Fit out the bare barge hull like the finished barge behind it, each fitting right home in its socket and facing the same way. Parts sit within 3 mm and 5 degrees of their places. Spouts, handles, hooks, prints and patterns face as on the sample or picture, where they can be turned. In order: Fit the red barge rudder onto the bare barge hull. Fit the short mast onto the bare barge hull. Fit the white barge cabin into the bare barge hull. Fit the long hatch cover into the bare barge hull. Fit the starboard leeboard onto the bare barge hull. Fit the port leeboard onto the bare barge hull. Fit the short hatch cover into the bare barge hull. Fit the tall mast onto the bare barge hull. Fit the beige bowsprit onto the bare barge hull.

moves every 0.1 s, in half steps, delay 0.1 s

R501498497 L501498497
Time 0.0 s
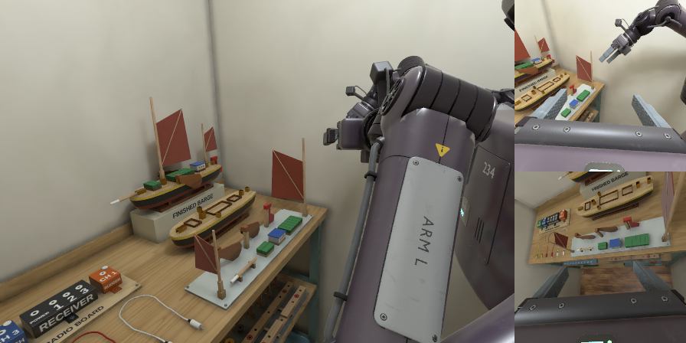C519 R558556470432573496541542581110e674531455 L547535390507529595600504491110e513563277

R509490492498500501500
R521478482497498503500
R533460471494496507500
R547442458491496510500
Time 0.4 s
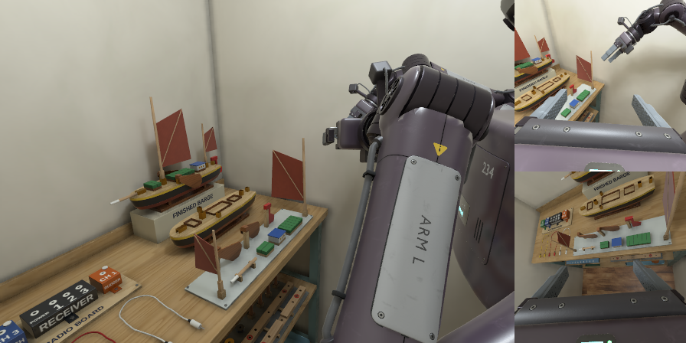C519 R561553468431572494539544581110e676531454 L547535390507529595600503491110e513563277

R557432450489496511500
R559430444489496509500
R555432440489498509500
R554434438491500508500
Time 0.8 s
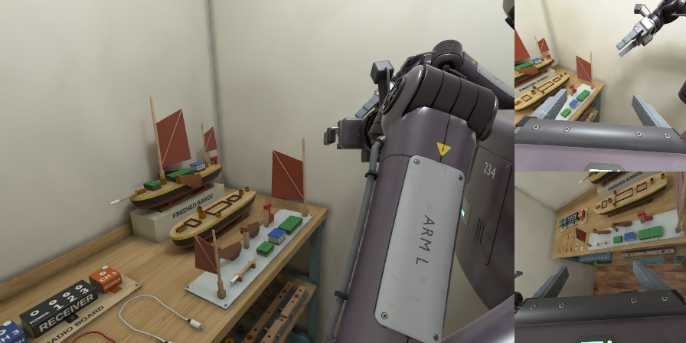C519 R573538457426566487534553578110e683536445 L547535390507529595600504491110e513563277

R552434434492502508500
R550436429494504507500
R548438425496506506500
R545442422498510505500
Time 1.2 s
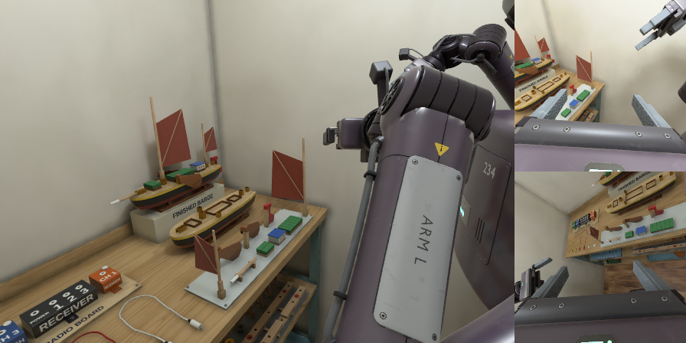C519 R584524443421560487533559574110e687542440 L547535390507529595600504491110e513563277

R541448417499514503500
R535454413501516502500
R528460412504518498500
R521468417506520498500
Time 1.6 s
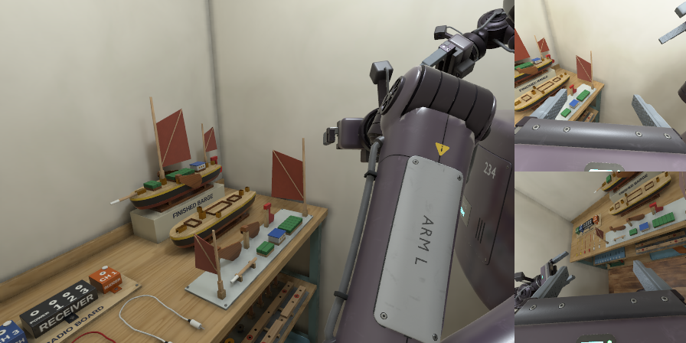C519 R592514426419559496540559570110e689541437 L547535390507529595600504491110e513563277

R514476431506518498500
R509486450503512497500
R505492472501506497500
L502500499
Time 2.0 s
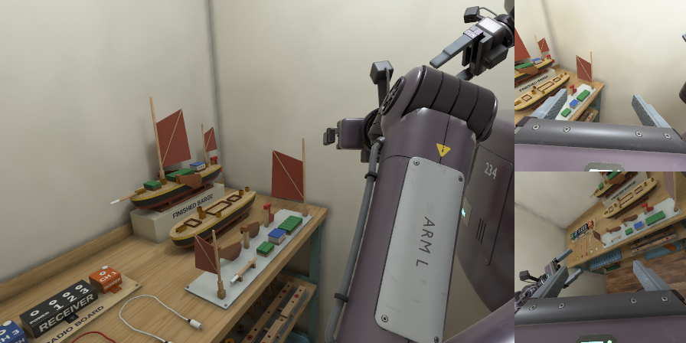C519 R595510413421561509550555567110e690534431 L547535390507529595600504491110e513563277

hold
hold
hold
hold
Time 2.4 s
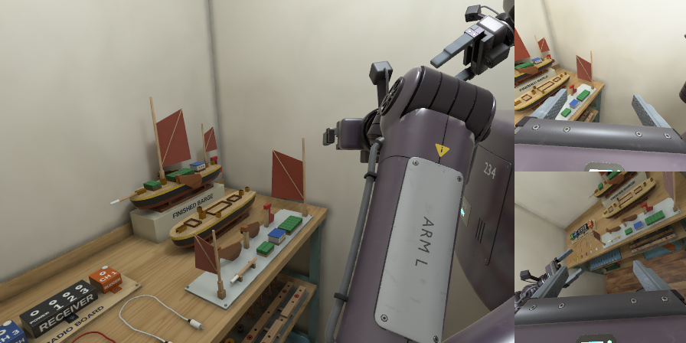C519 R595509413421561509550555567110e691533430 L547535390507529595600503491110e513563277

hold
R504498494
hold
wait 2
R504494498 L502494499
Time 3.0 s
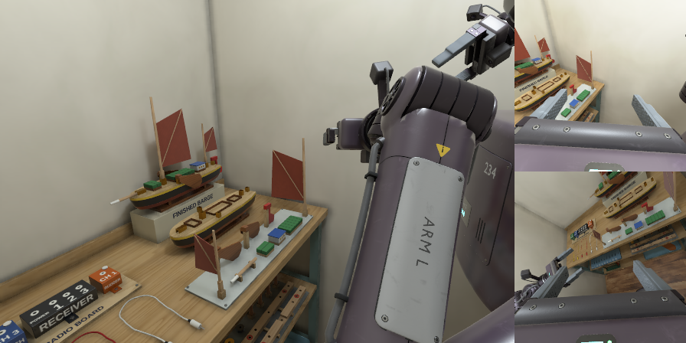C519 R595509412421561509550555567110e691533430 L547535390507529595600504491110e513563277

R504484498e501484497 L502484499e500486500
R502470499e500468500 L503468497e502470499
R501456497e499456498 L503456497e500458500
R503450497e501452493 L504450498e497452503
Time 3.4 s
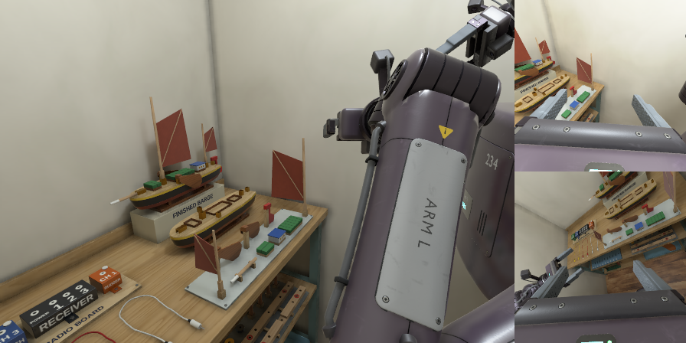C519 R595504413421561509550555567110e691529430 L547530390507529595600504491110e513559277

R504452498e502454495 L502452499e497454503
R502456499e500456500 L501456497e500458500
R501458497e500458500 L501458497e501460497
R503460497e499460503 L502460499e501462497
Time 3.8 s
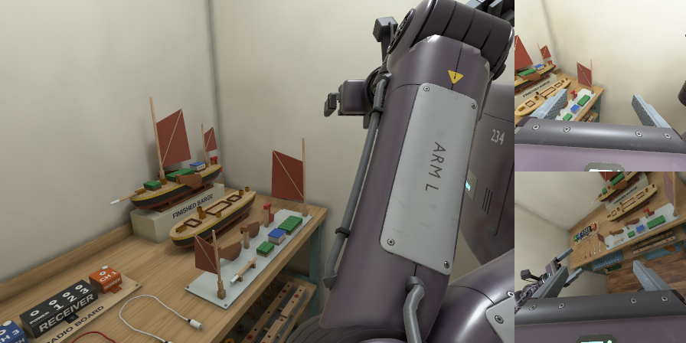C519 R595494412421561509550555567110e691519429 L547520390507529595600504491110e512549278

R504460498e499460503 L504460498e500460500
R502464499e499462503 L504464498e502464499
R502474499e498472510 L503474497e506476493
hold
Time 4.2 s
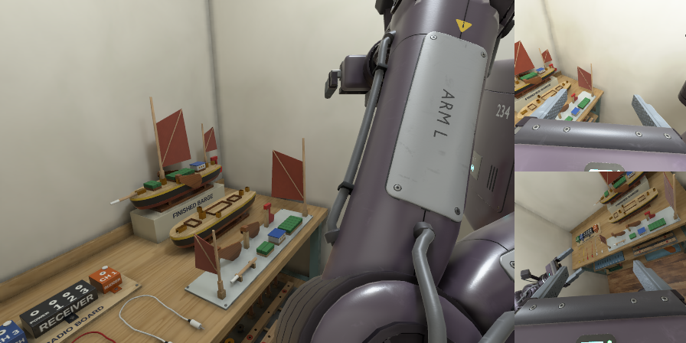C519 R595486413421561509550555567110e691510429 L547512390507529595600504491110e512540278

L502498499
hold
hold
R503498497
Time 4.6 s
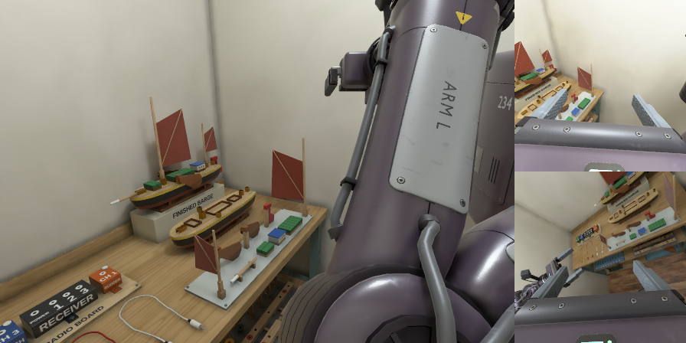C519 R595485413421561509550555567110e691509430 L547511390507529595600504491110e513539277

B501500499
B505498492
B511494480
B518490468
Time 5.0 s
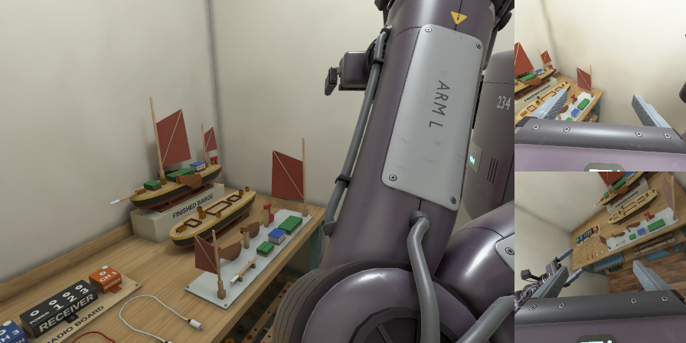C519 R596485413421561510551555566110e691509430 L547511391509529595599504489110e512539279

B525486457
B530483447
B535480438
B538477432
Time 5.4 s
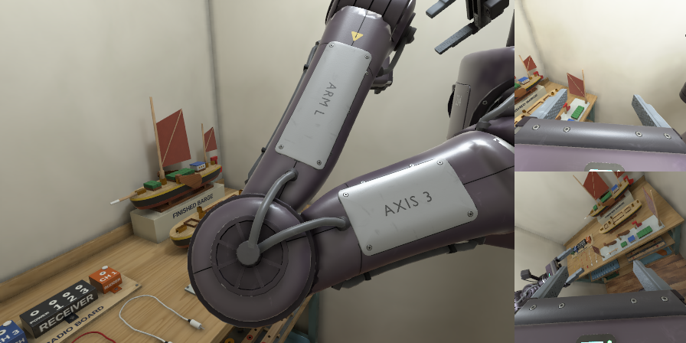C519 R597485426424561521560555558110e693509429 L546511411522529593597504476110e497539301

B541475428
B542475425
B542475424
B541475425
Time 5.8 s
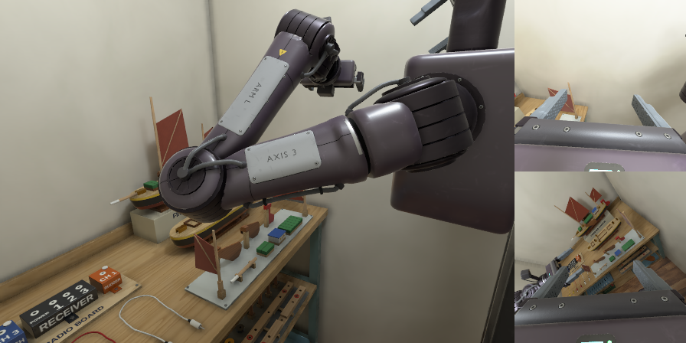C519 R602485446430561538571555543110e697509427 L549511443543529586589503454110e478539345

B539476429
B536479435
L504498494 B533481441
B528484450
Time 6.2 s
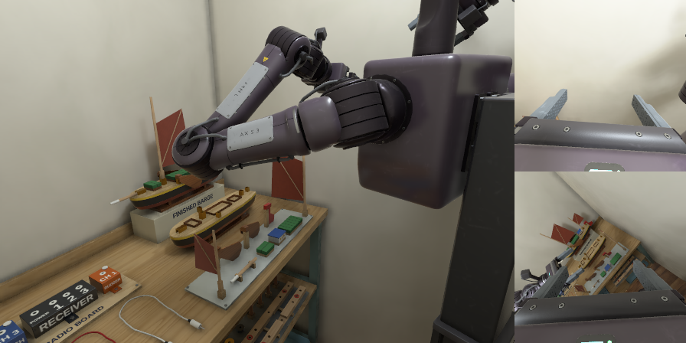C519 R613485463440561551579555527110e701509424 L560511472560529575577503437110e469539392

B522488461
B515492472
B509495484
hold
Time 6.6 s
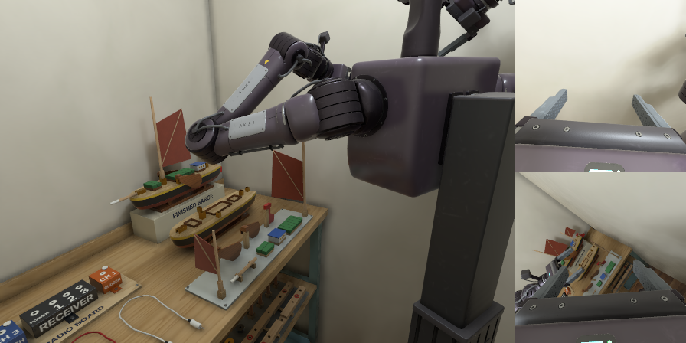C519 R619485471446561558581555518110e703509422 L568511485568530568570503429110e469539420

hold
hold
hold
hold
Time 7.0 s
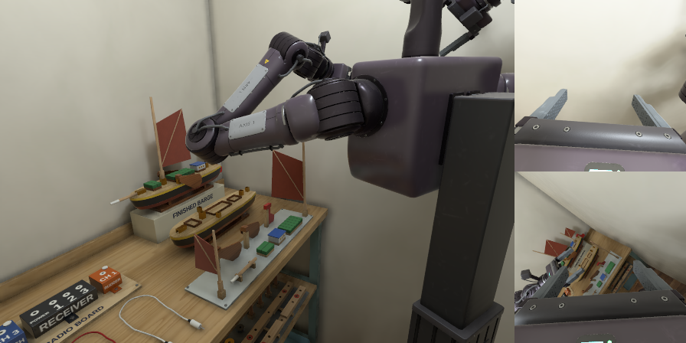C519 R619485470446561558581555518110e703509422 L568511484568529568570504428110e469539422

hold
hold
hold
hold
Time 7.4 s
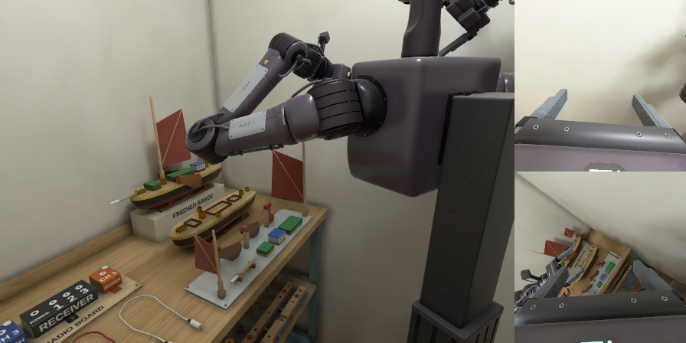C519 R619485471446561558581555518110e703509422 L568511485568529567570503428110e469539422

hold
L499514513498496501460
L498532536497490503460
L498550555493484505460
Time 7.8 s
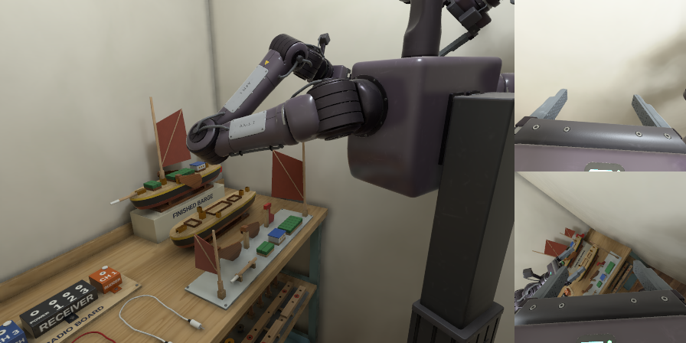C519 R619485471446561558581555518110e703509422 L568514487566530569571503430110e469540422

L497566569492480506500
L495578574490476507500
L491584571490472507460
L484590559492468506460
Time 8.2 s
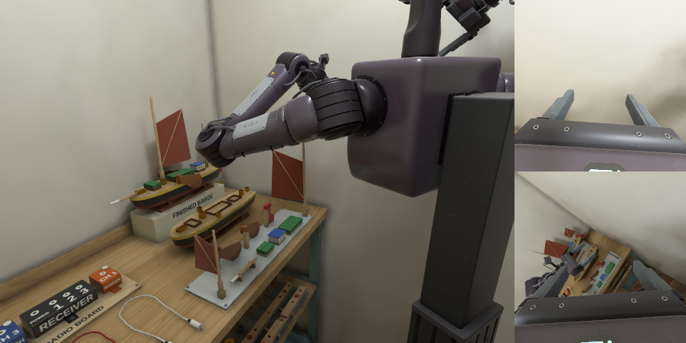C519 R619485471446561558581555518110e703509422 L567529503553538576581502442080e473543427

L476596545491464504460
L466602528491464504473
L459604511493464503500
L452602499494472501500
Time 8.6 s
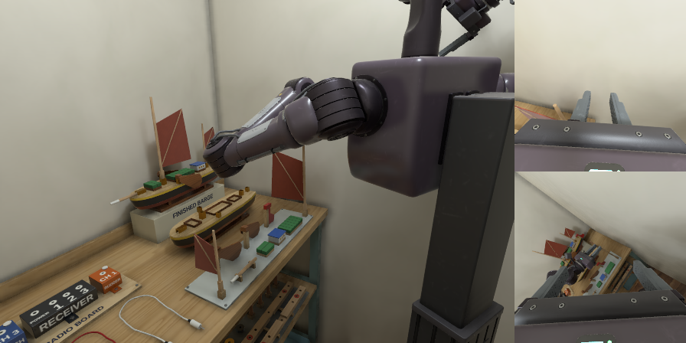C519 R620485471446561558581555518110e703509422 L561551513531545584594502465032e477551428

L447598494494482501500
L439592489494494501500
L431586486496504500500
L426580484496510500500
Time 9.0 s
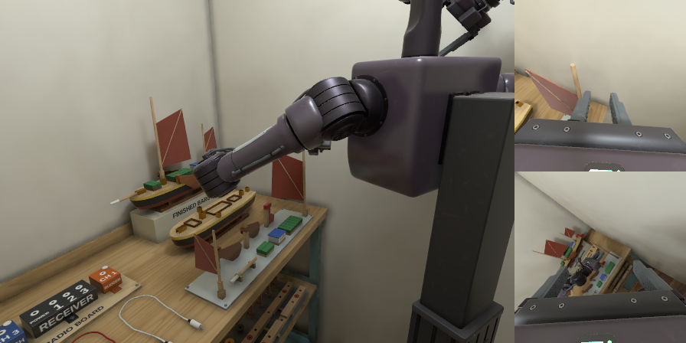C519 R619485471446561558581555518110e703509422 L547575511522550584597501474032e471557405

L423574483496514502500
L423572483496514502500
L423574483494516502500
L423572483494516502500
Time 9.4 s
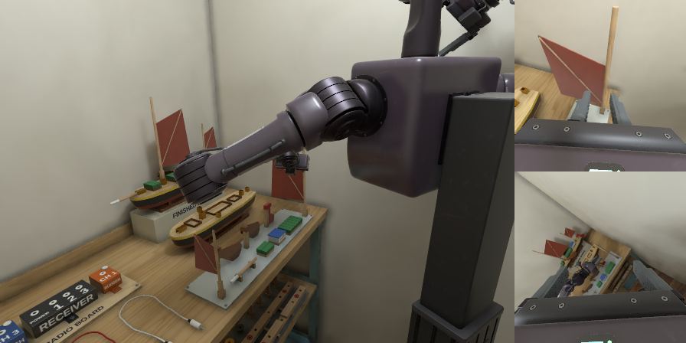C519 R619485471446561558581555518110e703509422 L530591508531553579593501463032e467551389

L422572481494516501500
L424572480494516501500
L424572480496516502500
L432566483497516503500
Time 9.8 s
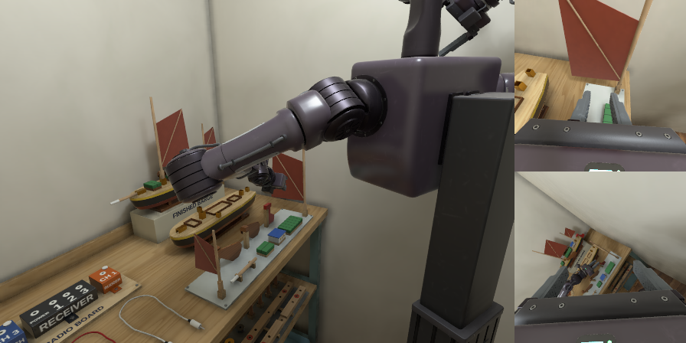C519 R619485471446561558581555518110e703509422 L514606504538557573589500454032e466548384

L447556488496512502500
L470542496496508502500
L490532502
R504500498 L503528507
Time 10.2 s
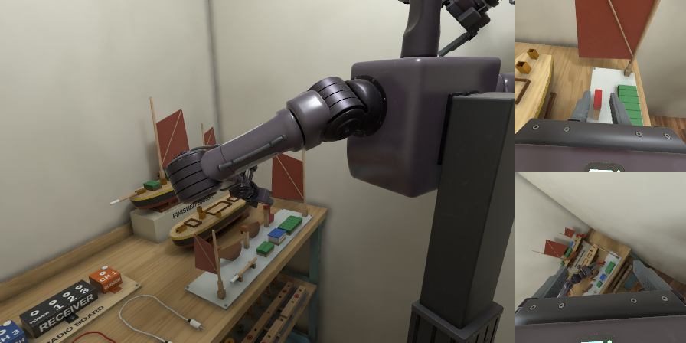C519 R619485471446561558581555518110e703509422 L504617503544559568584500446032e467549384

L508528509
L505518507
hold
hold
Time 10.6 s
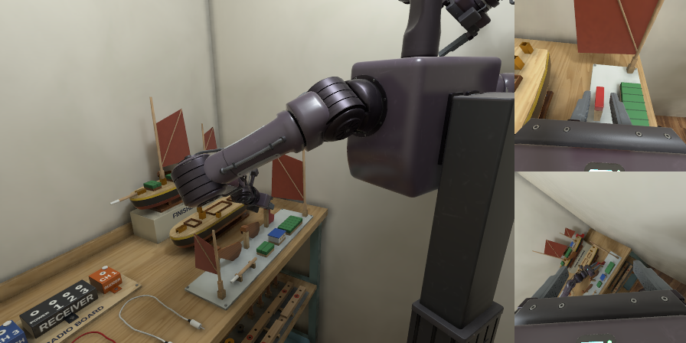C519 R619485471446561558581555518110e703509422 L505622504543559568584500446032e468552387

hold
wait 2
L503496497
hold
hold
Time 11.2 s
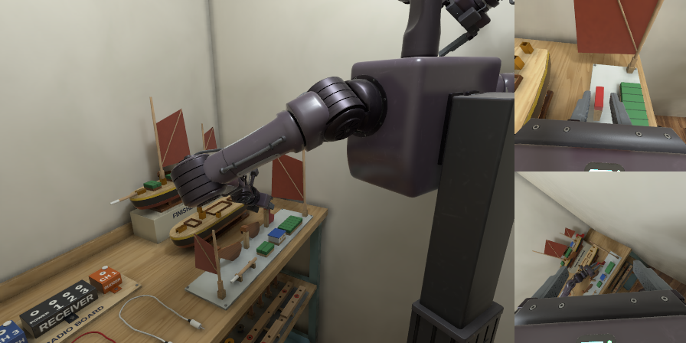C519 R619485471446561558581555518110e703509422 L505622504543559568585500447032e468552387

hold
L502498499500500500468
L500498500
hold
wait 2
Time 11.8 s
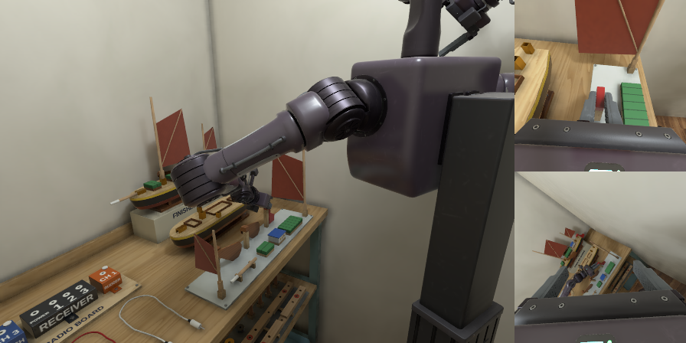C519 R619485471446561558581555518110e703509422 L505622504543559568585500447013e468552387

hold
L501490497
L502470499
L501456502
L499456503
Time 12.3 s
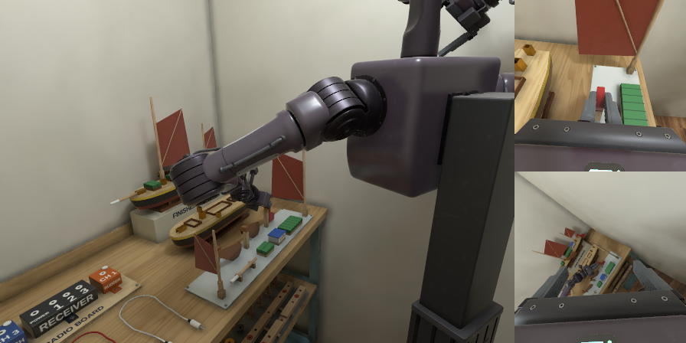C519 R619485471446561558581555518110e703509422 L505619504543559568585500447013e467551386

L494456518
L491452539502502499500
L486444558
L479438572502500499500
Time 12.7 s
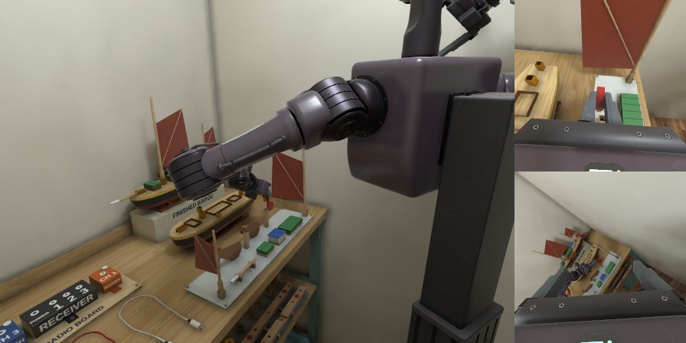C519 R619485470446561558581555518110e703509422 L504609509544558568584500446013e466549389

L478436581502500499500
L479436583504500498500
L473446585504500498500
L466462588504500498500
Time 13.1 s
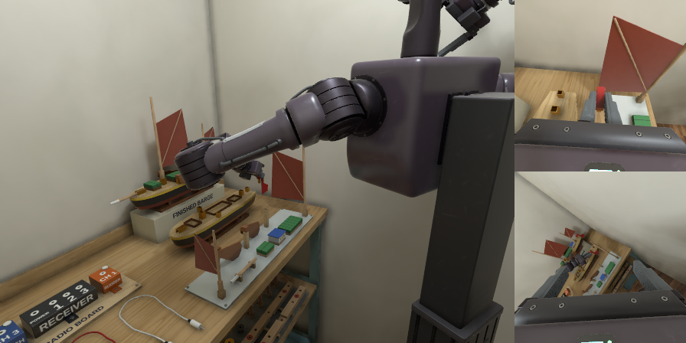C519 R619485471446561558581555518110e703509422 L499596526545557569584500446013e466548403

L460484585
L456508575
L462530558502498499500
L473548538
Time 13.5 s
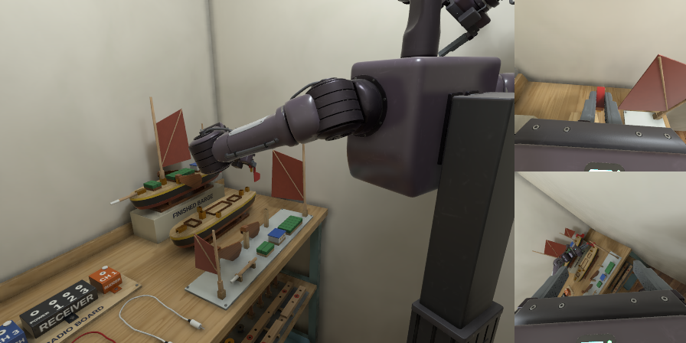C519 R619485471446561558581555518110e703509422 L490592545546555570584500445013e471545422

L484558518
L495556504
L499548498
L500540496
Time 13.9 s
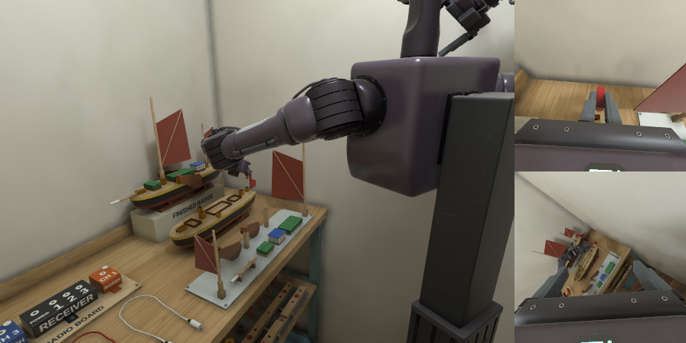C519 R619485471446561558581555518110e703509422 L486604551546554570584500446013e477547431

L501526497
hold
hold
hold
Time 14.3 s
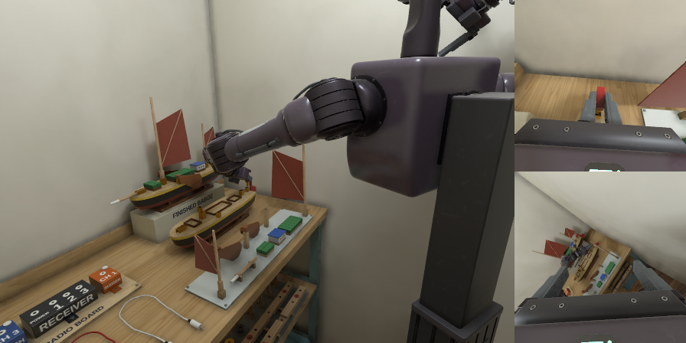C519 R619485471446561558581555518110e703509422 L486610551545554571584500446013e478549432

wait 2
L499502498
L497506499499500503500
L499508498
L501508497498500501500
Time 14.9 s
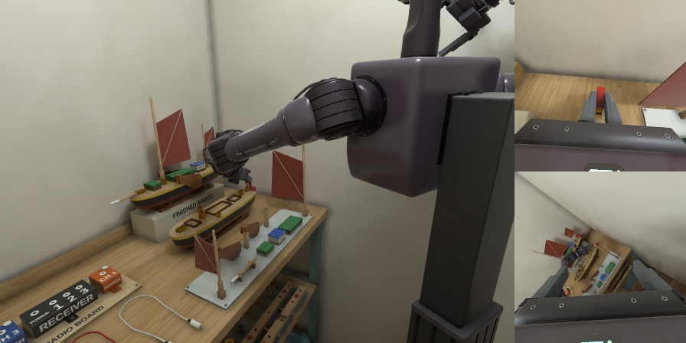C519 R619485471446561558581555518110e703509422 L486611551545555570584500446013e479549433

L501510497
L501508497
L502512499
L502514499
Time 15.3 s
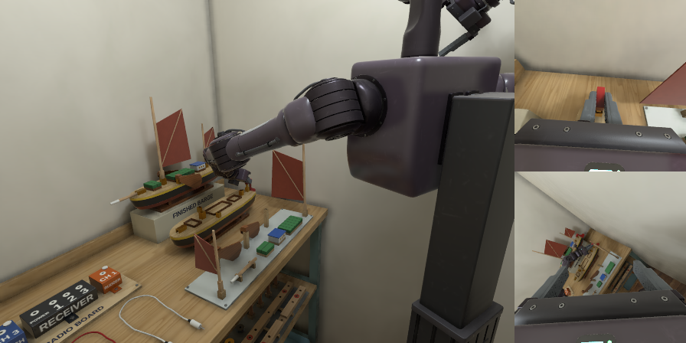C519 R619485471446561558581555518110e703509422 L486613551545556570584500446013e480549434

L502514499
L502516499
L502516499
L502516499
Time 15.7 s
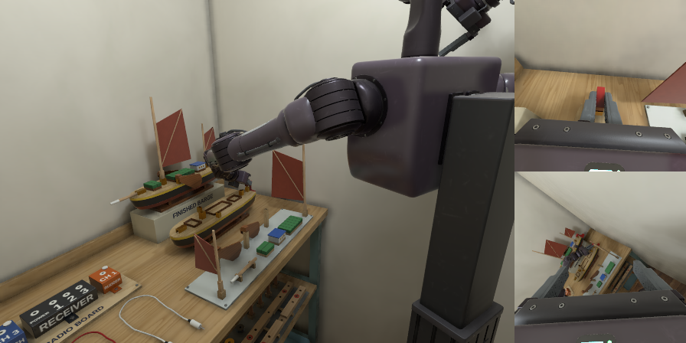C519 R619485471446561558581555518110e703509422 L485615551545556570584500446013e481550435

L502514499
L502512499
L502514499
L502518499
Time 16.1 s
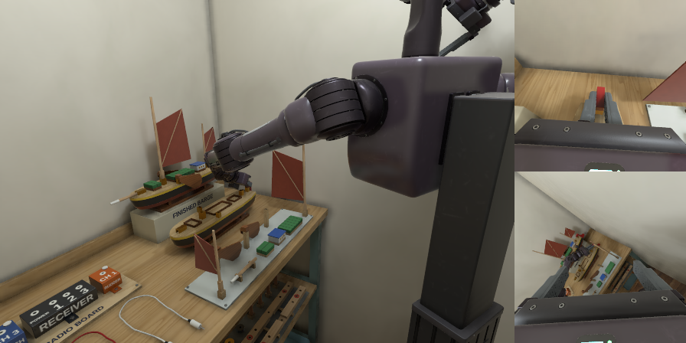C519 R619485470446561558581555518110e703509422 L485616551545556570584500446013e482550436

L502520499
L500500500
L500500500498500501500
hold
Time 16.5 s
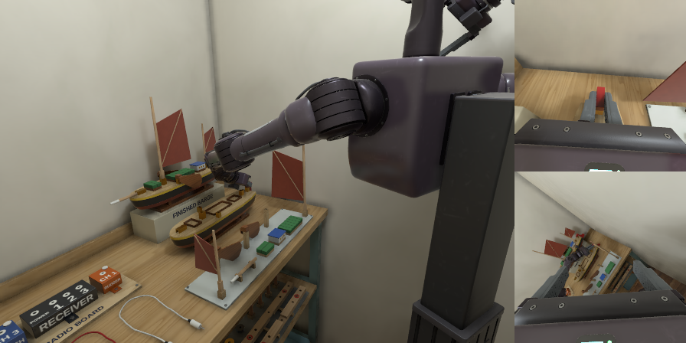C519 R620485471446561558581555518110e703509422 L486617551545555570584500446013e482550436

hold
hold
hold
L502500499500500500517
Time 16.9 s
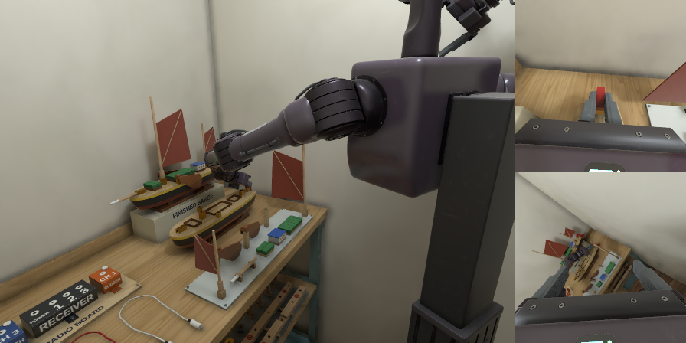C519 R619485471446561558581555518110e703509422 L486617551545556570584500446013e482550436

hold
hold
hold
hold
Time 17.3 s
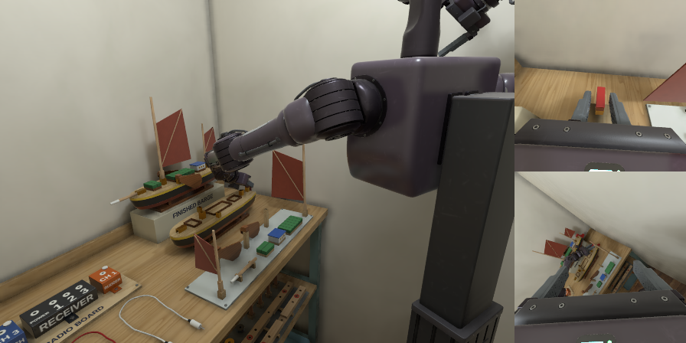C519 R619485471446561558581555518110e703509422 L486617551545556570584500446030e482550436

hold
L499492494
L496476486
L492466482
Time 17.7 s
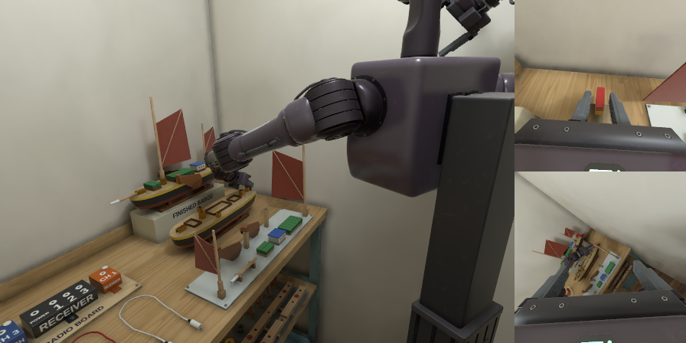C519 R619485471446561558581555518110e703509422 L486616551545556570584500446030e481550435

L490468476500498500500
L491474463502496499500
L487478440502494499500
L483480420504490498500
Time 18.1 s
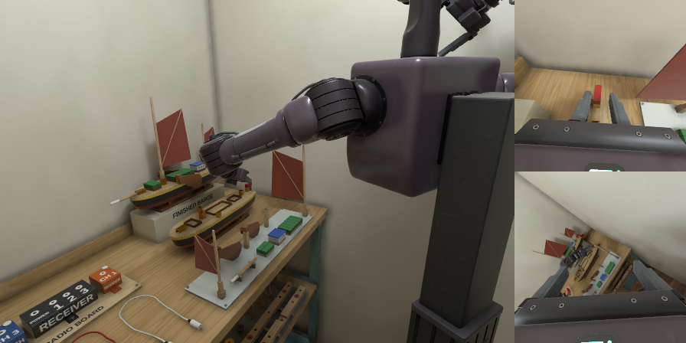C519 R619485471446561558581555518110e703509422 L483610544543556571585500448030e475549426

L485484404504484498500
L491490397504480498500
L502494397506478498500
L511504399506474498500
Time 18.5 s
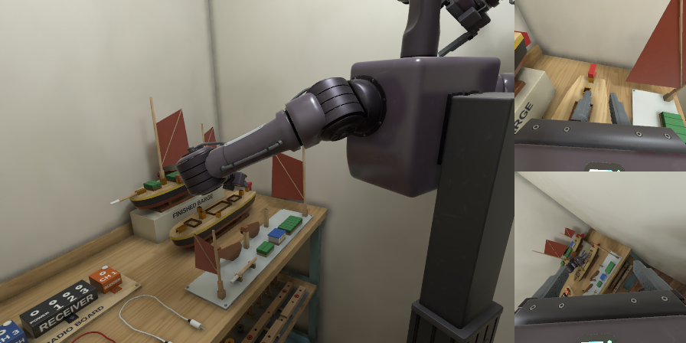C519 R619485471446561558581555518110e703509422 L480607523534553577592501460030e467551400

L522512404506468498500
L529516405504466498500
L533518403502466499500
L531520404502466499500
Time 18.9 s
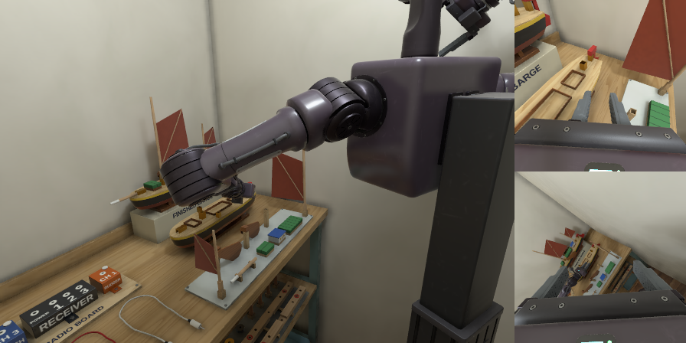C519 R619485471446561558581555518110e703509422 L484610502514551585599500483030e467546375

L530520402500466500500
L527518401500466500500
L525516400500466500500
L522516399497466499500
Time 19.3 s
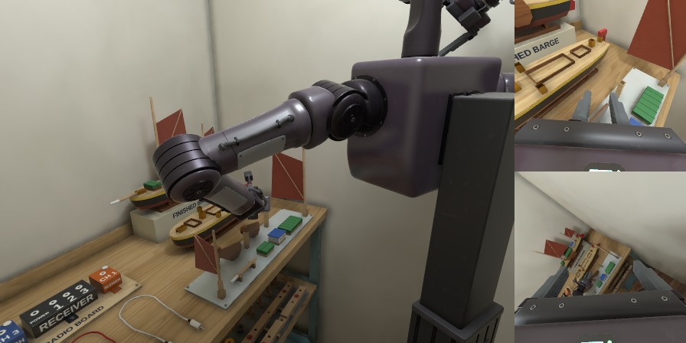C519 R619485471446561558581555518110e703509422 L491614480492551586600500509030e469538363

L518516399497468499500
L513518399498466501500
L510518396498466501500
L505518394497466499500
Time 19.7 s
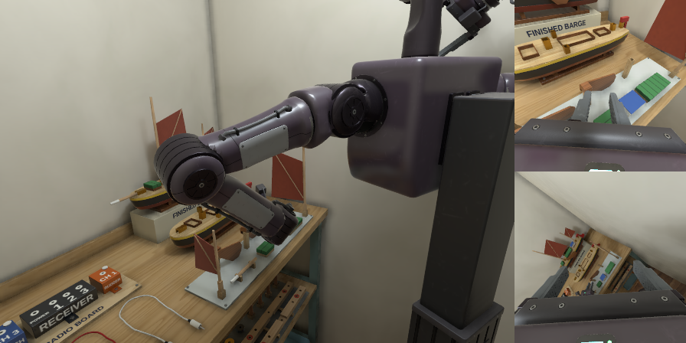C519 R619485471446561558581555518110e703509422 L494618457471553580594500534030e471537358

L498518394497464499500
L490518395497464499500
L479518400498466501500
L472518410498468501500
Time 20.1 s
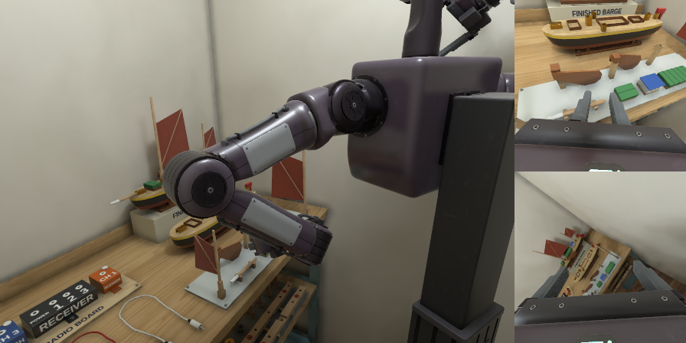C519 R619485470446561558581555518110e703509422 L493622433453556568582499558030e475541354

L470518424498470501500e514508481
L462518431499472498500e519496472
L451520427499470498500e517484469
L443522427497470499500e512482477
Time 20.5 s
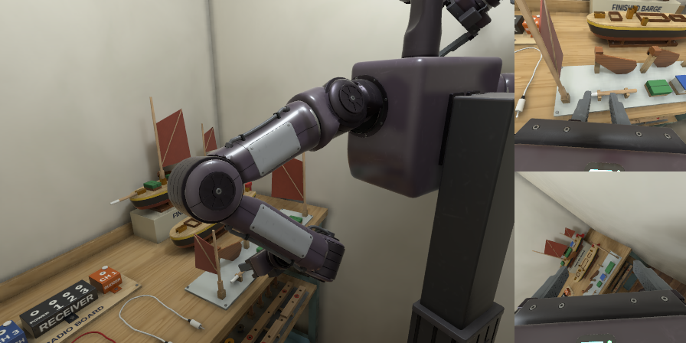C519 R619485470446561558581555518110e703509422 L484626414438558553565499576030e479541348

L443522444497476499500e505482487
L449522467500484500500
L458524494500490500500
L469522513
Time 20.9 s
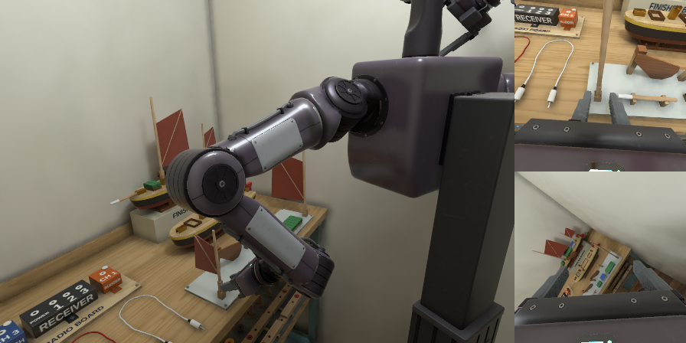C519 R619485470446561558581555518110e703509422 L473631405432558544554499584030e479538346

L477522517
L482516514
L491508508
hold
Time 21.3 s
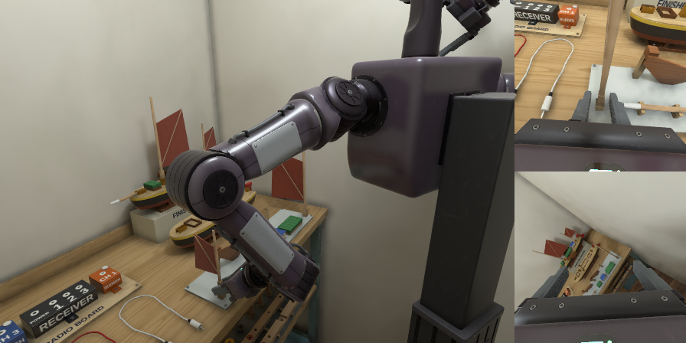C519 R619485470446561558581555518110e703509422 L468635408431558543553500585030e479539347

hold
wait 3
L503500501
hold
hold
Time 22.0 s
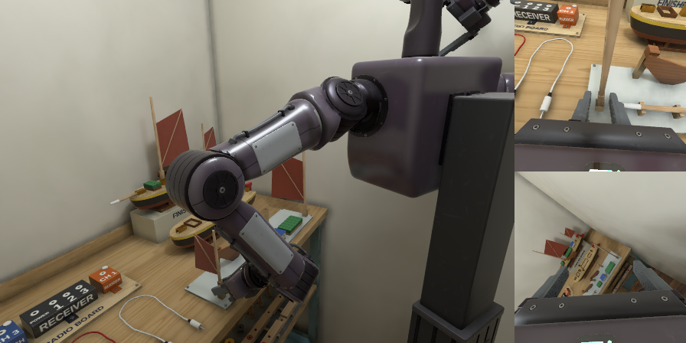C519 R619485470446561558581555518110e703509422 L468635408431558543553500585030e479539347

L499496503
L497496503
L499498503498502501500
hold
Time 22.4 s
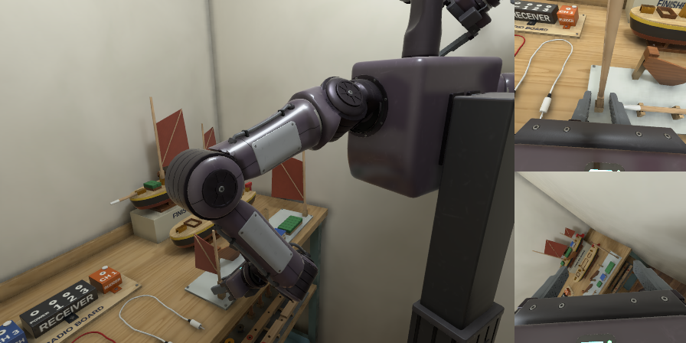C519 R619485470446561558581555518110e703509422 L468635409432558543553500585030e479539348

hold
L500498500500500500470
hold
hold
hold
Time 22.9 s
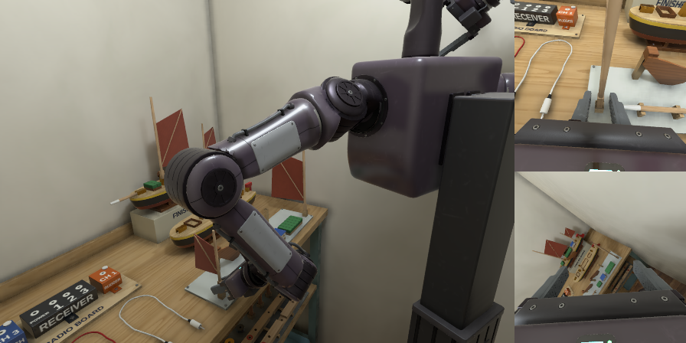C519 R619485470446561558581555518110e703509422 L468635409432559544554500584030e478538348

hold
hold
L501496502
L501478502
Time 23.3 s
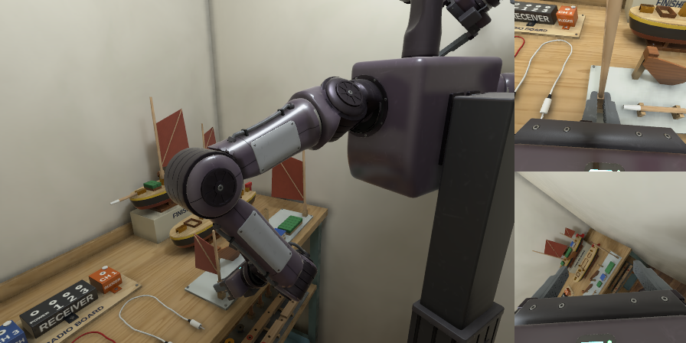C519 R619485470446561558581555518110e703509422 L468635409432559544554500584009e478538348

L501460502
L503458503
L504462509500502500500
L508466529500510500500
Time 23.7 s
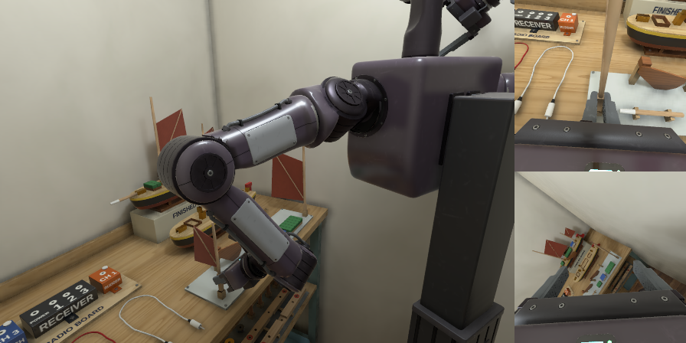C519 R619485470446561558581555518110e703509422 L468628409432559544554500584009e475533350

L515470555500518500500
L522468582500528500500
L526464602500536500500
L527464610502538499500
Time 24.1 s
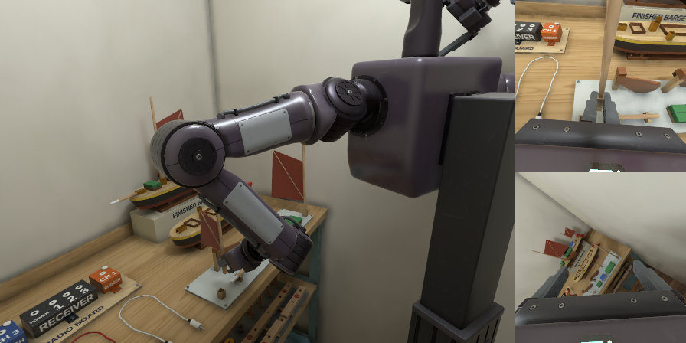C519 R619485470446561558581555518110e703509422 L471621420438559552565501576009e472528354

L526468611502538499500
L522470612503540501500
L517472612503540501500
L510474611503538501500
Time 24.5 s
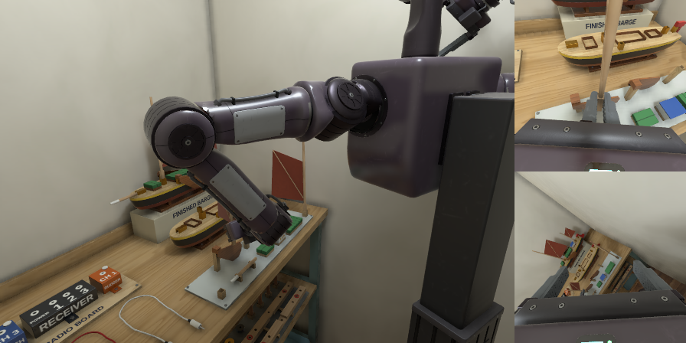C519 R619485471446561558581555518110e703509422 L476614445455558568584501555009e468521359

L502478612504538500500
L493482612506538499500
L484484609507538501500
L481486608507538501500
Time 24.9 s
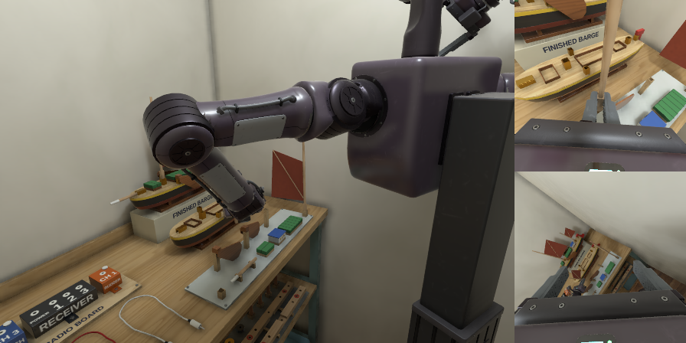C519 R619485471446561558581555518110e703509422 L476609469476555580596500529009e469524359

L484486609506538499500
L493488610504538498500
L504490611502538499500
L513492612499538498500
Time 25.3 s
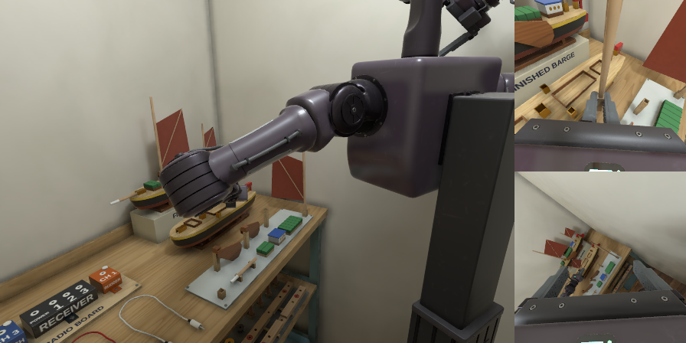C519 R619485470446561558581555518110e703509422 L473606493500551586600500500009e473547362

L515492611497538499500
L516492608496538502500
L517492606496538502500
L516494598496536502500
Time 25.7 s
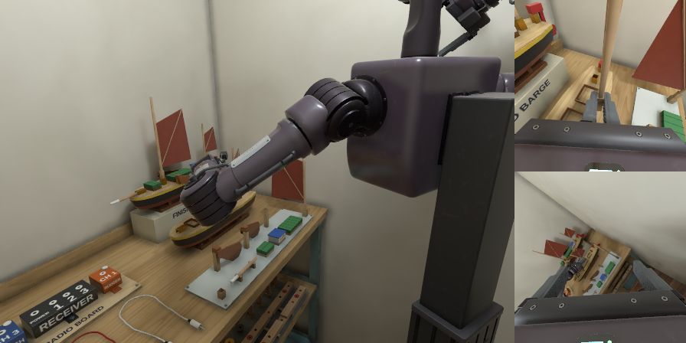C519 R619485471446561558581555518110e703509422 L475606518524552582596500471009e473561388

L514496588496530502500
L511498567497524503500
L506502545499516503500
L501512522
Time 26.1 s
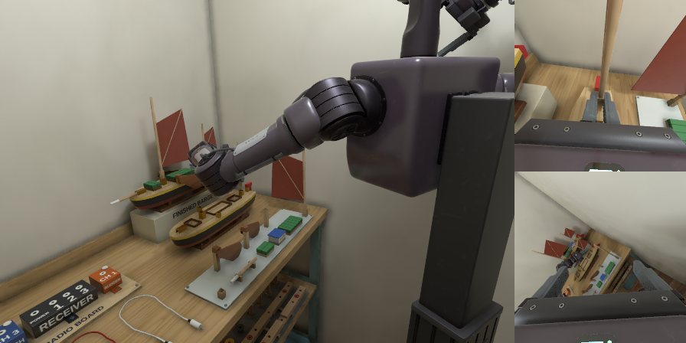C519 R619485471446561558581555518110e703509422 L479605538543555572586500449009e474556417

L499520503500502500500
L498514496
hold
L501500497
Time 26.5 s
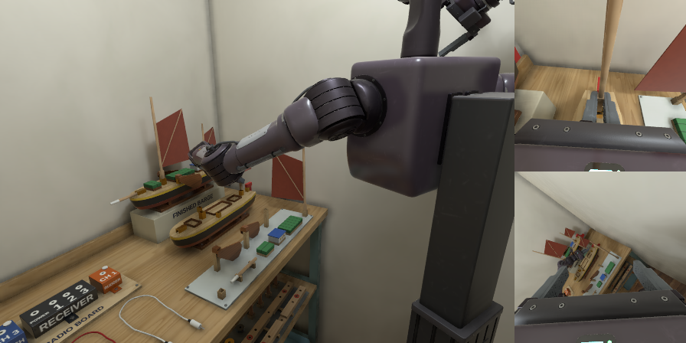C519 R619485471446561558581555518110e703509422 L479609541545555570584500446009e476555424

hold
hold
hold
L500496496
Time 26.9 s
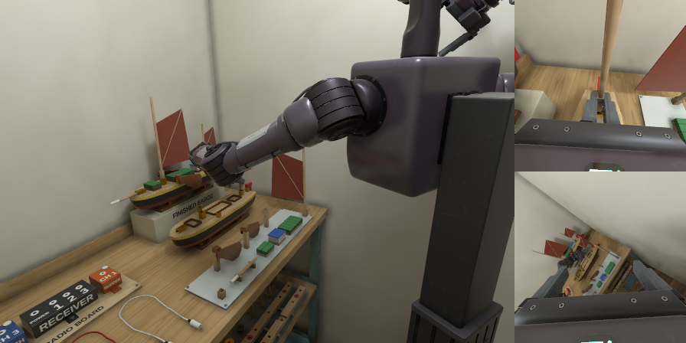C519 R619485471446561558581555518110e703509422 L479609541545555570584500446009e476555424

hold
hold
L501498497
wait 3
L503502497501500502500
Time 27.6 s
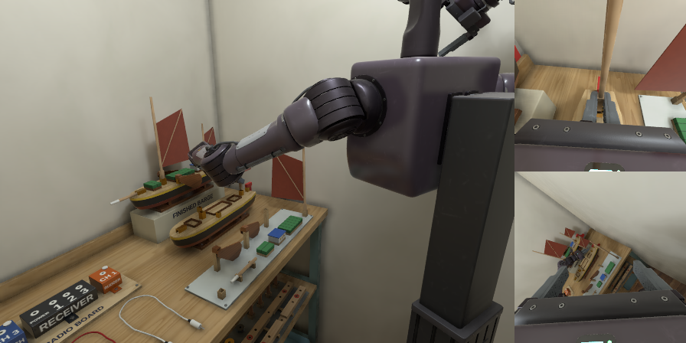C519 R619485471446561558581555518110e703509422 L478609540545555570584500446009e476555423

L503506497
L501508497
L501510497
L502510499
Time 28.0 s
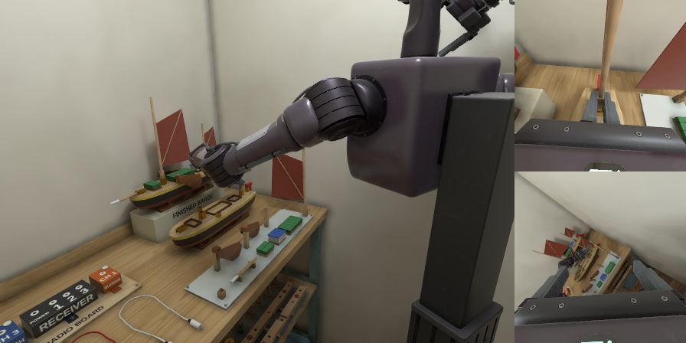C519 R619485471446561558581555518110e703509422 L478610540545555570584500446009e476555423

L501510497
L501512497
L501516497
L501518497
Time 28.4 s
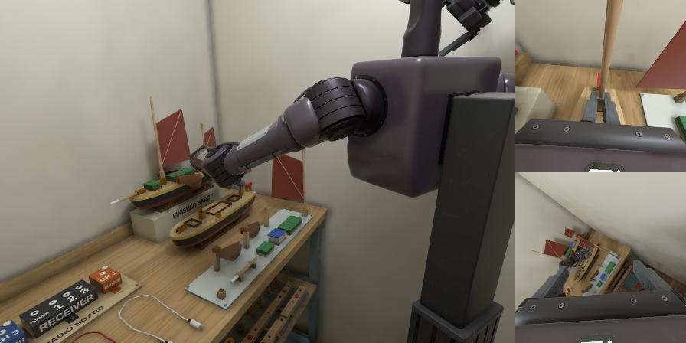C519 R619485471446561558581555518110e703509422 L479612540545554571584501446009e477555424

L501520497
L501522497
L501520497
L501518497
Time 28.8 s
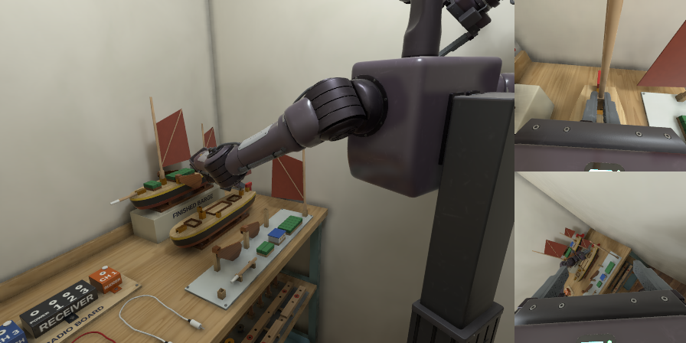C519 R619485471446561558581555518110e703509422 L479614540545554571584501446009e478556425

L501518497
L501516497
L501516497
L501516497
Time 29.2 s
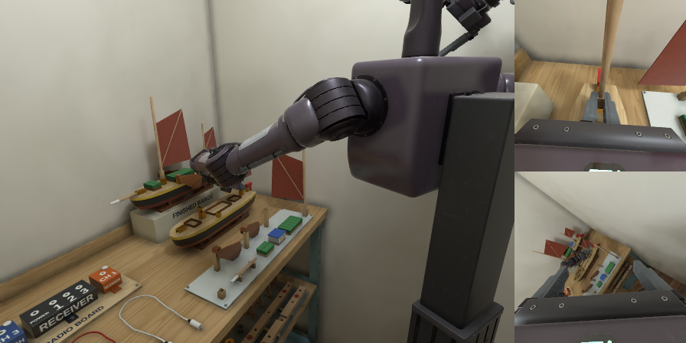C519 R619485471446561558581555518110e703509422 L479615540545554571584501446009e478556426

L501520497
L501522497
L500500500498500501500
hold
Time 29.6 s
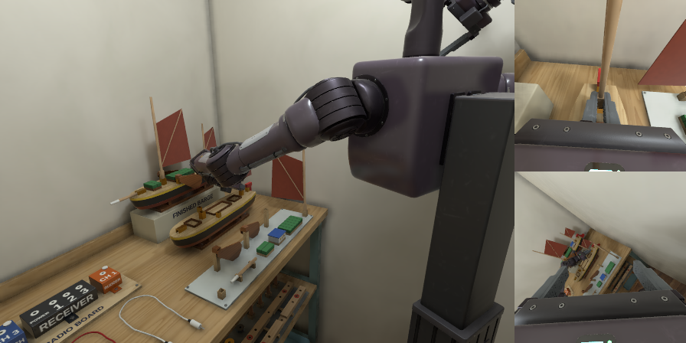C519 R620485470446561558581555518110e703509422 L479615540545554571584501446009e478556426

hold
hold
hold
hold
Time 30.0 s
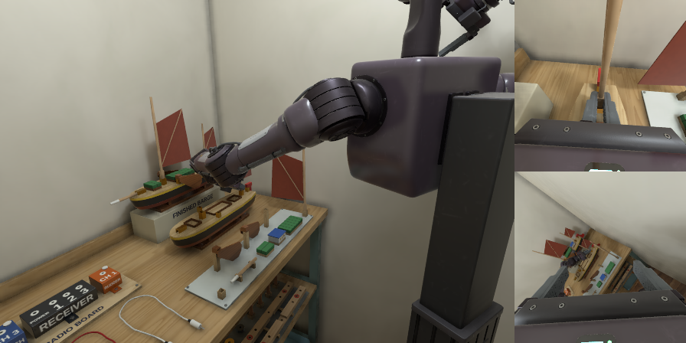C519 R619485471446561558581555518110e703509422 L479615540545555570584500446009e478556426

L501500497498500501540
L501500497498500501540
L501500497500500500540
L501500497500498500540
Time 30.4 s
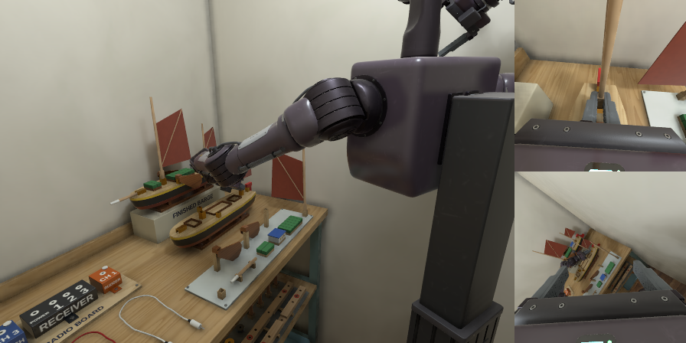C519 R619485471446561558581555518110e703509422 L479615540545555570584500446009e478556426

L501500497500498500540
L501498497501500502540
L501498497501500502527
L501498497500500500500
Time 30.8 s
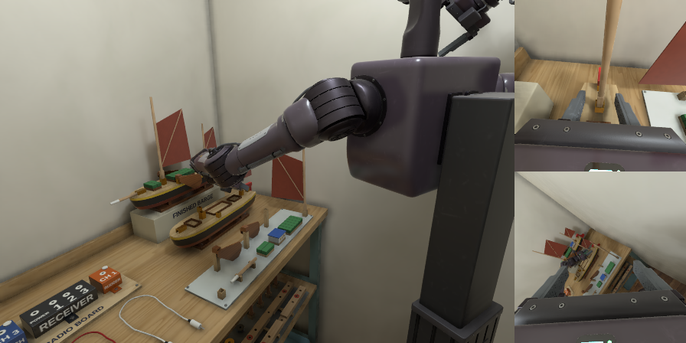C519 R619485471446561558581555518110e703509422 L479616540544555570584501446049e478556425

hold
hold
L499494494
L490484482
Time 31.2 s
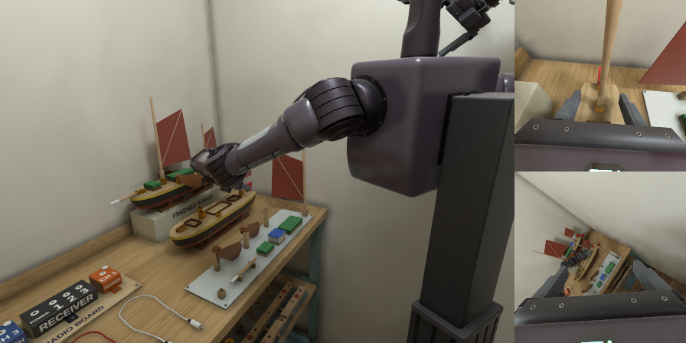C519 R619485471446561558581555518110e703509422 L478615540545555570584500446064e477556424

L485478470
L486480467
L495484463
L512488451
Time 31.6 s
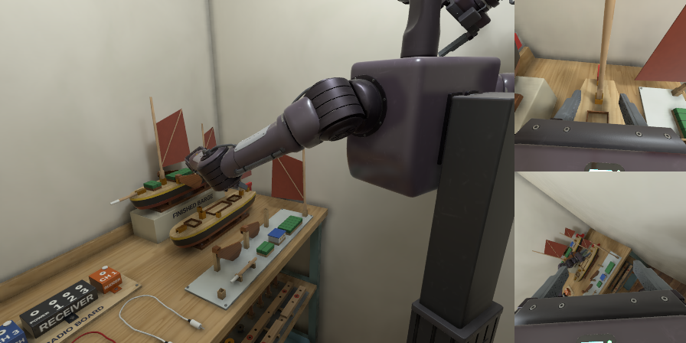C519 R619485471446561558581555518110e703509422 L476612534545555570584500446064e475556419

L529494435498502501500
L544496420
L551498411498502501500
L554500407496500502500
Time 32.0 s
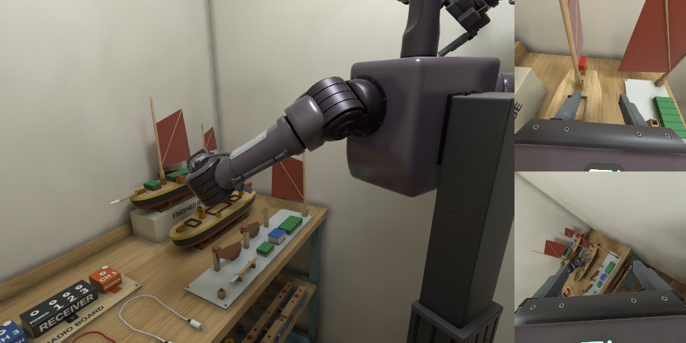C519 R619485471446561558581555518110e703509422 L483611519545556569584500446064e471558402

L557502408495500504500
L560508411495500504500
L562518415494500502500
L559530418494500502500e507482434
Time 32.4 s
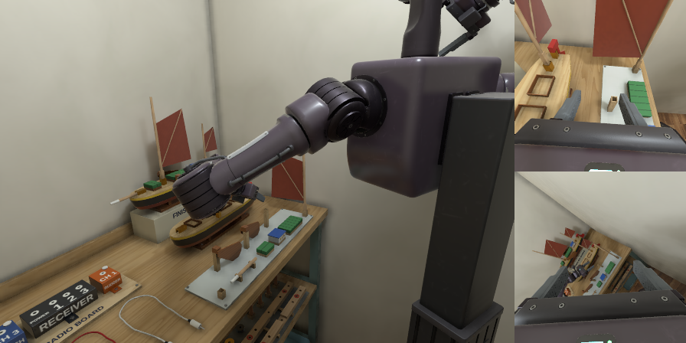C519 R619485471446561558581555518110e703509422 L495612499542560567584501446064e470555381

L556544422496500502500
L551556426498500501500
L546560435
L540558446
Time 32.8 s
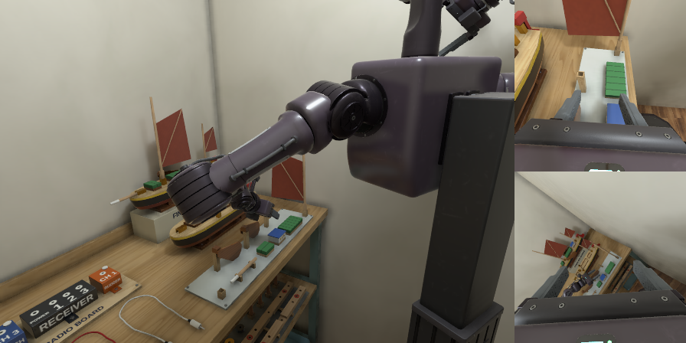C519 R619485471446561558581555518110e703509422 L508624481542563566585500447064e472551367

L531552461498500501500
L521542482
L514536498
L509532507
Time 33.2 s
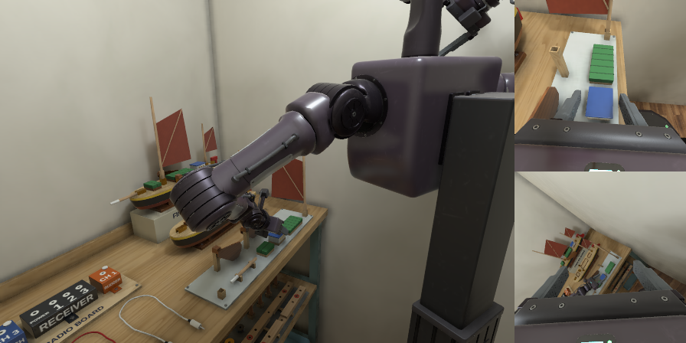C519 R619485471446561558581555518110e703509422 L512634476541563566585500447064e474553365

L506524508
L504512505
hold
hold
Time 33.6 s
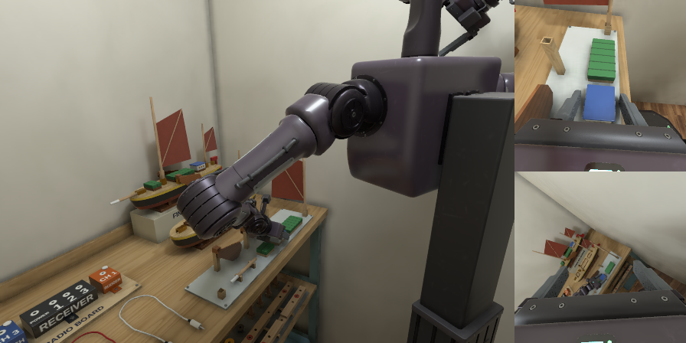C519 R619485471446561558581555518110e703509422 L513638478541563565585500447064e476557367

L501498497500500500460
L500498500500500500460
L500498500500500500460
hold
L502500499500500500460
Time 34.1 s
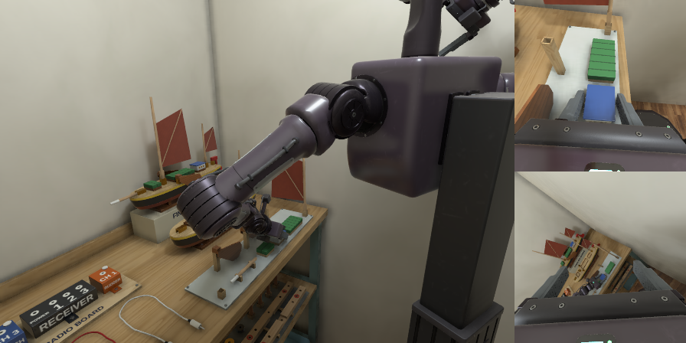C519 R619485471446561558581555518110e703509422 L513638478541563565585500447047e476557367

L502500499500500500490
L501498497500500500490
L501486497500500500490
L500468500
L497458503
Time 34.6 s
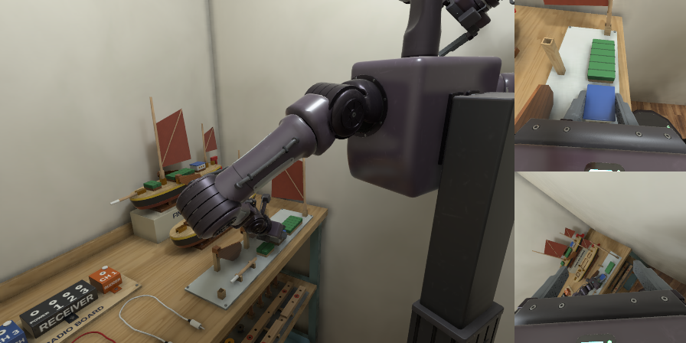C519 R619485471446561558581555518110e703509422 L513637478541563565585500447045e475557366

L491454510
L478446525
L463436540
L455438552
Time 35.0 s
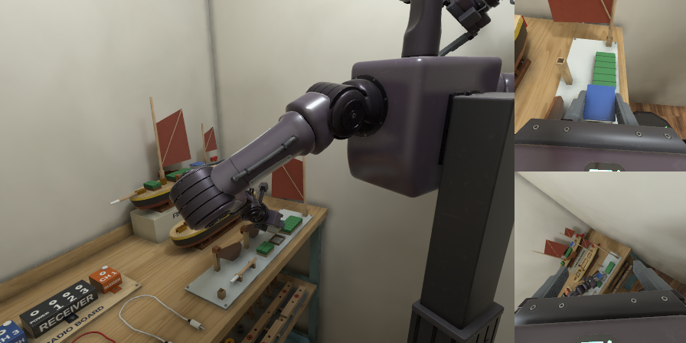C519 R619485471446561558581555518110e703509422 L510627481541563566585500447045e473552367

L446446562
L443460570
L441470575501502502500
L441480580
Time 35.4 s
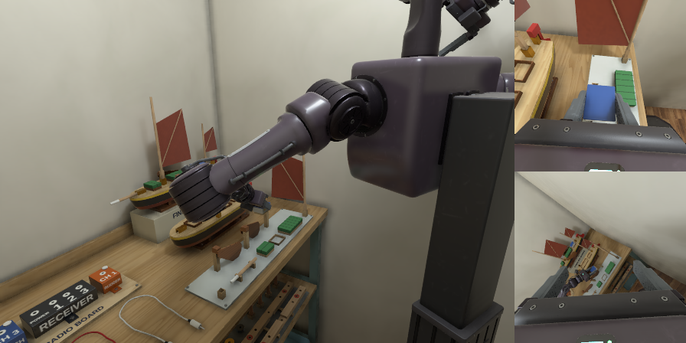C519 R619485471446561558581555518110e703509422 L497615496542563565584500446045e471555380

L441486580
L443490581
L443492581
L445494576498498501500
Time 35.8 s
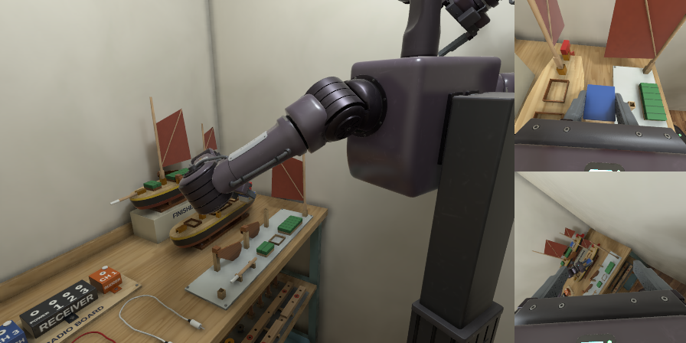C519 R619485471446561558581555518110e703509422 L485612512542563565584500446045e470558394

L447496570
L458500555
L474504535
L486514517
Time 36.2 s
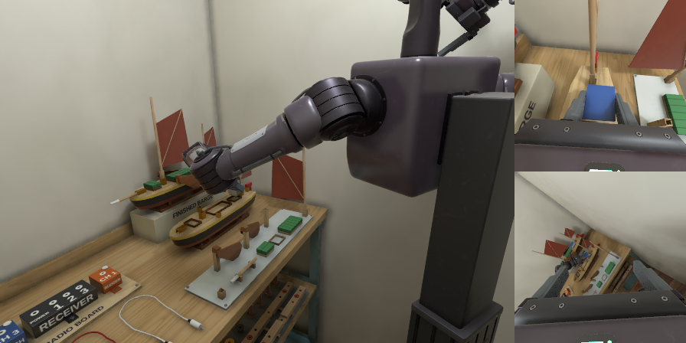C519 R619485471446561558581555518110e703509422 L474612528542564565584499446045e472555414

L495520504
L501516497
hold
hold
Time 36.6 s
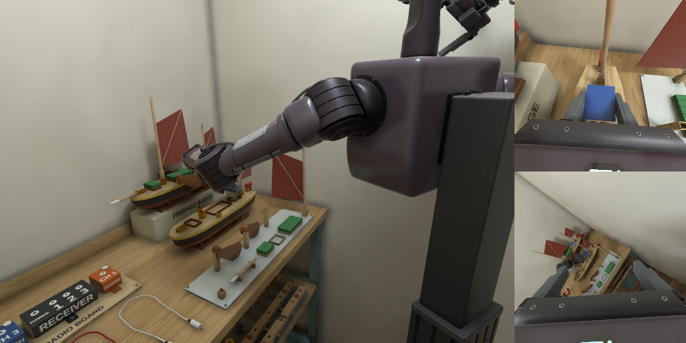C519 R619485471446561558581555518110e703509422 L472616530541564565584500446045e474554418

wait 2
L499500498
L499504498
L501508497502500499500
L503508497
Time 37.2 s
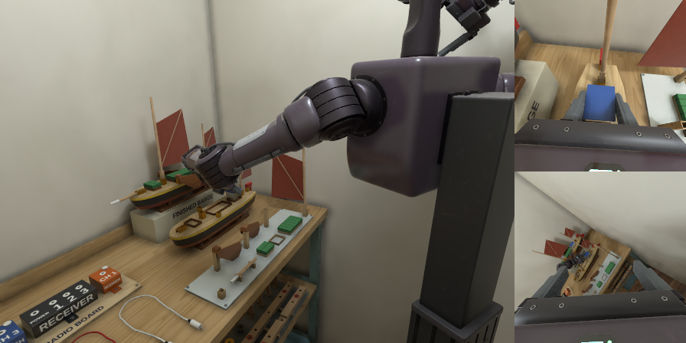C519 R619485471446561558581555518110e703509422 L472616530541564565584500446045e474554418

L502510499
L502510499
L501510497
L501512497
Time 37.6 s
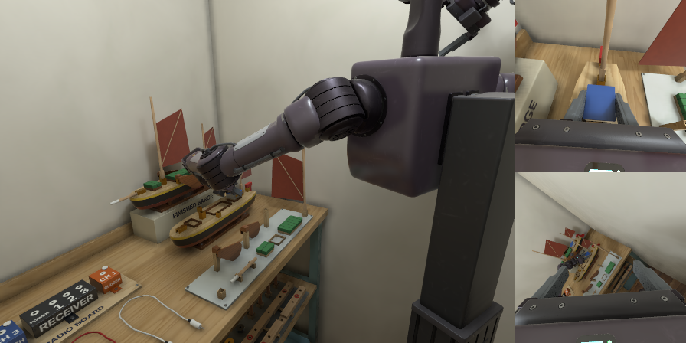C519 R619485471446561558581555518110e703509422 L472618530542563566584500446045e474555419

L501514497
L501514497
L501514497
L501516497
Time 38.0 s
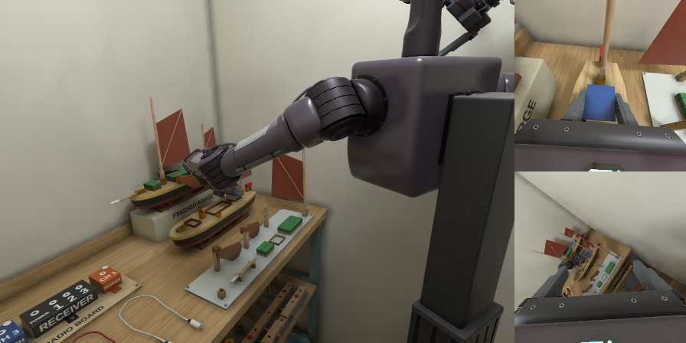C519 R619485471446561558581555518110e703509422 L472619530542563566584500446045e475555419

L501520497
L500500500
L499500498
hold
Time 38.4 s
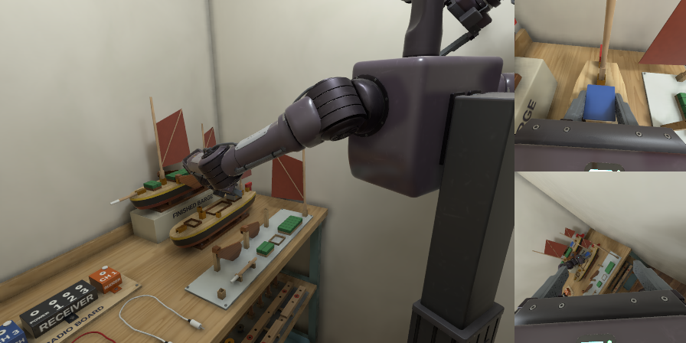C519 R619485471446561558581555518110e703509422 L472619530542563566584500446045e475555420

hold
hold
hold
L501500497500500500527
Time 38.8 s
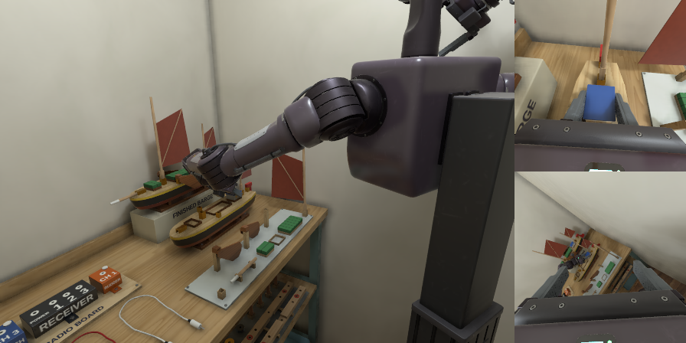C519 R619485471446561558581555518110e703509422 L472619530542563565584500446045e474555419

hold
hold
hold
hold
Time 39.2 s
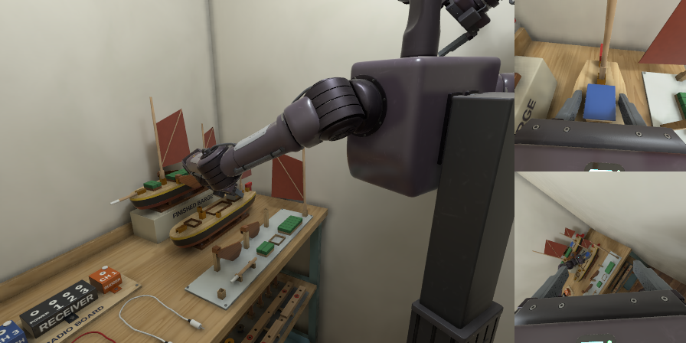C519 R619485471446561558581555518110e703509422 L472619530542563565584500446069e474555419

hold
L500492496
L496476491
L496460485
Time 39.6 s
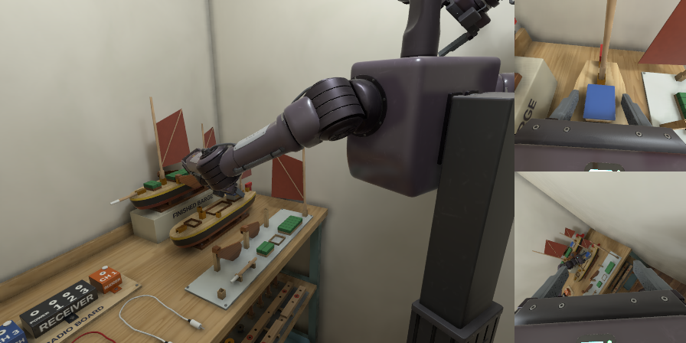C519 R619485471446561558581555518110e703509422 L472618529542563565584500446072e474555419

L503452477
L520450465499500503500
L547450452
L570458444
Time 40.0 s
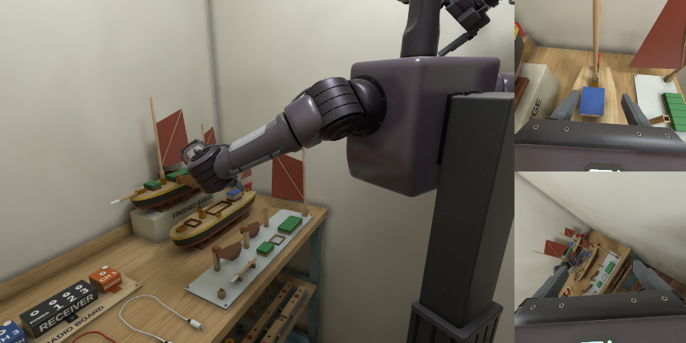C519 R619485471446561558581555518110e703509422 L474608524541564565584501446072e471554410

L585480440
L593498443
L595514447
L594522451
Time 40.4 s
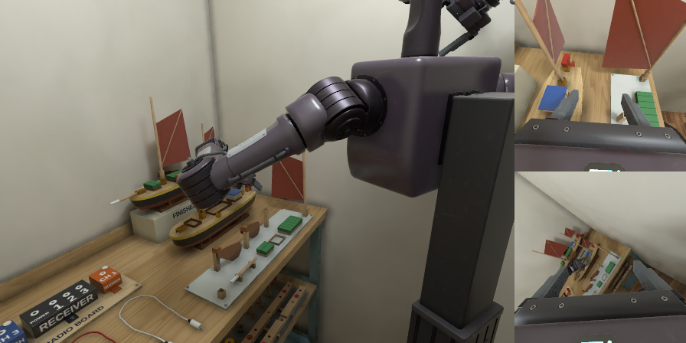C519 R619485471446561558581555518110e703509422 L493605511541564565585501447072e469555393

L592528452
L591536453
L584550453
L574564460
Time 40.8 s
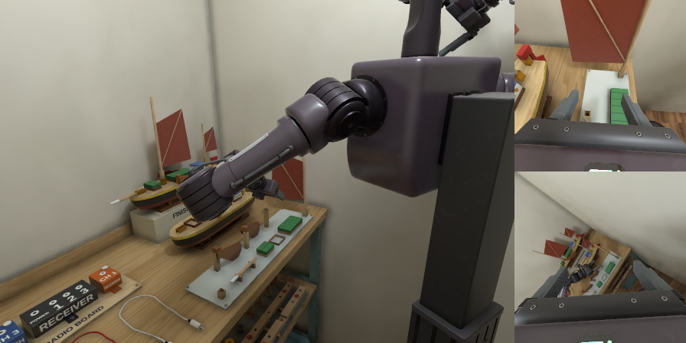C519 R619485471446561558581555518110e703509422 L513612501541564565584500446072e471558383

L559578475
L546584491
L533578506e532546514
L521564513
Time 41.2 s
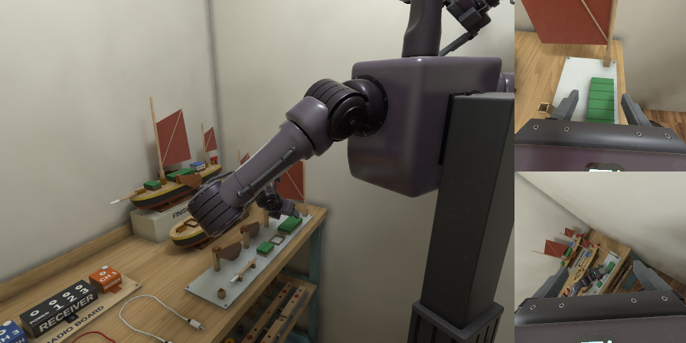C519 R619485471446561558581555518110e703509422 L525629497541564565584500446072e476565381

L513546514
L508530509
L503514503
hold
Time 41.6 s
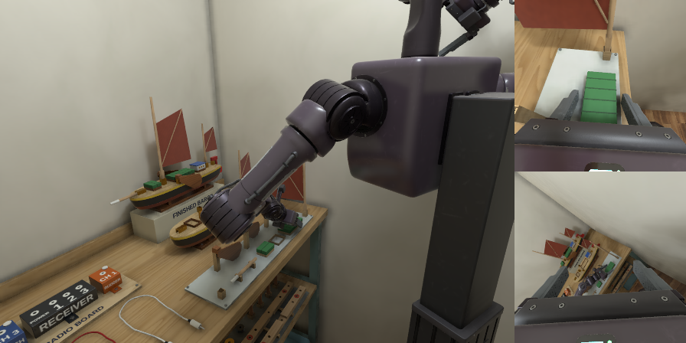C519 R619485471446561558581555518110e703509422 L527639500541564565584500446072e481571384

hold
hold
L500498500500500500460
L500498500500500500460
L501498497500500500460
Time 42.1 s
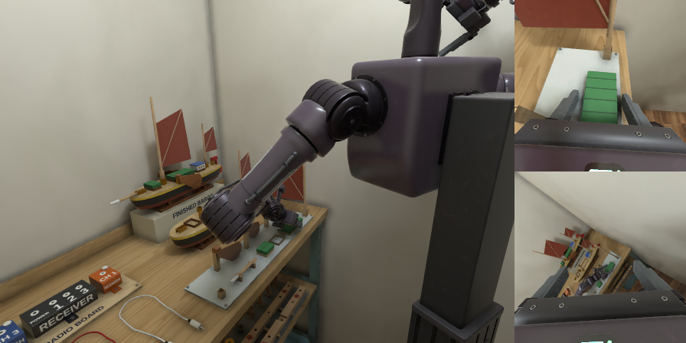C519 R619485471446561558581555518110e703509422 L527639500541564565584500446072e481572385

hold
L501498497500500500460
L500498500500500500460
L500498500500500500490
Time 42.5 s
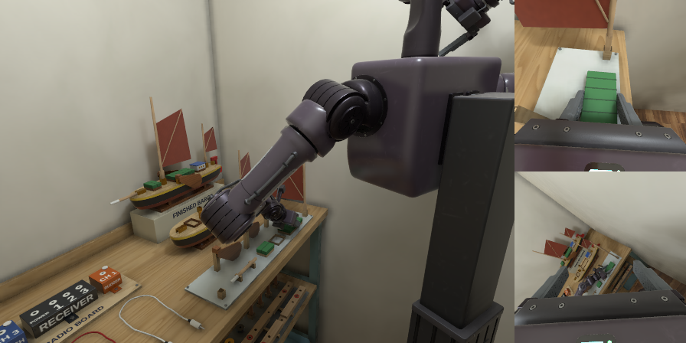C519 R619485471446561558581555518110e703509422 L527639500541564565584500446053e481571385

L501500497500500500490
L501494497500500500490
L501478497
L497458499
L490448498
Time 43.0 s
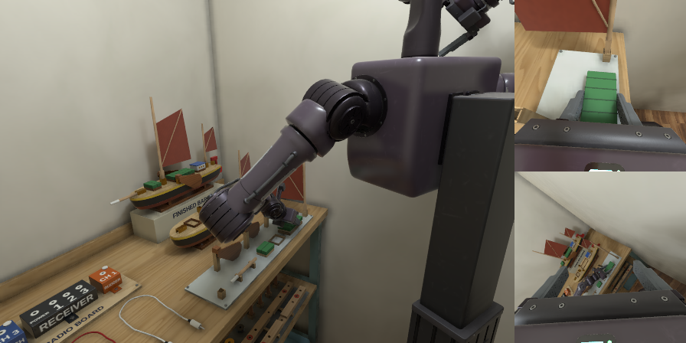C519 R619485471446561558581555518110e703509422 L527636500541564565584500446053e481571385

L479442496
L457428497
L440420497
L425428502
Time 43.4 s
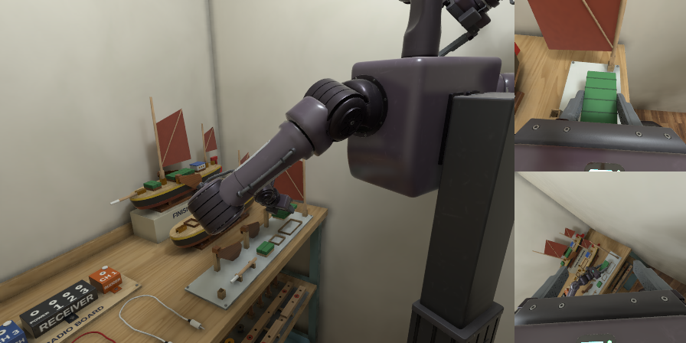C519 R619485471446561558581555518110e703509422 L518620499541564565584500446053e474562382

L413442505
L405456506
L399466508
L397470509
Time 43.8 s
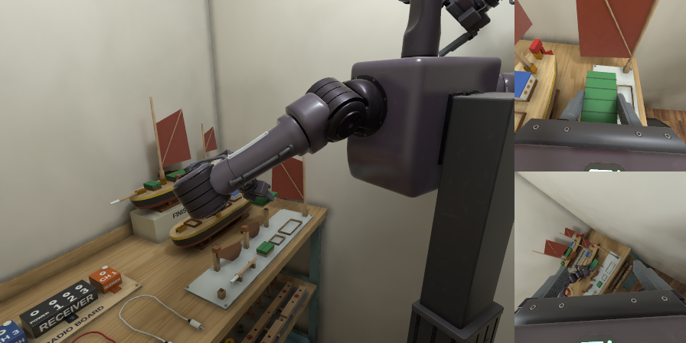C519 R619485471446561558581555518110e703509422 L500610501541564565584500446053e470556381

L399472508
L397476509
L396488512
L400508516
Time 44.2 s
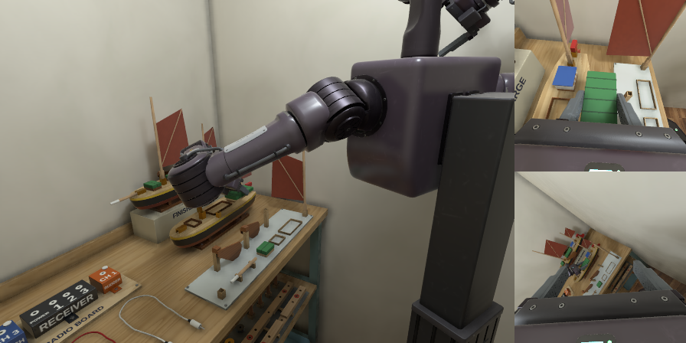C519 R619485471446561558581555518110e703509422 L477605503541564565584500446053e467551385

L413526520
L434538519
L458542514
L482536503
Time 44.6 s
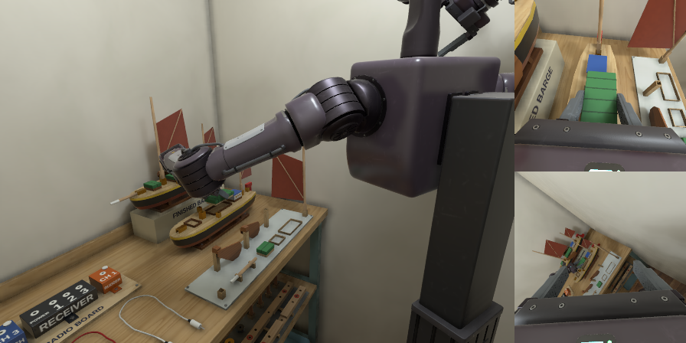C519 R619485471446561558581555518110e703509422 L459611507542564565584500446053e467550397

L496526500
L501514497
hold
hold
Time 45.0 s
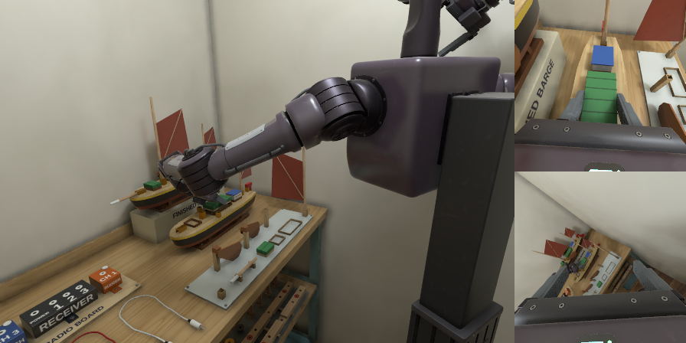C519 R619485471446561558581555518110e703509422 L457617507541564565584500446053e468552401

hold
hold
L504496498
L504496500
hold
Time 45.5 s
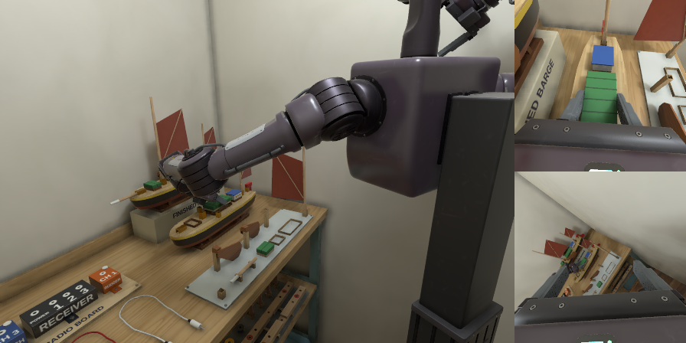C519 R619485471446561558581555518110e703509422 L458617507541564565584500446053e468552401

hold
hold
L501500497
L503502497
L503506497
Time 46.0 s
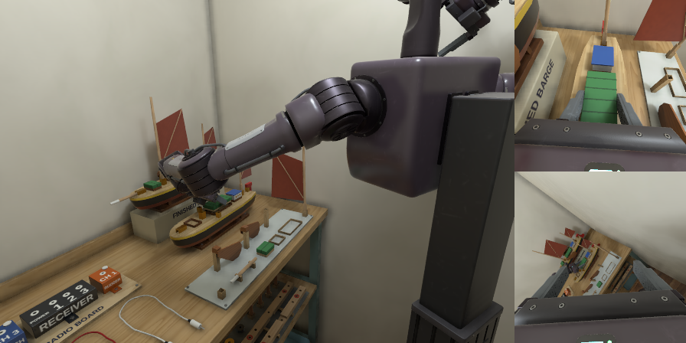C519 R619485471446561558581555518110e703509422 L458617507541564565584500446053e468552401

L502508499
L502510499
L502508499
L501510497
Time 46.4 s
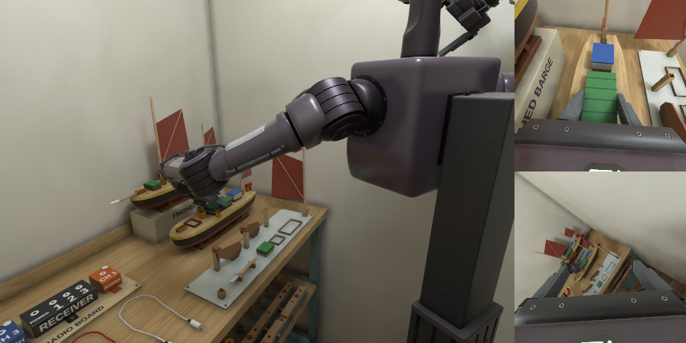C519 R619485471446561558581555518110e703509422 L458618507541564565584500446053e468552401

L502512499
L502514499
L502512499
L502512499
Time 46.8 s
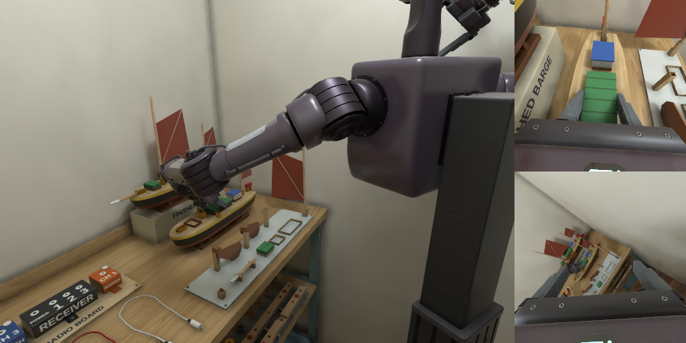C519 R619485471446561558581555518110e703509422 L458620507541564565584500446053e468553402

L502514499
L502518499
L500500500500500500500
hold
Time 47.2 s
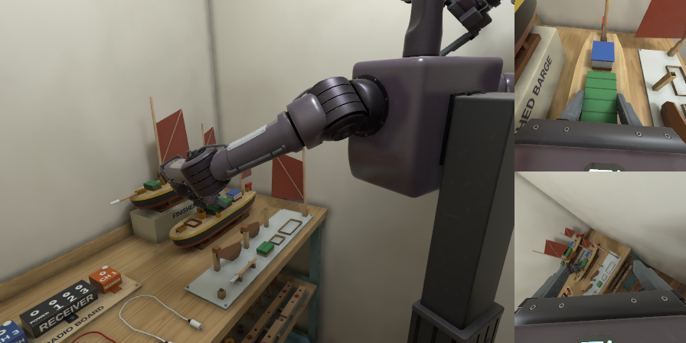C519 R620485470446561558581555518110e703509422 L458620507542563565584500446053e469553403

hold
hold
hold
hold
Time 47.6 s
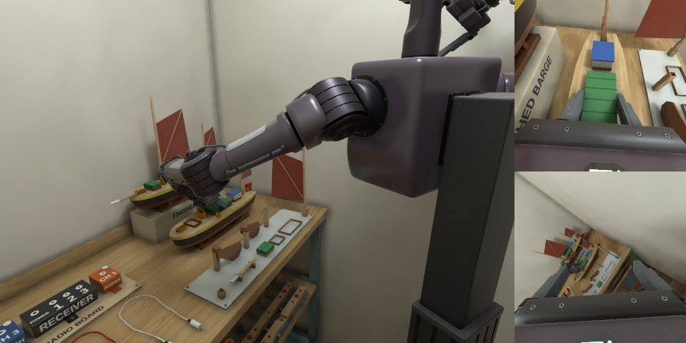C519 R619485471446561558581555518110e703509422 L458620507542563565584500446053e468553402

L502498499
hold
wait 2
L502498499500500500513
hold
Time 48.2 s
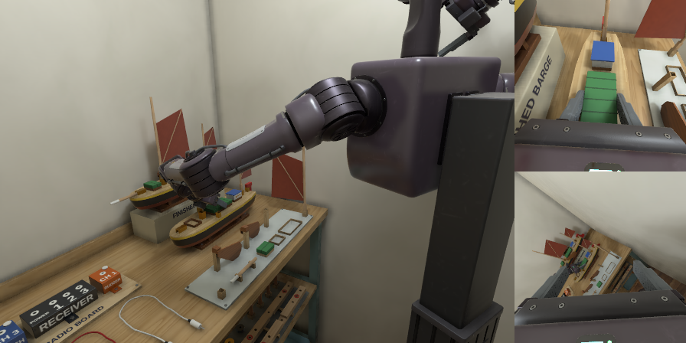C519 R619485471446561558581555518110e703509422 L458620507542563565584500446053e468553402

hold
hold
hold
L499486494499500503500
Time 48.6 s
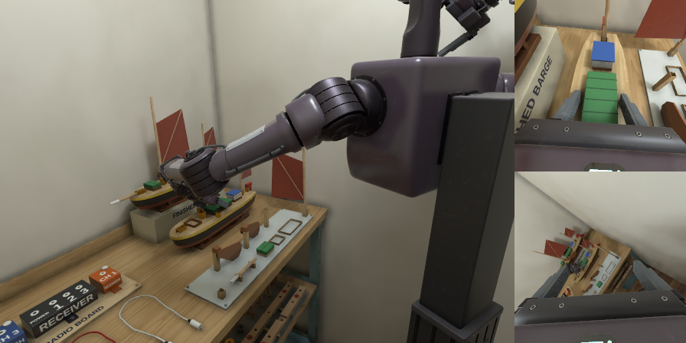C519 R619485471446561558581555518110e703509422 L458620507542563565584500446066e468553402

L496470486
L492452482498492501500
L492438482498484501500
L497432482498476501500
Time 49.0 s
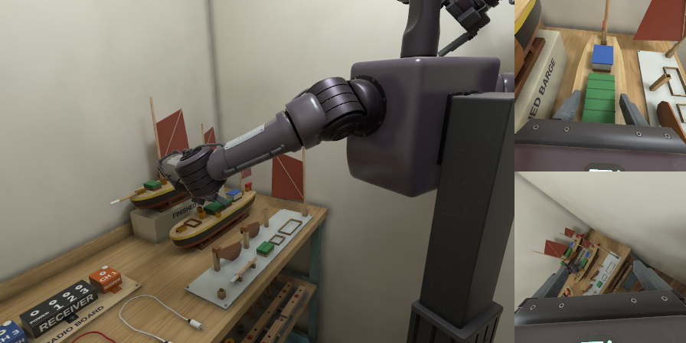C519 R619485471446561558581555518110e703509422 L456614505540565565586500448066e467551397

L506434482496468502500
L518440486496464502500
L530450489498462501500
L542464491498462501500
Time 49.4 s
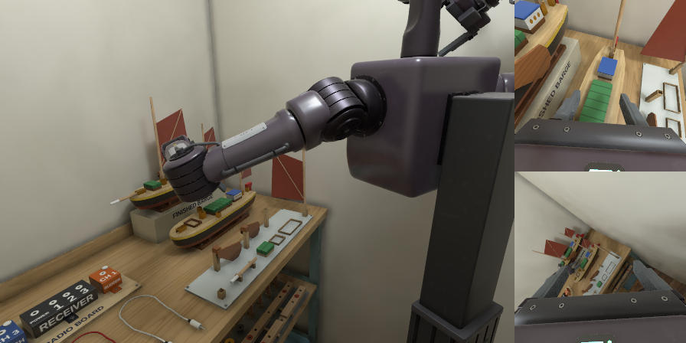C519 R619485470446561558581555518110e703509422 L457600502523567571595500469066e466547382

L553474492498464501500
L564482492497464499500
L570490490497464499500
L571496489498464501500
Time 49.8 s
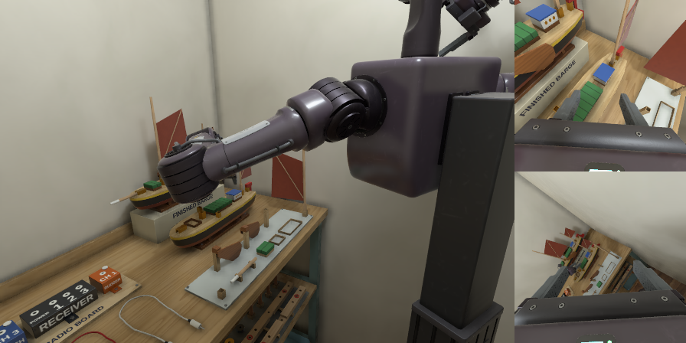C519 R619485471446561558581555518110e703509422 L468594500502568573600500497066e467544374

L574500486498462501500
L575504483500462500500
L571506478500464500500
L564508472501464502500
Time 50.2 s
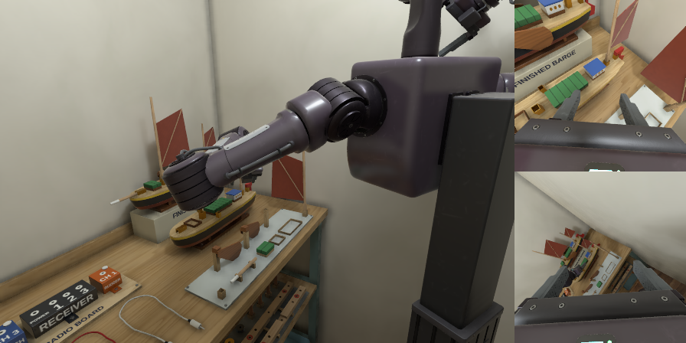C519 R619485471446561558581555518110e703509422 L484594497482569570597500525066e468549377

L558510467503462501500
L546516461503462503500
L532522454503462503500
L513534444503464503500
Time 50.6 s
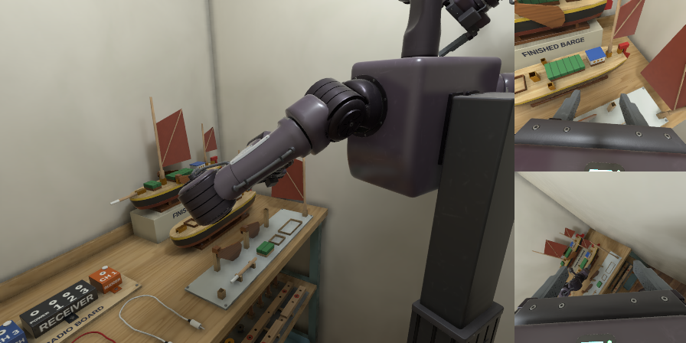C519 R619485471446561558581555518110e703509422 L497597489460567562584500554066e473561383

L492544436503464503500
L466554430502464504500
L455564426501466502500
L452562434500470500500
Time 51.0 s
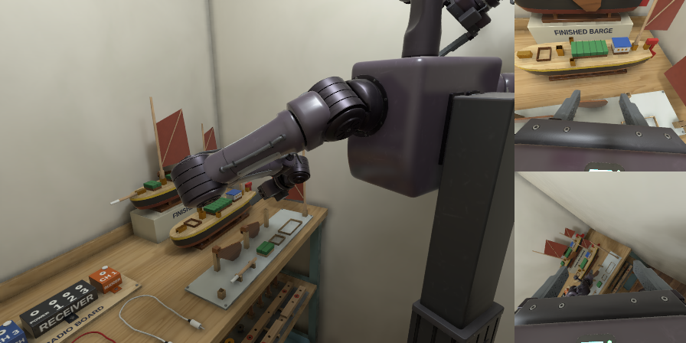C519 R619485471446561558581555518110e703509422 L495606478445565552569500573066e467550386

L455556445500476500500
L467546464500486500500
L478536485500494500500
L488532497
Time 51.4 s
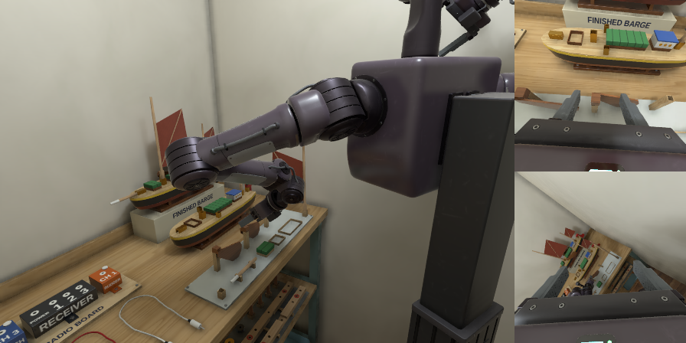C519 R619485471446561558581555518110e703509422 L486618466436564542555500584066e464543391

L490532502
L493522503
hold
L500500496500498500500
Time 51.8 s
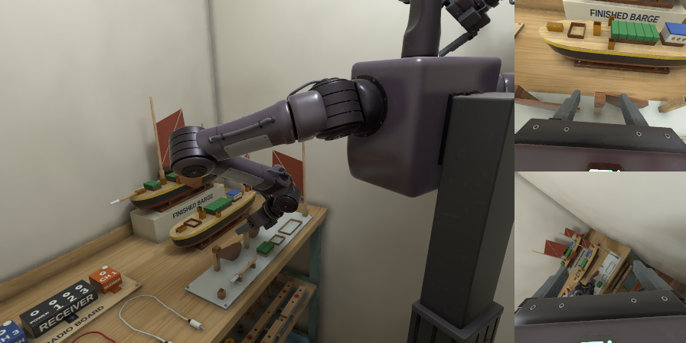C519 R619485471446561558581555518110e703509422 L483624467435564542554500584066e463540399

hold
hold
hold
hold
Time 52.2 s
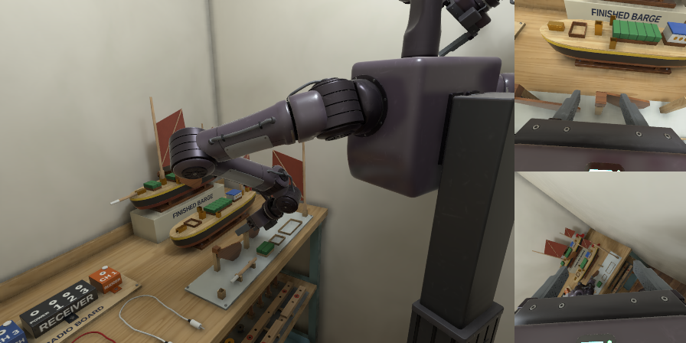C519 R619485471446561558581555518110e703509422 L483624467435564541553500585066e463541398

hold
L502500499
hold
hold
L499498498500500500460
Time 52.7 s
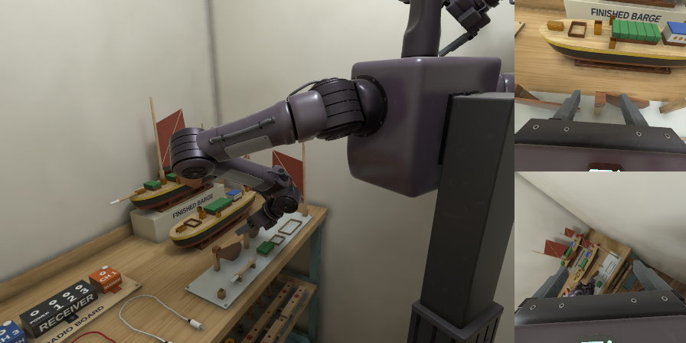C519 R619485471446561558581555518110e703509422 L483624467435564541553500584066e463541398

L499498498500500500460
L501500497500500500460
L501500497
L501498497500500500460
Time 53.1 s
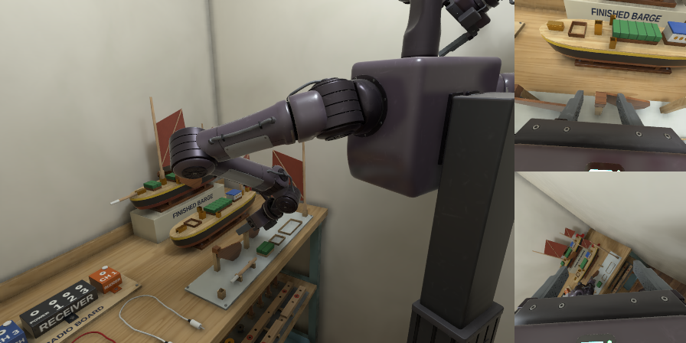C519 R619485471446561558581555518110e703509422 L483624467435564541554500584048e463541398

L501498497500500500460
hold
hold
hold
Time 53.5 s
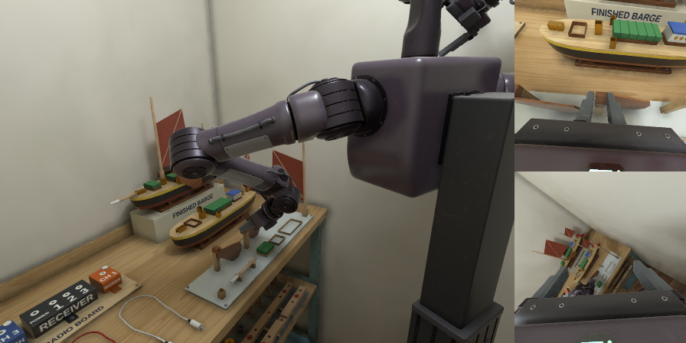C519 R619485471446561558581555518110e703509422 L483624467435564541554500584017e463540398

hold
hold
L502486499
L502466499
L499456498
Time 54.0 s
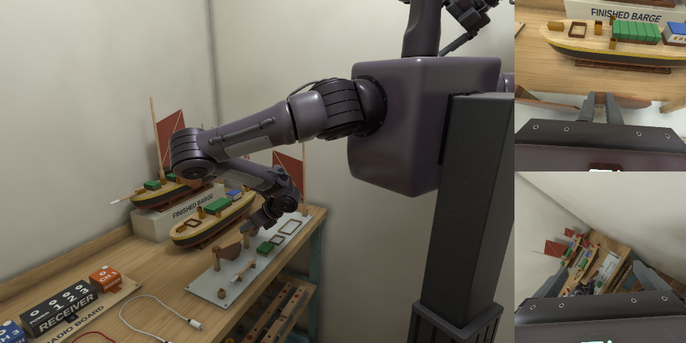C519 R619485471446561558581555518110e703509422 L483623467435564541553500584017e463541397

L494458501
L480456513501502502500
L459452526502504504500
L442446538503504503500
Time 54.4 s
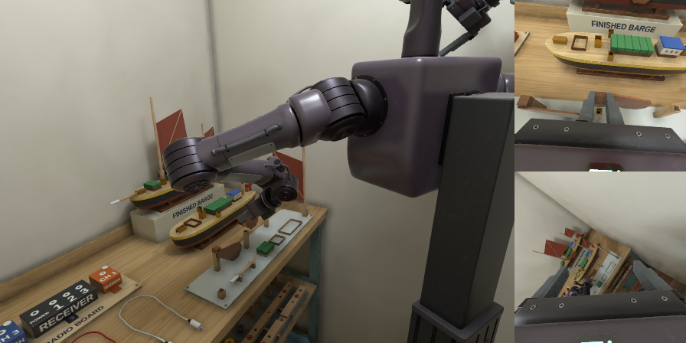C519 R619485471446561558581555518110e703509422 L481614468435564541554500584017e464543385

L431440547503502503500
L427440549502502504500
L426438551502500504500
L424444556503498503500
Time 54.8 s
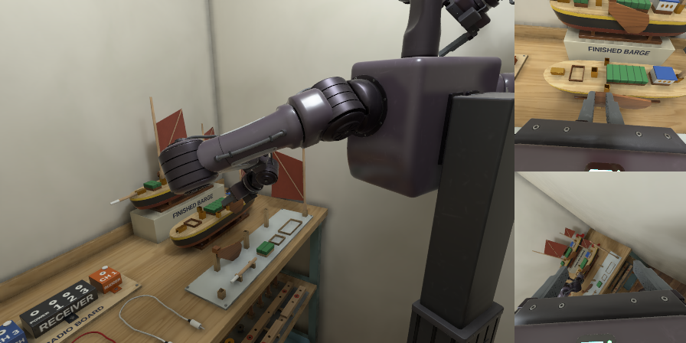C519 R619485471446561558581555518110e703509422 L466602477435562544556500583017e465543381

L424458561503496501500
L426478560
L434500559
L442524553500500500500
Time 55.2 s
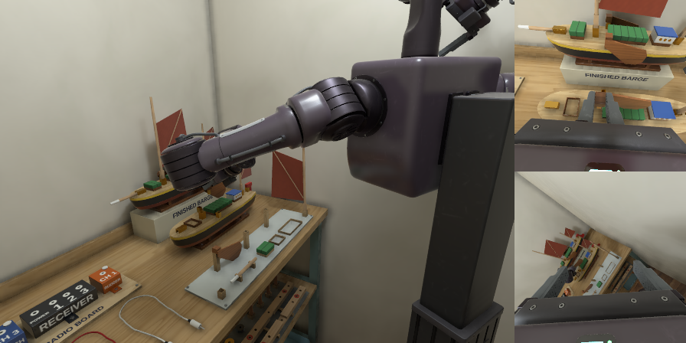C519 R619485471446561558581555518110e703509422 L449594491434561543554500584017e464543387

L452546546
L470552532500500500500
L487548514
L497542503
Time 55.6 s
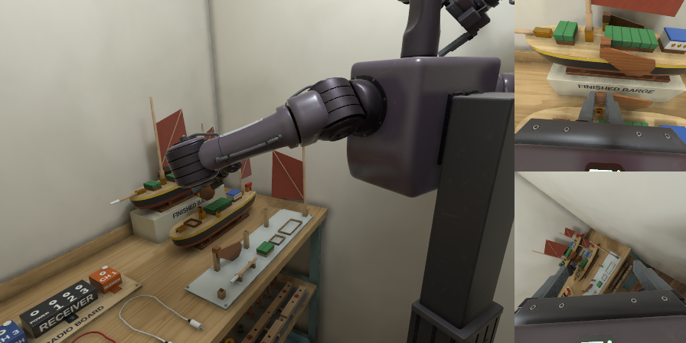C519 R619485471446561558581555518110e703509422 L438602501434562542554500584017e464544394

L502538499
L504524498
hold
hold
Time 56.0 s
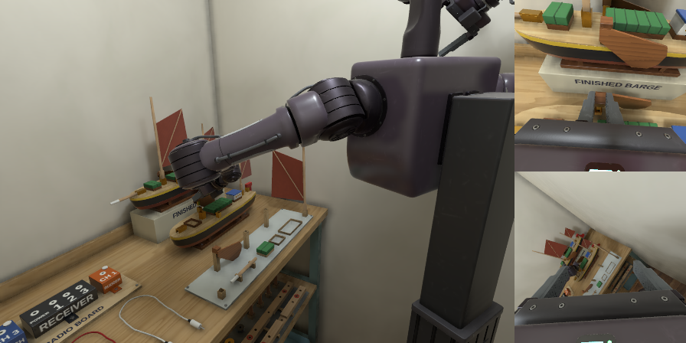C519 R619485471446561558581555518110e703509422 L437610502434562542554500584017e465546395

hold
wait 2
L503498497
hold
hold
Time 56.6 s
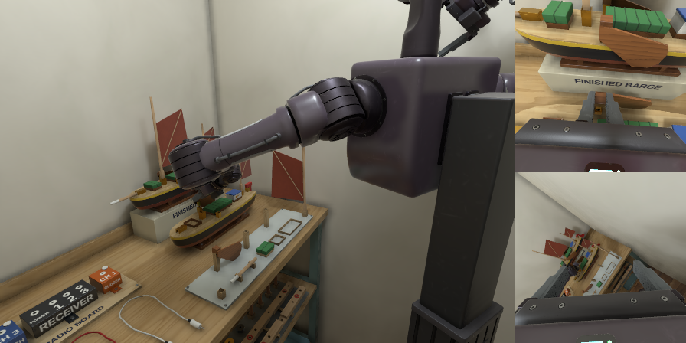C519 R619485471446561558581555518110e703509422 L437610502434562542554500584017e465546395

hold
L503500497499498498500
L505504496
L503506497502500499500
L501508497
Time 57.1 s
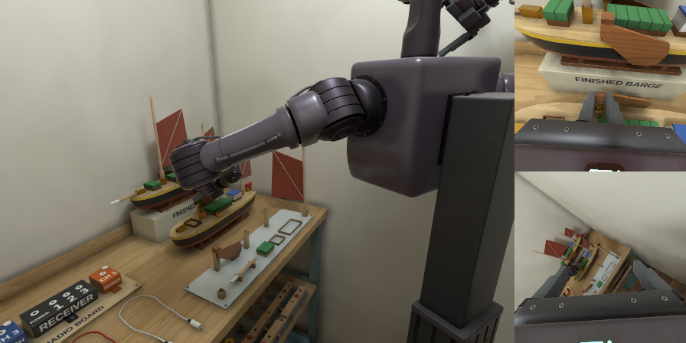C519 R619485471446561558581555518110e703509422 L438611501434562542553500585017e465546395

L501508497
L502510499
L502512499
L502514499
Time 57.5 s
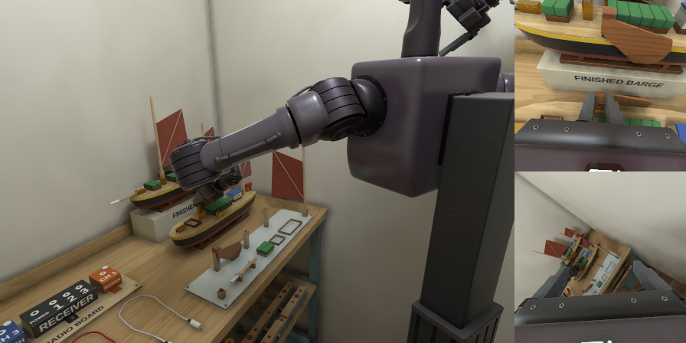C519 R619485471446561558581555518110e703509422 L438613501434562543553499584017e465546395

L501516497
L501518497
L501518497
L501514497
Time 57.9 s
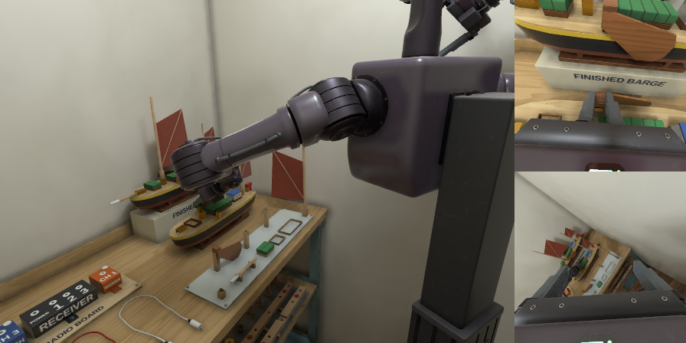C519 R619485471446561558581555518110e703509422 L438615501434562543553499585017e465547396

L503514497
L503514497
L501514497
L501514497
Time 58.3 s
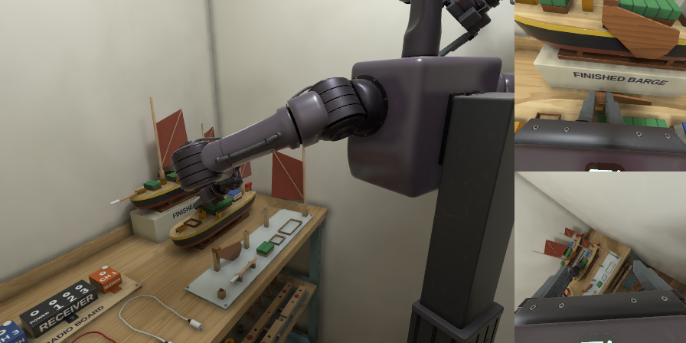C519 R619485471446561558581555518110e703509422 L438616501434561543553499585017e465547396

L501518497
L501520497
L500500500499500498500
hold
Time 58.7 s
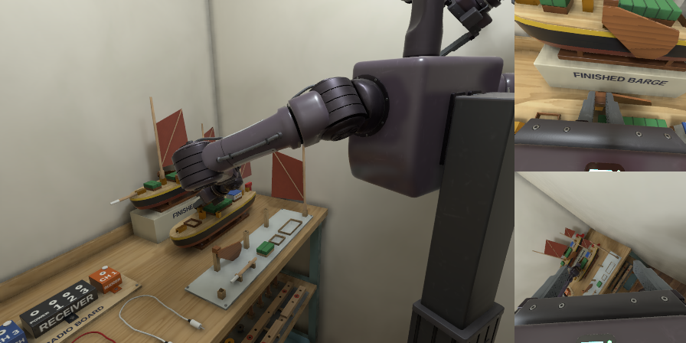C519 R620485470446561558581555518110e703509422 L438616501433561543553499585017e466547396

hold
L501500497
hold
hold
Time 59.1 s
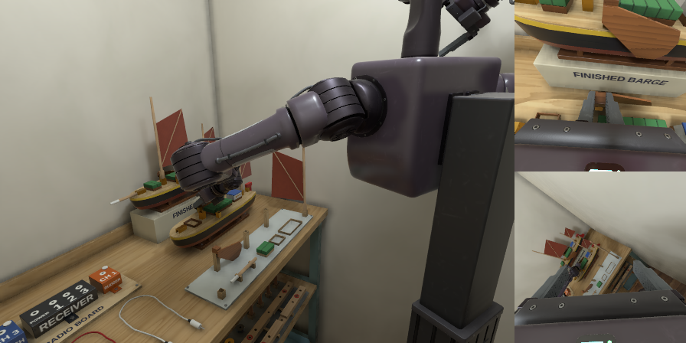C519 R619485471446561558581555518110e703509422 L438616501434562542553499585017e465547396

L503500497498500501519
hold
hold
L504500498499500498500
L502498499
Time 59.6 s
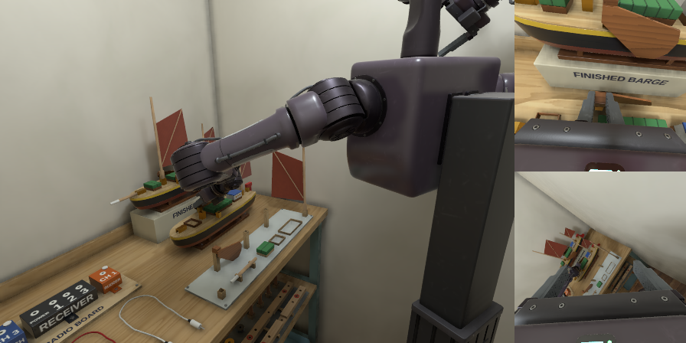C519 R619485471446561558581555518110e703509422 L438617501433562542553500585025e465547396

hold
L504490498
L510474493
L514464487
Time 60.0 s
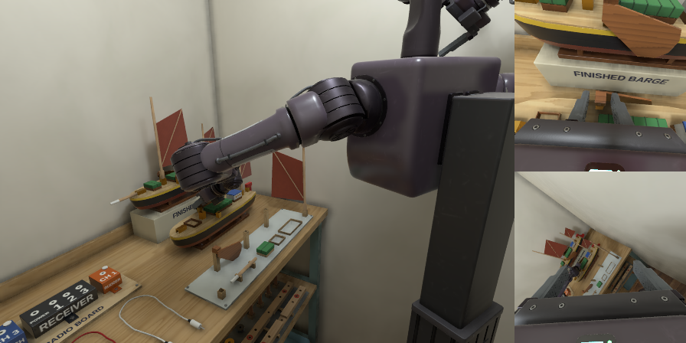C519 R619485471446561558581555518110e703509422 L438616501434562542553500585036e465547396

L517466480
L522472465501502502500
L531474441
L540478420501502502500
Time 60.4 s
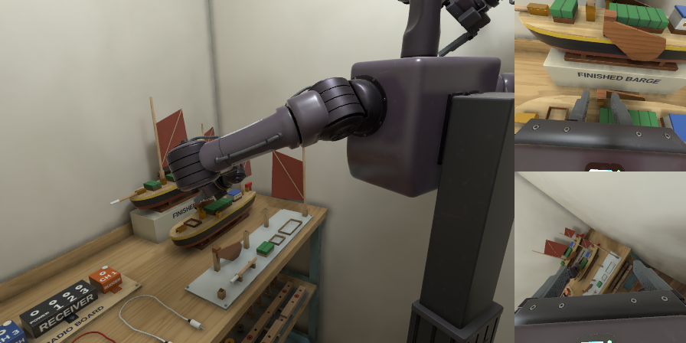C519 R619485471446561558581555518110e703509422 L442609497434562543554500584036e465545391

L543482408501502502500
L542492399501502502500
L539502398
L537512399499500498500
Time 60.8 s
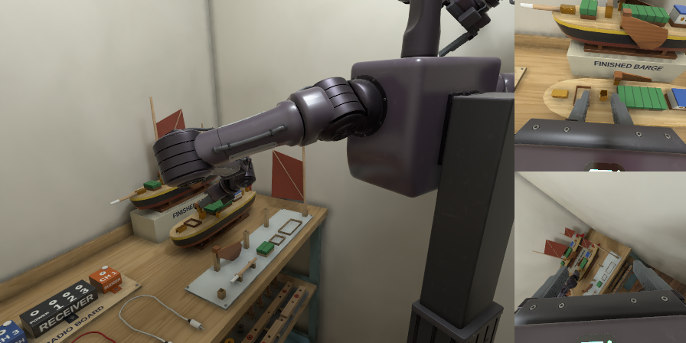C519 R619485471446561558581555518110e703509422 L452606474434561544555500583036e465533370

L536518400497500497500
L533526399496498495500
L531532400495498493500
L525534407495498493500
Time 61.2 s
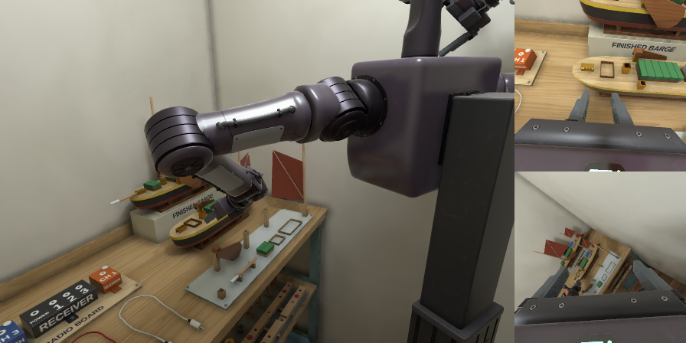C519 R619485471446561558581555518110e703509422 L459610455435563542555500584036e468526361

L519534422497498493500
L511532445498498494500
L503530472
L497530493
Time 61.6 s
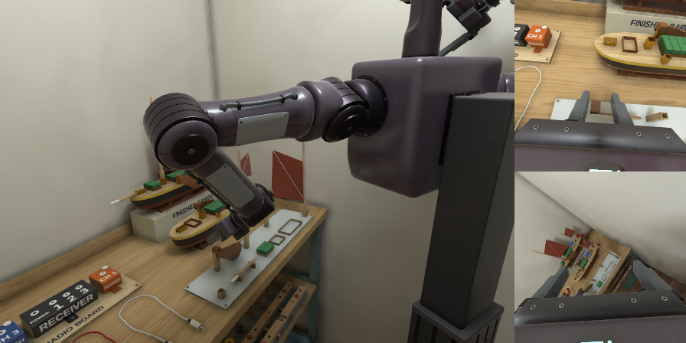C519 R619485470446561558581555518110e703509422 L463617438438568540554500584036e470522356

L493530503
L493524505
L497512503
hold
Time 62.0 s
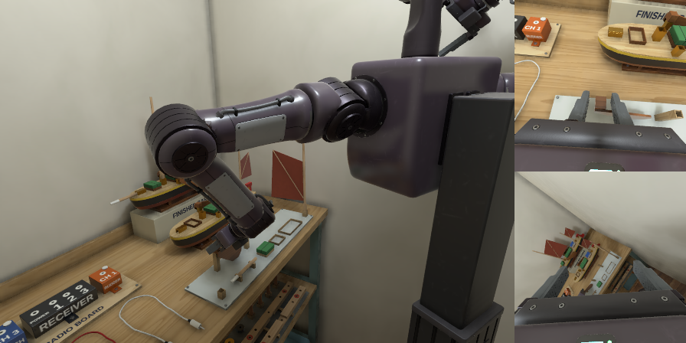C519 R619485471446561558581555518110e703509422 L462624437438568540554500584036e469526358

hold
hold
hold
L501500502
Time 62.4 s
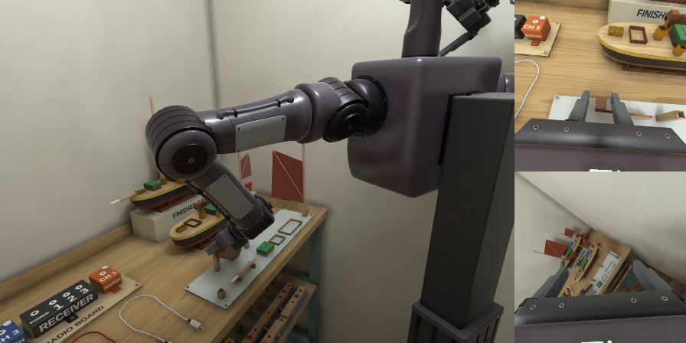C519 R619485471446561558581555518110e703509422 L461624437438568540554500584036e469526359

hold
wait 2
L502498499500500500464
hold
L501498502
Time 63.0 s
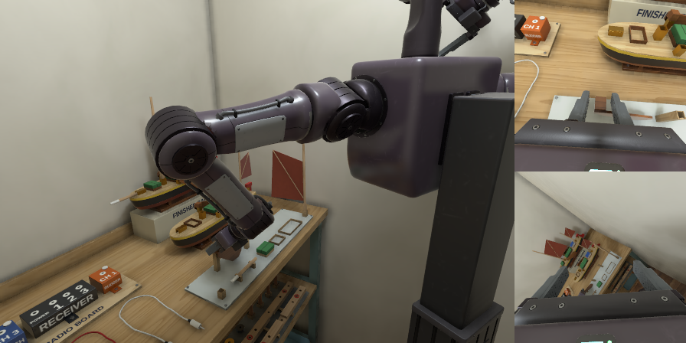C519 R619485471446561558581555518110e703509422 L461624437438568540554500584036e469526359

hold
hold
hold
L502490499
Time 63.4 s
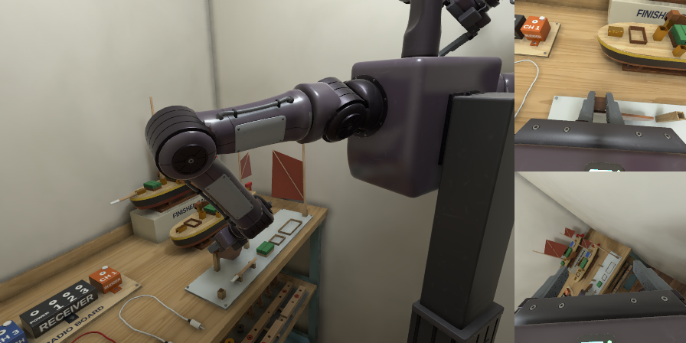C519 R619485471446561558581555518110e703509422 L461624438438568539554500584017e469526359

L502472499
L501460502
L499458503
L493456514501502502500
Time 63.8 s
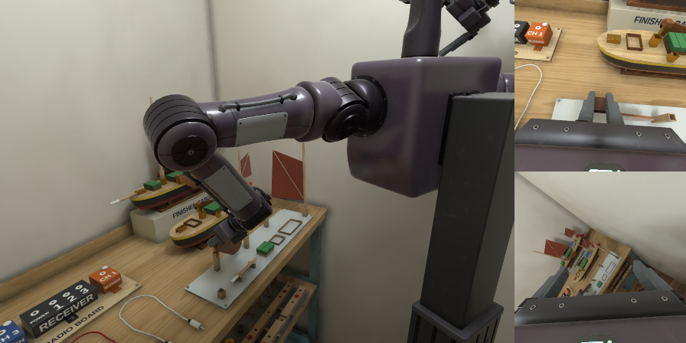C519 R619485471446561558581555518110e703509422 L461618438438568539554500584017e470522357

L483450531501506502500
L475448548502506504500
L472452557502506504500
L476460565503506501500
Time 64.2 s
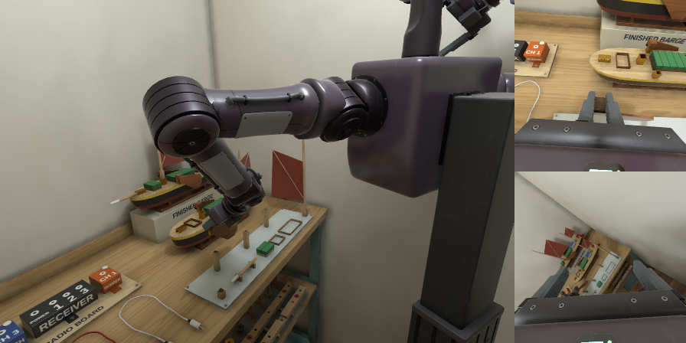C519 R619485470446561558581555518110e703509422 L457608446438566542557500582017e472516354

L482468571501504502500
L492476577
L502482586500502500500
L510490589499500498500e471554589
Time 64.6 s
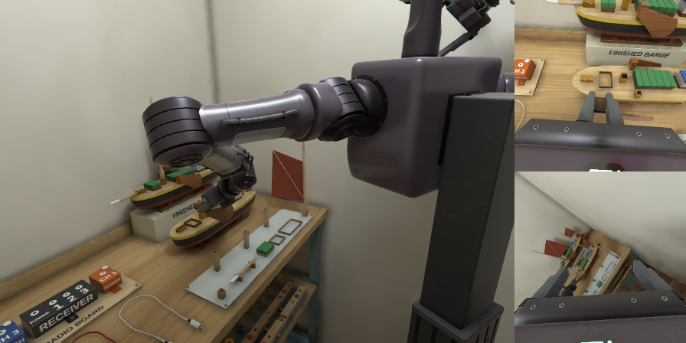C519 R619485470446561558581555518110e703509422 L453601462439565545559500581017e468522360

L515502587497496497500
L518508584496494495500
L521518574495492493500
L516522558496492495500
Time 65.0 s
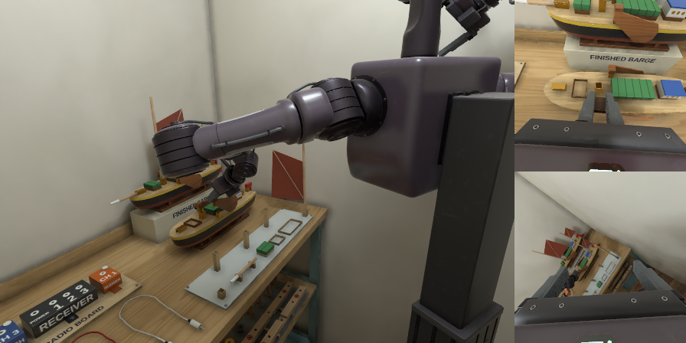C519 R619485471446561558581555518110e703509422 L456603484440569541556499583017e463538387

L512524534497494497500
L507526512
L503528501
L501524497
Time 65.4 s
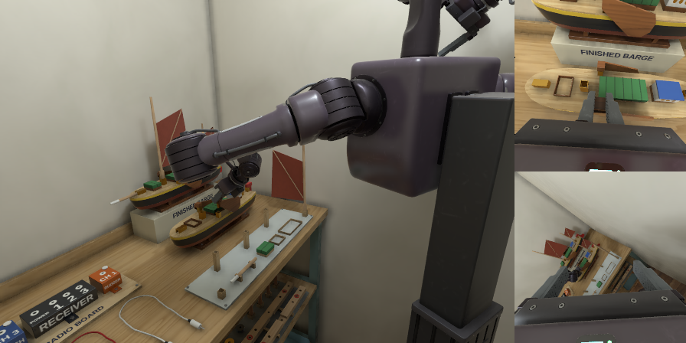C519 R619485471446561558581555518110e703509422 L458608489440570538553500585017e464542394

L501512497
L501502497
hold
hold
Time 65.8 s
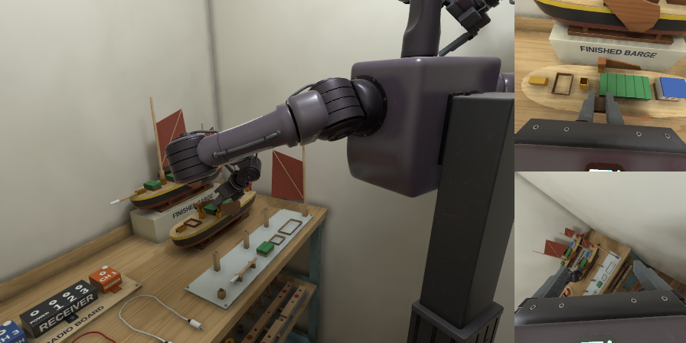C519 R619485471446561558581555518110e703509422 L458611489440570538554500584017e464542394

hold
hold
L501498497
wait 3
L499502498
L497504499503498501500
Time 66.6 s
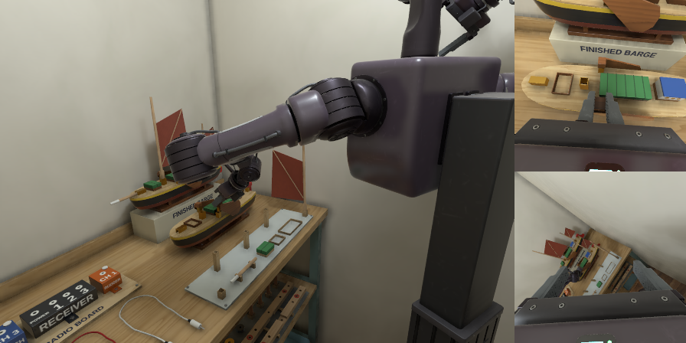C519 R619485471446561558581555518110e703509422 L458610489440570538554500584017e464542394

L497506499
L499510498
L502510499
L502510499
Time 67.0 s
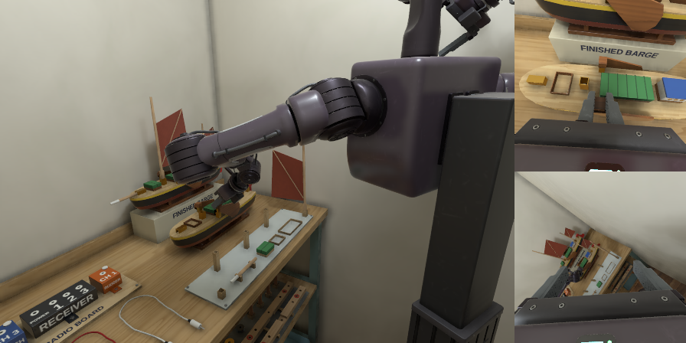C519 R619485471446561558581555518110e703509422 L457612489439569539553499585017e464542393

L501512497
L501514497
L501514497
L501514497
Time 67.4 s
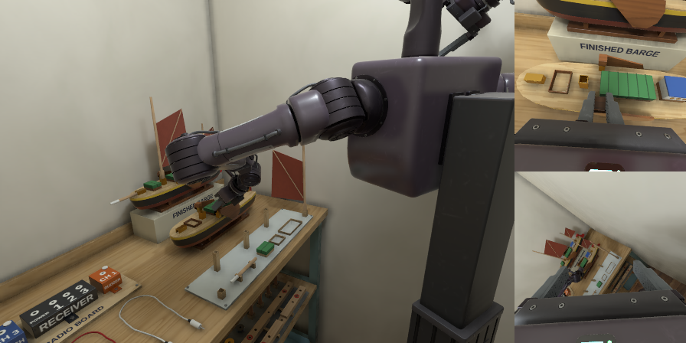C519 R619485471446561558581555518110e703509422 L457614489439569539553499585017e464543393

L501514497
L501514497
L501512497
L501510497
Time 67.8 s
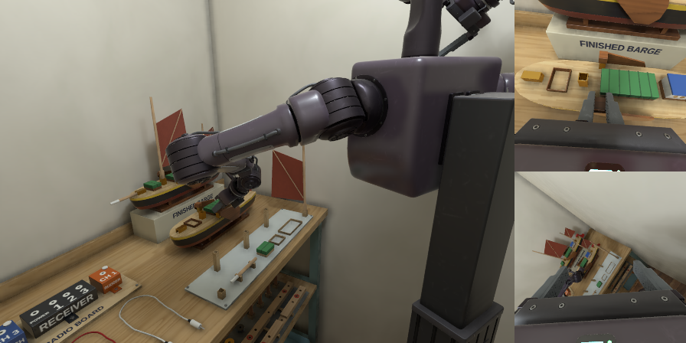C519 R619485471446561558581555518110e703509422 L457616489439569539553499585017e464543394

L501512497
L501516497
L501518497
L500500500499500498500
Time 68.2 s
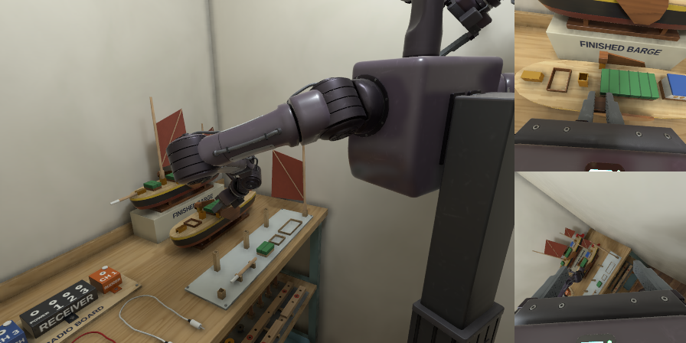C519 R620485470446561558581555518110e703509422 L457616489438568539553499585017e464543394

hold
hold
hold
hold
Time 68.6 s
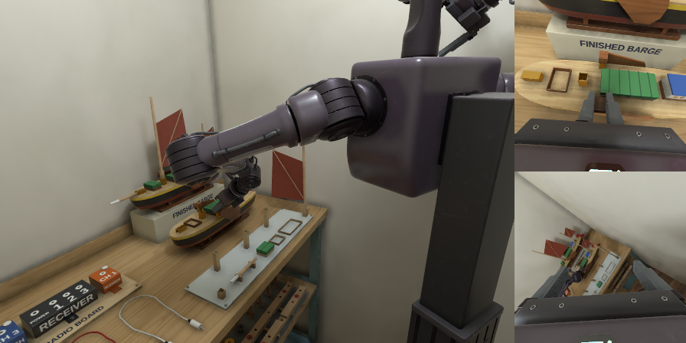C519 R619485471446561558581555518110e703509422 L457616489439569539553499585017e464543394

hold
L501500497500500500540
L501500497500500500540
L501500497500500500540
L501500497500500500540
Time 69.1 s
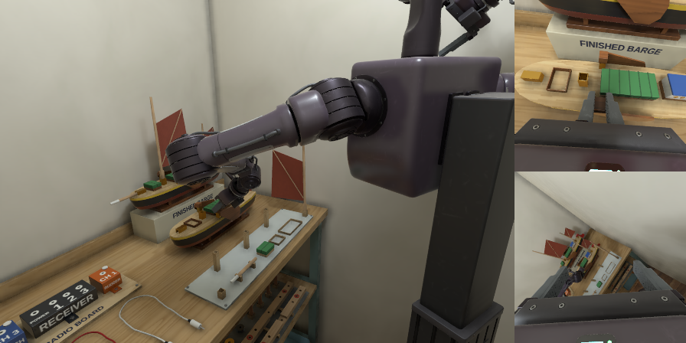C519 R619485471446561558581555518110e703509422 L457616489439569539553499585017e464543394

L502500499500500500540
L502498499500500500534
hold
hold
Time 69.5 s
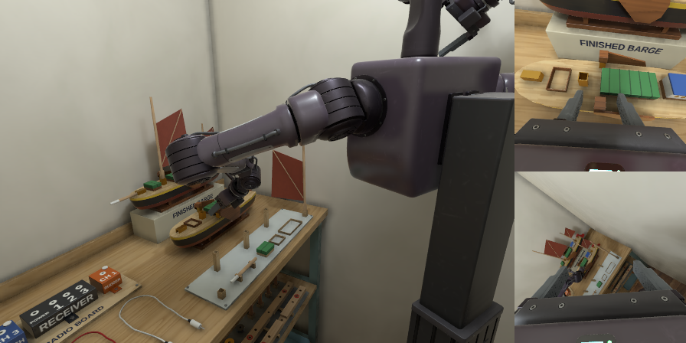C519 R619485471446561558581555518110e703509422 L457617489439569538553499585062e464543394

hold
hold
L503494497
L508478494
L515466489
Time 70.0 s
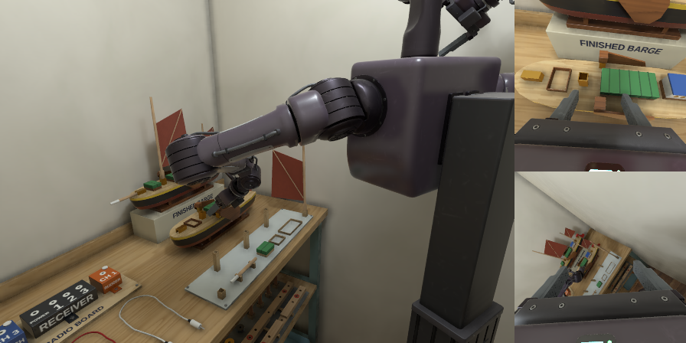C519 R619485471446561558581555518110e703509422 L457616489439569539553499585072e464543393

L519466483500502500500
L528474475500504500500
L547484458501508502500
L565498444501510502500
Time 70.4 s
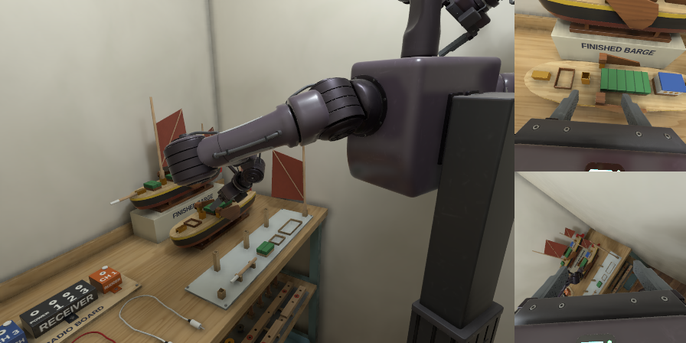C519 R619485471446561558581555518110e703509422 L462610485440569540554499584072e464542391

L575518437498508501500
L579534440
L579548446
L577558452499498498500
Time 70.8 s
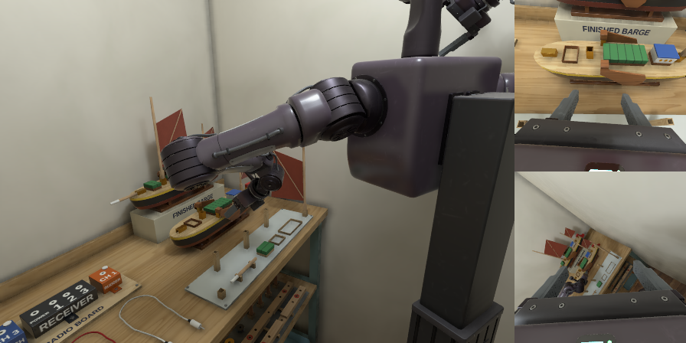C519 R619485470446561558581555518110e703509422 L477613473442569543559500581072e464543386

L575560453499494498500
L574560453497492499500
L563556460497494499500
L548548469499496498500
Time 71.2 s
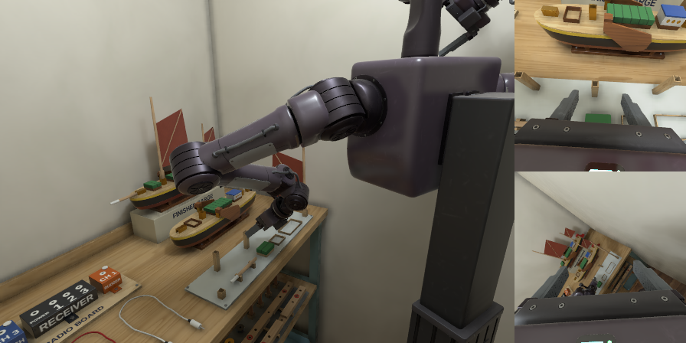C519 R619485471446561558581555518110e703509422 L494626463441570540556500583072e466549392

L523538483
L505532496500498500500
L494532502
L493528503
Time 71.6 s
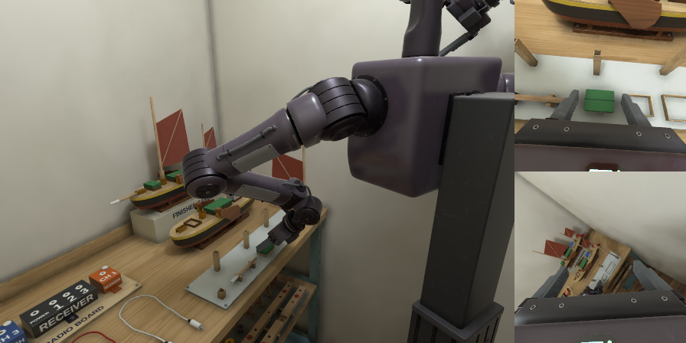C519 R619485471446561558581555518110e703509422 L500635459440570538554500584072e468553400

L496516502499500498500
hold
hold
hold
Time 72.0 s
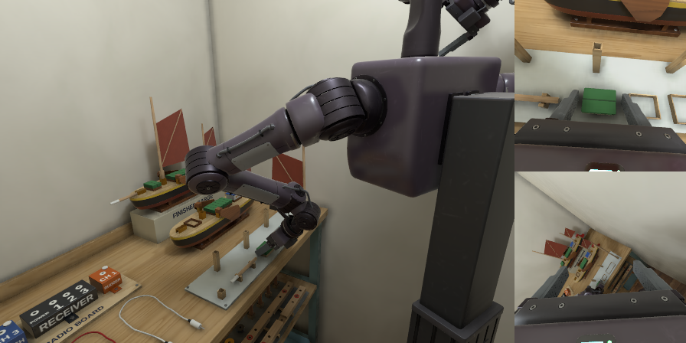C519 R619485471446561558581555518110e703509422 L499639460440571538554500584072e469552404

L499498498500500500460
L499498498500500500460
L501500497500500500460
hold
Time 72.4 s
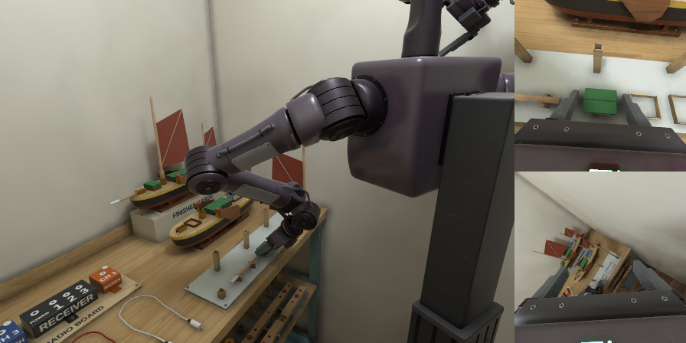C519 R619485471446561558581555518110e703509422 L499639459441571538554500584071e468552404

L502498499500500500460
L502498499500500500490
L499494498500500500490
L499478498500500500490
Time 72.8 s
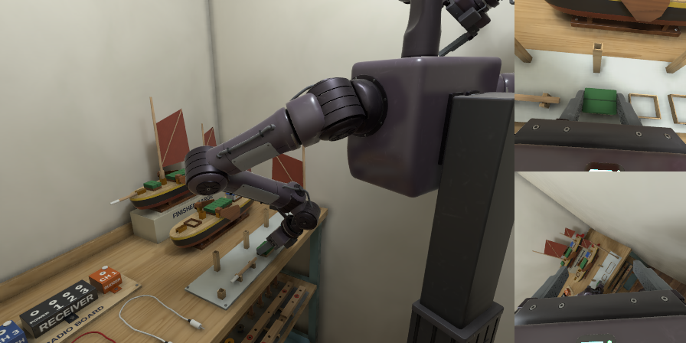C519 R619485471446561558581555518110e703509422 L499639459441571538554500584053e469552404

L500462500500502500500
L498454505500506500500
L494448518499514498500
L488436533498524496500
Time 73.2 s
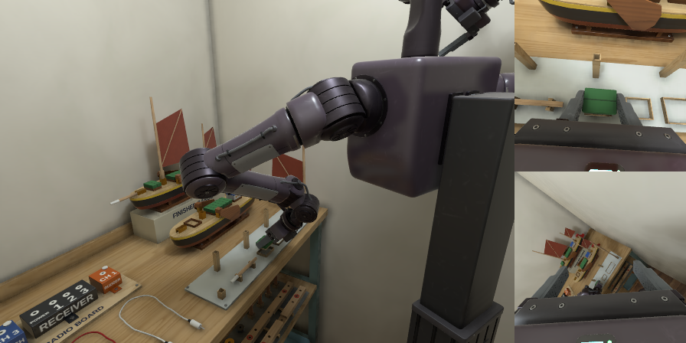C519 R619485471446561558581555518110e703509422 L499632460442571539555500583053e467552397

L484424544498532494500
L478422546496536495500e475412472
L475426543494538496500e481418451
L472432542497538497500
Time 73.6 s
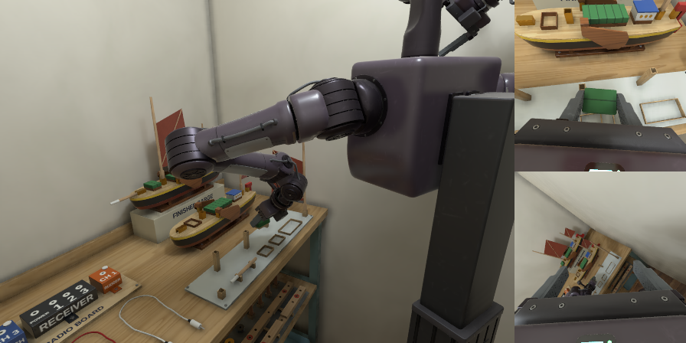C519 R619485471446561558581555518110e703509422 L495617469454574549573500569053e462537393

L465440541499538498500
L457452538499538498500
L448464537500538500500
L438476533503538501500
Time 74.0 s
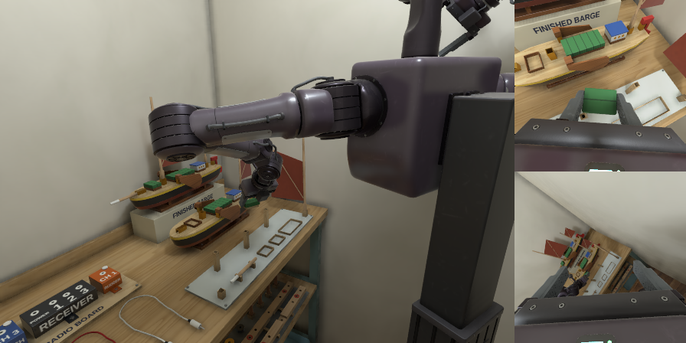C519 R619485471446561558581555518110e703509422 L487604478471576558589500545053e462526379

L430484524504540500500
L425486517505540502500
L424486511505538502500
L425486504504538500500
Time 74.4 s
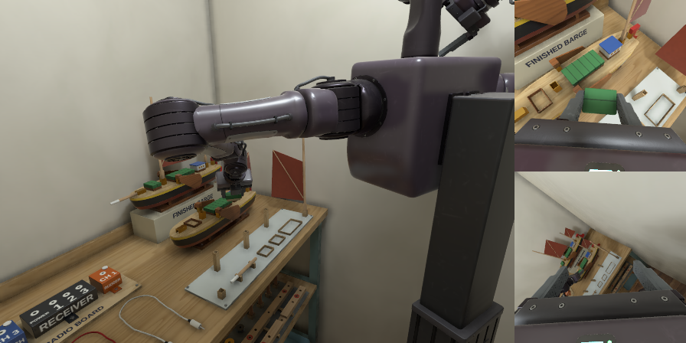C519 R619485471446561558581555518110e703509422 L469600484491574566599500514053e465523367

L429488498504538498500
L436498493502538499500
L442510488502538499500
L450522484503538501500
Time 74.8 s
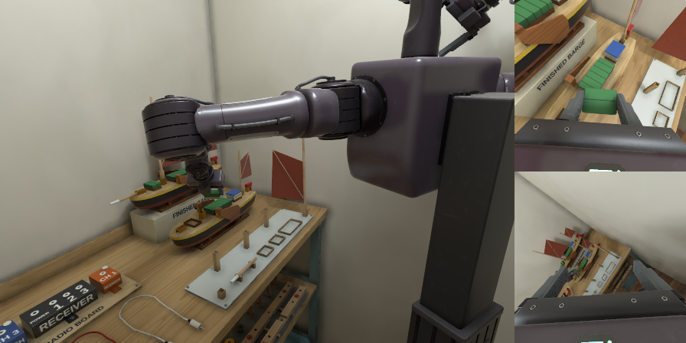C519 R619485471446561558581555518110e703509422 L455599484508573568599500489053e465522367

L453534481503538501500
L457544481502538499500
L464546481502534499500
L471542482500528500500e490504559
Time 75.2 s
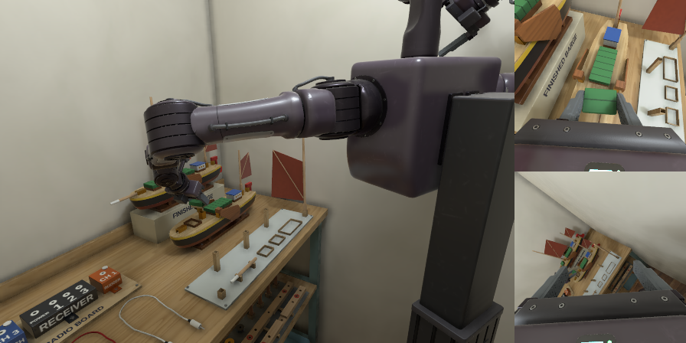C519 R619485471446561558581555518110e703509422 L443607480530571564590500457053e462525379

L481538486500520500500e493508549
L493530494e497508529
L502526495e499508513
L502510499e499504507
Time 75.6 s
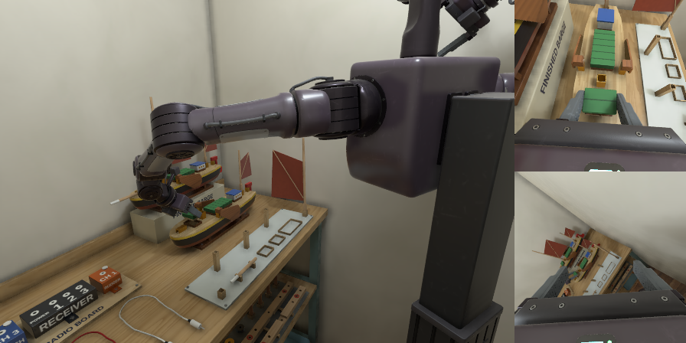C519 R619485471446561558581555518110e703509422 L439615478538571560585500447053e461526385

L502502499e499504503
Le498504501
L502498499500502500500
hold
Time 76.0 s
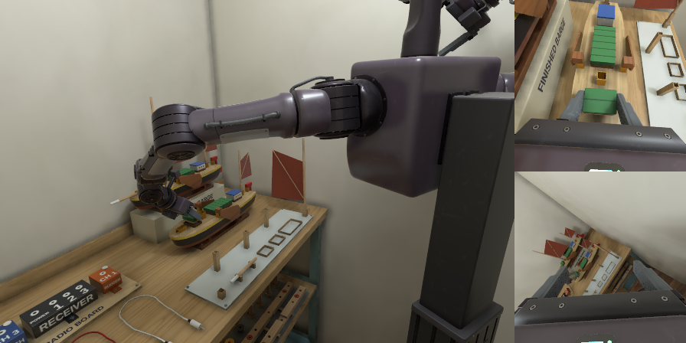C519 R619485471446561558581555518110e703509422 L439617477538571560585500447053e461527386

hold
hold
hold
L504496500
hold
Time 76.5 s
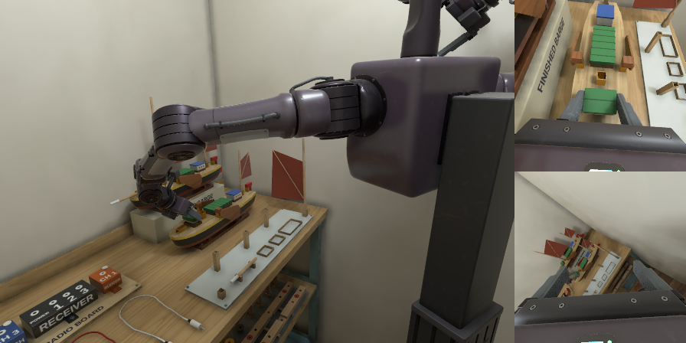C519 R619485471446561558581555518110e703509422 L439617478538571559584500446053e461527386

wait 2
L504500498
L504502498
L502506499
L502508499
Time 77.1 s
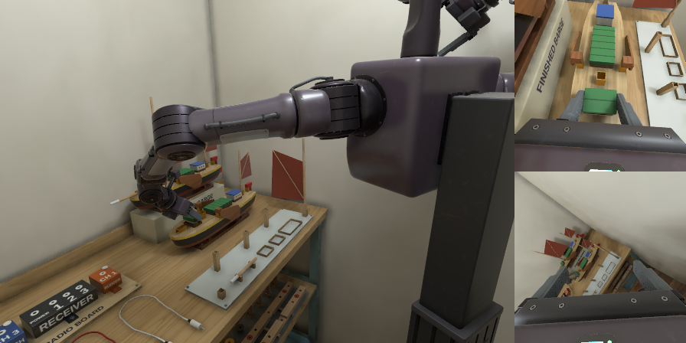C519 R619485471446561558581555518110e703509422 L439617478538571559584500446053e461527386

L502508499
L502508499
L504508498
L504508498
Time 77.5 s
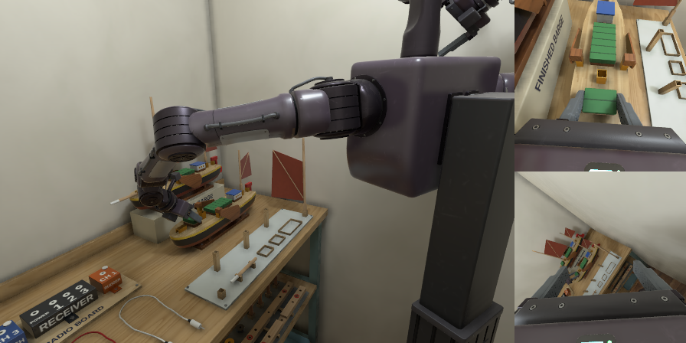C519 R619485471446561558581555518110e703509422 L439619478538571560584500446053e461528387

L502510499
L502510499
L504510498
L504514498
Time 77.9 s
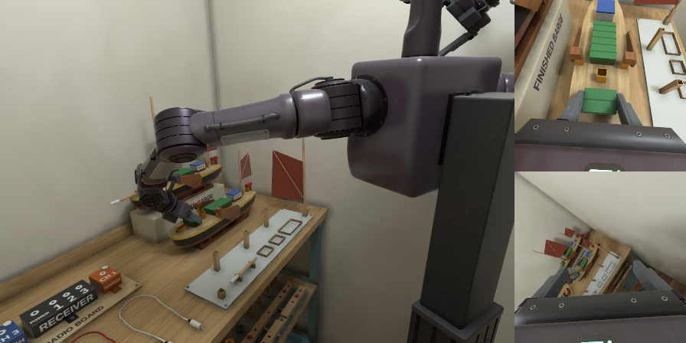C519 R619485471446561558581555518110e703509422 L439620478538571560584500446053e461529388

L504516498
L500500500
L502500499
hold
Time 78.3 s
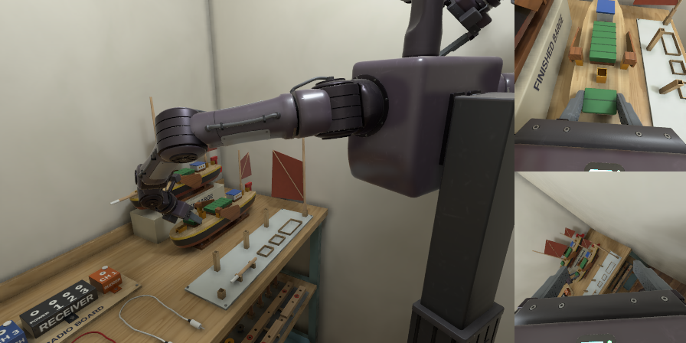C519 R619485470446561558581555518110e703509422 L439620478538570560584500446053e461529388

L502500499
hold
hold
L502500499500500500513
L504500498
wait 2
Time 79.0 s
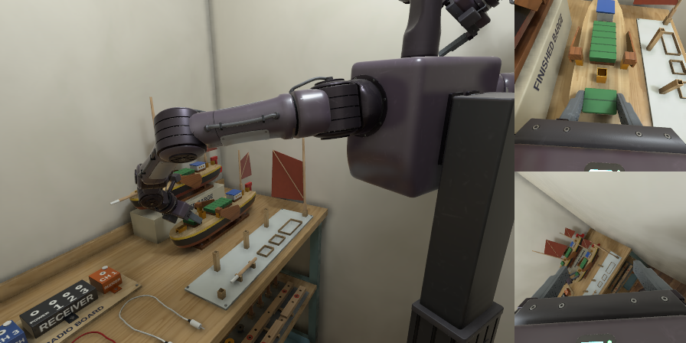C519 R619485471446561558581555518110e703509422 L439620478538570560584500446053e461529388

hold
hold
L501492497
L499476492
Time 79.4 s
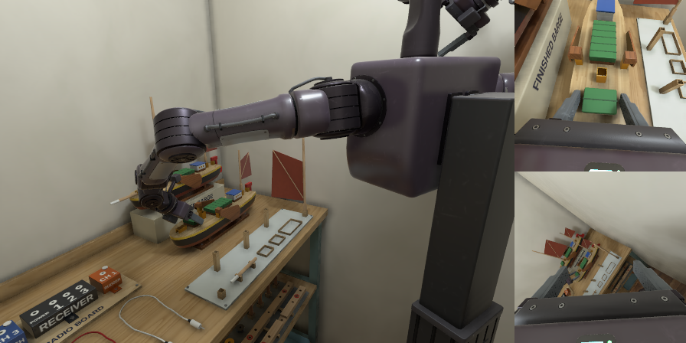C519 R619485471446561558581555518110e703509422 L439620478538571560584500446066e461529387

L498466490499498503500
L504466494499496503500
L518472501500492500500
L541474515502484499500
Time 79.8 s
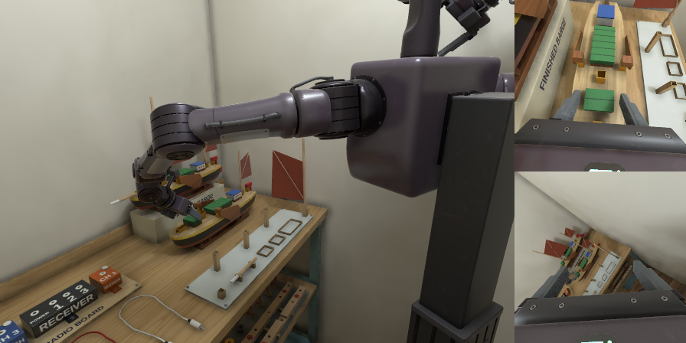C519 R619485471446561558581555518110e703509422 L439615476537571560585500447066e461526384

L563474525502476499500
L581472533500470500500
L593470539500466500500
L595472540502464499500
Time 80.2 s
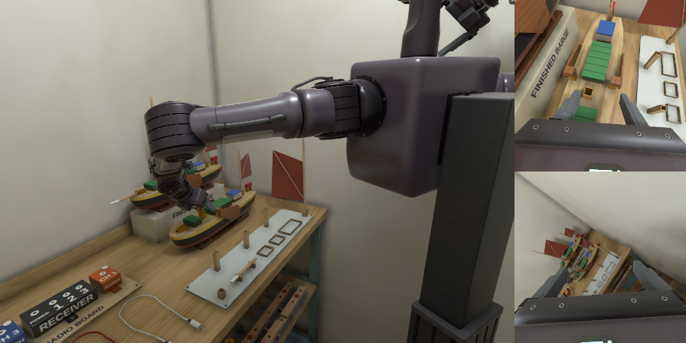C519 R619485471446561558581555518110e703509422 L451609481526571565593500463066e463525374

L596478537502464499500
L596484537503464501500
L596492537503464501500
L596500535502462499500e488514553
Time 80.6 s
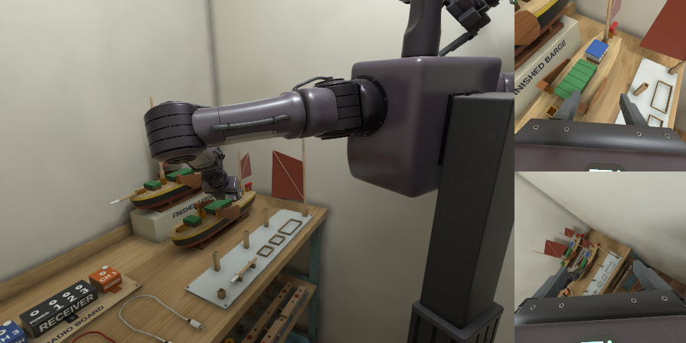C519 R619485471446561558581555518110e703509422 L472605490507570571599500489066e464525372

L596510531504462500500e488518573
L593520525505462502500e494534587
L593528519503464501500e500546598
L595528514503464501500e511556606
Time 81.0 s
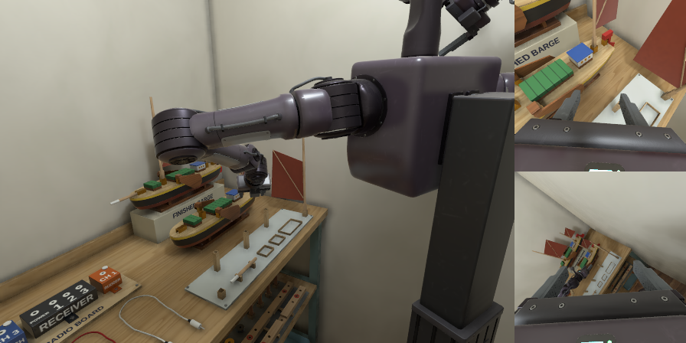C519 R619485471446561558581555518110e703509422 L493607497487568572598500518066e461530387

L596524511505464502500
L597518508506464504500
L600512510504464505500
L599510512503464503500
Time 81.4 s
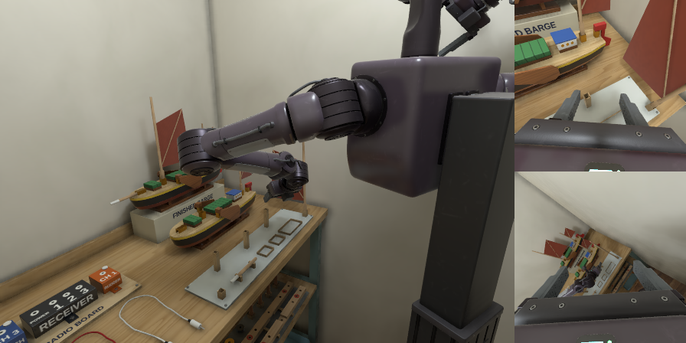C519 R619485471446561558581555518110e703509422 L517613501465565567588500547066e471552414

L597514517503462503500
L592518526504462505500
L585526536503464503500
L570538546503466503500
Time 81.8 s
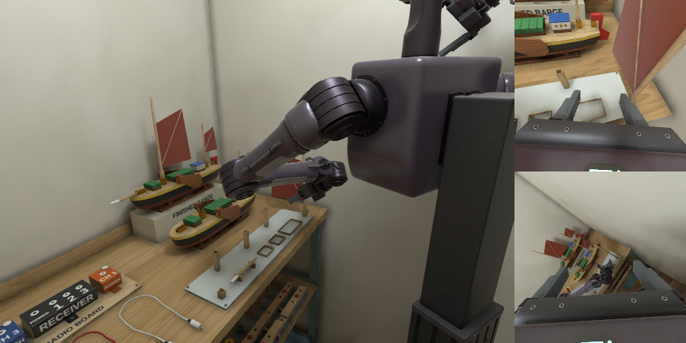C519 R619485471446561558581555518110e703509422 L535616505448563557574500567066e488567427

L553546553503470503500
L531546552503476501500
L509540542502484499500
L488532529
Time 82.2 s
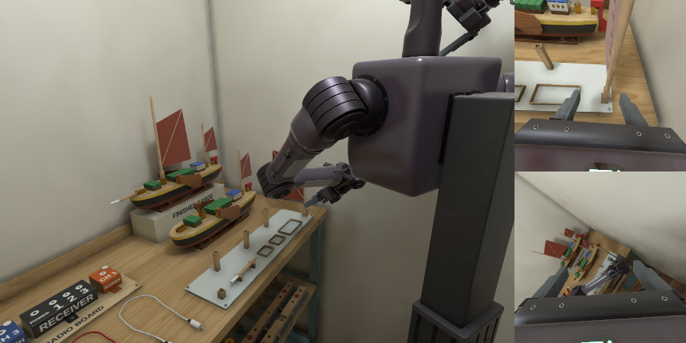C519 R620485471446561558581555518110e703509422 L547627518434561543554500584066e514573442

L476526519
L471522514
L477518512
L488510507500500500500
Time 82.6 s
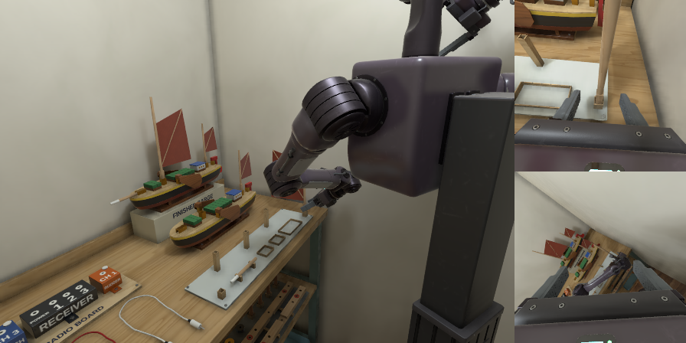C519 R619485471446561558581555518110e703509422 L543633522433561542553500584066e514572443

hold
hold
hold
hold
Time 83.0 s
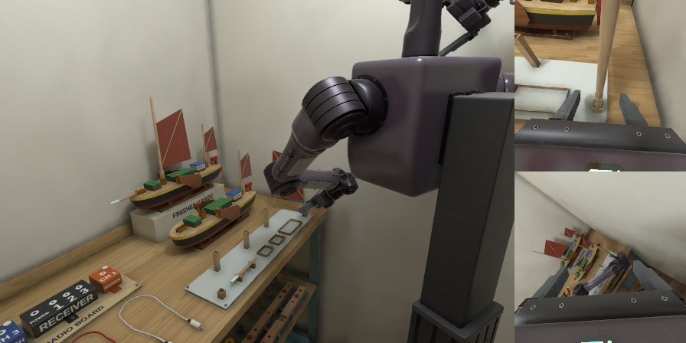C519 R620485471446561558581555518110e703509422 L542634523433561542553500585066e514572443

L498498496
L496498495
L494500496
hold
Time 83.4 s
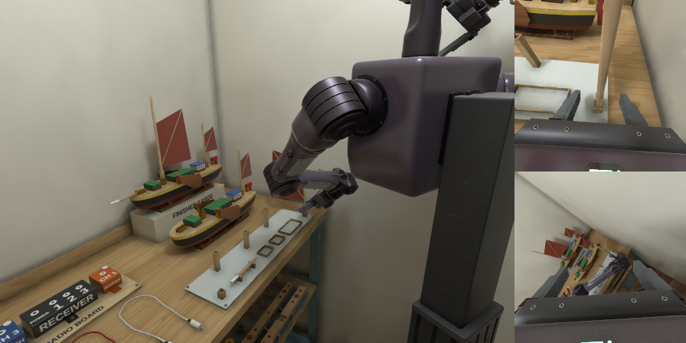C519 R619485471446561558581555518110e703509422 L542634523433561542554500584066e514572443

hold
L499498498500500500460
L499498498500500500460
L501498497500500500460
L500498496500500500460
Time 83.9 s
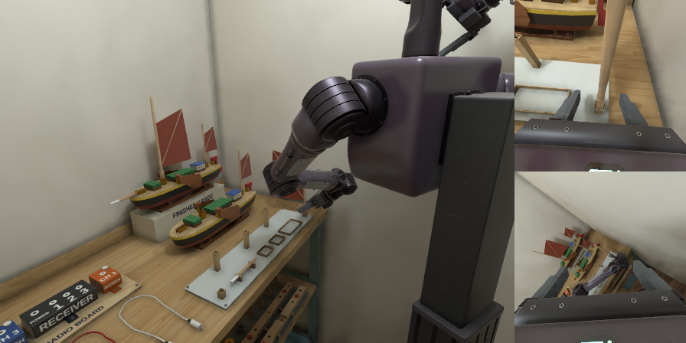C519 R620485471446561558581555518110e703509422 L541634523433561542553500585062e514572443

L498498496500500500460
L499498498500500500466
L499498498
hold
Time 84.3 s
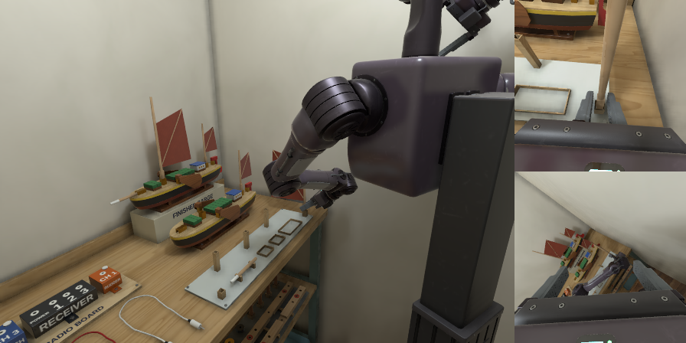C519 R619485471446561558581555518110e703509422 L541634523433561542553501585015e514572443

hold
L499482498
L499462498
L498452496
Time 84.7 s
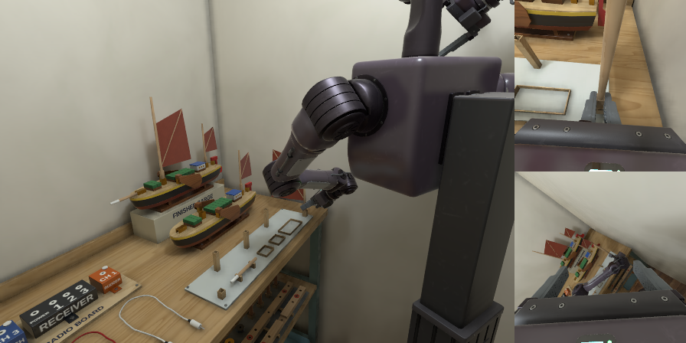C519 R620485471446561558581555518110e703509422 L541632523433562542553501585011e513572443

L497452497502502499500
L487450495503508501500
L473446492501516502500
L456444488501526502500
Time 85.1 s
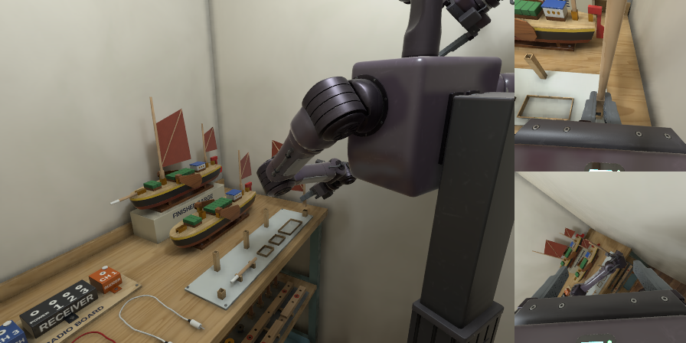C519 R620485471446561558581555518110e703509422 L540622523435561544556500583011e508571441

L444438485501534502500
L435440480501536502500
L429448476503538501500
L423460472502538499500
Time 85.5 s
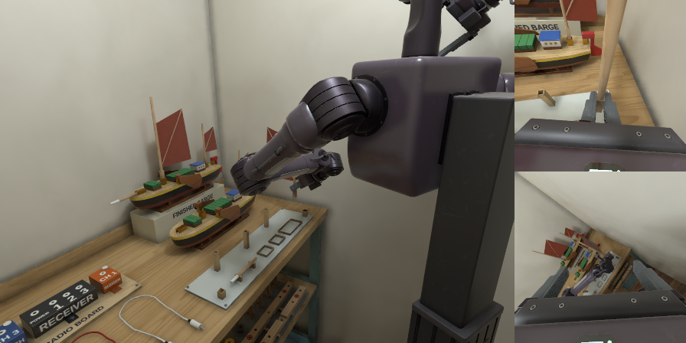C519 R619485471446561558581555518110e703509422 L529609520446560559574500567011e489566431

L417470468500538500500e408428407
L412480462498536501500
L410484458497536499500
L416486456499538498500
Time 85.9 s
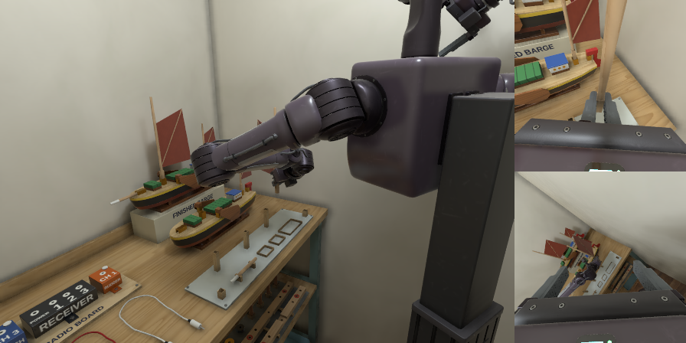C519 R619485471446561558581555518110e703509422 L511602513465560572590501543011e469549411

L424486454502538499500
L430484458502538499500
L434484463502538499500
L431488466502538499500
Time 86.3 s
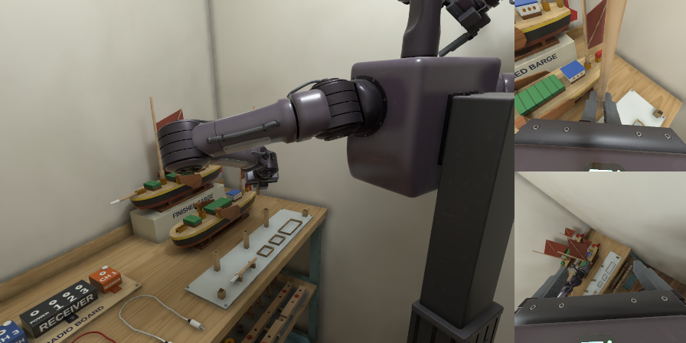C519 R619485471446561558581555518110e703509422 L492599503490560579599500512011e462531381

L426494469502538499500
L421500473502538499500
L417504474500538500500
L415506475500536500500
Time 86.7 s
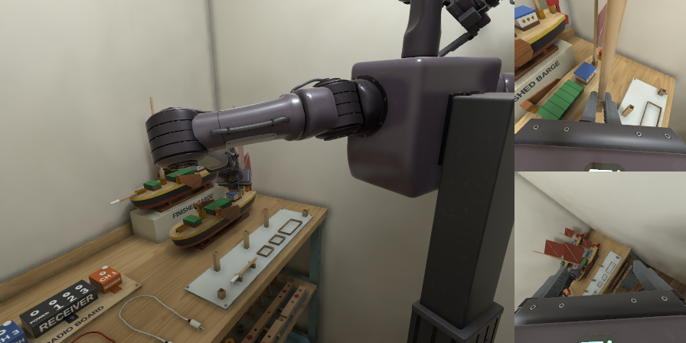C519 R619485471446561558581555518110e703509422 L477598497510560580599500487011e464527372

L411510475502536499500
L413512474502536499500
L416514477502536499500e488504553
L436514482500528500500
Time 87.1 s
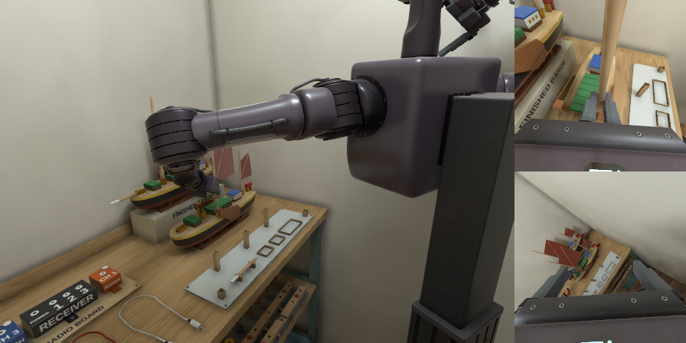C519 R619485471446561558581555518110e703509422 L457601491532559574592500460011e463527375

L456512488500518500500
L480518493
L497520497500502500500
L503516497
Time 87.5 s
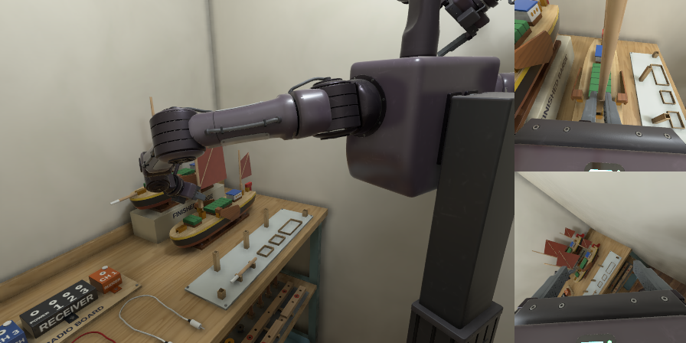C519 R619485471446561558581555518110e703509422 L445605488543559569585500447011e461529385

hold
hold
hold
hold
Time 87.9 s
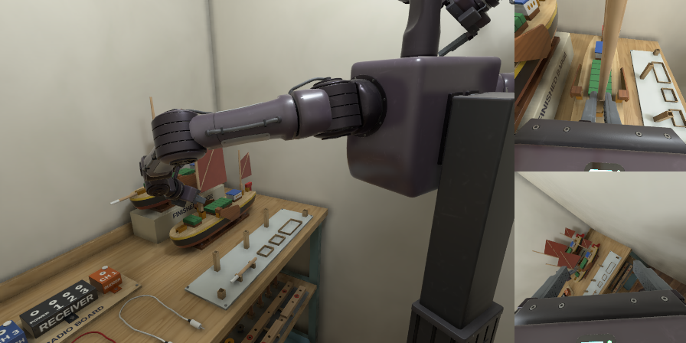C519 R619485471446561558581555518110e703509422 L445607488543559569585500447011e461529385

hold
L505496502
L507496501
hold
hold
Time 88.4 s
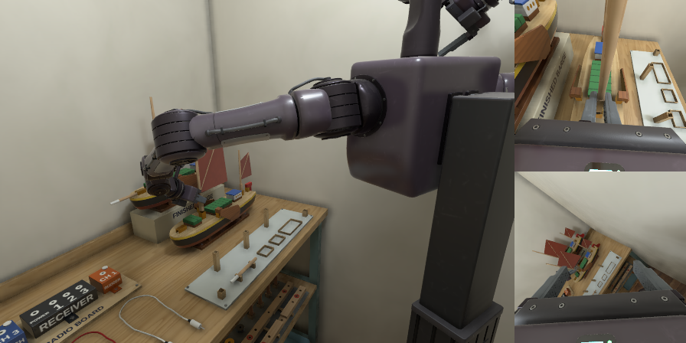C519 R619485471446561558581555518110e703509422 L446607489543559569585500447011e461529385

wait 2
L502502499
L502506499
L504508498
L502508499
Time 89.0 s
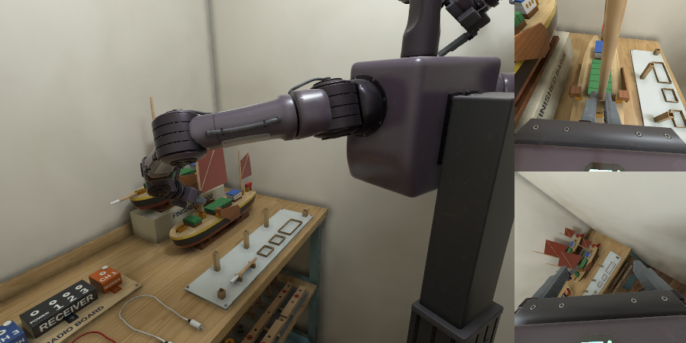C519 R619485471446561558581555518110e703509422 L446608489543559568585500447011e461530385

L503508501
L504510498
L504514498
L504516498
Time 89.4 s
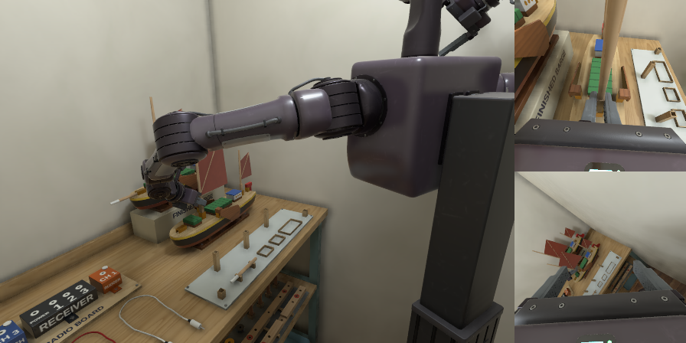C519 R619485470446561558581555518110e703509422 L446609489543558569585500447011e461530386

L502516499
L502518499
L504520498
L504520498
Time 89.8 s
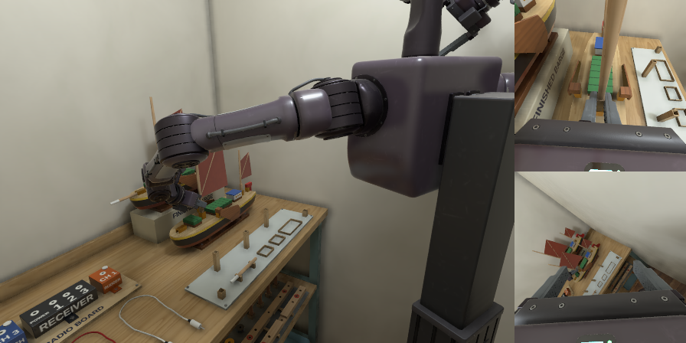C519 R619485471446561558581555518110e703509422 L446612489543558569585500447011e461532387

L502520499498500501500
L502518499
L504516498
L504514498
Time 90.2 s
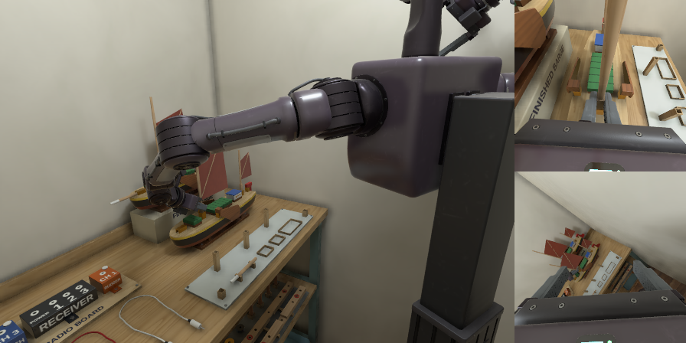C519 R619485471446561558581555518110e703509422 L446614489543558569584500446011e462533388

L502514499
L502516499
L502518499
L502500499
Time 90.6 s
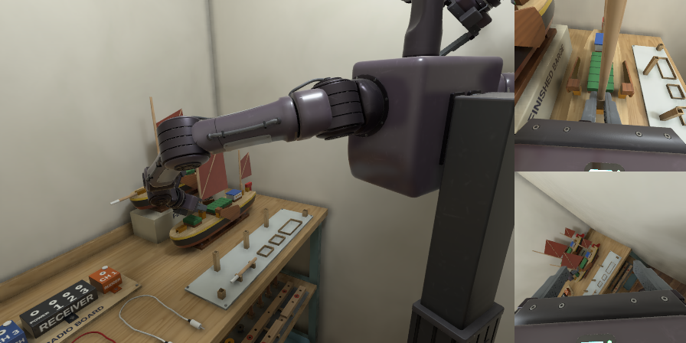C519 R620485470446561558581555518110e703509422 L446614489544558569584501446011e462533388

L502500499498500501500
hold
hold
hold
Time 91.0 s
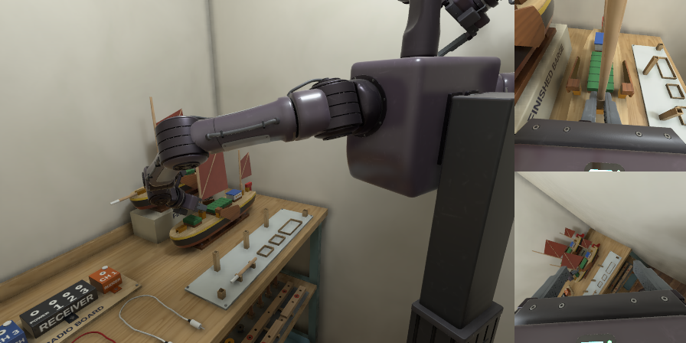C519 R619485471446561558581555518110e703509422 L446614489544558568584500446011e462533388

hold
L502500499500500500517
hold
hold
hold
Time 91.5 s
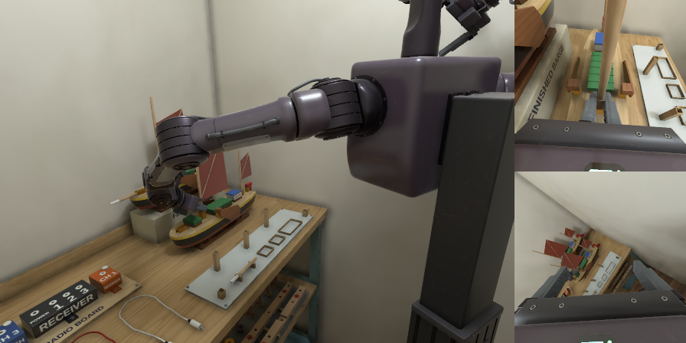C519 R619485471446561558581555518110e703509422 L446614489544558569584500446011e462533388

hold
hold
L499490492
L491480480
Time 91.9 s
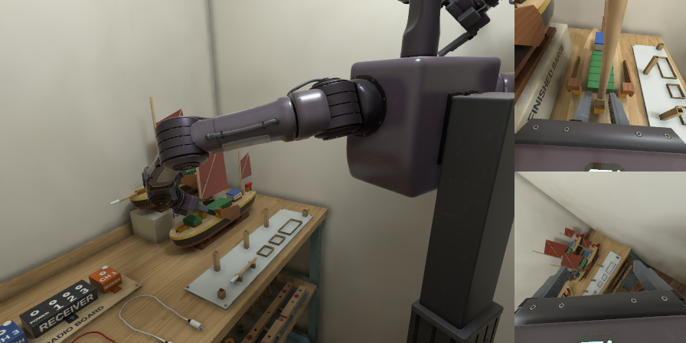C519 R619485471446561558581555518110e703509422 L446614488544558569584500446028e462532388

L488476472
L489478470
L500484463498500501500
L513490449
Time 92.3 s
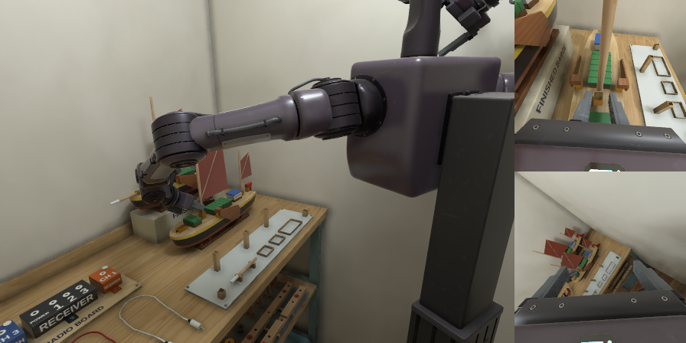C519 R619485471446561558581555518110e703509422 L443610481543559568584500446028e462529382

L529494431499500503500
L542498415497500503500
L549502407496500502500
L554508407496500502500
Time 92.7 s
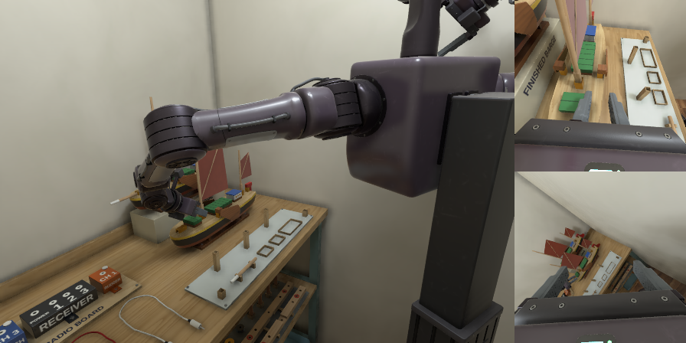C519 R619485471446561558581555518110e703509422 L450610467542561567585501447028e464526370

L562516415496502502500
L571522426496502502500
L576528433496500502500
L574534434496500502500
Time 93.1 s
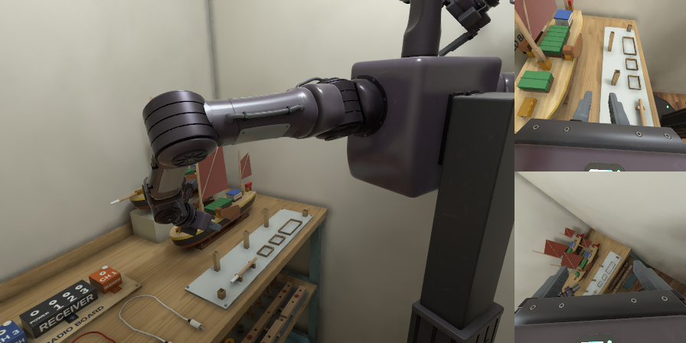C519 R619485470446561558581555518110e703509422 L464614449541563566584500446028e471520355

L569544432494502502500
L561556435493502505500e512496482
L552562443493500505500
L542558456493500503500
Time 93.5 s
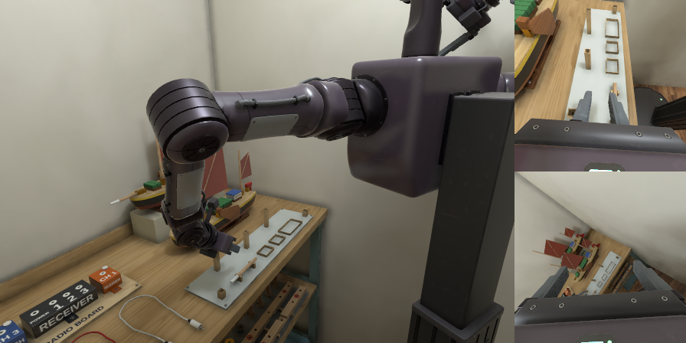C519 R619485470446561558581555518110e703509422 L478625434540567563584501446028e475517348

L533552471494500502500
L521542489
L514534503
L508532509
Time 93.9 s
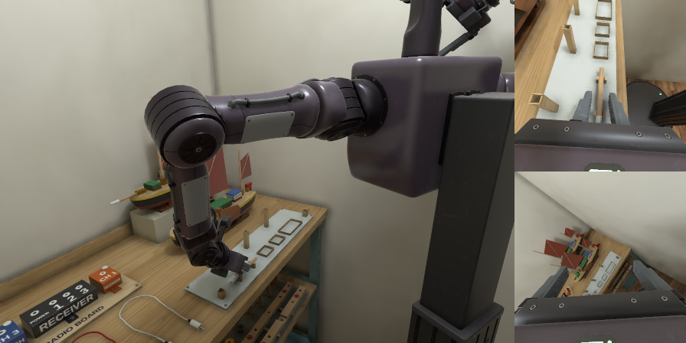C519 R619485470446561558581555518110e703509422 L484636429539569561584500446028e472520352

L506524508
hold
hold
hold
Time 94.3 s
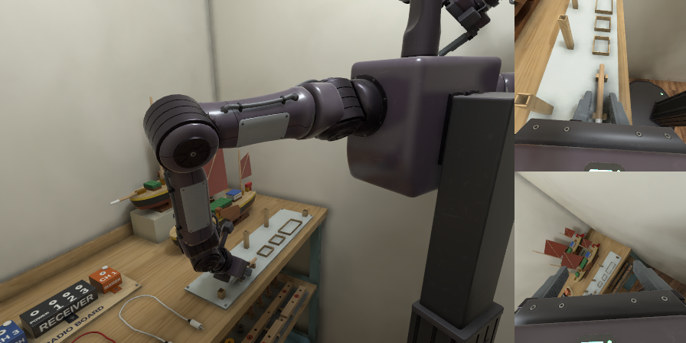C519 R619485471446561558581555518110e703509422 L484640431539569561584500446028e471522355

L502498499500500500472
hold
L501500502
hold
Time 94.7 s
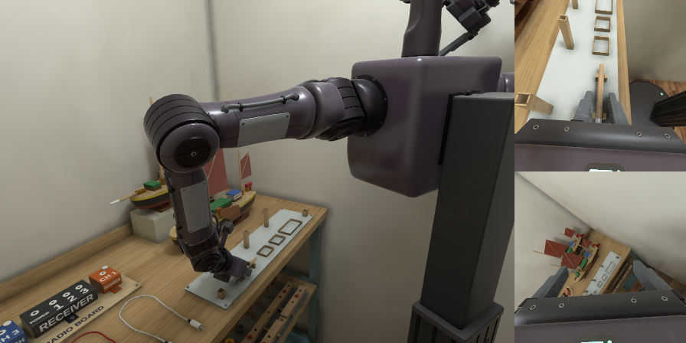C519 R619485470446561558581555518110e703509422 L484640430539569561584500446011e471522355

hold
hold
L502488499
L502472499
L496462500
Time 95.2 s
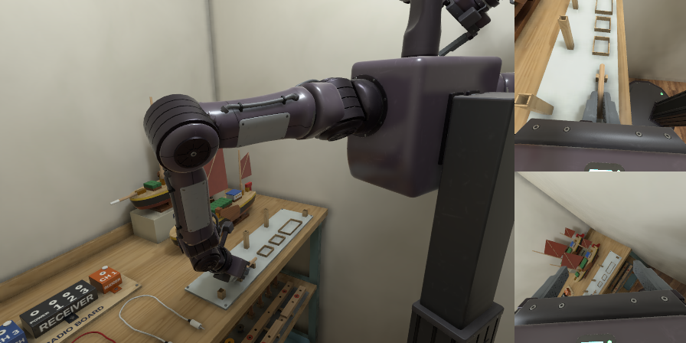C519 R619485471446561558581555518110e703509422 L484639431539569561584500446009e471522354

L486460497
L465456493
L440450491
L418450492
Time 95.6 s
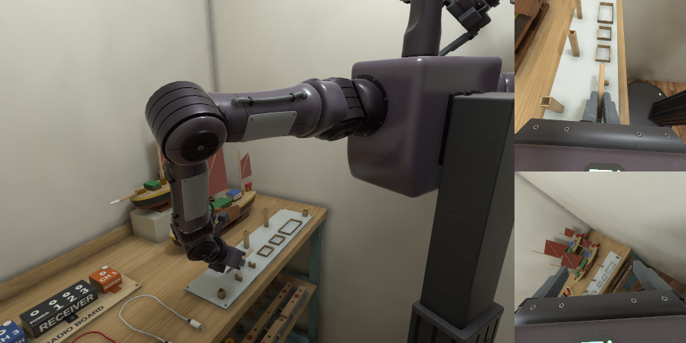C519 R619485470446561558581555518110e703509422 L480630430539569561584500446009e475517349

L406458494
L399470498
L394486502502500499500
L392494503502500499500
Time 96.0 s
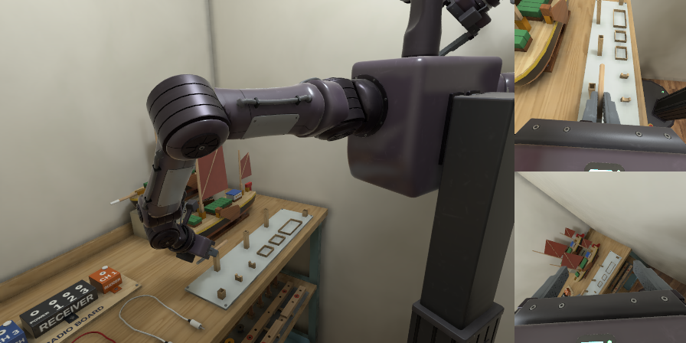C519 R619485470446561558581555518110e703509422 L460621428539569561584500446009e475516348

L392494503502500499500
L396492512
L401492529
L411494547498500501500e466540597
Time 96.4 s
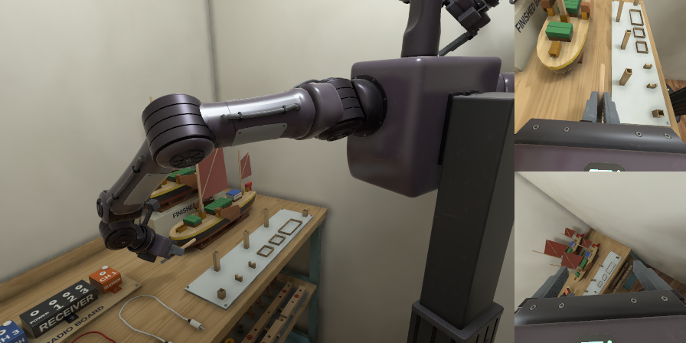C519 R619485470446561558581555518110e703509422 L436620429540567562584500446009e468523359

L423498559496500502500e468530609
L442500557495500504500
L471506543
L493510529
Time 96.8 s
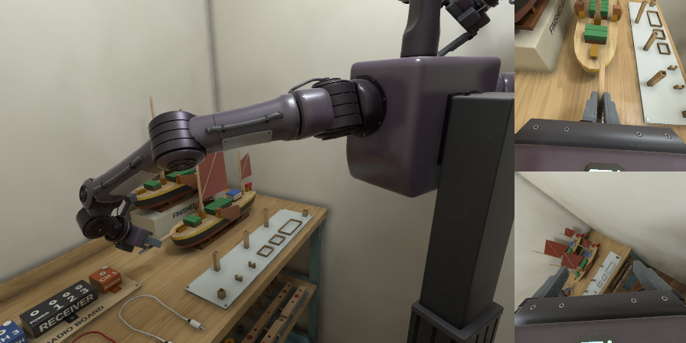C519 R619485471446561558581555518110e703509422 L419620440540569561584499446009e462530381

L509514520e502504504
L513512514e502500495
L509506507501498502500e500504496
Le500506500
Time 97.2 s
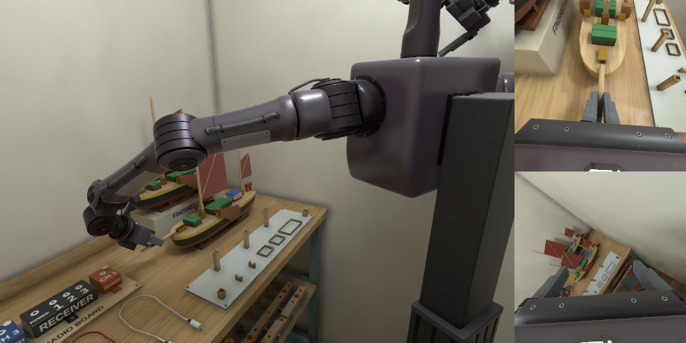C519 R619485470446561558581555518110e703509422 L419623446539569560584499446009e462532384

hold
hold
hold
L503498501
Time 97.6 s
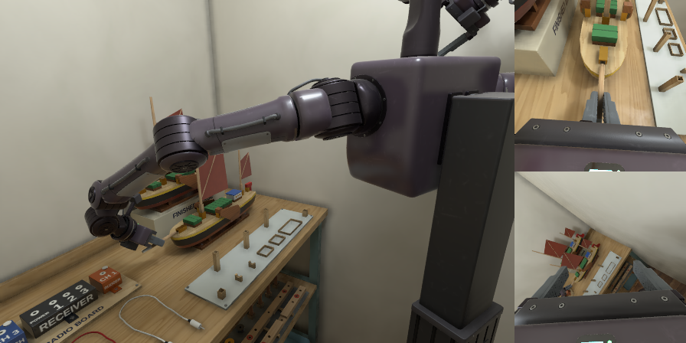C519 R619485471446561558581555518110e703509422 L419623446539569561584500447009e462532384

L505500502500502500500
L507500506
L508498509
L509498511
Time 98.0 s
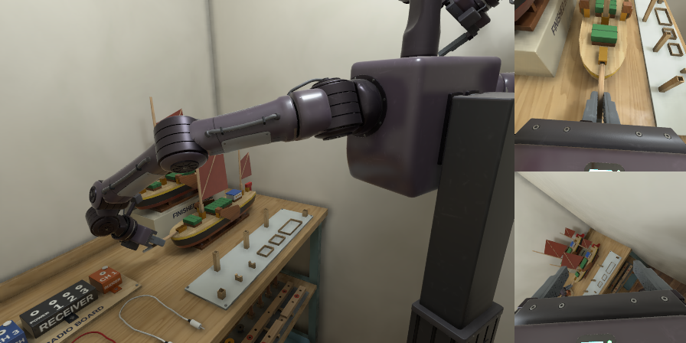C519 R619485471446561558581555518110e703509422 L420623447539569560584500446009e462532385

L508498509
L510498509
L511498511
L513498514
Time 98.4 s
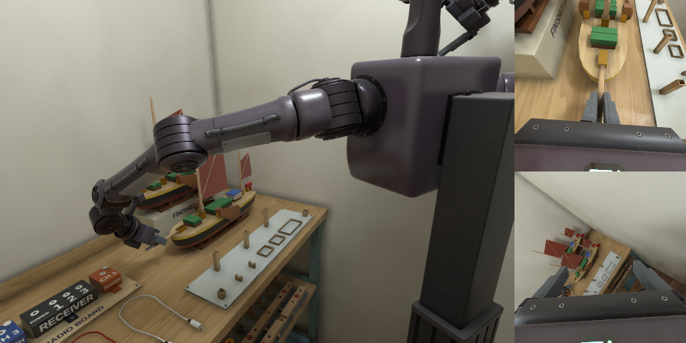C519 R619485470446561558581555518110e703509422 L421623449539570560584500446009e462532384

L513498516
L513498516
L513498516
L514498518
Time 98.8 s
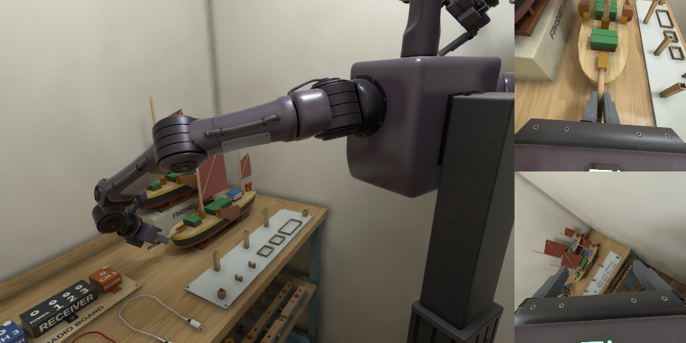C519 R619485470446561558581555518110e703509422 L422623450539570560584500446009e462532384

L514498518
L514498518
L514498518
L513498516
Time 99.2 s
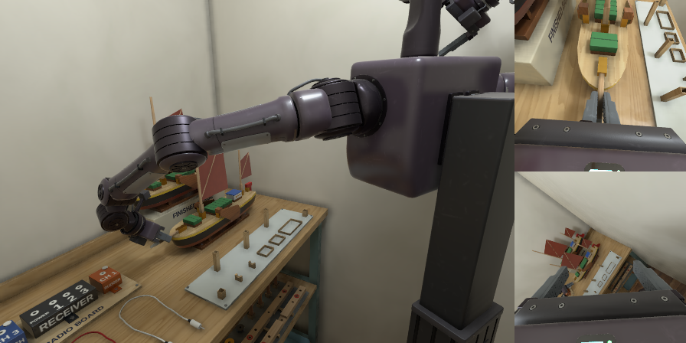C519 R619485470446561558581555518110e703509422 L423623453539570560584500446009e462532384

L513498514
L512498512
L512498512
L512498512
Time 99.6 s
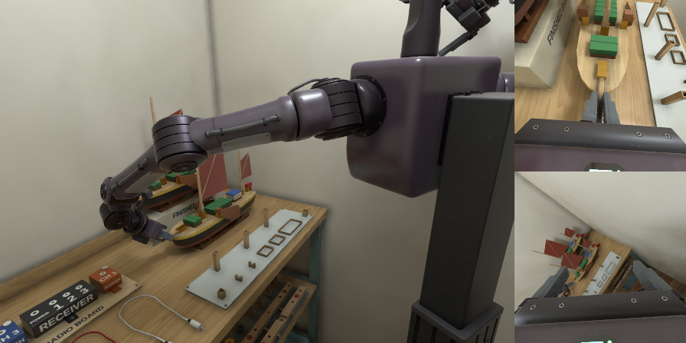C519 R619485470446561558581555518110e703509422 L424623454539570560584500446009e462532384

L513498514
L513498516
L515498520
hold
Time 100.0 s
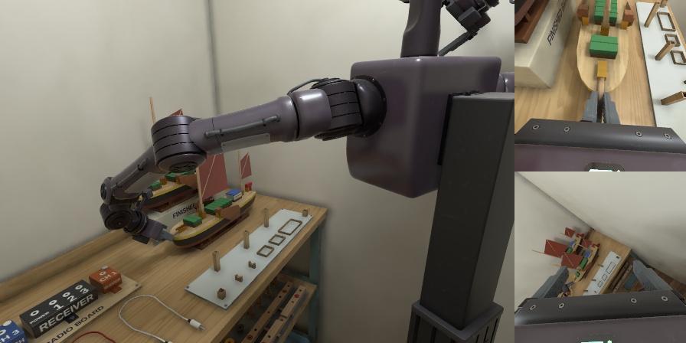C519 R618485470446561558581555518110e703509422 L424623454539570560584500446009e462532383

L503498503500500500500
hold
hold
hold
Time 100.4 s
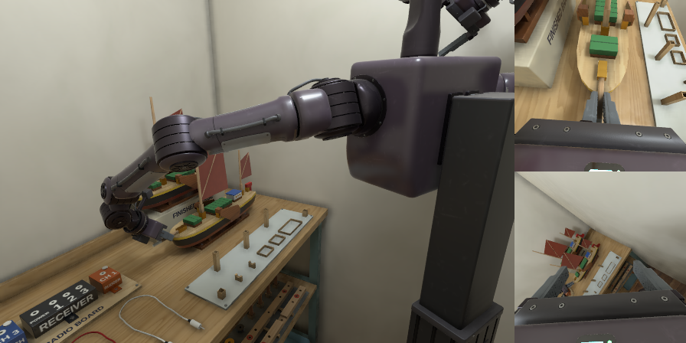C519 R619485471446561558581555518110e703509422 L424623454539570560584499446009e462532384

hold
hold
L502498499500500500500
hold
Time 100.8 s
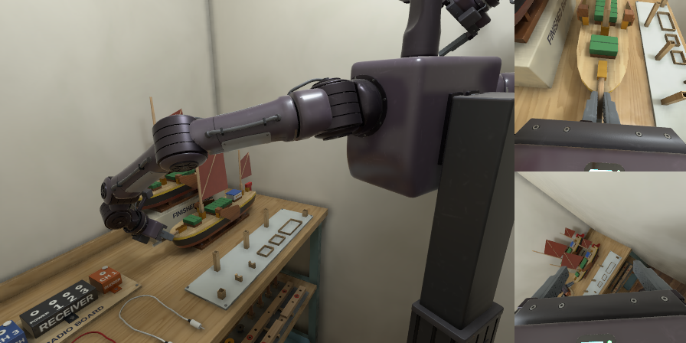C519 R619485470446561558581555518110e703509422 L424623454539570560584499446009e462532384

hold
hold
L502498499500500500521
hold
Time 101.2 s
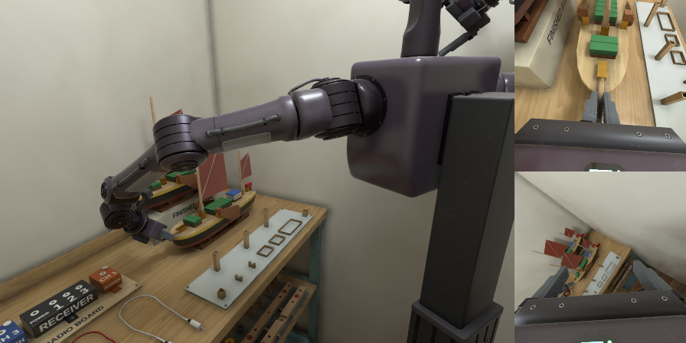C519 R619485471446561558581555518110e703509422 L424623454539570560584499446009e462532384

hold
hold
hold
hold
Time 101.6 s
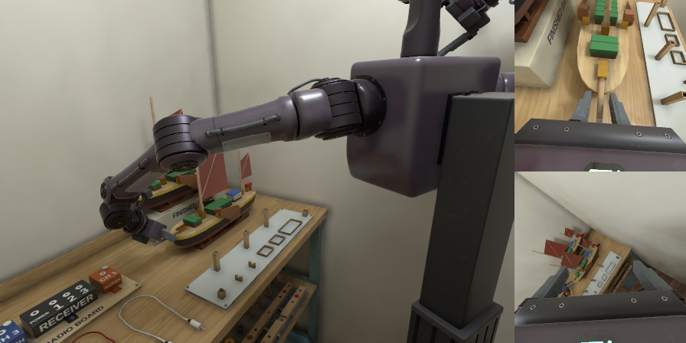C519 R619485471446561558581555518110e703509422 L424623454539570560584499446030e462532384

L504496498
L500484496503502501500
L498468490
L492448482
L487430475
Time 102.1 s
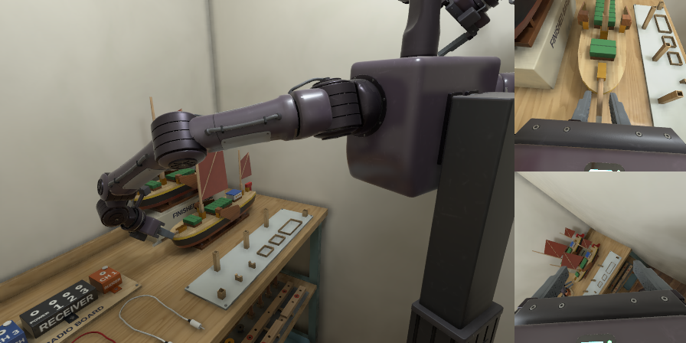C519 R619485471446561558581555518110e703509422 L423619453539570560584500446030e462530383

L485424470
L486430471
L489446479
L494464485
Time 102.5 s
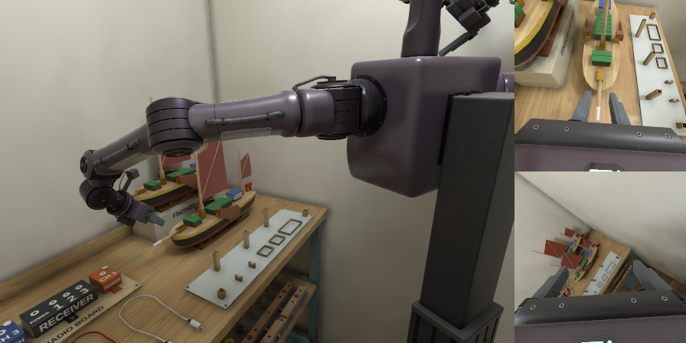C519 R619485470446561558581555518110e703509422 L419604447539569561584500446030e462523379

L499482492
hold
hold
hold
hold
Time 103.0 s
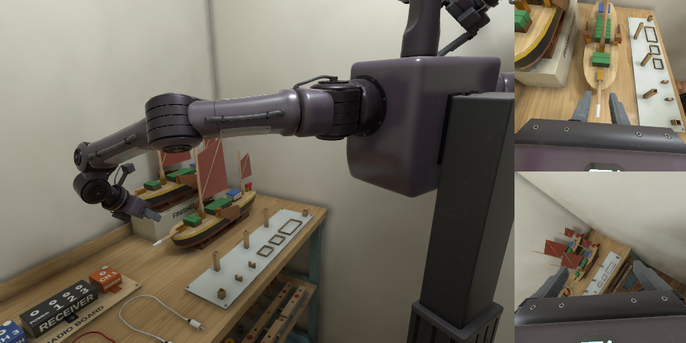C519 R619485471446561558581555518110e703509422 L418601445539569560584500446030e462521379

L504496500
hold
hold
hold
hold
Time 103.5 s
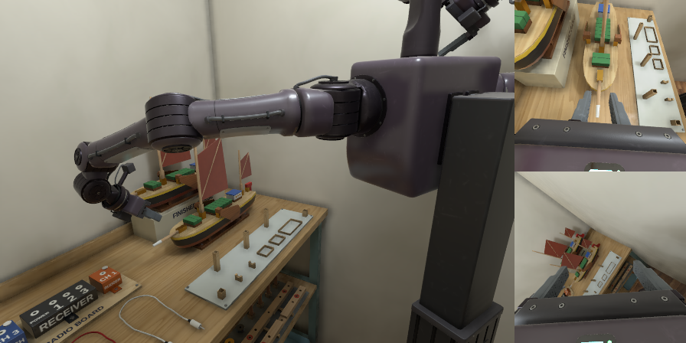C519 R619485471446561558581555518110e703509422 L419600446539569560584500446030e462521379

hold
hold
hold
hold
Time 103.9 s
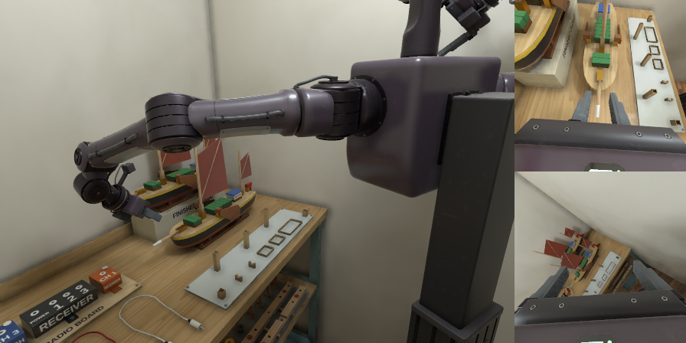C519 R619485471446561558581555518110e703509422 L419600445539569560584500446030e462521379

hold
hold
hold
hold
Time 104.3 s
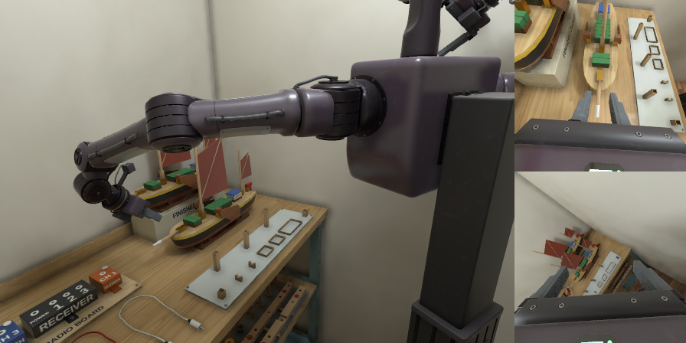C519 R619485471446561558581555518110e703509422 L419600445539569560584500446030e462521379

done
